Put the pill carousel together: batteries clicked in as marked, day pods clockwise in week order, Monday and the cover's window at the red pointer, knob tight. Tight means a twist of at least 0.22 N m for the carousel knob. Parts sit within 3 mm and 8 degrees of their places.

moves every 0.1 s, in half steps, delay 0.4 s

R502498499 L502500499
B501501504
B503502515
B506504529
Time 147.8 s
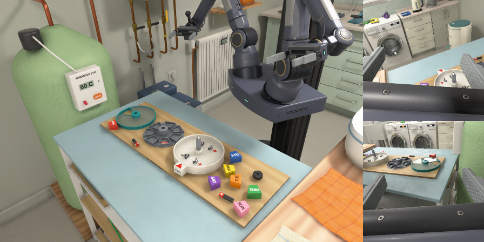C533 R490614627458507409409501542110e549546652 L568582448409508459463528589110e605532533

B510506543
B512508554
B514510562
B515511568
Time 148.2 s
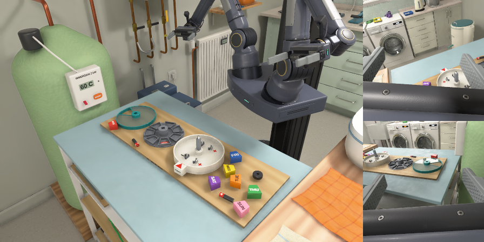C533 R487614622461507408408502539110e547546651 L571582446410508456460528587110e606532532

B516512573
B515511571
B515511569
B513509561
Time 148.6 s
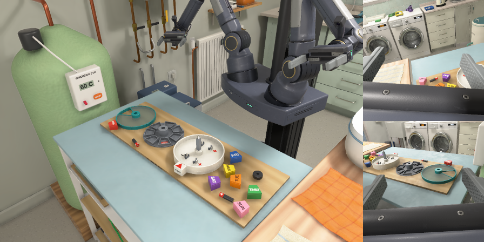C533 R475614596478507403403502523110e531546636 L588582436419508442446528579110e607532528

B511508553
B509506541
B507504529
B503502514
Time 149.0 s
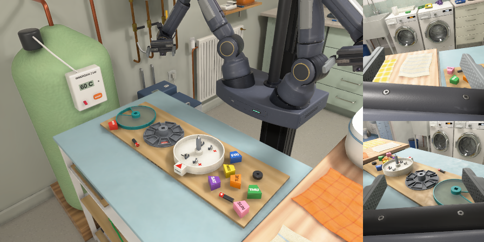C533 R467614560499507400400502501110e513546611 L612582428434508426430528566110e611532522

hold
hold
hold
hold
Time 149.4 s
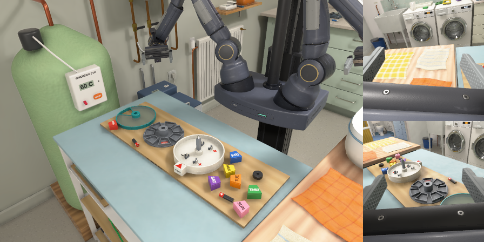C533 R466614541510507401401502490110e505546594 L624583426442508419423528557110e614532519

R497506485500500500460 L488510496500500500460
R494516466506498501460 L470522491502504499460
R486532437516492502460 L443540481509514496460
R478544414525486505460 L423558472515526494500
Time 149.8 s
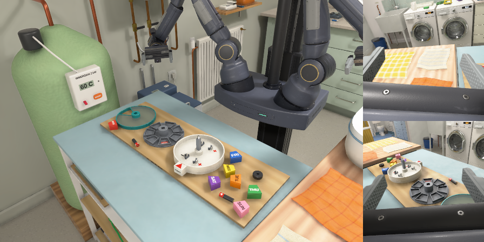C533 R467614541510507401401502490110e505546594 L625582427442508419423528557110e614532519

R473550400533482506460 L409568470519536489500
R474552394537480509460 L402572470523544484460
R474552394538480510465 L402570470524546481460
R474552397538480513500 L405568470523546480462
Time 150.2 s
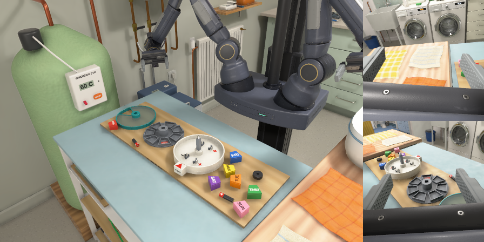C533 R464620531514515402401502486084e502547592 L615589424437513423428527564102e617531518

R472552398537480516500 L405568470520546479500
R472552398537480516500 L408568471517544479500
R475552399536482517500 L408566471515544475500
R475552399534482518500 L408564471511544473500
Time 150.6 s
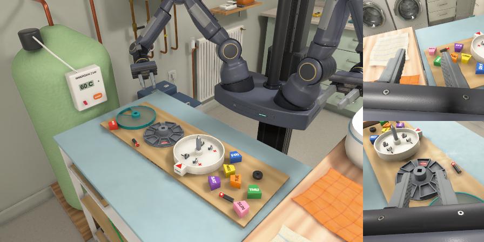C533 R458632508527542413404501471028e494551583 L593605417419532451456521587044e634530503

R475552406531482517500 L409564470509542474500
R476550415527484515500 L410566471506542474500
R480544431520490511500 L410566474504542473500
R488536450510494508500 L413564475501542473500
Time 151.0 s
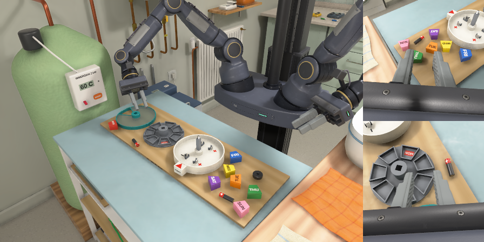C533 R452644485533566433410500456028e485558565 L572620411415551486492513599028e650538476

R493526476 L414564476498542472500
R498516494 L415564475496540473500
R499506503 L418560476496534476500
L424558477494530480500
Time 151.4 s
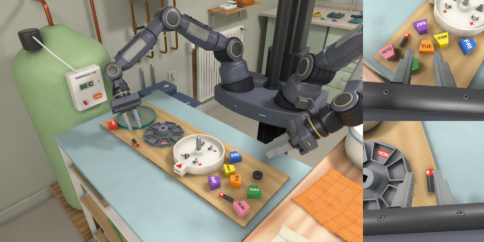C533 R447654468532580450415501447028e482570543 L552634404427567515526507596028e644554447

L439548481495518489500
L454540485497510495500
L477526491
L493516497
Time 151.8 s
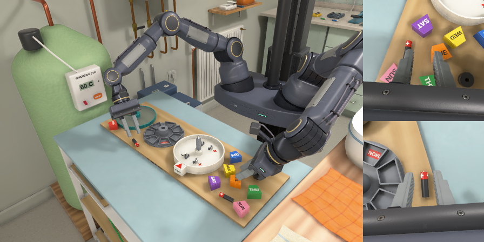C533 R446658465531581450416500446028e481573540 L533649399449579532554500584028e618570431

L502506499
hold
hold
L501498502
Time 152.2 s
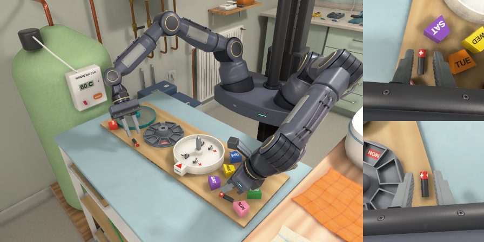C533 R446658465531581450416500447028e481573540 L524657396454582534560500580028e604582428

hold
hold
R503498501
R504496502 L502496503
hold
R501498502
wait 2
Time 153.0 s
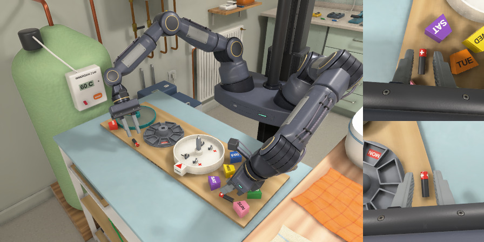C533 R446658465531581450416500446028e481573540 L524658396454582534560500580028e604582428

R501506502
R501518502
R501530502
R501538502
R501534502
R501524502
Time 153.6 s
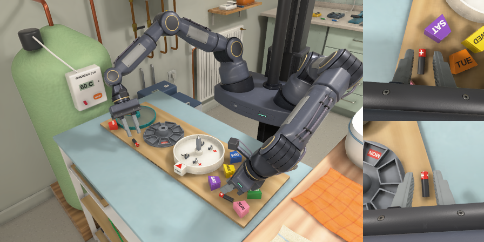C533 R446658466531581450416500446028e481573540 L524657396454582534559500580028e604582428

R503514501
R501506502
R501502502
hold
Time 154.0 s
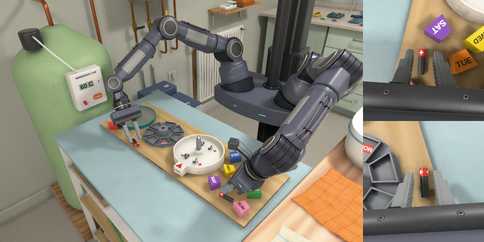C533 R446666466531581450415500447028e479577539 L524657396454582534559500580028e604582428

hold
R501498502500500500472
hold
hold
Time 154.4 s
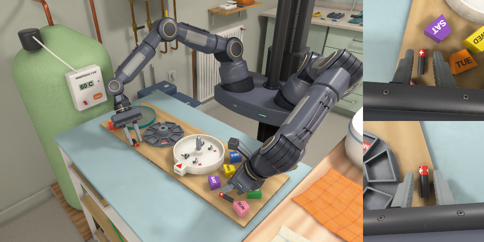C533 R446668466531581450416500446028e478579538 L524657396454582534559500580028e604582428

hold
hold
hold
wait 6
R506484498
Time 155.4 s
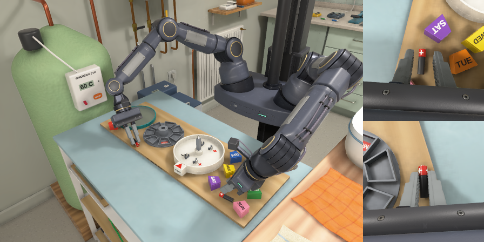C533 R446668466532581450416500446012e478579538 L524657396454582534559500580028e604582428

R514468493
R540456477500494500500
R569450463500488500500
R585450454500486500500
R590452451500486500500
R593454449500484500500
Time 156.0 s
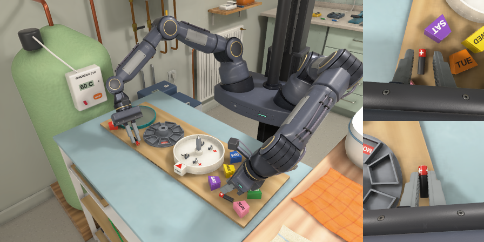C533 R447665465531581450415500447012e480576539 L524657396454582534559500580028e604582428

R593454449500482500500
R594456450500482500500
R592458450500484500500
R587462453499486498500
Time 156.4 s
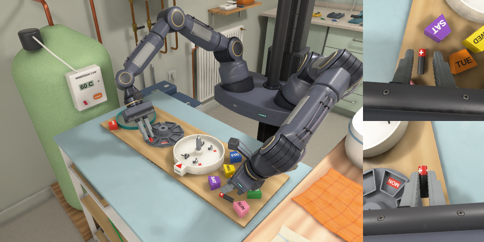C533 R464654455536581454421500439012e487567535 L525657396454582534559500580028e604582428

R581468455499486498500
R571476462500490500500
R554488473500494500500
R530500487
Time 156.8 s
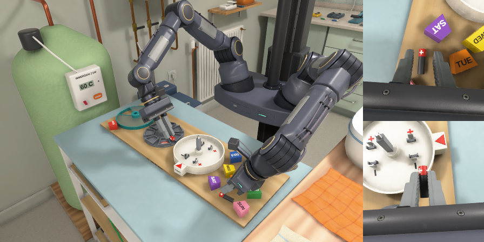C533 R485645444542581459430500429012e495562529 L525657396454582534559500580028e604582428

R509508496 L501498502
hold
hold
hold
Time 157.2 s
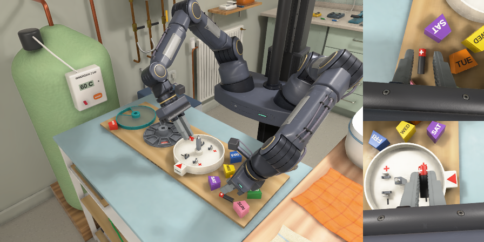C533 R500640435545581462436500424012e502561524 L525657396454582534559500580028e604582428

hold
hold
R499500503
R498500504
hold
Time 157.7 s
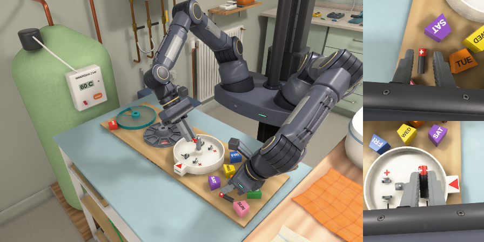C533 R501641434545581462436500423012e502561523 L525657396454582534559500580028e604582428

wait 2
R501508502 L499508503
R501524502 L499518503
R501544502 L499530503
R501556502 L500536500e498530489
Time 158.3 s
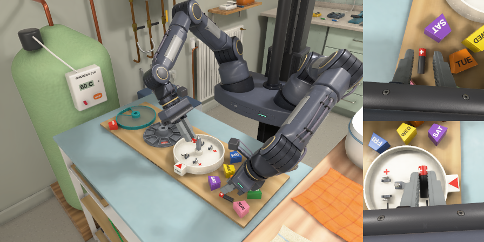C533 R501642434545581462436500423012e501561523 L525657396454582534559500580028e604582428

R499558503 L500534500
R499556503 L501526502
R501540502 L501512504
R502530503 L502506503
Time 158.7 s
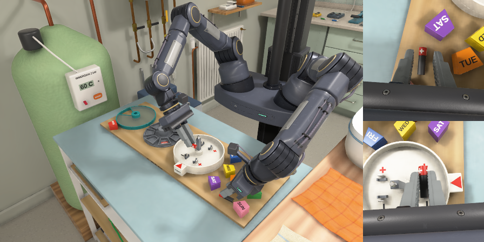C533 R501649434545581462436500423012e500564522 L524663396454582534560500580028e604584427

R502522503 L501502502
R501518502
R501516502
R501514502
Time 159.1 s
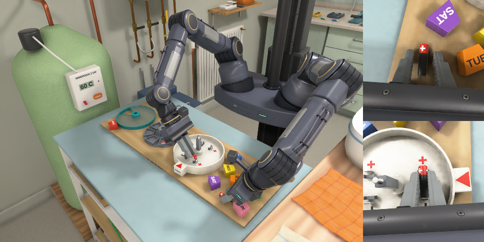C533 R501660434545581462436500423012e498569519 L524668396454582534560500580028e604588426

R501512502
hold
hold
R501506502
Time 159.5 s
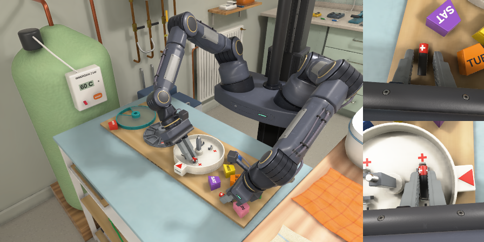C533 R501662434545581462436500424012e497571518 L524668396454582534559500580028e604588426

R501502502500500500511 L500498500500500500472
R501500502
hold
hold
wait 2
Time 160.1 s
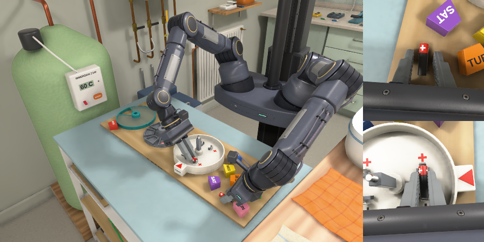C533 R501662434545580462436500423012e497571518 L524668396454582534559500580028e603589426

hold
hold
R498482504
R491470511500504500500
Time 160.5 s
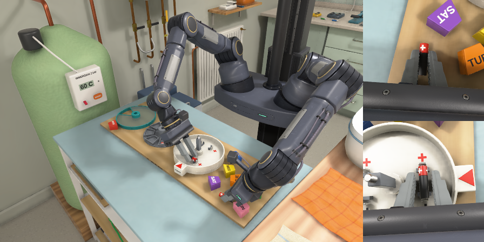C533 R501663434545581462436500423023e497571518 L524668396454582534559500580012e603588426

R468470527496520498500
R444480543494538495500 L501494504
R441486545493552493500 L500480507500498500500
R451490538491558494519 L498466508501492502500
R458494534492558496500 L496460519504474509500
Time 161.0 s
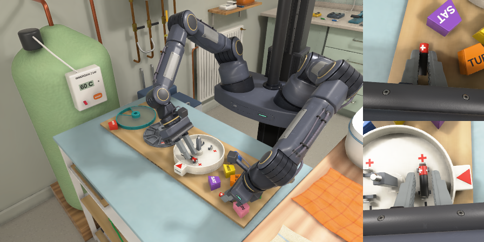C533 R500659435545581461435500424023e497569520 L524668396454582534559500580012e603588426

R458496534493558497500 L494462531507456514500
R459494533493560500500 L495468532507446517500
R458494534494560499500 L494474531507442517500
R458496534496558501500 L493476532504442517500
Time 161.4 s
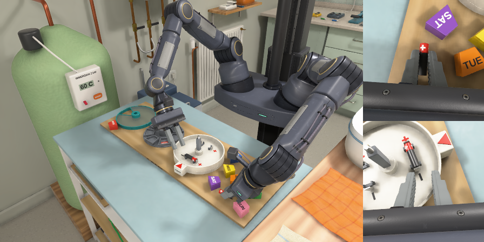C533 R488656443531576443412500452023e494561533 L524664396453582533557500582012e605585426

R456498532497558502500 L493480532501442516500
R456498532498560501500 L494480533500440514500
R456496532500560500500e494502509 L495482532498440511500
R456496535500560500500e507494493 L494482533497440509500
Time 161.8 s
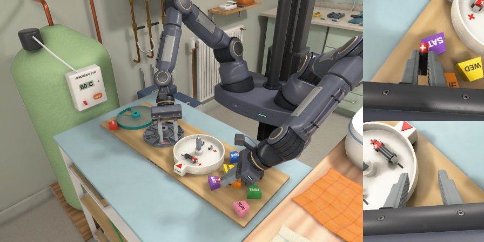C533 R479655451503573431400500496042e492556544 L523657403434573515522500598012e617572431

R458496534500560500500e512494482 L495482532496440508500
R456496532502560499500e512496475 L496484534496438505500e436470531
R456496532505560497500e511498471 L496484534497436502500
R458498534505560497500 L495482535497438502500
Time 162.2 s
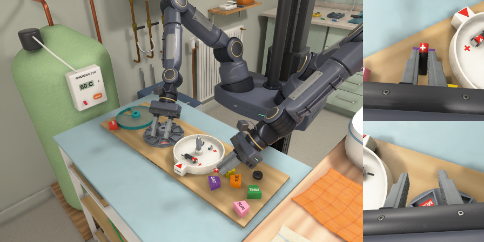C533 R469655458472572436409500541042e489557551 L521653410427566483477500597012e622563436

R459498533504558495500 L496484534497440499500
R458496534504560495500 L496486534499438498500
R458496534504560492500 L495486535502438499500
R459498533502560489500 L494484538504436499500
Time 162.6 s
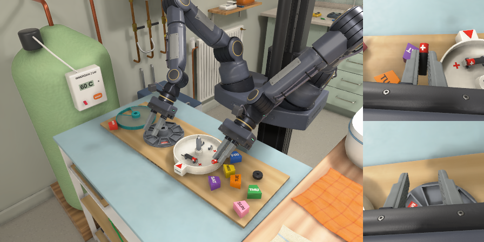C533 R459654465448573456436501577042e492556546 L520650418440562449435499576012e610557442

R459498533502558489500 L495484539506436498500
R459498533501558487500 L497486538508438497500
R459496533498558487500 L497488538509440499500
R459496533495558486500 L497488538513440501500
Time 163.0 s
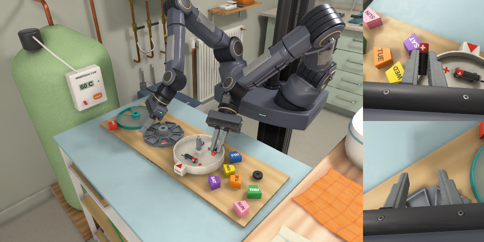C533 R450654472438577485477500597042e492558540 L519647425469562428408500539012e592557449

R461498531494558485500 L498486540514440503500
R460498530494556485500 L499488537513440505500
R460498530492556484500 L499488537514440507500
R459498533488556486500 L498490536516444509500
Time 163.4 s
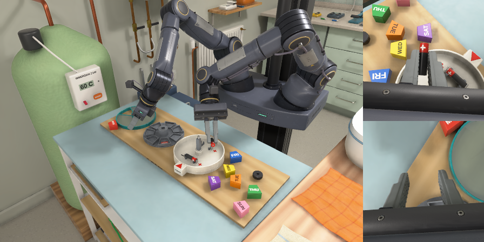C533 R441654479446583512521500598042e489563537 L518644433505567426400500493012e577562457

R461498531487556487500 L496490537514452510500
R461498531485552488500 L496492541508460509500e482508517
R458500534483548490500 L496496541507470507500e485498527
R456502535487536495500 L497504528503484505500e489496522
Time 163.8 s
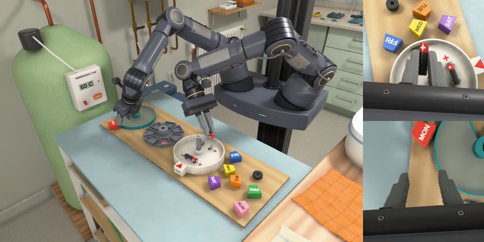C533 R431654486466590527561499579042e484571535 L517642442534575443414500449012e568568461

R461508531492522496500 L501510509e493500512
R476510521496510498500
R493512507
hold
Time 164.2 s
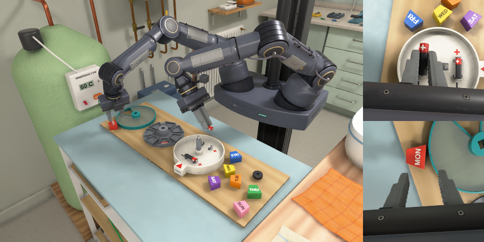C533 R422654493486595526587500549042e479579537 L515640451544581462434500425012e564570464

R503500501501500502500
hold
hold
hold
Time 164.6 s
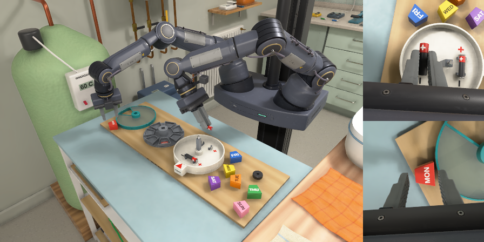C533 R416656497491597524592499540042e476584538 L515642452544582463436500423012e564569466

hold
R504496499 L503500498
R506496498
hold
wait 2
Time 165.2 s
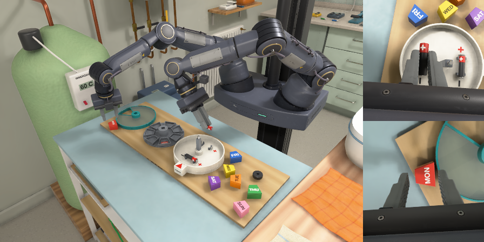C533 R416657497490597524592500539042e476584538 L515642452544582463436500423012e564569466

L503510501
L503524501
L503542501
L501556502
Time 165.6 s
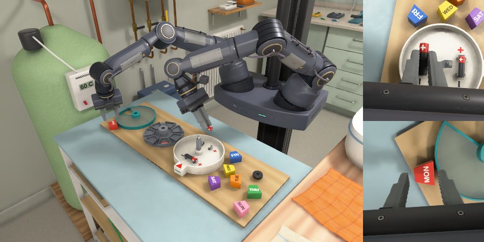C533 R416657497490597524592500540042e476584538 L515642452544582463436500423012e564569466

L501560502
L503554501
R503498501 L503542501
L502530499
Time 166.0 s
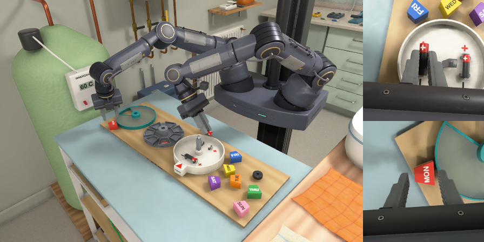C533 R416657497490597524592500540042e476584538 L515649452544582463436500423012e563571465

L503522501
L503526501
L503526501
L504520499
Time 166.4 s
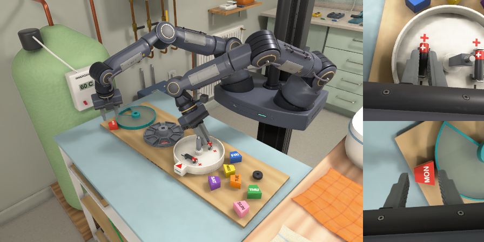C533 R416657497490597524592500540042e476584538 L515660452544582463436500423012e560577464

hold
hold
L504522499
L504528499
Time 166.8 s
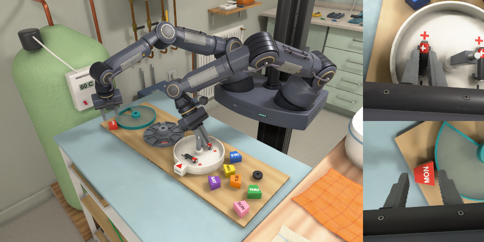C533 R416657497490597524592500539042e476584538 L515662452544581462436499423012e558579465

L504532499
L504534499
hold
L504528499
hold
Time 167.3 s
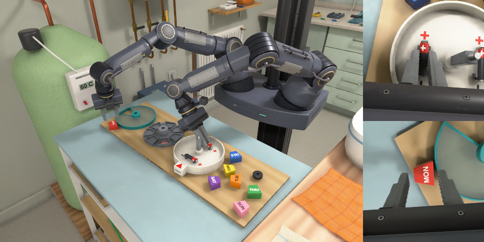C533 R416657497490597524592500540042e476584537 L515662452544581462436499423012e558579465

hold
L504520499
L504514499
L504508499
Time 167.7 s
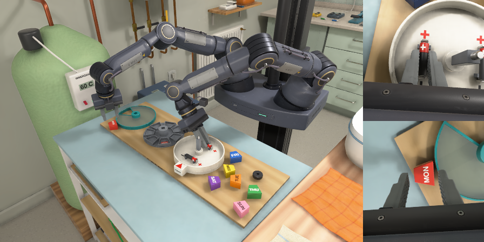C533 R416657497490597524592500540042e476585537 L515663452544581462436499423012e558580465

L504502499503500501511
hold
hold
hold
hold
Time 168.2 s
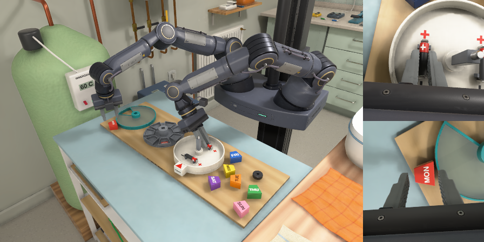C533 R416657497490597524592500540042e476585537 L515663452544581462436499423012e558580465

hold
L499482503501502502500
L495466506501506502500
L476466519500524500500
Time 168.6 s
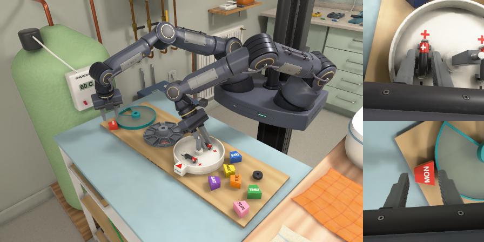C533 R416657497490597524592500540042e476584538 L515664452544582463436500423023e558580464

L455476530500546500500
L449484535498558501500
L454488531498560501532
L455490530500560500500
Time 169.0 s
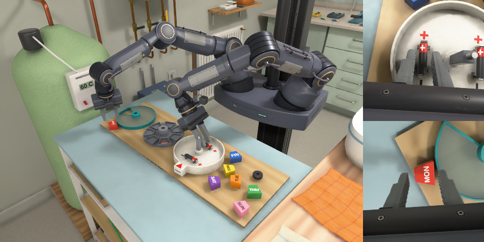C533 R416657497490597524592500540042e476584538 L514660452543582463434500425023e559578465

L454492531500562500500
L454494531498562501500
L454494531498562501500
L452494533500562500500
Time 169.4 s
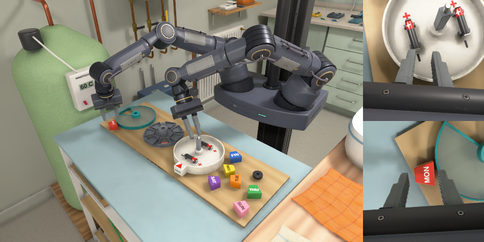C533 R416657497490597524592500540042e476584538 L504656459525582448410500457023e558574471

L454494531500560500500
L454496531501560502500
L454496531501562502500
L455496530498560501500
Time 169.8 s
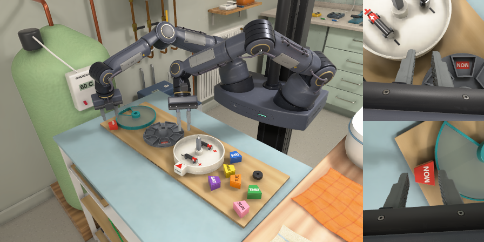C533 R416657497490597524592500540042e476584538 L493655466498581442400500503023e558571474

L457498529498554501500
L460504527501542502500
L464508525501530502500
L478510515500516500500
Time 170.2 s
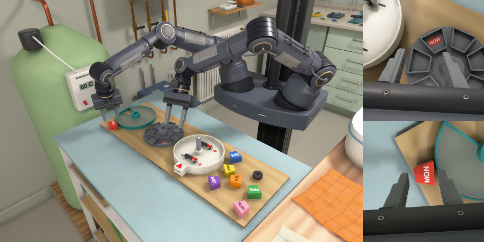C533 R416657497490597524592500540042e476584538 L482654473472582449412500548055e560569472

L495510506
L503508501
hold
hold
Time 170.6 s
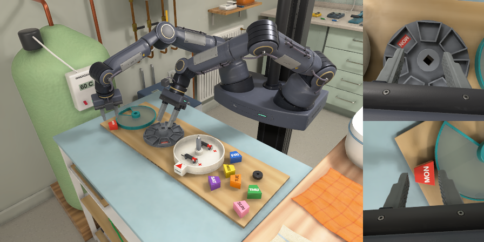C533 R416657497490597524592500540042e476584538 L473655479457581461433500574055e560571470

hold
L503508501
L503520501
L503530501
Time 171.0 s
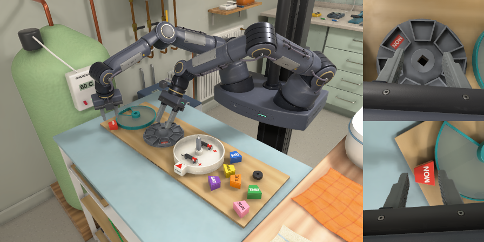C533 R416657497490597524592500540042e476584538 L471657480456581462435500576055e559573470

L503530501
L503522501
L503510501
hold
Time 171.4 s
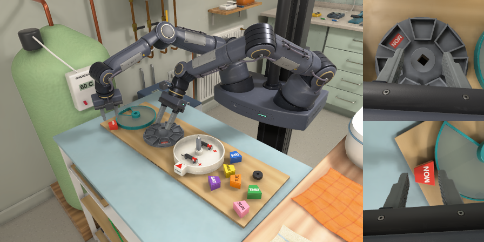C533 R416657497490597524592500540042e476584538 L472659480456581462435500576055e558574471

hold
hold
L502498499501500502478
hold
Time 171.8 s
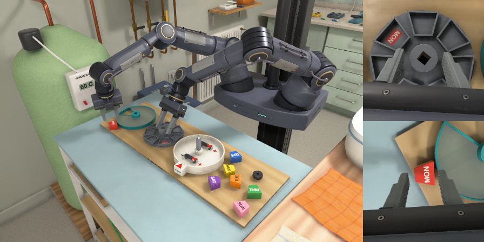C533 R416657497490597524592500540042e476584538 L472664480456581462434500576055e557576471

hold
hold
hold
hold
hold
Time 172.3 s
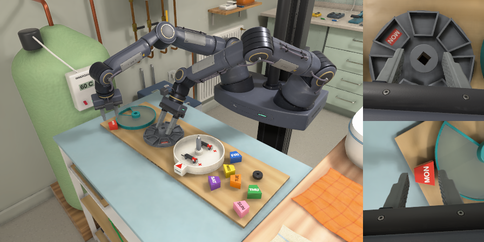C533 R416657497490597524592500540042e476584538 L471664480456581462435500576055e557576471

L503498501
L503498501500500500493
L503498501500500500504
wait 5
L503482501
L504464499500504500500
L510436490500516500500
L521416481500526500500
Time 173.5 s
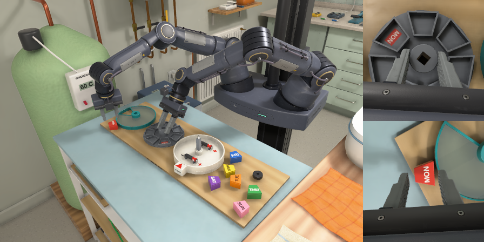C533 R416657497490597524592500540042e476584538 L472664480456581462435500576038e557576471

L535414466500536500500
L548426450500542500500
L559446438501542502500
L568460432500542500500
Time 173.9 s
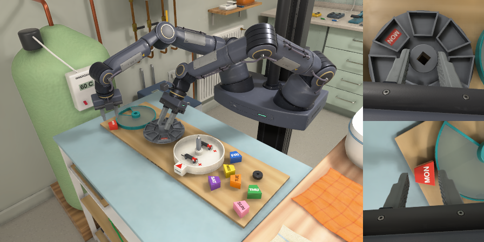C533 R416657497490597524592500540042e476584538 L472657479454581464439500579038e561572468

L571472427500544500500
L571480427500544500500
L568486430500540500500e599538428
L564490435500536500500
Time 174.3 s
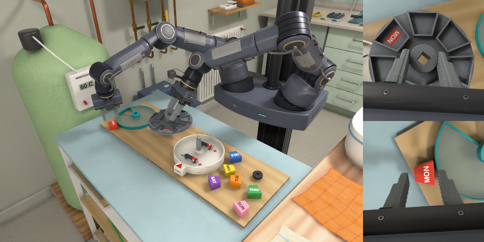C533 R416657497490597524592500540042e476584538 L482641469445581480465500594038e581562454

L554498444500526500500
L540504459500516500500
L523508477
L508510494
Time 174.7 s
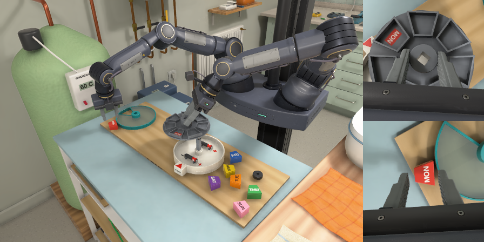C533 R416657497490597524592500539042e476584538 L497637453442581498496500600038e604565438

L501506502
L501502502
hold
hold
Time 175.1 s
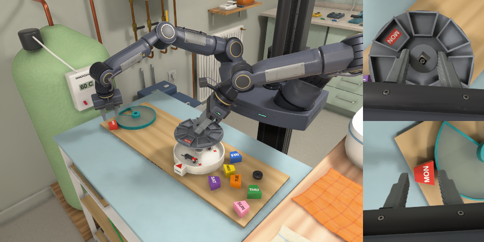C533 R416657497490597524592500540042e476584538 L506637444442581506510499600038e616571431

R501504502 L501504502
R501510502 L501512502
R501518502 L501522502
R504524502497500499500 L501532502
R504526502 L501536502
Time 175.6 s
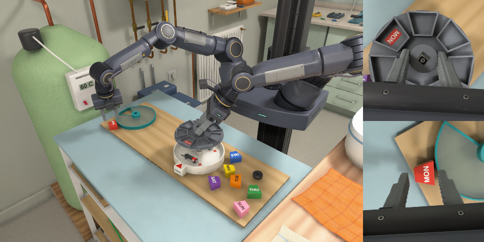C533 R416657497490597524592500540042e476584538 L506638444442581506510499600038e615571431

R501522502 L503536501
R503516501 L503536501
R503506501 L503534501
R503502501 L503528501
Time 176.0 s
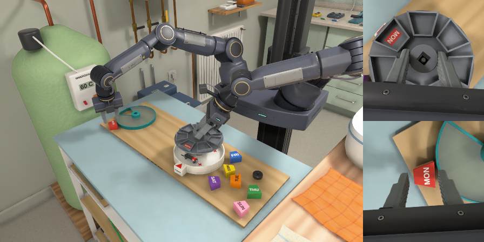C533 R416661497490597523592500540042e475586538 L506644444442581506510499600038e614573430

L503522501
L503512501
L503506501
hold
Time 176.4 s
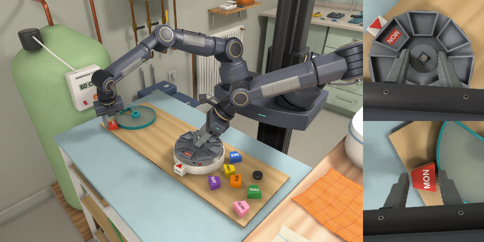C533 R416665497490597523592500540042e475587538 L506652444442581506510499600038e612576429

hold
L503498501
hold
hold
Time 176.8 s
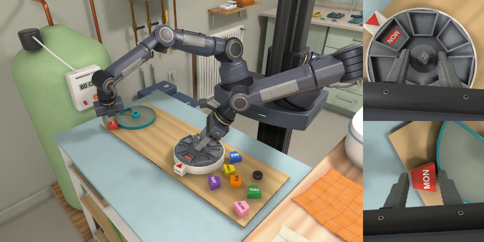C533 R416665497490597523592500540042e475587538 L506655444442581506510500600038e611577428

hold
R501498502500500500488 L501498502500500500511
hold
R503498501
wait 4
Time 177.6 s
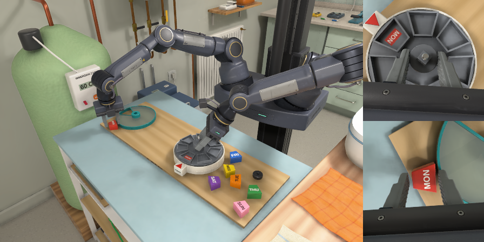C533 R416665497490597523592500540042e475587538 L506655444442581506510499600045e611577428

R501498502500500500496
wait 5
L501500502
hold
hold
R506482498 L503482501
R512464492500494500500 L505466497500504500500
R532456476500476500500 L516460484498520497500
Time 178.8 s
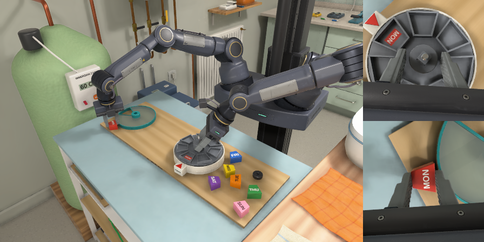C533 R416665497490597523592500540033e475587538 L506655444442581506510499600049e611577428

R550456464501458502500 L527462469497538492500
R555464460501444502500 L535476462498552489500
R549474465500440500500 L536492461497560488500
R542482469499440498500 L536502461495562489500
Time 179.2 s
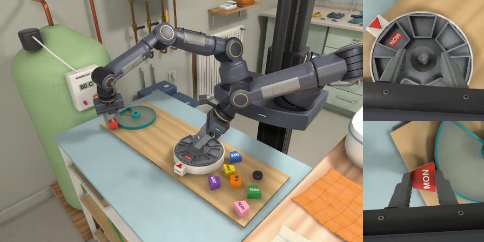C533 R418660496490597523590500543033e476585538 L506651444443582508513500599049e612577428

R542482466499438498500 L537506463493560490500
R545482467500438500500 L537510463490560490500
R545484467500438500500 L535512462489562491500
R542484466499438498500 L535512462487562492500
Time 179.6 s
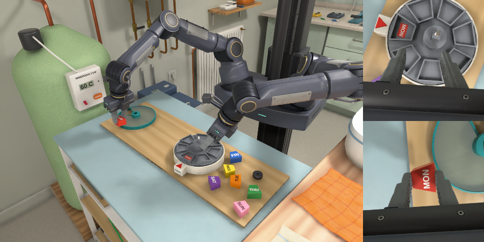C533 R429654487480597517564500577033e480574541 L513647435457586526551499586049e617587423

R544484468499440498500 L535512462487560495500
R545486467500438500500 L536514461487560495500
R544486468500440500500 L536514464486560497500
R545486467500438500500 L534514465486558497500
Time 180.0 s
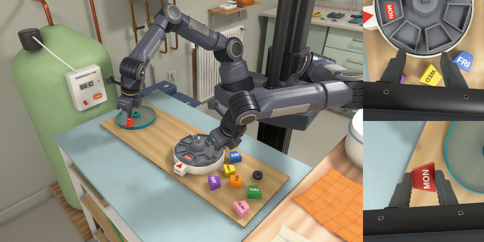C533 R438650479475597506521500598033e482568544 L521649426477591536584499554049e612595422

R545488467500440500500 L531514467487552499500
R544488465500440500500 L529518468490542500500
R545488467499438498500 L526520470493532500500
R545486467499438498500 L518518483496516501500
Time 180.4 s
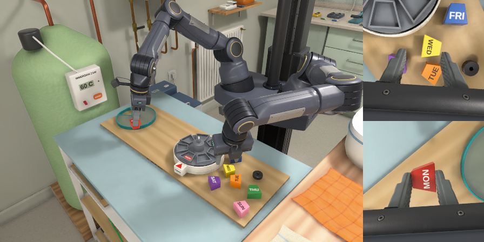C533 R448647472476597494474500597033e483566547 L529652417496595532599500511049e606597423

R547486466500436500500 L507514496
R547488466500438500500 L503508501
R545490467500438500500 L501502502500500500500
R545488467500438500500 L501500502
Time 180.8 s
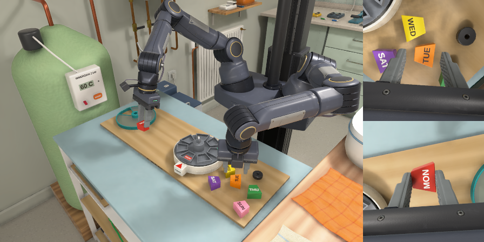C533 R457645464482597483433500574033e483566548 L534657410505596526598500482049e605598423

R545488467500438500500
R545488467500438500500
R546488469499440498500
R546488469499438498500
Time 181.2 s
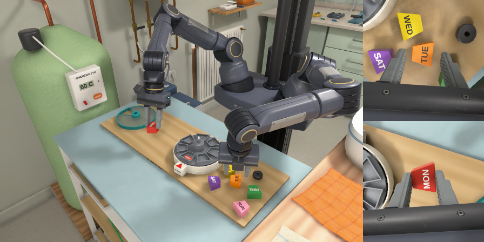C533 R468642456491597477406499535033e481569546 L535658410505597526598500482049e606599422

R545490467498438501500
R545490467498440501500
R546490469500440500500
R548490467500442500500
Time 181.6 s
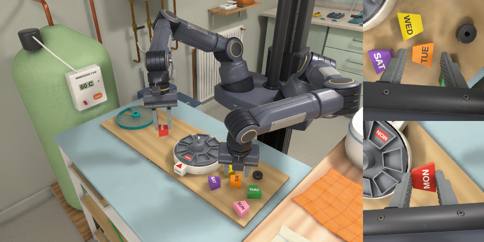C533 R478640448503597475401500488033e480574542 L535658410505597526598500482049e606599422

R549490465500446500500
R549494465500460500500
R547498466498474501500
R530504480499488503500
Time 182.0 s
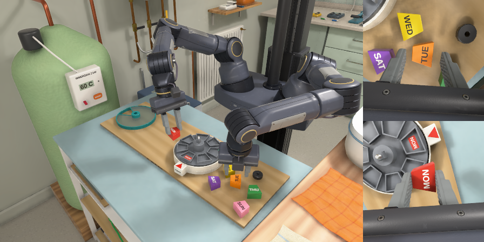C533 R488638441514597479417500444033e481580533 L535658410505597526598500482049e606599422

R511508495
R501506502
R499502503499500498500
hold
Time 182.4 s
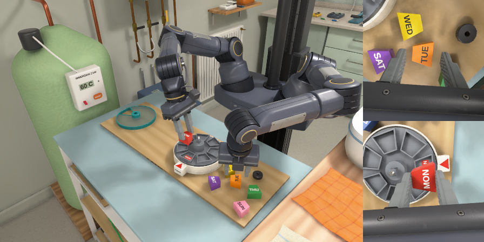C533 R498637433519597484435500424033e486584522 L535658410505597526598500482049e606599422

hold
hold
hold
R498498504
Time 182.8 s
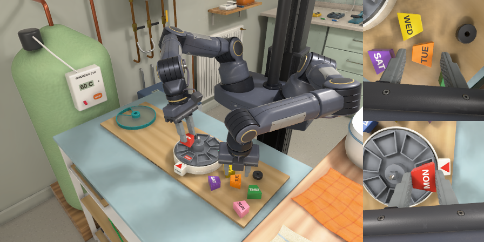C533 R498639432519597484436500423033e486584521 L535658410505597526598500482049e606599422

hold
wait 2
R501510502 L499510503
R499522503 L499522503
R499540503 L501530502
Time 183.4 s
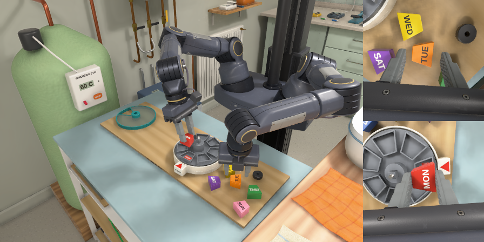C533 R498639433519597484436500423033e486584521 L535658410505597526598500482049e606599422

R501552502 L501528502
R501550502 L501522502
R499538503 L499510503
R502528503 L499502503
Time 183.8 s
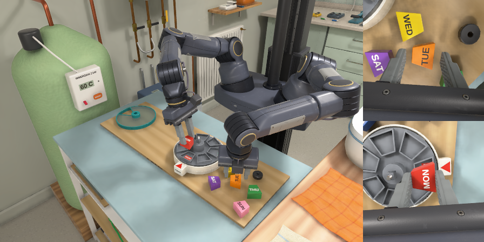C533 R498642433519597484436500423033e485586521 L535662410505597526598500482049e606600422

R501518502
R499512503
R499506503
R501502502 L501498502
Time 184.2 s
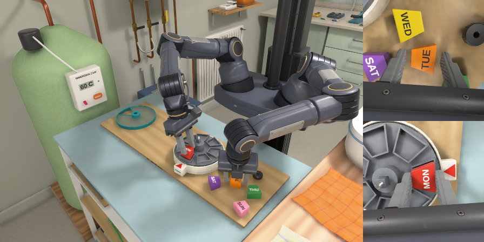C533 R498653433519597484436500423033e484590521 L535666410505596526598500482049e606603422

hold
hold
hold
R501500502500500500511 L501498502500500500481
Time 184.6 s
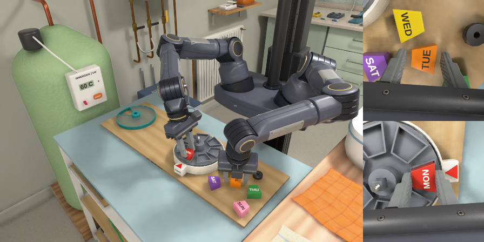C533 R498655433519597484436500423033e483591521 L535666410505597526598500482049e606603422

hold
hold
hold
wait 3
L501498502500500500496
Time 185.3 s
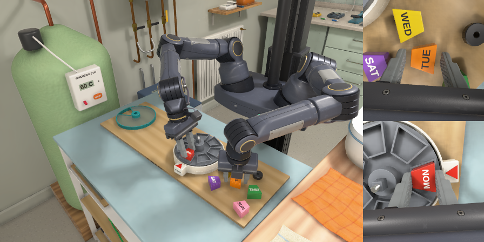C533 R498655433519597484436500423037e483592520 L535666410505596526598500482047e606603422

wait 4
L499500503
hold
L499498503
hold
hold
R499482503 L499482503500498500500
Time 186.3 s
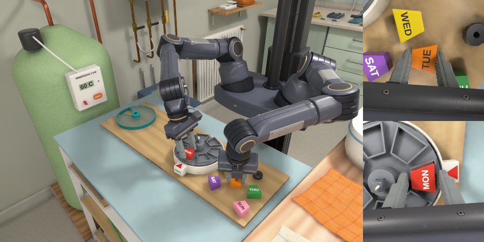C533 R498655433519597484436500423044e483592521 L535666410505596526598500482033e605603422

R495464511499502498500 L498464504500492500500
R480460545494514495500 L491454508498474501500
R461468582489530491497 L486456515500454500500
R449476603485542488500 L482462517500444500500
R448482605483546485500 L482470517500442500500
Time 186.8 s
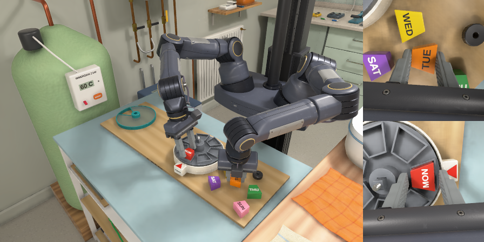C533 R498653433519597484436500424044e483591521 L534664410505596526599500483033e605602422

R446486609481550486500 L479474519500440500500
R449490610480550489500 L477476520500440500500
R451490606479548490500 L477480520501440502500
R454490599480544492500 L476480519501438502500
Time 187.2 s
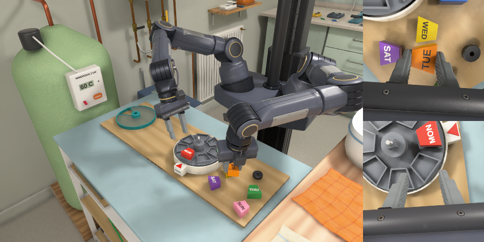C533 R489647450520593470419499442043e475584542 L531655413496597526598500518033e608597422

R461492582487534495500 L476482519500440500500
R469496562492524498500 L476484521500440500500
R483498538 L476484521500440500500
R491498523499504498500 L476484521500440500500
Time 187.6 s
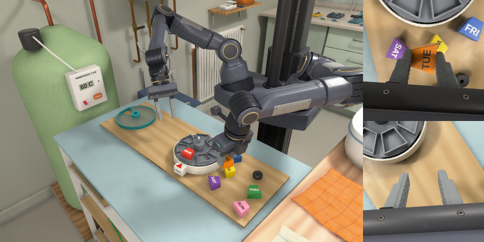C533 R477644474512585449403499476041e474575576 L526650417484596521580500560033e611591423

R496498508500500500500 L476486519500440500500
R499498503 L476488519500440500500
L476488521498440501500
L476486521498440501500
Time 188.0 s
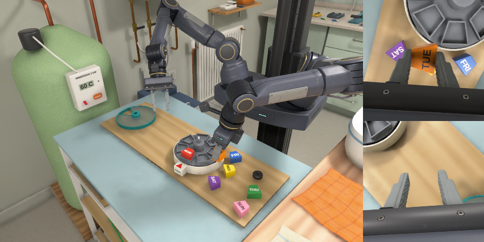C533 R472643485506582443400500491041e480571592 L520647421477597512545500589033e611585425

L476488521500440500500
L476488521500440500500
L474488522500440500500
L476488521501440502500e459484525
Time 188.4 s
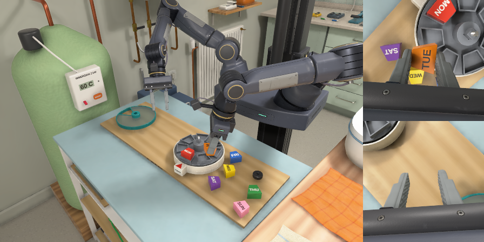C533 R471643486505582443400500490041e480571593 L514645426474597500501500600033e608577429

L477490520500440500500e456488525
L479490522500440500500
L476488521498440501500
L476490521500440500500
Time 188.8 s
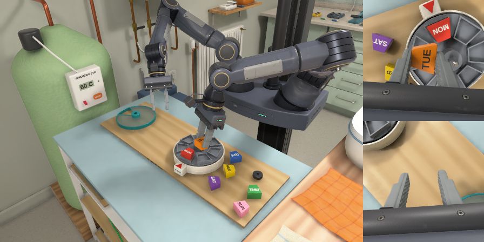C533 R471643486505582443400500490041e480571593 L508642431477597489457500590033e600570435

L477490523500442500500
L477490523500440500500
L477492523498444501500
L477494523498448501500
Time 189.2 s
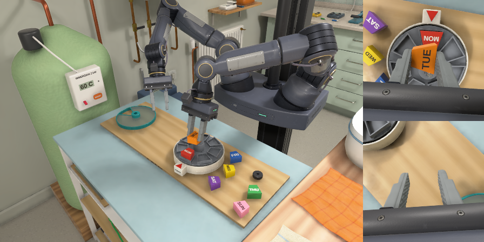C533 R471643486506582443400500490041e480571593 L503640435484596479421500561033e590567442

L474496525500458500500
L472498524501472502500
L484504516501484502500
L497510507
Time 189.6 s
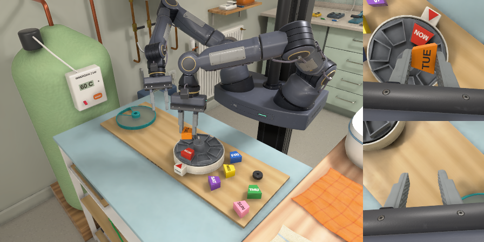C533 R471643486505582443400500490041e480571593 L497639440494596474402500521033e579567450

L503508501
hold
hold
hold
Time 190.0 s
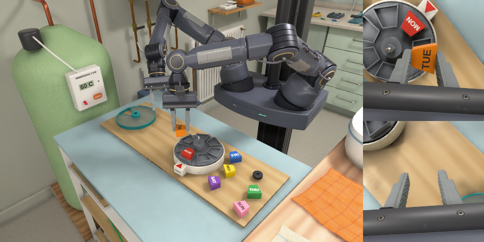C533 R471643486506582443400500490041e480571593 L492639444499597474400500502033e570570455

hold
L504498499
R503500498
L503498498
R503498501
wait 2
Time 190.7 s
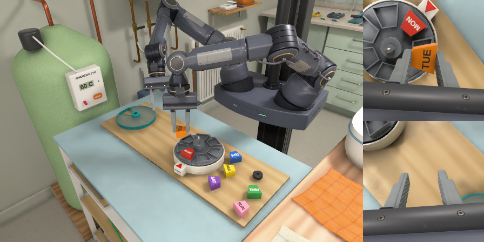C533 R471643486506582443400500490041e480571593 L492640444499597474400500503033e570571455

L503510501
L504524502
L503540501
L503550501501500502500
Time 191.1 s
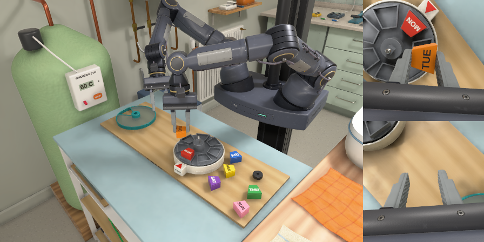C533 R471643486506582443400500490041e480571593 L492640444499597474400500503033e570571455

L503548501
L503538501
L503526501
L503518501
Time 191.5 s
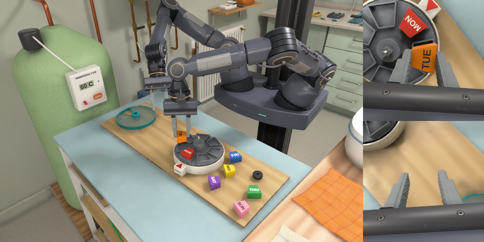C533 R471643486506582443400500490041e480571593 L492647444499597474400500502033e570573454

L503512501
L503506501
hold
hold
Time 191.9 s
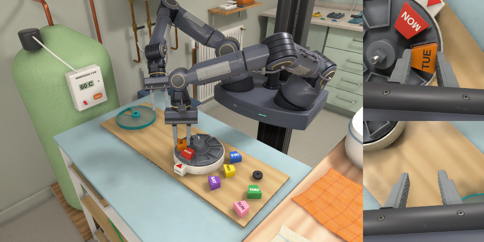C533 R471643486506582443400500490041e480571593 L492655444498597474400499503033e569576453

L503500501500500500511
hold
hold
hold
hold
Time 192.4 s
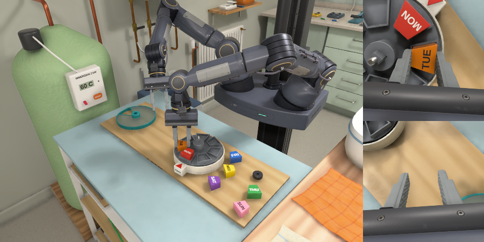C533 R471643486506582443400500490041e480571593 L492656444498597474400499503033e568577453

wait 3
L502482499
R503498498 L504460499500498500500
R514496488 L517428496500492500500
R526496475 L532406490497484499505
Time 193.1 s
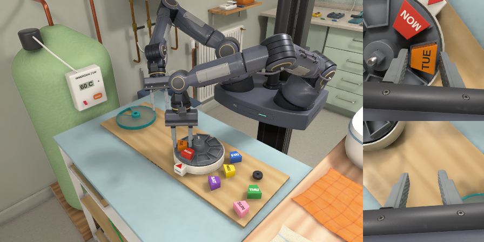C533 R471643486506582443400500490041e480571593 L492656444499597474400499503044e568577453

R548494453 L562414477494474499500
R566494433 L591440467493466500500
R577492421 L611466456492464498500
R579492417 L619488455493462497500
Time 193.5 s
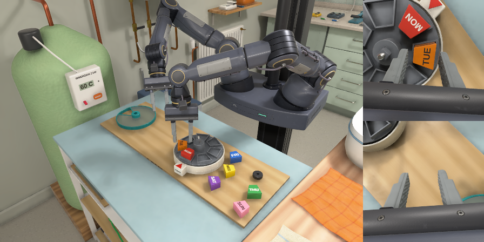C533 R472643485506582443400500491041e480570592 L493648444499597474400499500044e570573453

R579492417 L619502455493462497500
R579492420 L618504456492464496500
R580492419 L621504454494464495500
R579494420 L618504456494464495500
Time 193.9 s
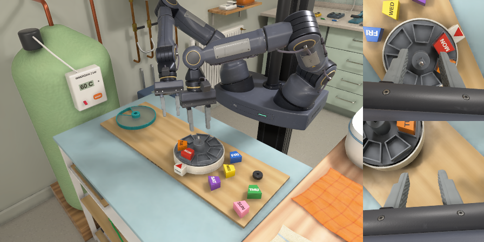C533 R485642471506582443400500490041e480566578 L511634437506595470403499477044e584560452

R578496418 L618504456494462495500
R578502418 L618504456494462495500e559486498
R577510421 L610504459496466493500
R577518421 L605504462496470493500
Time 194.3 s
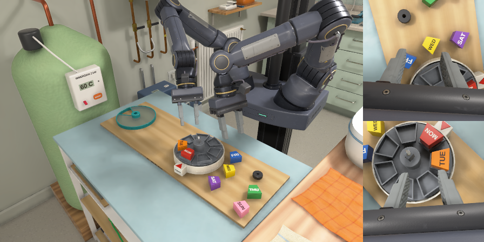C533 R502641453505582443400500490041e483563557 L537635427517593468413499451049e601552450

R568532430 L586502470497478495500
R557546442 L566500477498488497500
R536552464 L540500485
R519552482 L522500493500498500500
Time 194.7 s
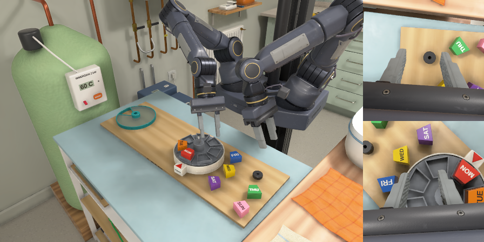C533 R519642434506582443400500490041e489564535 L562636417530591470430500429049e614549451

R507536496 L507498500
R501518502
R499506503
hold
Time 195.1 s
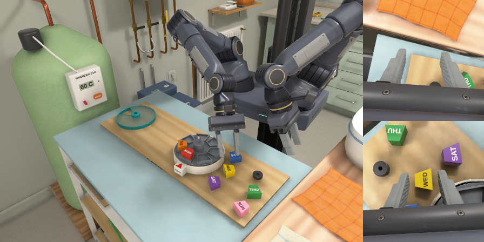C533 R531652421505582444400500490041e496571518 L578637411535590473438500422049e621546452

hold
hold
hold
R498498504 L499498503
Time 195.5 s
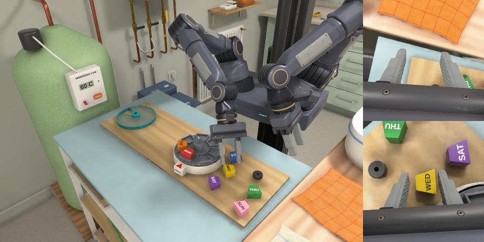C533 R532657420505582443400500490041e497573516 L579637411535590473439500421049e622546453

L498498504
hold
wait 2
R499504503
R501510504
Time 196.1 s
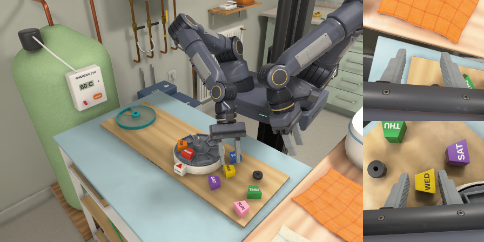C533 R532657420505582443400500490041e497573516 L578637411535590473438500421049e622546453

R501518504
R501524502
R501524502
R499520503
R499516503
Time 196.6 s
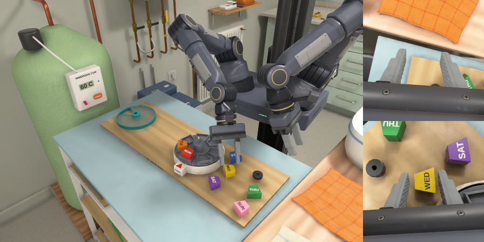C533 R532659421505582443400500490041e497573516 L578637411535590473438500421049e622546453

R501508502
R501502502
hold
hold
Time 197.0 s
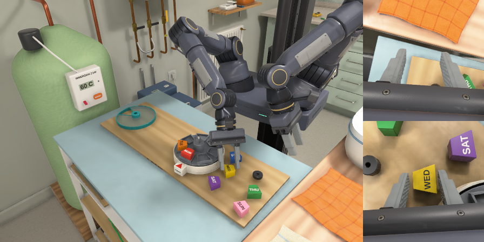C533 R532664421505582443400500490041e497575514 L578637411535590473438500421049e622546453

hold
R499498503500500500489
hold
hold
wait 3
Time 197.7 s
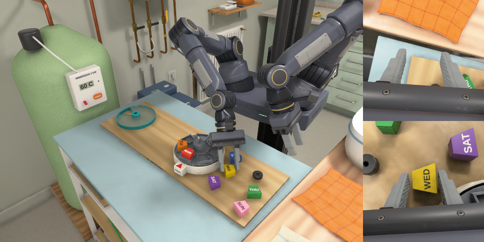C533 R532665421505582443400500490041e498576513 L578637411535590473438500421049e622546453

R501498502
R501498502497500499496
hold
R499498503500500500500
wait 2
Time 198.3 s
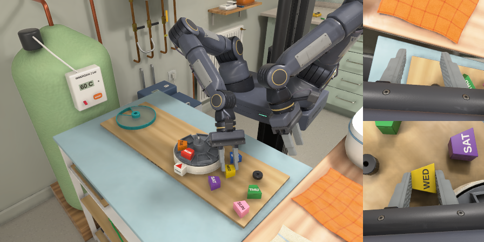C533 R532665421505582443400500490033e498576513 L578637411535590473438500421049e622546453

R501480502
R499456503500506500500
R492424510500524500500
R480402521500544500500
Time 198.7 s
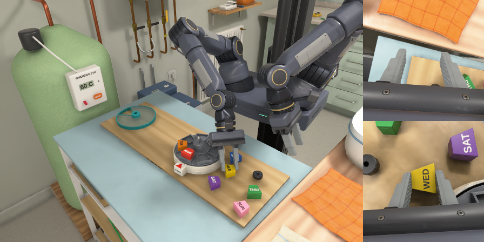C533 R532665421506582443400500491033e498576514 L578637411535590473438500421049e622546453

R457408544500558500500
R434430567501562502500
R421454580501564502500
R414472587500566500500
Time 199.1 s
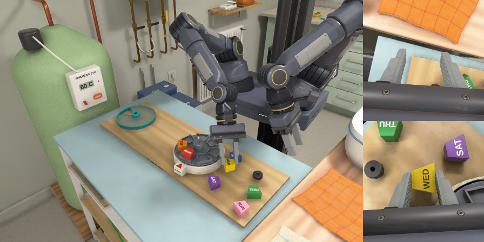C533 R531656421501582442400500499033e499570517 L578637411535590473438500421049e622546453

R414480590500564500500
R421484583501556502500
R433494569501542502500
R451504553500526500500
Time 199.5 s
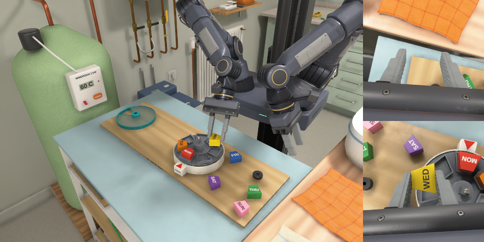C533 R518640434475582448410500543033e506554528 L578637411535590473438500421049e622546453

R473512531502512499500
R489512512
R499508503
R501502502
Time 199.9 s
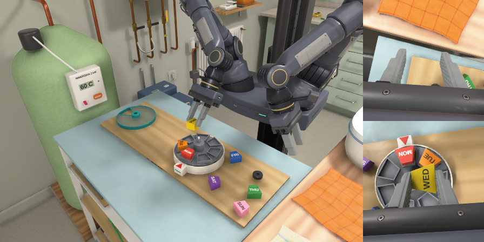C533 R501637452456581462435500576033e507547538 L578637411535590473438500421049e622546453

hold
hold
R501510502
R501524502
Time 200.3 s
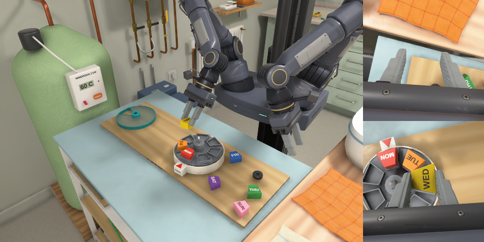C533 R497639455454582465439500580033e506547539 L578637411535590473438500421049e622546453

R503540501498500501500
R502552499
R501548502
R501540502
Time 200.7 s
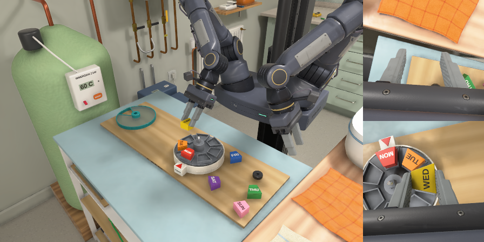C533 R497641455454582465439500579033e506548538 L578637411535590473438500421049e622546453

R501528502
R499520503
R499512503
R501506502
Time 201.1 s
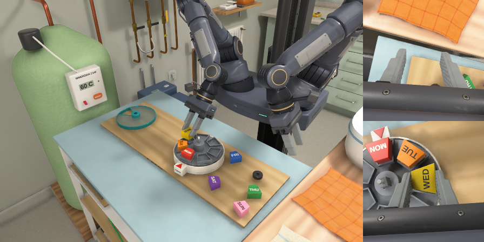C533 R498651455454582465439500580033e505551532 L578637411535590473438500421049e622546453

hold
hold
R501500502500500500511
hold
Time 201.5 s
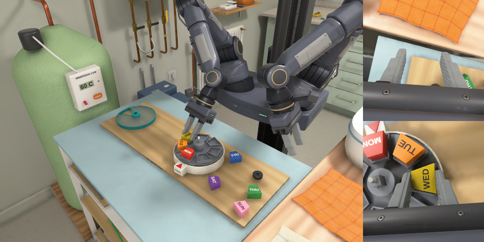C533 R497655455454581465439500580033e505554529 L578637411535590473438500421049e622546453

hold
hold
hold
hold
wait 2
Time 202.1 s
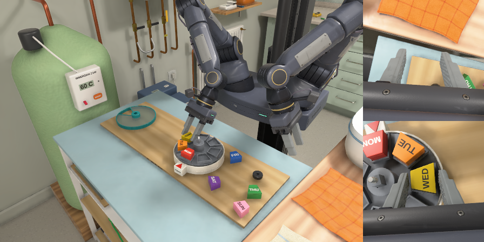C533 R498656455454581465439500580044e505554529 L578637411535590473438500421049e622546453

R499482503 L489504498499498498500
R494466509 L474512491499492498500
R470460535 L454524483497476495500
R443464563500500500505 L435534476496462493500
R427472581 L423540472494454492500
R423480586 L424542470495452489500
R425484585 L428544472496454491500
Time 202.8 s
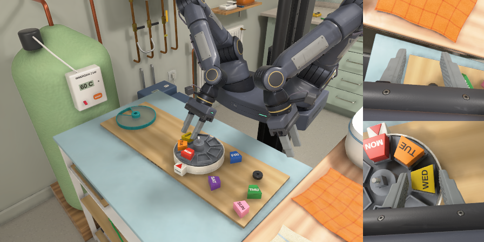C533 R497652456454581465439500580044e505552532 L576638410536589474441500420049e619548451

R432488578 L436542473497458492500
R445488564 L449538479498468494500
R458492548 L465532485498480497500
R473494531 L484524491
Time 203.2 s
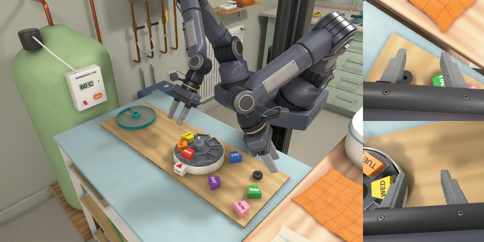C533 R482646471454581464439500579049e503545550 L560647403549586485470501405049e596564442

R487496516 L496514498
R496498508 L503506501
hold
R501498502
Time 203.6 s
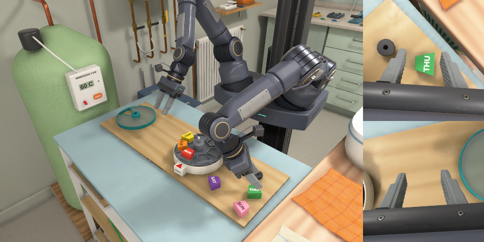C533 R469644486454581464439500579049e505542563 L548655399556583498495500400049e579583439

hold
hold
hold
hold
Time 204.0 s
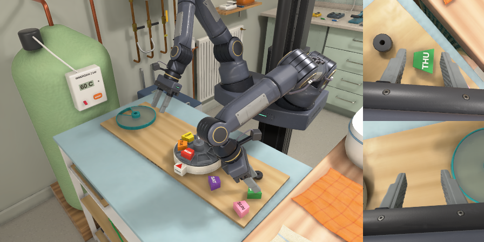C533 R467643488454581465439500580049e505542565 L547658398556583497495500400049e579585439

R504500499
L503498501
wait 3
L500510500
L500524500500498500500
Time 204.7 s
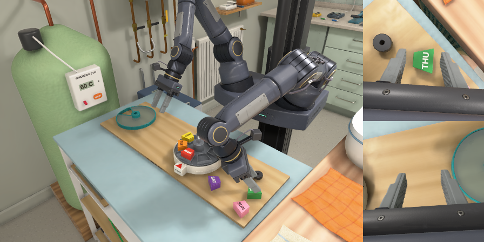C533 R468643488454581465439500580049e505542565 L548657398556583497495500400049e579584439

L503532501
L503532501
L501524502
L501510502
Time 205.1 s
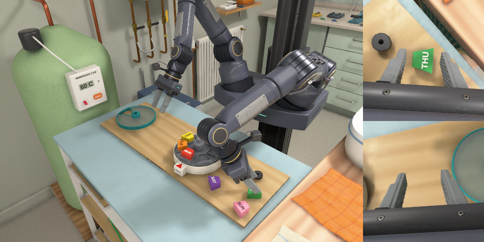C533 R468643488454581465439500580049e505542565 L547659398556583497495500400049e578585439

L501502502
hold
hold
hold
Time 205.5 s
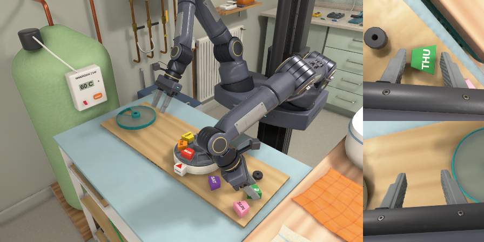C533 R468643488454581465439500580049e505542565 L547665398556583498496500400049e577589438

L501498502500500500481
hold
hold
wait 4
L503498501500500500496
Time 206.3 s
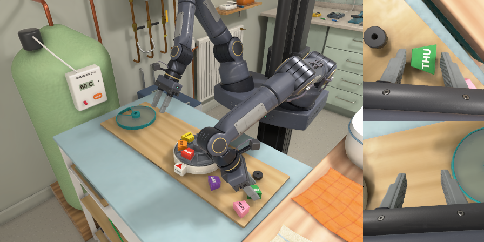C533 R468643488454581465439500580049e505542565 L547666398556583498496500400047e577589438

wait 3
L497484507500502500500
L493470514500508500500
L486466526498526501500
L479470536500546500500
L475474538500558500500
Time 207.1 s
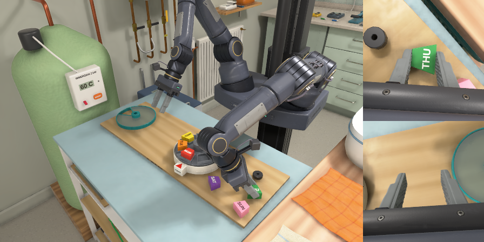C533 R468643488454581465439500580049e505542565 L548666398556583498496500400033e577589438

L479480533500560500500
R502498499 L481482532500560500500
L481482532501558502500
L481482532501560502500
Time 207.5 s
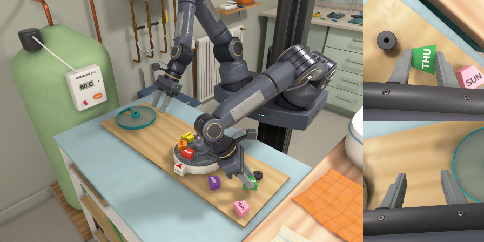C533 R468643488454581465439500580049e505542565 L544659403554583487476500403033e578580441

L480482531500560500500
L479484533500560500500
L479484533500560500500
L479484533500562500500e533472506
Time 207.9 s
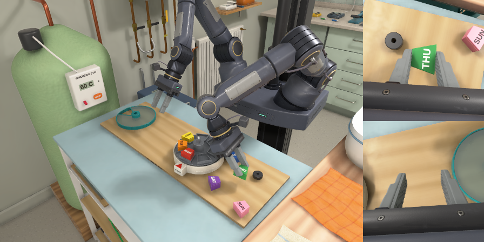C533 R468643487454582465439500580049e505542565 L539655410543583464435500424033e582569446

L479484533500560500500e534476504
L479484533501560502500
R501498502 L479484533501560502500
L479486533500560500500
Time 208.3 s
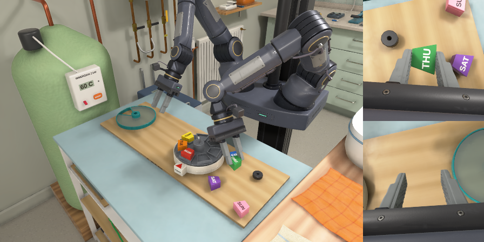C533 R468643487454581465439500580049e505542565 L534652418522583448408500461033e588560450

L479486533500560500500
L479484536500560500500
L479484536500560500500
L479484536501560502500
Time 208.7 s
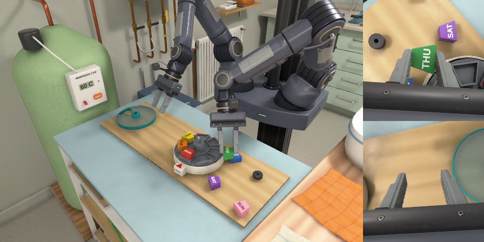C533 R468643487454581465439500580049e505542565 L529649425496583444400500507033e596555451

L480486535501560502500
L480486535500562500500
L479486536500560500500
L479486536500560500500
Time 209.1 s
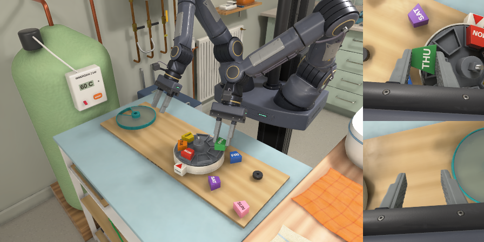C533 R468643488454581465439500580049e505542565 L524645433471583452414500552033e604551451

L480486538500562500500e531524467
L481486537500560500500e527538455
L481488537500560500500
L481488537501558502500
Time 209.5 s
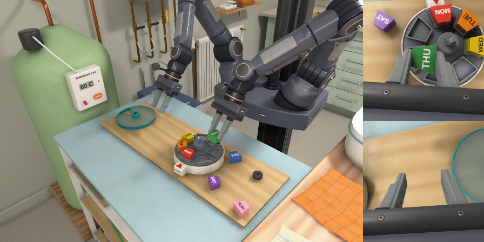C533 R468643488454581465439500580049e505542565 L519643441453583470446500584033e612550449

L480488538501556502500
L479490541500544500500
L478494542498532501500
L484502530498518501500
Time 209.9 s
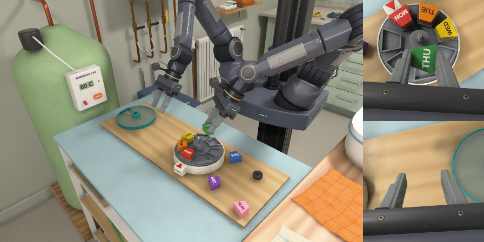C533 R468643487454581465439500580049e505542565 L515640449445583494489500599033e617557441

L496510512
L501508502
hold
hold
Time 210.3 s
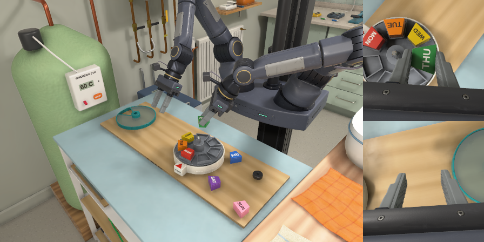C533 R468643487454581465439500580049e505542565 L510638457445583513522499597033e616567433

hold
L501510502
L504524502
L504540502
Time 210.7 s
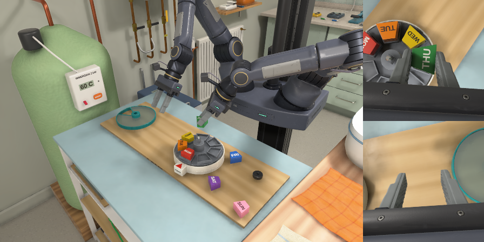C533 R468643487454581465439500580049e505542565 L509640458445583514525500597033e614569433

L503550501500498500500
L503548501
L503538501
L501528502
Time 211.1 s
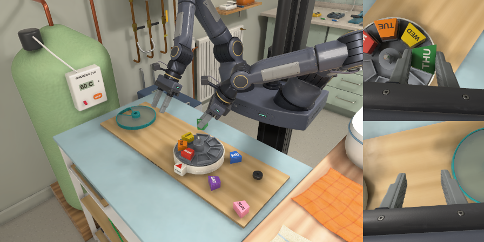C533 R468643488454581465439500580049e505542565 L509643458446583514525500597033e614569432

L501520502
L503512501
L501506502
hold
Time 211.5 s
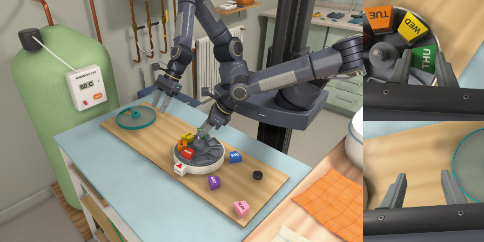C533 R468643487454581465439500580049e505542565 L510653458446583514524500597033e611572431

hold
L501500502499500498511
hold
hold
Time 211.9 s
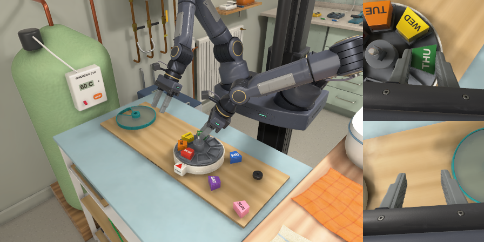C533 R468643488454581465439500580049e505542565 L510656458445583514524500597033e610573431

hold
hold
hold
R514494493 L503482501
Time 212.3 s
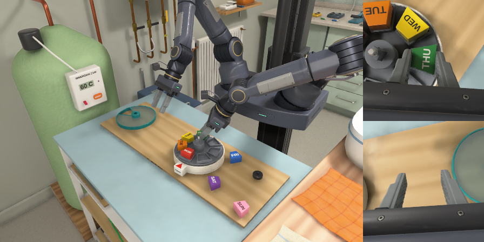C533 R468643488454581465439500580049e505542565 L510656458446583513524500597040e609573431

R531490481500502500500 L502460499500502500500
R558494461500508500500 L503430486499508498500
R581504445502514499500e492514438 L505414465501514497505
R592510435502516499500 L510428433499518496500
R593512434500518500500 L512456404498522494500
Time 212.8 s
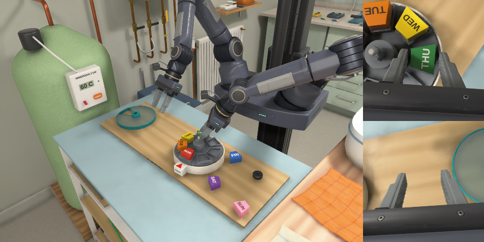C533 R468643487454581465439500580049e505542564 L510655458446583513524500597044e610573431

R598514434500520500500 L514486389498522494500
R598516434500520500500 L515510386497522495500
R594516436500520500500 L515520393497522495500
R594518436499520498500 L513520402497520495500
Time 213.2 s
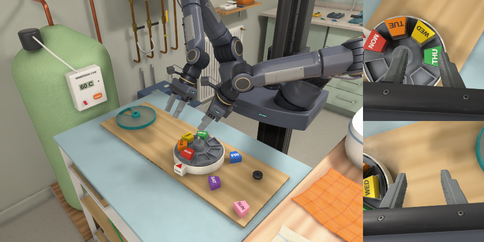C533 R484644476452582470447500585049e505544552 L511639450449584518533500594044e616574429

R596520435501518497500 L510518416495516496500
R594520436502518499500 L507514435496510498500
R592520440500518500500 L504508459
R582520447499516498500 L502502482499502498500
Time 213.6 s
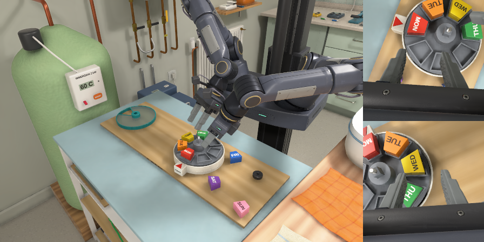C533 R505647461447582478461500592049e511550530 L513639426457587525548499588049e616586424

R568520454499510498500 L501498494
R551520465499506498500
R526516482
R509512496
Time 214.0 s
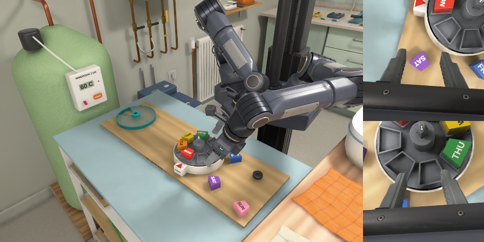C533 R526652446445583486474499597049e524559510 L515643410460588527555499583049e612592423

R498508501
R499502503
hold
hold
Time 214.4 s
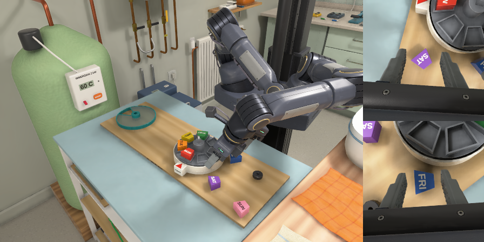C533 R538656438445583489480500598049e532567501 L515643409461588527556499583049e611592423

hold
hold
R498498504
L498498504
hold
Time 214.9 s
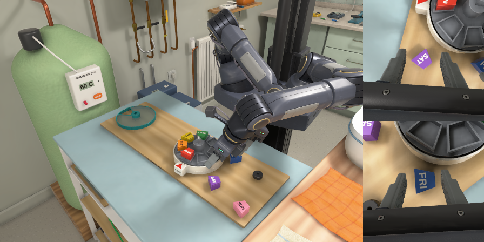C533 R538658438446583489480500598049e532568500 L515643409461588527556499583049e611592423

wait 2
R499510503
R499524503
R499532503
R499532503
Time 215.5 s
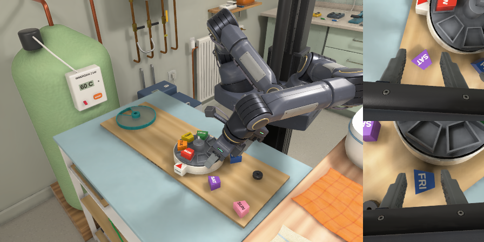C533 R537657438446583489480500598049e532567501 L515643409461588527556499583049e611592423

R499524503
R499512503
hold
hold
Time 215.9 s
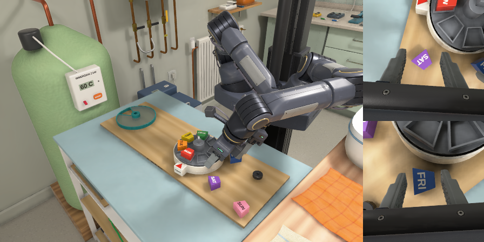C533 R537662438445583489480500598049e533570499 L515643409461588527556499583049e611592423

hold
R499498503500500500481
hold
hold
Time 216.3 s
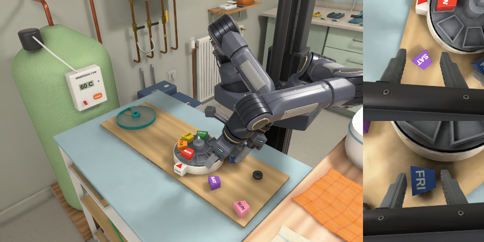C533 R537666438446583489480500598049e533571498 L515643409461588527556499583049e611592423

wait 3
R501500502498500501496
hold
R499500503500500500500
hold
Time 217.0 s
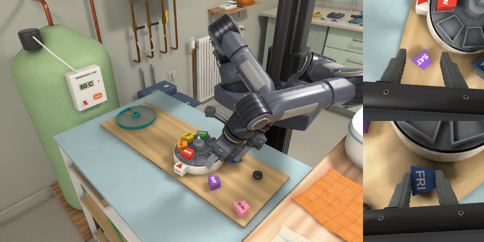C533 R537666439446583489480500598033e533571498 L515643409461588527556499583049e611592423

hold
R499482503500496500500 L502506503497508499500
R499466503500488500500 L504514502496518498500
R497458502500470500500 L505520504493532493500
R495458503500452500500 L505524504490546490500
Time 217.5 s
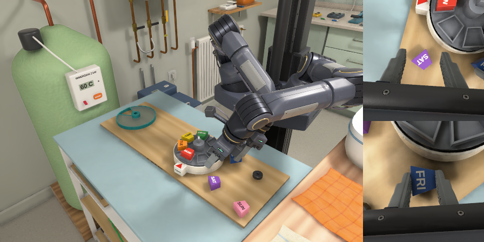C533 R537666438445583489480500598033e533571498 L515643409461588527556499583049e611592423

R492460506500444500500 L505528504488554489500
R490462507500440500500 L507530503486558490500
R487464509499438498500 L507526503486554493500
R485464510499438498500 L506524501487550495500
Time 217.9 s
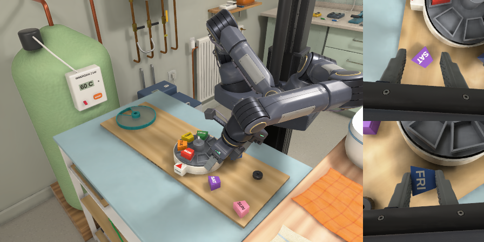C533 R537660438447583483469500595033e531567502 L516646409467590529567500574049e607594423

R483468514500438500500 L504522502489542495500
R483470514500438500500 L502522503491532497500
R478472515500440500500e435492568 L503518501493518497500
R477474516500438500500e432502568 L501514502497506499500
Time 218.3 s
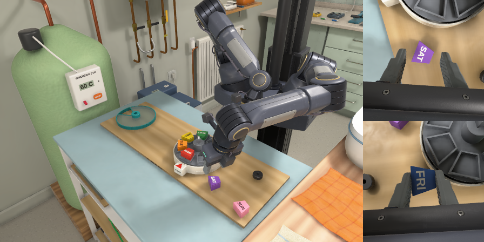C533 R535652440460583461430500571033e520557514 L517652409486594530592500540049e596598425

R476476519500438500500e431512566
R478476517500438500500e420534564
R478478517500440500500e415554556
R475482517500444500500
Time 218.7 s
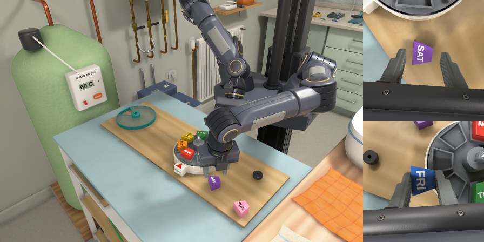C533 R531645442483583447405500531033e507552529 L518657409496597526599500516049e591599427

R474486518500454500500
R476492519500464500500
R486502512498480501500
R496510505
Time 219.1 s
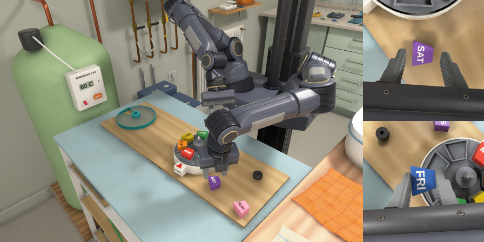C533 R525640446509583445401500485033e490559543 L518658409496597525599500516049e592600427

R501508502
R503502501
hold
hold
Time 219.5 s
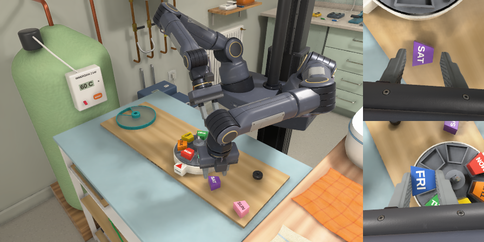C533 R520638449523583449409500459033e480569550 L517658409496597526599500516049e592600427

hold
hold
hold
R503500501 L503500501
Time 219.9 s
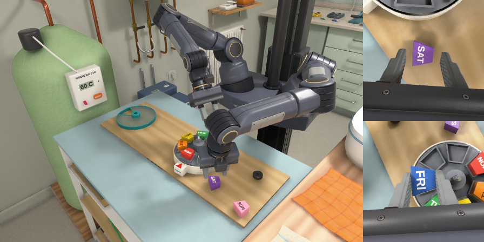C533 R521639449523583449409500459033e480569550 L518658409496597526599500516049e592600427

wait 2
R501498502
hold
R501504502 L501504502
R501514502 L501514502
R501530502 L501526502
R500548500 L501532502
R500552500 L501528502
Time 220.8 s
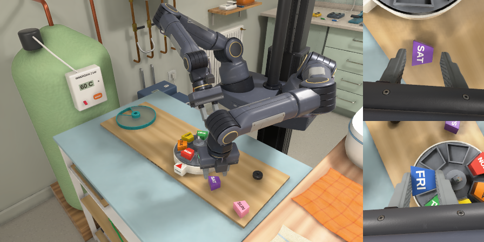C533 R521640449523583449409500459033e480569549 L518658409496597526599500516049e592600427

R501544502 L501516502
R502532503 L501506502
R501522502
R501516502
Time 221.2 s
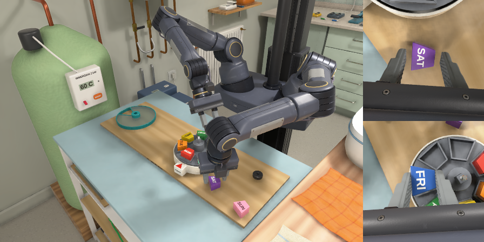C533 R521648449523583449409500459033e479571547 L518665409496597526599500516049e592603426

R501510502
hold
hold
R501500502500500500511 L501498502500500500481
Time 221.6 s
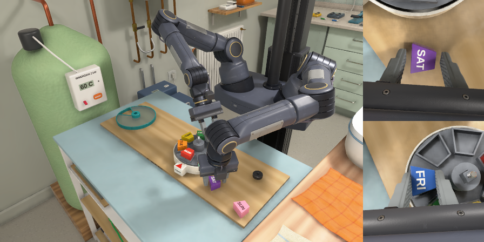C533 R521655449523583449409500459033e478574545 L518666409496597526599500516049e592604426

hold
hold
hold
hold
hold
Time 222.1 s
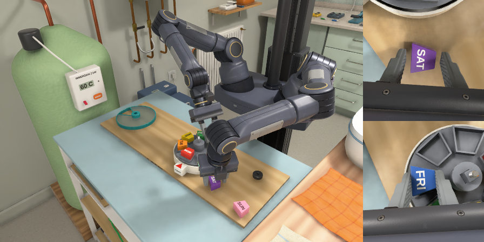C533 R521656449523583448409500459033e478574544 L518666409496597526599500516049e592604426

hold
L503498501500500500496
hold
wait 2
R501482502 L499482503500496500500
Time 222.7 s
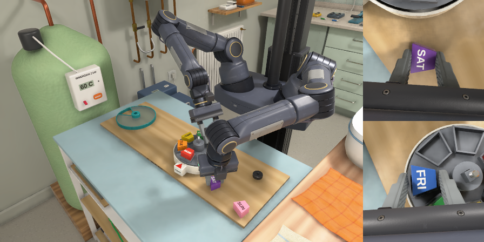C533 R521656449523583449409500459044e478575544 L518666409496597526599500516033e592604426

R495466506500502500500 L501468504500488500500
R468462527500512500500 L501462509500470500500
R440468550500526500510 L502466513500452500500
R428478561500540500500 L501468519500444500500
R422490563500554500500 L501472519501440502500
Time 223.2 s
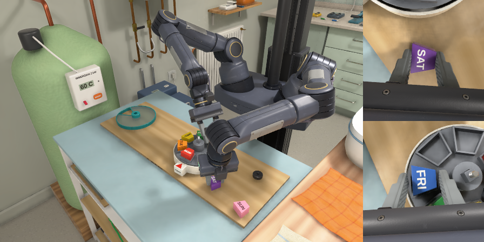C533 R521654449523583449409500459044e478574545 L518665409496597526598500517033e592603426

R423498562500558500500 L501476519501438502500
R422500563500558500500 L503476519500436500500
R423502562500556500500 L503476522500438500500
R422506563500558500500 L501476523500438500500
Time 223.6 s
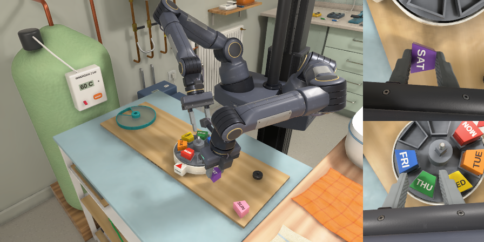C533 R509648458513583445403500477045e481564558 L518657412488597523588499548033e599597425

R422506563502560499500 L501478523500438500500
R422506563502560499500 L501478523500438500500
R422508563501558502500e504496509 L504480524500438500500
R423508562501558502500 L502480525500438500500
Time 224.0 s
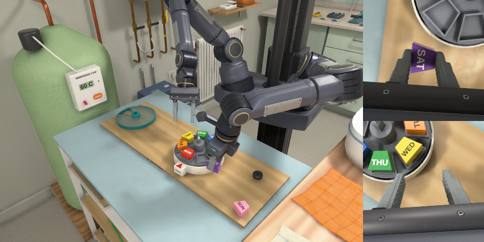C533 R492648472488583445402500521054e493550565 L518652416479597515556500583033e607589425

R423508562500558500500 L502480525500438500500
R423508564500560500500 L502480525500436500500
R423508564500560500500 L504480524500436500500
R423510562500558500500 L504480524500438500500
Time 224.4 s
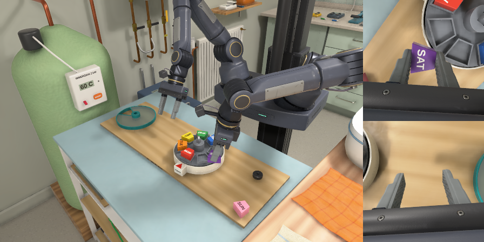C533 R474650485466583456421500561054e498547568 L518648421474597503512500599033e610579428

R423512562501554502500 L504480527500436500500
R428512558501548502500 L504482527500438500500
R440512550500532500500 L504484527500440500500
R454514539500516500500 L505484525500444500500
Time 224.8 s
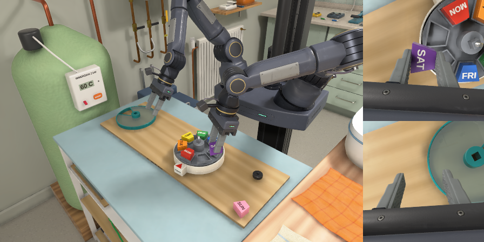C533 R457652499450583475455500589054e497547568 L518644426476597491465500594033e609568434

R474514522 L505486528500454500500
R493512507501502502500 L505490528500464500500
R501506502 L504500517500482500500
L502510506500494500500
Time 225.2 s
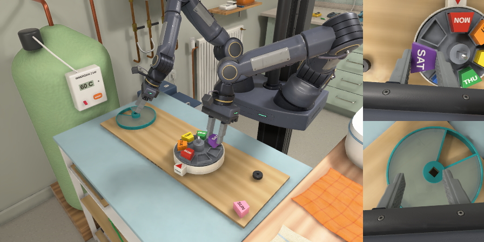C533 R441655511445583493488500599054e493550567 L519640432482597481426500568033e604561441

L501508502
hold
L503498501
hold
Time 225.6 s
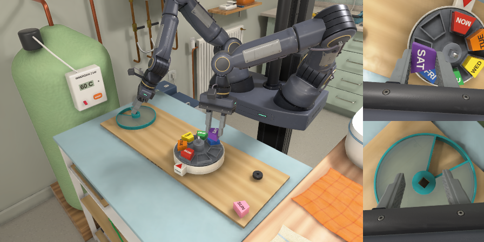C533 R437658514444583495491500600054e491552567 L519639437488596477411500546033e601557445

hold
hold
hold
L502498499
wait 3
L503510501
L503524501
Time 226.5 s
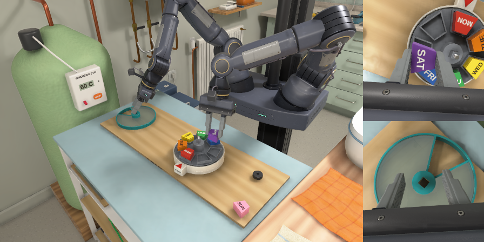C533 R438658514444583495491500600054e491552567 L519640437488597477411500546033e600558445

L503540501
L503552501503502501500
L503550501
L503538501500500500500
L503528501
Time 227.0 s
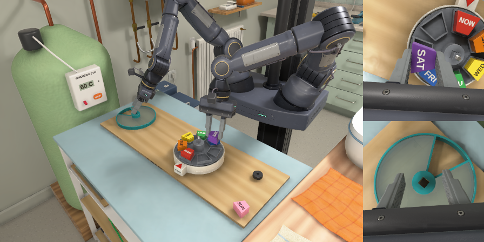C533 R438658514444583495491500600054e491552567 L519643437488597477411500546033e600559445

L501520502
L503512501
L503506501
L503502501
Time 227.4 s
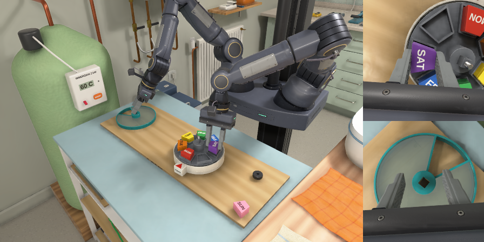C533 R438658514444583495491500600054e491552567 L520653437488597478411500546033e597562442

hold
hold
L503502501500500500511
hold
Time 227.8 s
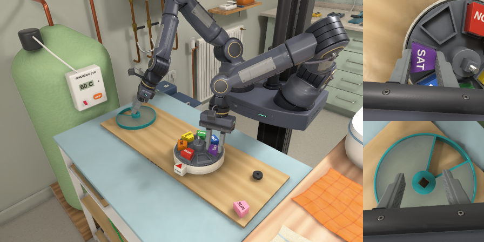C533 R438658514444583495491500600054e491552567 L519656437488597477411500546033e596564442

hold
hold
hold
hold
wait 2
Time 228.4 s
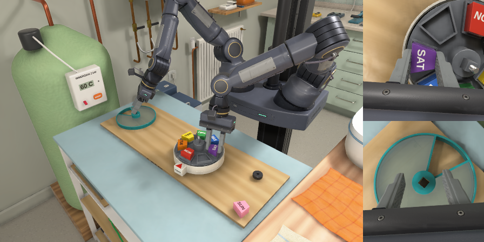C533 R438658514444583495491500600054e491552567 L519656437488597477411499546036e596564442

L502480499
L504462495500504500500
L510460476502524499500
L514468457505546497500
L517482447507556496500
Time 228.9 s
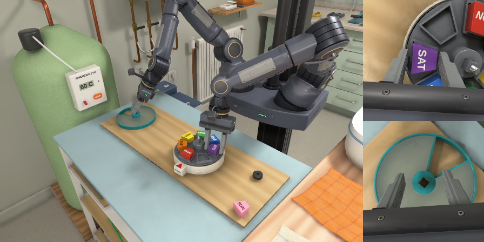C533 R438658514444583495491500600054e491552567 L520657437488597477411500546044e596564442

L517492450505562494500
L515498451504566495500
L515502451504566495505
L516504453503564493500
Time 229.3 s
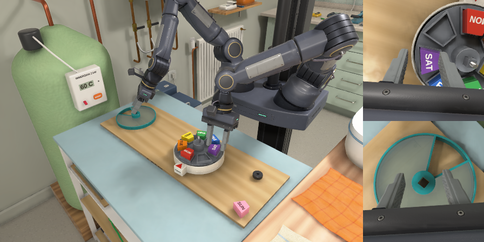C533 R438658514444583495491500600054e491552567 L521649432485597481421500561044e602563440

L516506453500562493500
L516506453500564493500
L515508451500566493500
L516508453500564493500
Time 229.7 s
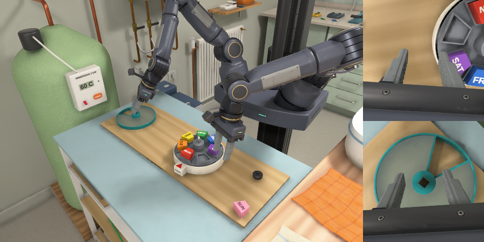C533 R438658514444583495491500600054e491552567 L524649420484598493459499591044e609570433

L516508453498564494500
L516508453496566493500
L516508453496564493500
L515508454496564493500
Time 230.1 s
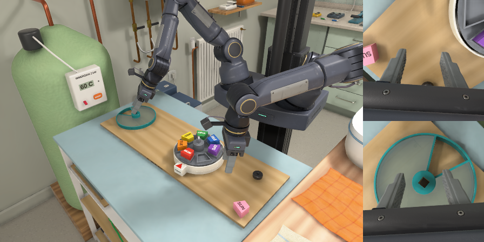C533 R438658514444583495491500600054e491552567 L527650409488599501506500600049e610579428

L513510452496564493500
L513510455494562495500
L514510459493556497500
L515512458496544498500
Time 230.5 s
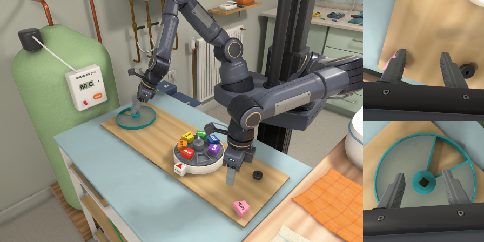C533 R438658514444583495491500600054e492552567 L531652399494600504552500586049e607585426

L514516459496532498500
L508518476497518499500
L504514492
L502506499
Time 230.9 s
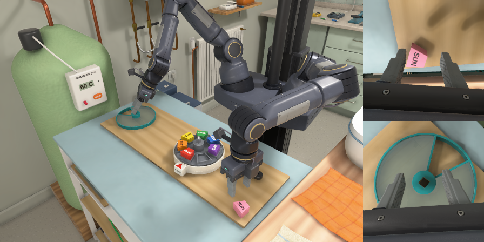C533 R438658514444583495491500600054e492552567 L533655389499600502585500553049e603591425

L501502502
hold
hold
L501508502
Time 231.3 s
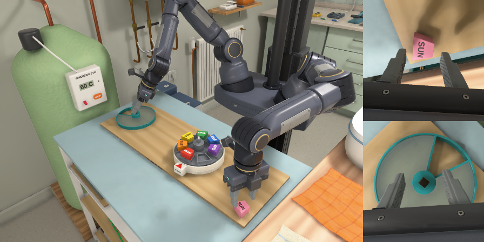C533 R438658514444583495491500600054e492552567 L535659383500600500592500540049e601594424

L501520502
L502530503
L501532502
L501522502
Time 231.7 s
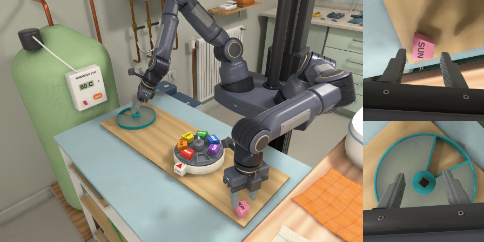C533 R438658514444583495491500600054e492552567 L535659383500600500592500540049e601595424

L503510501
L503504501
L501500502
hold
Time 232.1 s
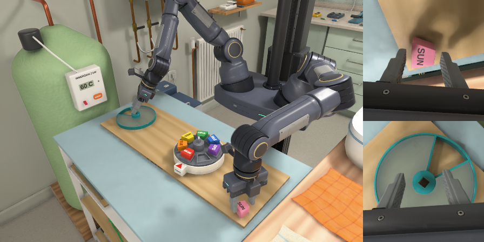C533 R438658514444583495491500600054e492552567 L535665383500600500592500540049e601597424

hold
hold
hold
L501498502500500500481
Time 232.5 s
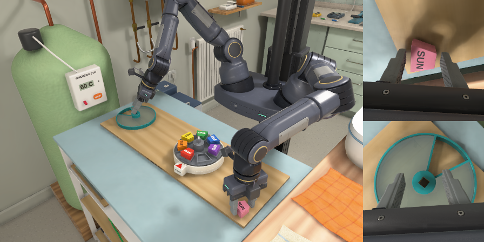C533 R438658514444583495491500600054e492552567 L535667383500600500592500540049e602598424

hold
hold
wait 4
L503500501500500500496
hold
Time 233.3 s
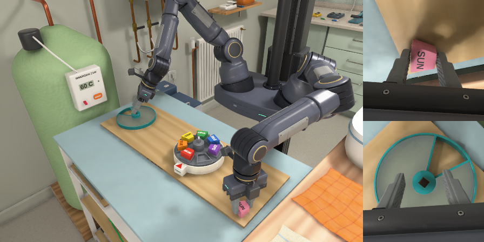C533 R438658514444583495491500600054e492552567 L535667383500600500592500540033e601598424

hold
L499484506
L495468513500496500500
L484456533500478500500
L474454551500458500500
L469458562500448500500
L469462562500446500500
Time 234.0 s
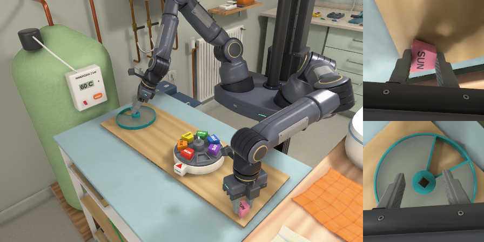C533 R438658514444583495491500600054e492552567 L535666383500600500592500540033e601598424

L468462563500444500500
L468462563500442500500
L469466562500442500500
L467466566501440502500
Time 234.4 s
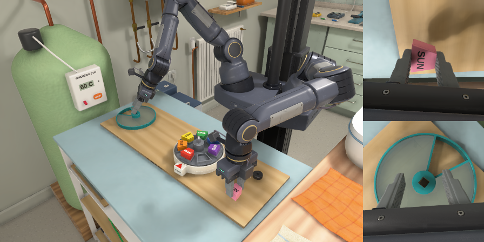C533 R438658514444583495491500600054e492552567 L530657393500600500577500563033e601591426

L468466563501442502500
L468468563500444500500
L469470562500444500500
L472472558500450500500
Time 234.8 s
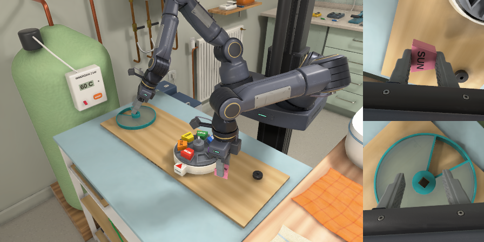C533 R438658514444583495491500600054e491552567 L522649407500600500544500590033e597584429

L474478554500462500500
L475488548500474500500
L486500529500486500500
L497508509
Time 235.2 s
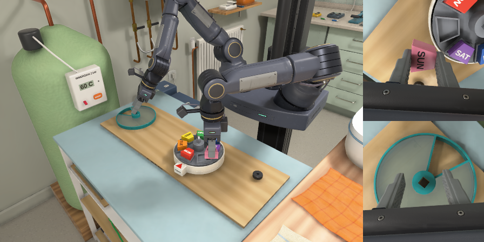C533 R438658514444583495491500600054e491552567 L515642420500600500502500600033e592578434

L503506501501500502500
hold
L503498501
hold
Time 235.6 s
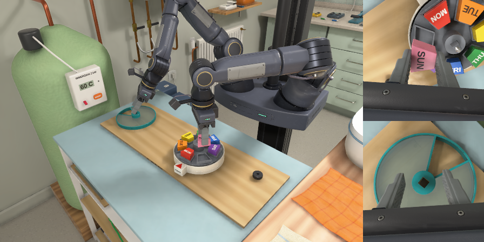C533 R437658514444583495491500600054e491552567 L510640430501600500481500598033e588575438

L501500502
R503508501 L503510501
R503518501 L503522501
R503524501 L502540499
R503526501 L502552499
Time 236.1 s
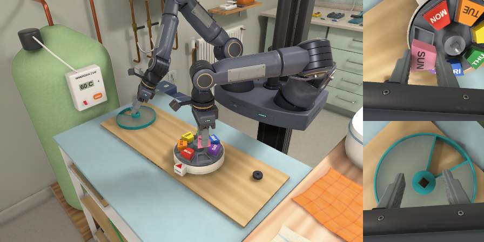C533 R438658514444583495491500600054e491552567 L510641430500600501480499598033e588576438

R502518499e484516498 L503548501
R503508501e489510502 L501538502
R503502501 L501528502
L503520501
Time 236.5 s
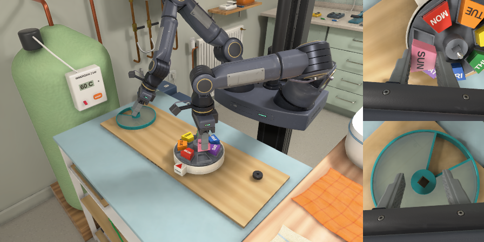C533 R438661514444583495491500600054e490554565 L510646430500600501481499598033e587578437

L502512499
R501498502 L503506501
L503502501
hold
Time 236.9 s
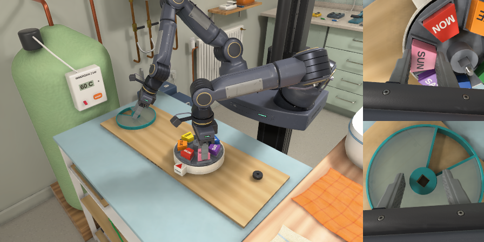C533 R438664514444583495491500600054e488556565 L510655430500600501481499598033e587582435

hold
L503498501
hold
hold
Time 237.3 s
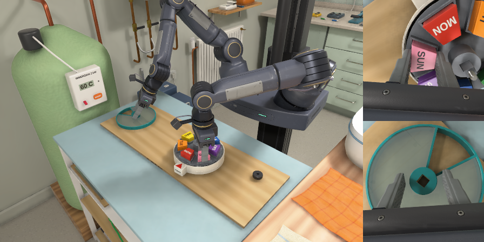C533 R438664514444583495491500600054e488556565 L510657430500600501481499598033e587582435

hold
R503498501500500500479 L501500502500500500511
hold
hold
hold
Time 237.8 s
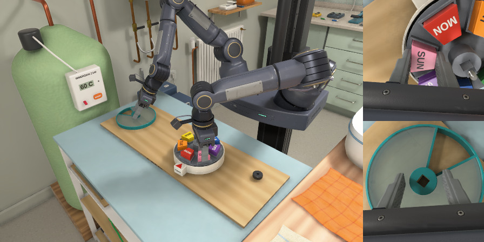C533 R438664514444583495491500600054e488556565 L510657430500600501480499598033e587582435

hold
hold
R501498502500500500492
hold
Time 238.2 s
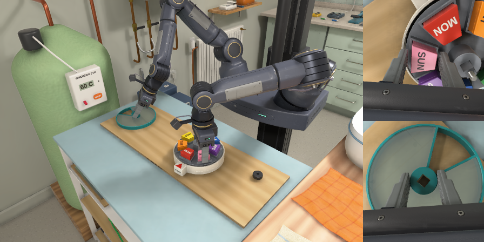C533 R438665514444583495491500600039e488556565 L510657430500600501480499598044e586582435

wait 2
R507484496 L503482501
R514468485498496501500 L509466499500496500500
R541458460498482501500 L532460490500478500500
R564456435500468500500 L558464482500458500500
R579456420500454500500 L572480478500444500500
R584460414500444500500 L575496478500440500503
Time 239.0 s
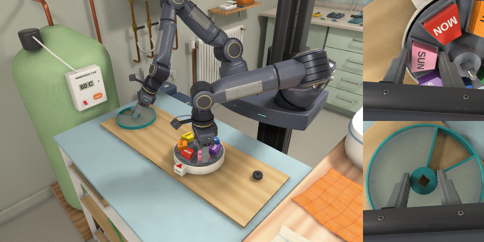C533 R438664514444583495491500600039e488555565 L510656430500600501480499598044e587582435

R584462414500442500500 L575506478500440500500
R585462411500440500500 L575512478500438500500
R584466414500440500500 L573514479500440500500
R584466414500440500500e494504495 L572514478500440500500
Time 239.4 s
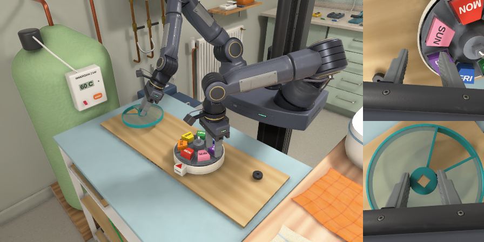C533 R450654501447583482468500595039e494550565 L520649426500600500454500589044e597574434

R587466414499440498500 L569514480500442500500
R589466413499438498500 L566516479499446498500
R587468414498438501500 L558520482502458499500
R584472417498442501500 L545520489500472500500
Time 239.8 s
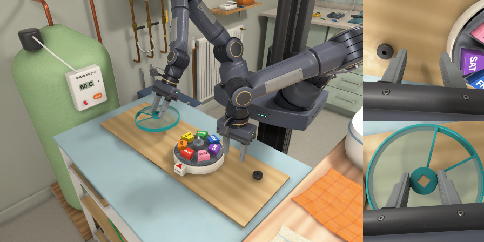C533 R468647481460583461430499571039e497547564 L536651422500600500419500558047e610568434

R580476419500446500500 L527518494500486500500
R578480426500452500500 L511514498
R563492440498468501500 L501508502
R546504457498482501500
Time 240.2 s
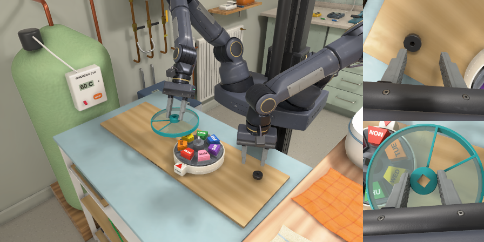C533 R488640462482583447405500532039e493551561 L550655417500600500402500522047e619564435

R526510478
R508512494 L501498502
R501508502
R499502503
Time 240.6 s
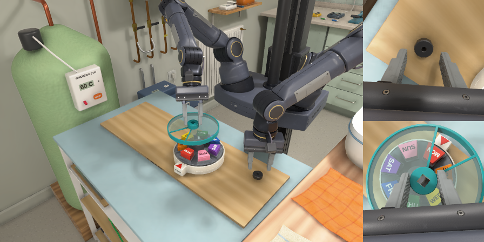C533 R504636446500583444400500499039e487559550 L554659416500600501401499516047e621564435

hold
hold
hold
hold
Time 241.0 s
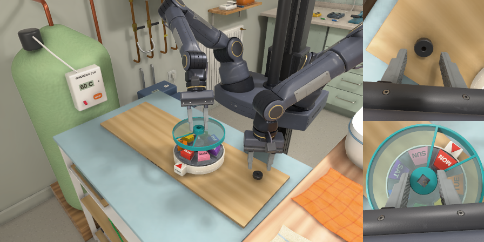C533 R507638442502583444400499495039e487561546 L554659416500600500401500516047e621564435

hold
L499498503
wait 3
R501504502 L499512503
R499512503 L499528503
R499522503 L501538502499500498500
R501526502 L501538502
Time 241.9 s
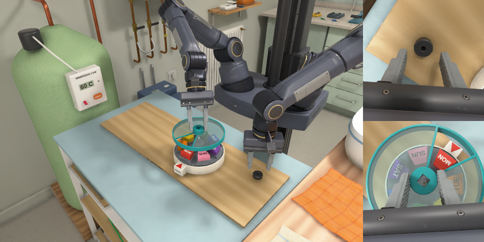C533 R507639442502583444400499495039e487561546 L554659416500600500401500516047e621564435

R501530502499500498500 L501526502
R501532502 L501514502
R501526502
R499518503
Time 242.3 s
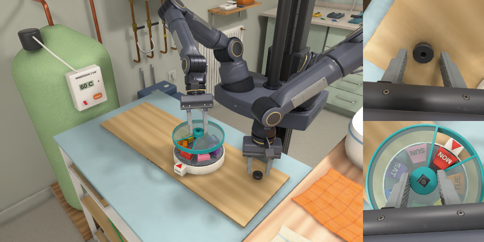C533 R507642443502583444400499496039e486562545 L554665416500600500401500516047e619567434

R501510502
R501506502
hold
hold
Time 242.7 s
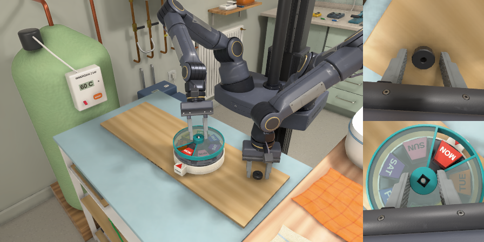C533 R507649442503583444400500496039e486564543 L554669416500600500401500516047e618568432

R499502503500500500511 L501498502500500500475
hold
hold
R501500502
hold
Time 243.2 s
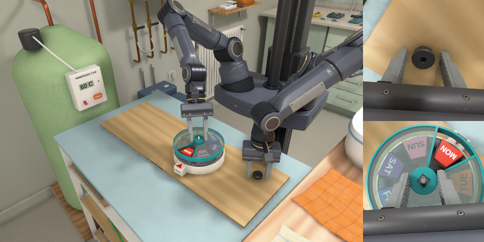C533 R507650442502582443400500495039e486565542 L554668416500600500401500516047e618568432

hold
hold
hold
hold
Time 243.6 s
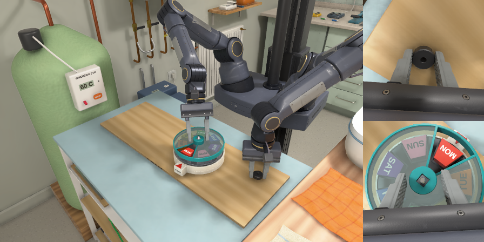C533 R507650443502582443400500495049e486565542 L554668416500600500401500516031e618568432

hold
R501482502 L497482502500498500500
R497466507500502500500 L490462507500494500500
R472458534500516500500 L470446520500476500500
R446460563500530500500 L449442535500456500500
R428474583500544500500 L433446543500444500500
R422492592498552501500 L427452545500438500500
R419502594498554501500e536458553 L425460546500438500500
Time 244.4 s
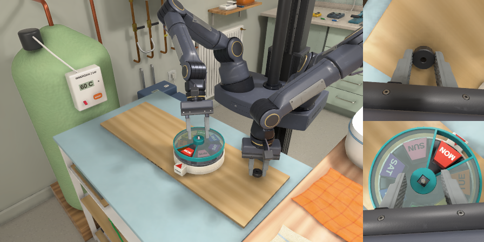C533 R507647443502583444400500496050e486563544 L553665417500600500401500514030e618567434

R419504594500554500500 L422462548500436500500
R422506592500554500500 L422466548500436500500
R429506584500550500500 L423468547500438500500
R442504568500536500500 L427470545500440500500
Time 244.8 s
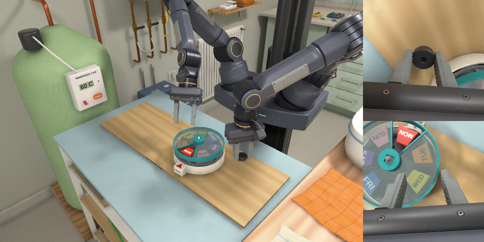C533 R492641459485582445404500526050e493551558 L539653425500600500403500475030e609562439

R455504555500524500500 L430474543498444501500
R472502534500512500500 L439482539498460501500
R485500517 L448488533501474502500
R497498507501502502500 L471500517501486502500
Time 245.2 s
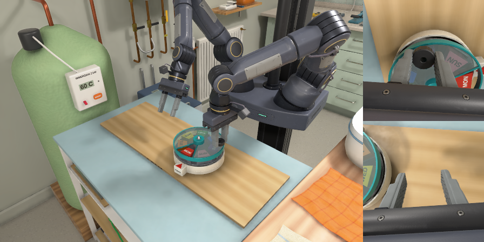C533 R475643479465582455421500562050e500545567 L522646435501600501426501433030e595561445

R501498502 L492510506
L501508502
hold
hold
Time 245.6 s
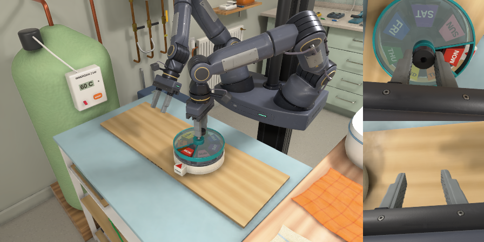C533 R468644487460582459429501570050e501544570 L508642444500600500451501413030e583562451

L503498501
hold
hold
L503498501
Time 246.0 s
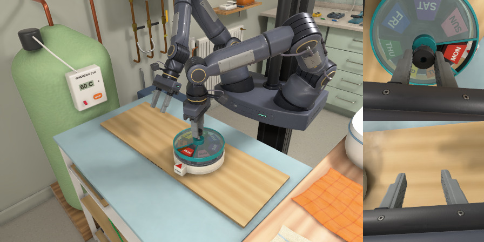C533 R468643487459582459429500571050e501544570 L506643445500600501452500412030e582563452

L504498499
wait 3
L502500499500494500500
L502502499500486500500
L501506502500476500500
L501508502499468498500
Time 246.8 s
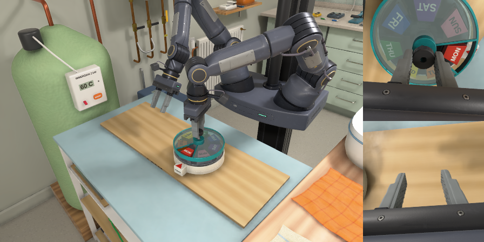C533 R468643487459582459429500571050e501544570 L507643444500600501452500412030e582563451

L503510501499472498500
L503510501498484501500
R503498501 L503508501498492501500
L503506501500498500500
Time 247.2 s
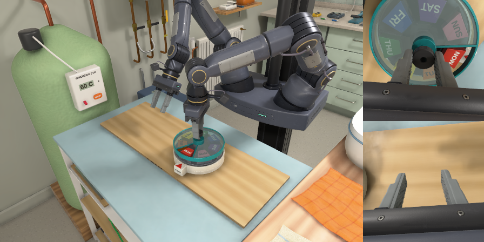C533 R468643487459582459429500571050e501544570 L507644444500600500465501406030e582563452

hold
hold
L503506501500522500500
L503506501500548500500
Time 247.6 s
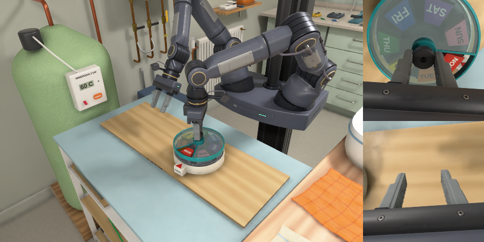C533 R468643487459582459429500571050e501544570 L507646444500600500476500403030e581563453

L503506501500576500500
L503506501500598500500
L503506501500608500500
L503506501500610500500
L502506499500610500500
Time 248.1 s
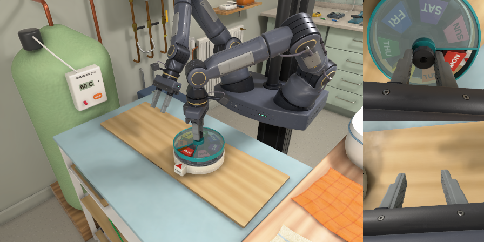C533 R468643487459582459429500571050e501544570 L507646444500600500459500409030e581564452

L502506499500610500500
L500506500500610500500
L500506500500612500500
L500506500500610500500
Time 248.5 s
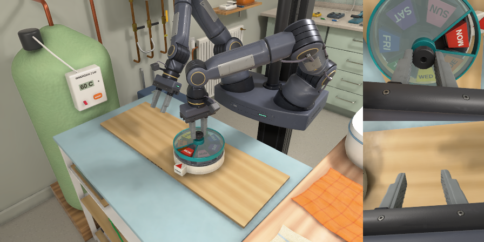C533 R468643487459582459429500571050e501544570 L507646444500600500407500463030e582567448

L500506500500614500500
L500506500500612500500
L500506500500612500500
L500506500500612500500
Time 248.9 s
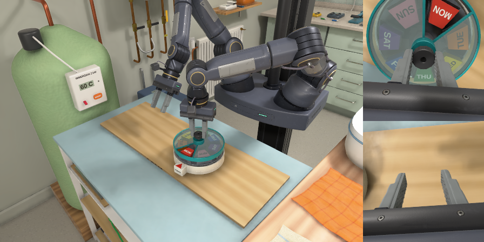C533 R468643487459582459429500571050e501544570 L507646444500600500410500543030e583571444

L500506500500612500500
L498506501500614500500
L498506501500612500500
L499506503500610500500
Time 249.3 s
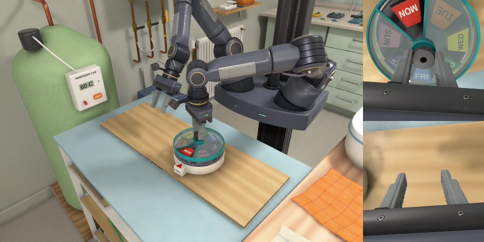C533 R468643487459582459429500571050e501544570 L507646444500600500472500596030e584575440

L499506503500612500500
L499506503500610500500
L499504503500614500500
L499504503500612500500
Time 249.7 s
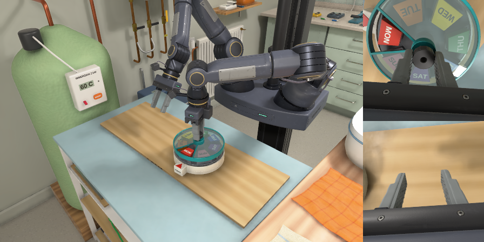C533 R468643487459582459429500571050e501544570 L507646444500600500552500585030e584579438

L499504503500612500500
L501504502500612500500
L501504502500610500500
L501504502500612500500
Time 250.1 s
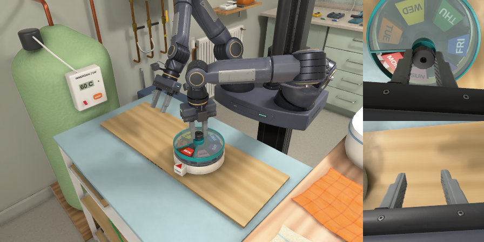C533 R468643487459582459429500571050e501544570 L507646444500600500598500518030e585582436

L502504503500606500500e499526491
L501504502500586500500
L501504502500560500500
L501504502500534500500
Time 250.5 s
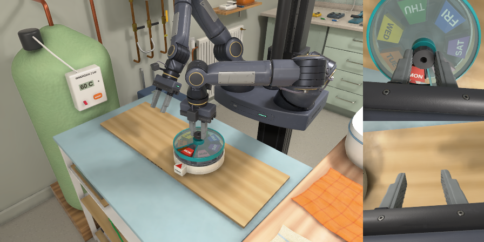C533 R468643487459582459429500571050e501544570 L507646444500600500579500439030e585586435

hold
hold
L501502502500502500510
L503500501
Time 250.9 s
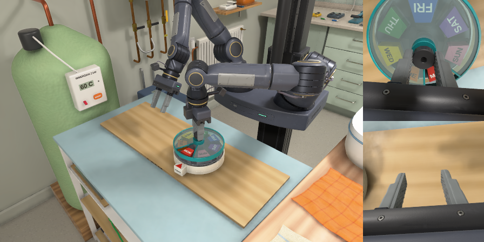C533 R468643487459582459429500571050e501544570 L507646444500600500528500404030e584589433

hold
L503500501500496500500
L501498502500480500500
L501496502500458500500
L501498502500428500500
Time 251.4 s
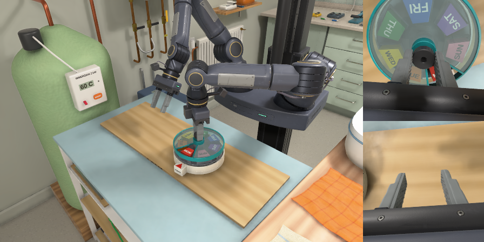C533 R468643487459582459429500571050e501544570 L507646444500600500523500403030e584589433

L503498501500404500500
L503498501500392500500
L503498501500390500500
L503498501500390500500
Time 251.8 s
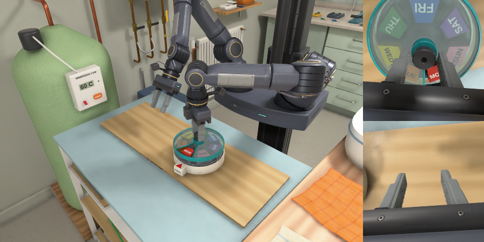C533 R468643487459582459429500571050e501544570 L507646444500600500538500408040e584589434

L501498502500392500500
L501500502500392500500
L503500501500388500500
L503498501500390500500
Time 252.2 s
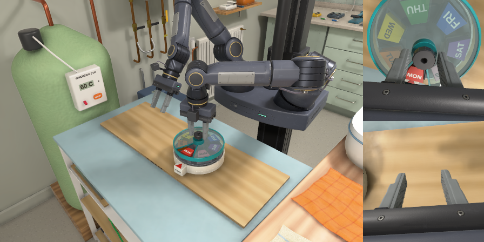C533 R468643487459582459429500571050e501544570 L507646444500600500592500461040e584585435

L501498502498390501500
L501498502498392501500
L502498499500392500500e499490506
L502498499500390500500
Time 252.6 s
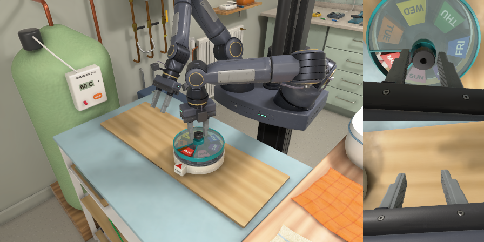C533 R468643487459582459429500571050e501544570 L507646444500600500591499542040e584582436

L503500501500390500500
L501498502500388500500
L503498501500390500500
L503498501498390501500
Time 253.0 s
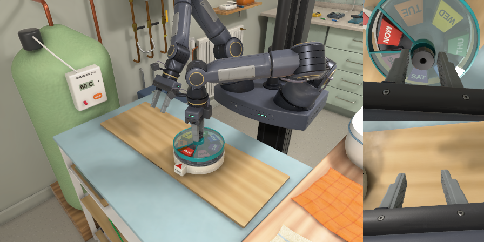C533 R468643487459582459429500571050e501544570 L507646444500600500530500595040e584578438

L501498502498392501500
L501498502500390500500
L503498501500390500500
L503498501500392500500
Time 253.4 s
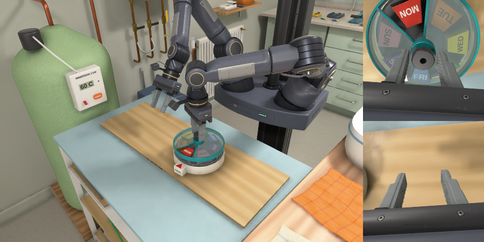C533 R468643487459582459429500571050e501544570 L507646444500600500449500586040e584574441

L501500502500390500500
L503500501500390500500
L503498501500392500500
L503498501500392500500
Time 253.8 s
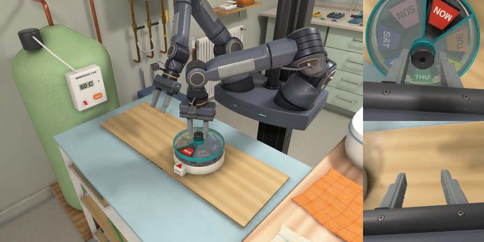C533 R468643487459582459429500571050e501544570 L507646444500600500402500521040e583570444

L501498502500394500500
L500498500500418500500
L502498499500444500500
L503498501500470500500
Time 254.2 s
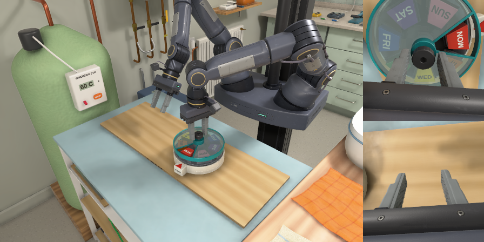C533 R468643487459582459429500571050e501544570 L507646444500600500419500441040e582566448

hold
hold
L503498501500500500482
hold
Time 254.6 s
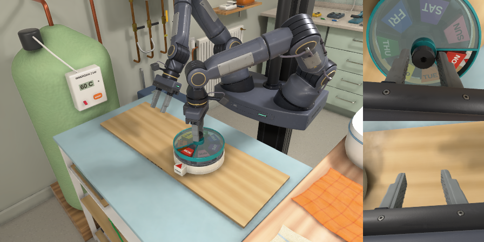C533 R468643487459582459429500571050e501544570 L507646444500600500470500405040e581564451

hold
hold
hold
hold
hold
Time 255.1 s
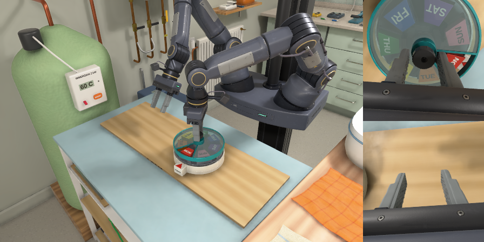C533 R468643487459582459429500571050e501544570 L507646444500600500474500403038e581563452

L503500501498500501490
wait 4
L503504501
L503508501500504500500
L503508501500522500500
L503508501500544500500
L503508501500574500500
L503508501500598500500
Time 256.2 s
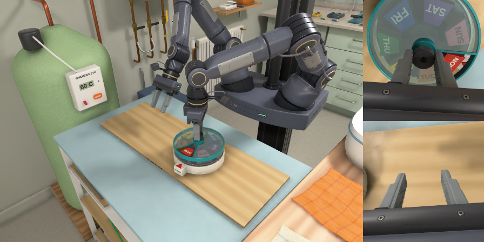C533 R468643487459582459429500571050e501544570 L507646444500600500474500404030e581563452

L503508501500608500500
L503508501500612500500
L503508501500610500500
L503508501501610502500
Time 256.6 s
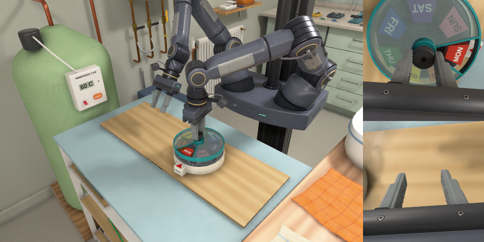C533 R468643487459582459429500571050e501544570 L507646444500600500436500423030e581565450

L502508499501608502500
L502508499500610500500
L500508500500610500500
L500508500500610500500
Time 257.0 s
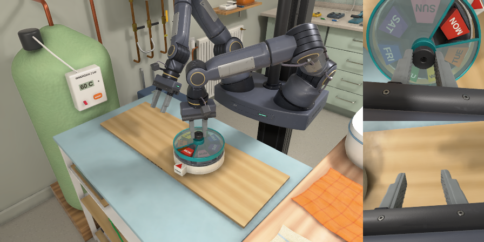C533 R468643487459582459429500571050e501544570 L507646444500600500400500496030e583568446

L500508500500612500500
L500508500502612499500
L500508500502610499500
L500508500500612500500
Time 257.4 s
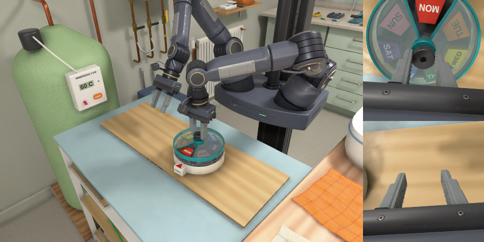C533 R468643487459582459429500571050e501544570 L507646444500600500429500571030e584572442

L501508502501610502500
L501508502502610499500
L501508502502610499500
L501508502502612499500
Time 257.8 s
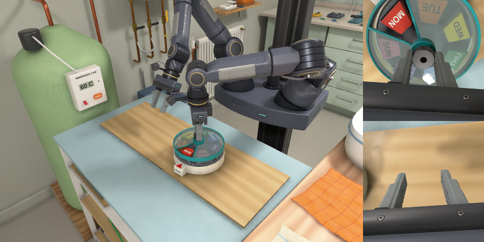C533 R468643487459582459429500571050e501544570 L507646444500600500505500600030e584576439

L501508502502612499500
L501508502502610499500
L501508502502612499500
L501506502502610499500
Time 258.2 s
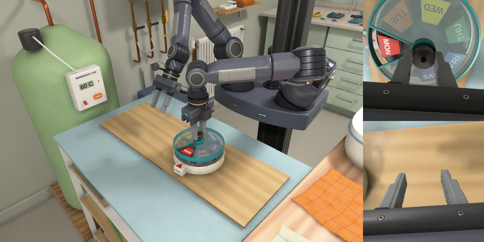C533 R468643487459582459429500571050e501544570 L507646444500600499577500563030e585580437

L501506502502610499500
L502506503501610497500
L502506503499610498500
L502506503499608498500
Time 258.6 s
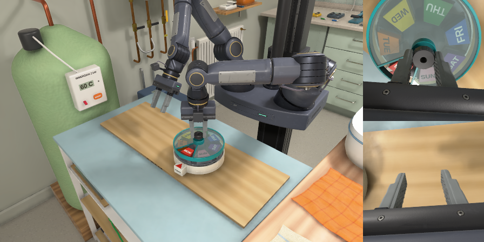C533 R468643487459582459429500571050e501544570 L507646444500600500599500485030e585584435

L503506501499584498500e497522495
L503506501499558498500
L503506501499534498500
hold
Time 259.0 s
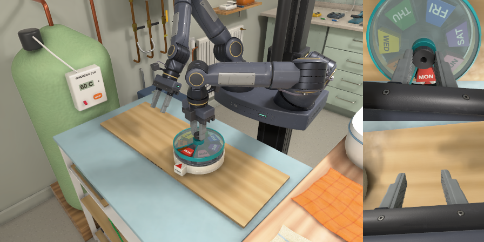C533 R468643487459582459429500571050e501544570 L507646444500600500556500417030e585587434

hold
L503504501499500498510
L503500501
hold
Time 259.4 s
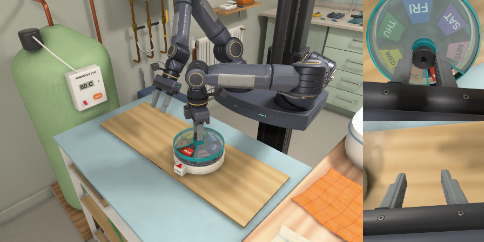C533 R468643487459582459429500571050e501544570 L507646444500600500521500402030e584590433

L503500501500496500500
L503500501500478500500
L503498501499456498500
L501498502499428498500
L501498502500404500500
L503498501500392500500
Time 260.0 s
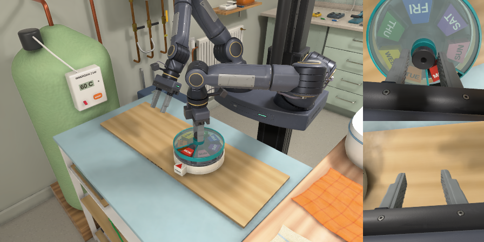C533 R468643487459582459429500571050e501544570 L507646444500600501525501403040e584590433

L503498501500390500500
L503498501500392500500
L501498502500392500500
L501500502498390501500
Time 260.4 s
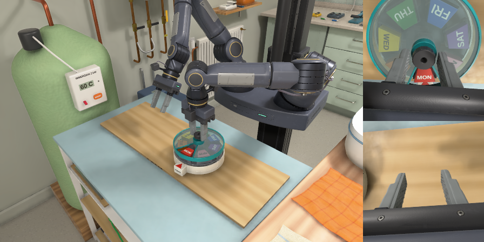C533 R468643487459582459429500571050e501544570 L507646444500600500575500434040e584587434

L503500501498390501500
L503498501500390500500
L501498502500390500500e499492506
L501498502500390500500
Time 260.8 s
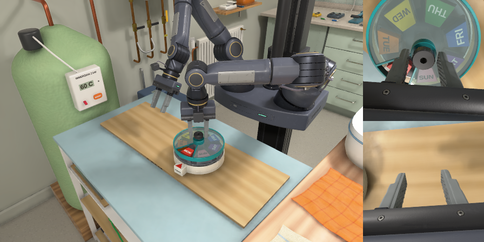C533 R468643487459582459429500571050e501544570 L507646444500600500599500511040e584584436

L503498501500390500500
L502498499498390501500
L503500501498390501500
L501498502500390500500
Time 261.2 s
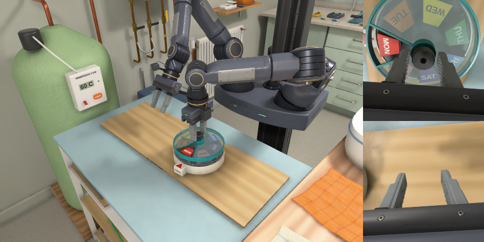C533 R468643487459582459429500571050e501544570 L507646444500600500558500581040e584580437

L501498502500390500500
L503498501500392500500
L503498501500392500500
L503498501500390500500
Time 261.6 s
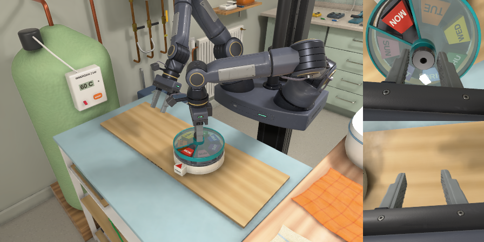C533 R468643487459582459429500571050e501544570 L507646444500600500478500598040e584577439

L501498502498392501500
L501498502498390501500
L503500501500390500500
L503500501500390500500
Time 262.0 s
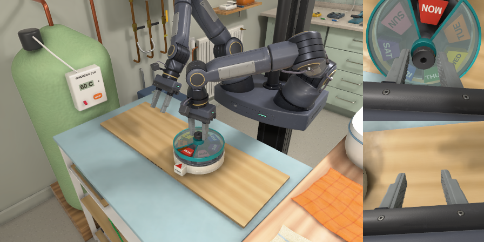C533 R468643487459582459429500571050e501544570 L507646444500600500414500550040e584572442

L500498500500390500500
L501498502500390500500
L503498501500394500500
L503498501500416500500
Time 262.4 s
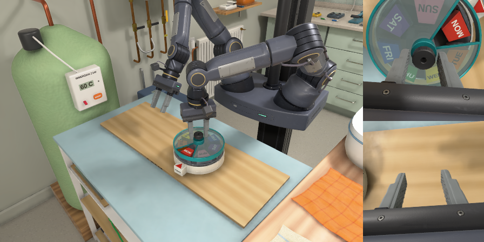C533 R468643487459582459429500571050e501544570 L507646444500600500405500470040e583568446

L503498501500440500500
L503498501500468500500
hold
hold
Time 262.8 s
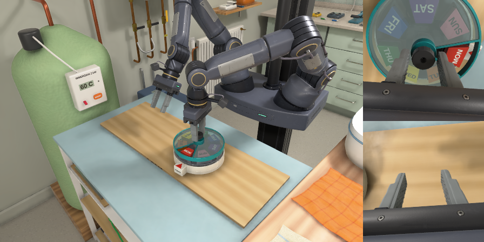C533 R468643487459582459429500571050e501544570 L507646444500600500455500411040e582565450

L502498499500500500482
hold
L501500502
hold
hold
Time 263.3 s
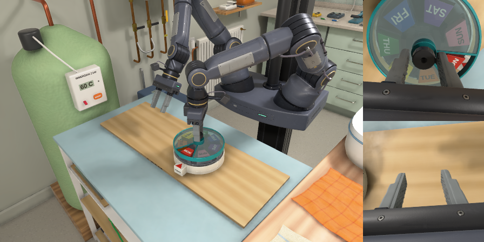C533 R468643487459582459429500571050e501544570 L507646444500600500474500403040e581564452

L503498501
hold
hold
hold
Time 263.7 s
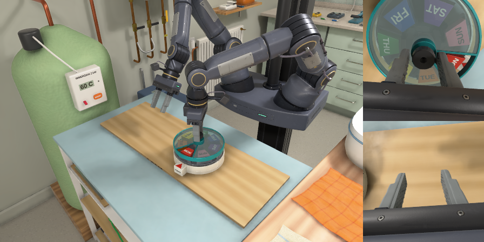C533 R468643487459582459429500571050e501544570 L507646444501600500474500403040e581564452

hold
L503506501
L503512501500504500490
L503514501500518500500
L503514501500538500500
L503514501500568500500
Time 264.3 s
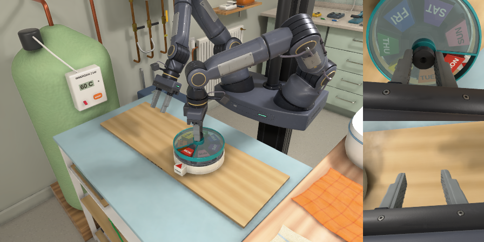C533 R468643487459582459429500571050e501544570 L507646444500600500474500403030e581564452

L503514501500596500500
L503514501500608500500
L503514501500608500500
L503514501500612500500
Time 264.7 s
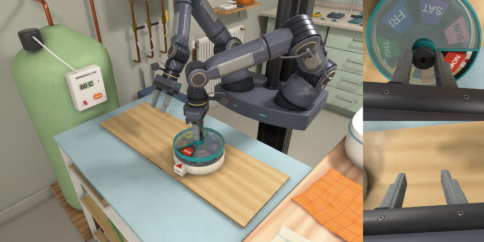C533 R468643487459582459429500571050e501544570 L507646444500600500461500408030e581564451

L503514501500614500500
L503514501500610500500
L503514501502612499500
L503514501502610499500
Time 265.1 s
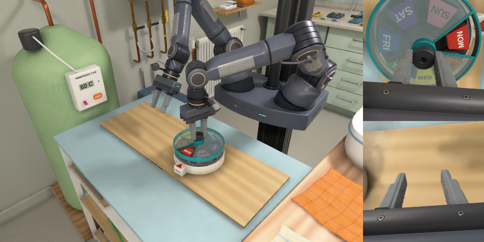C533 R468643487459582459429500571050e501544570 L507646444500600500408500460030e582568447

L503514501502606499500
L503512501502582499500
L501512502502556499500
L501512502502554499500
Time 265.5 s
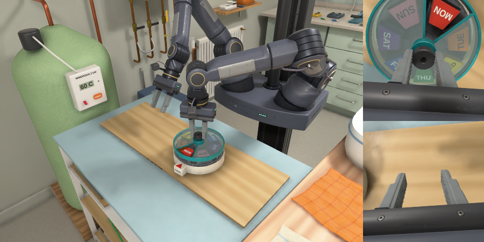C533 R468643487459582459429500571050e501544570 L507646444500600500409500542030e583572443

L501512502502560499500
L501512502502564499500
L501512502502566499500
L501512502502566499500
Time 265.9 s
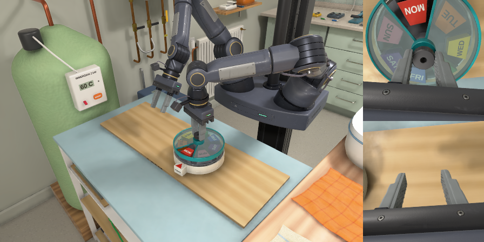C533 R468643487459582459429500571050e501544570 L507646444500600500451500587030e584575441

L501512502502564499500
L501512502499564498500
L501512502499564498500
L501512502499566498500
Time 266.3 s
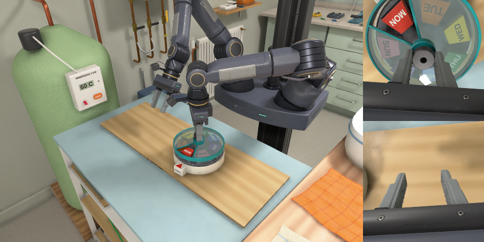C533 R468643487459582459429500571050e501544570 L507646444500600500496500600030e584577439

L501512502500566500500
L501512502499564498500
L501512502499564498500
L501512502500566500500
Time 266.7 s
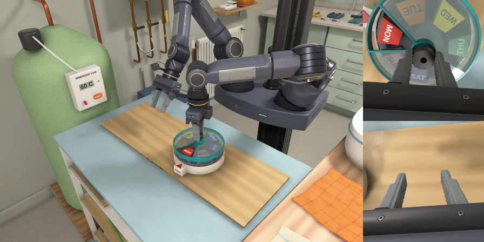C533 R468643487459582459429500571050e501544570 L507646444500600500543500590030e585579438

L501512502500566500500
L501512502500566500500
L501512502500564500500
L501512502500564500500
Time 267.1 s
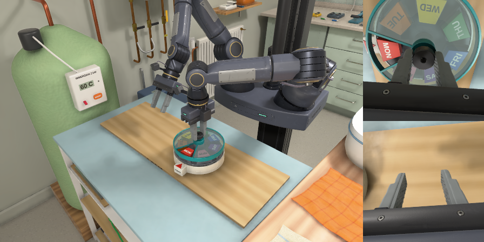C533 R468643487459582459429500571050e501544570 L507646444500600500580500560030e585581437

L501512502500564500500
L501512502500566500500
L501512502500566500500
L501512502500564500500
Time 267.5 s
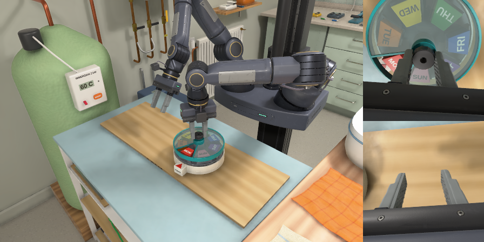C533 R468643487459582459429500571050e501544570 L507646444500600500599500515030e585583435

L503512501500564500500
L503512501500566500500
L503512501500564500500
L503512501500564500500
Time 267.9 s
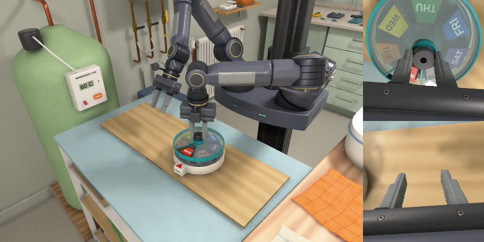C533 R468643487459582459429500571050e501544570 L507647444500600500594500467030e585585435

L503512501500566500500
L503512501500564500500e496522493
L503512501500560500500
L503512501500538500500
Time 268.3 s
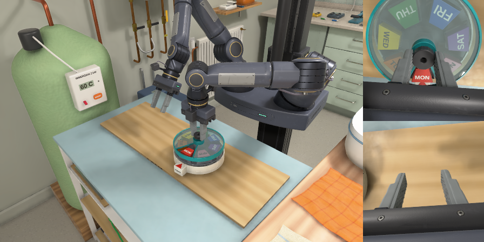C533 R468643487459582459429500571050e501544570 L507647444500600500568500427030e584587434

hold
hold
L503504501500500500510
L503500501
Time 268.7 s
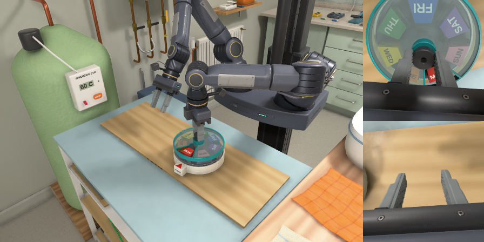C533 R468643487459582459429500571050e501544570 L507647444500600500527500404030e584590433

L503498501
L503498501500498500500
L503498501500480500500
L501498502500456500500
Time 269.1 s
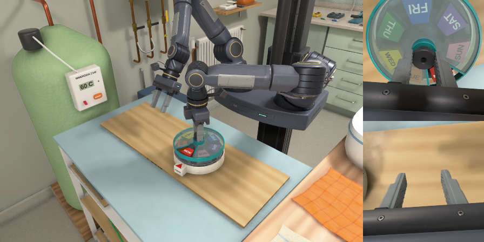C533 R468643487459582459429500571050e501544570 L507647444500600500521500402030e584590433

L501498502500426500500
L501498502500402500500
L503498501500392500500
L503498501500390500500
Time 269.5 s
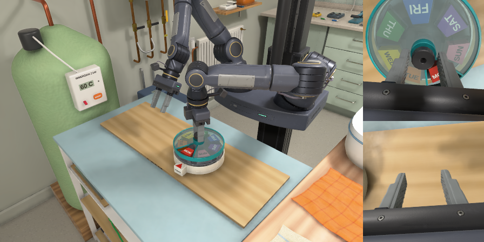C533 R468643487459582459429500571050e501544570 L507647444500600500528500404040e584590433

L503500501500392500500
L501500502500392500500
L501498502500390500500
L503498501500392500500e499490506
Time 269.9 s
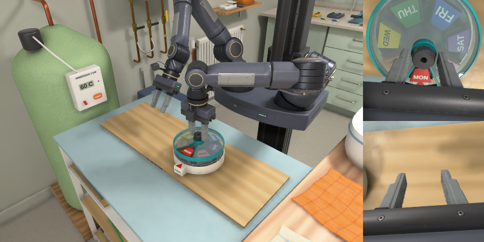C533 R468643487459582459429500571050e501544570 L507646444500600500582500443040e584587434

L503498501500388500500
L501500502500392500500
L503498501497392499500
L503498501498392501500
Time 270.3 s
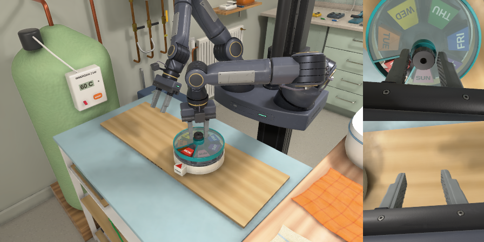C533 R468643487459582459429500571050e501544570 L507646444500600500598500521040e584583436

L501498502500390500500
L503500501500390500500
L500498500500390500500
L503498501500390500500
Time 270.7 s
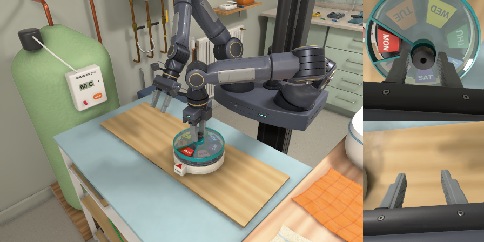C533 R468643487459582459429500571050e501544570 L507646444501600500550500587040e584579438

L503498501498388501500
L501498502498390501500
L501500502500392500500
L503500501500390500500
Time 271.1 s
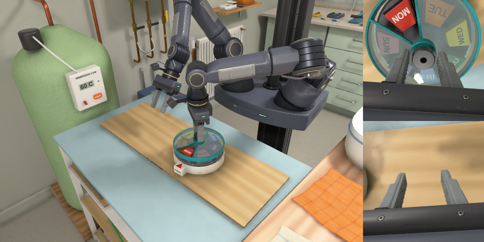C533 R468643487459582459429500571050e501544570 L507646444501600500470500595040e584575440

L503498501500390500500
L501498502500392500500
L502498499500390500500
L502498499500390500500
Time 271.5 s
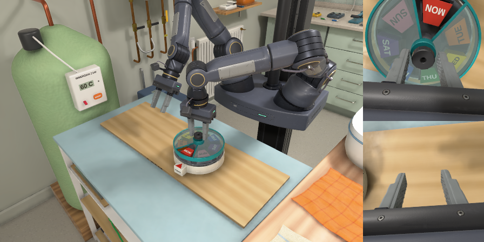C533 R468643487459582459429500571050e501544570 L507647444500600500409500541040e583571443

L503498501500392500500
L501498502500396500500
L503498501500416500500
L503498501500440500500
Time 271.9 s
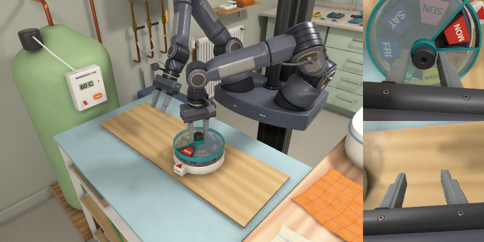C533 R468643487459582459429500571050e501544570 L507647444500600500409500460040e583567447

L503500501500470500500
hold
L501498502500500500500
L501498502500500500483
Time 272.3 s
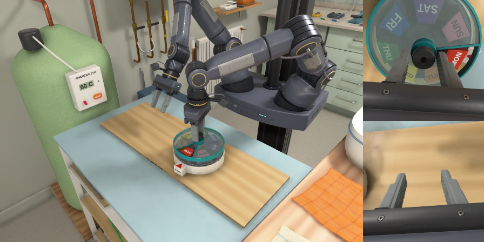C533 R468643487459582459429500571050e501544570 L507646444500600500461500408040e581564451

hold
hold
hold
hold
hold
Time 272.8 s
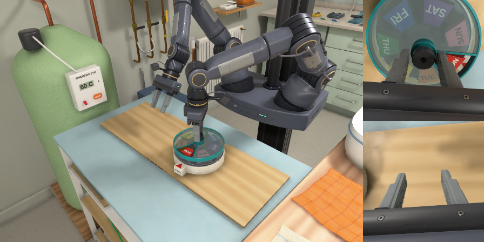C533 R468643487459582459429500571050e501544570 L507646444500600500474500403040e581563452

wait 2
L503506501500500500490
L503512501500504500500
L503514501500528500500
L503514501500552500500
L503514501500562500500
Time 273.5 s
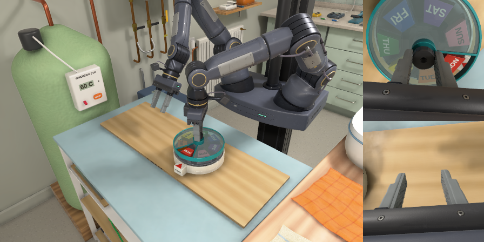C533 R468643487459582459429500571050e501544570 L507646444500600500474500403030e581563452

L503514501500564500500
L503514501500564500500
L503514501500564500500
L503514501500564500500
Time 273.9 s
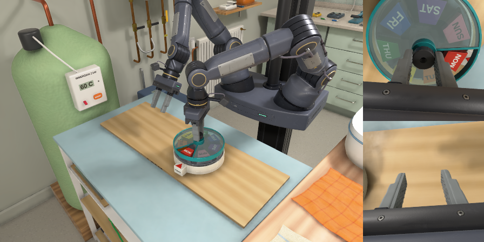C533 R468643487459582459429500571050e501544570 L507646444500600500455500411030e581564451

L503514501500564500500
L503514501500566500500
L503514501500566500500
L503514501501562502500
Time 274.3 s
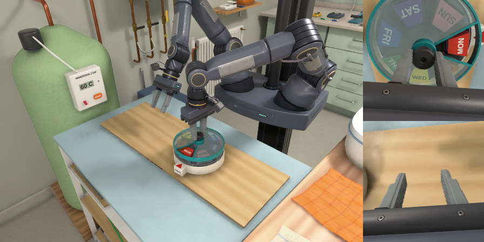C533 R468643487459582459429500571050e501544570 L507646444500600500419500441030e582567448

L503514501501564502500
L503514501501566502500
L503514501501564502500
L503514501500564500500
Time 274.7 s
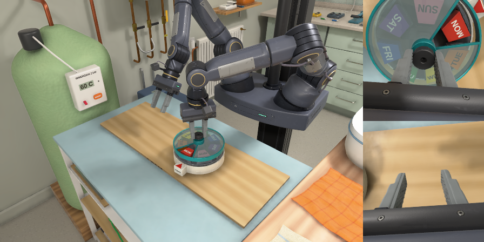C533 R468643487459582459429500571050e501544570 L507647444500600500401500486030e583569446

L503514501500564500500
L503514501501564502500
L503514501501564502500
L503514501500566500500
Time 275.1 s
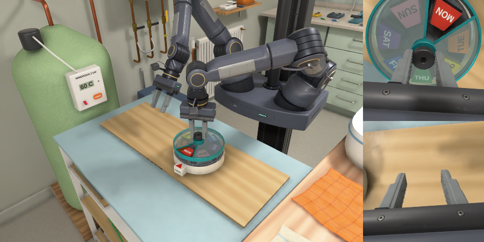C533 R468643487459582459429500571050e501544570 L507647444500600500406500533030e583571444

L503514501502564499500
L503514501503564501500
L503514501502564499500
L503514501502564499500
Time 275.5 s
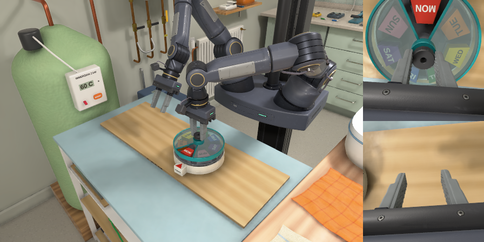C533 R468643487459582459429500571050e501544570 L507647444500600500432500573030e584573442

L503514501502564499500
L503514501502564499500
L503514501502566499500
L503514501502566499500
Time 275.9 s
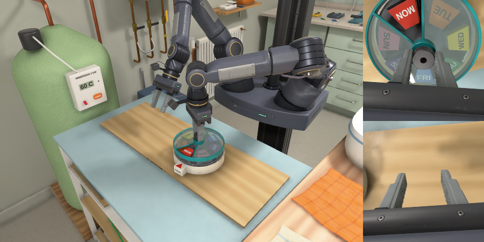C533 R468643487459582459429500571050e501544570 L507647444500600500473500596030e584576440

L503514501502562499500
L503514501502548499500
L501498502500476500500
hold
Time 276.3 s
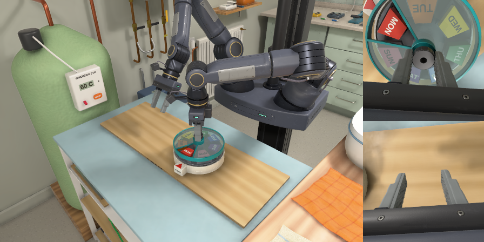C533 R468643487459582459429500571050e501544570 L507647444500600500521500598030e584578439

hold
hold
hold
L503498501500500500512
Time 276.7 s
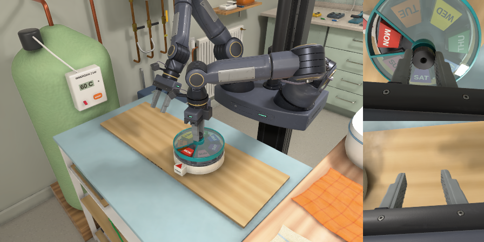C533 R468644487459582459429500571050e501544570 L507647444500600500539500592030e584579438

hold
hold
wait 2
L500500500
hold
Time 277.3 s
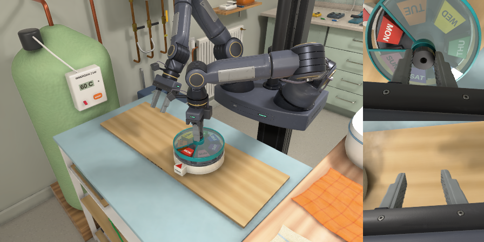C533 R468643487459582459429500571050e501544570 L507647444500600500534500594030e584578438

hold
hold
L503484501
L506466501498500501528
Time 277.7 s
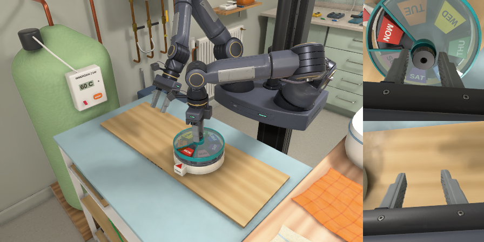C533 R468643487459582459429500571050e501544570 L507647444500600500534500594042e584579438

L516446509496500508500
L532434519493500514500
L557442527491500518500
L572460535490500521500
L577476539490500521500
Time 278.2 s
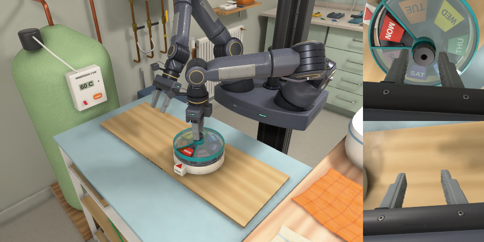C533 R468643487459582459429500571050e501544570 L507643444500600500534500594042e585577439

L576486538492500520500
L565490531493500514500
L548492525495500511500
L531496517
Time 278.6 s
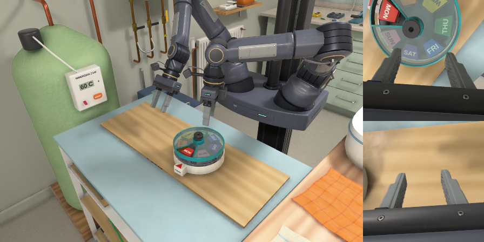C533 R468643487459582459429500571050e501544570 L518631450487599493533511594070e602564439

L518498509
L508498504500500500500
hold
hold
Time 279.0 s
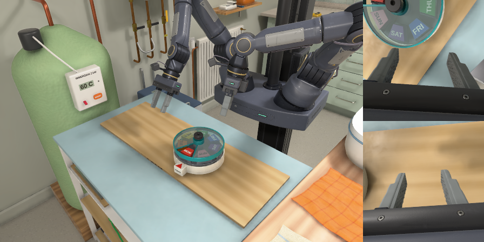C533 R468643487459582459429500571050e501544570 L532629457474596487531521593070e620554444

hold
hold
hold
hold
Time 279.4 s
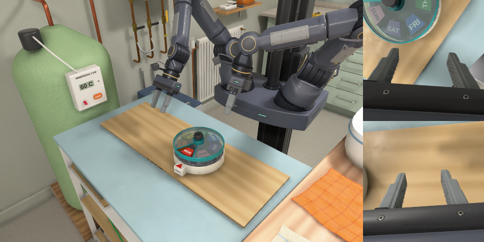C533 R468643487459582459429500571050e501544570 L534629458474596487531521593070e622553445

hold
hold
hold
hold
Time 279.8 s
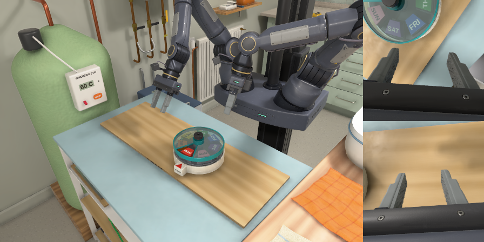C533 R468643487459582459429500571050e501544570 L534629458474596487531521593070e622553445

hold
hold
hold
hold
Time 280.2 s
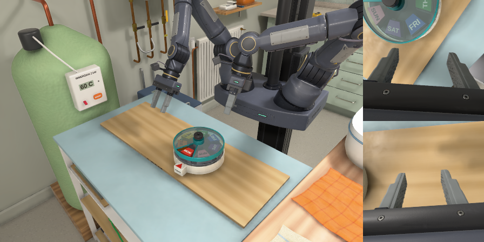C533 R468643487459582459429500571050e501544570 L534629458474596487531521593070e622553445

done
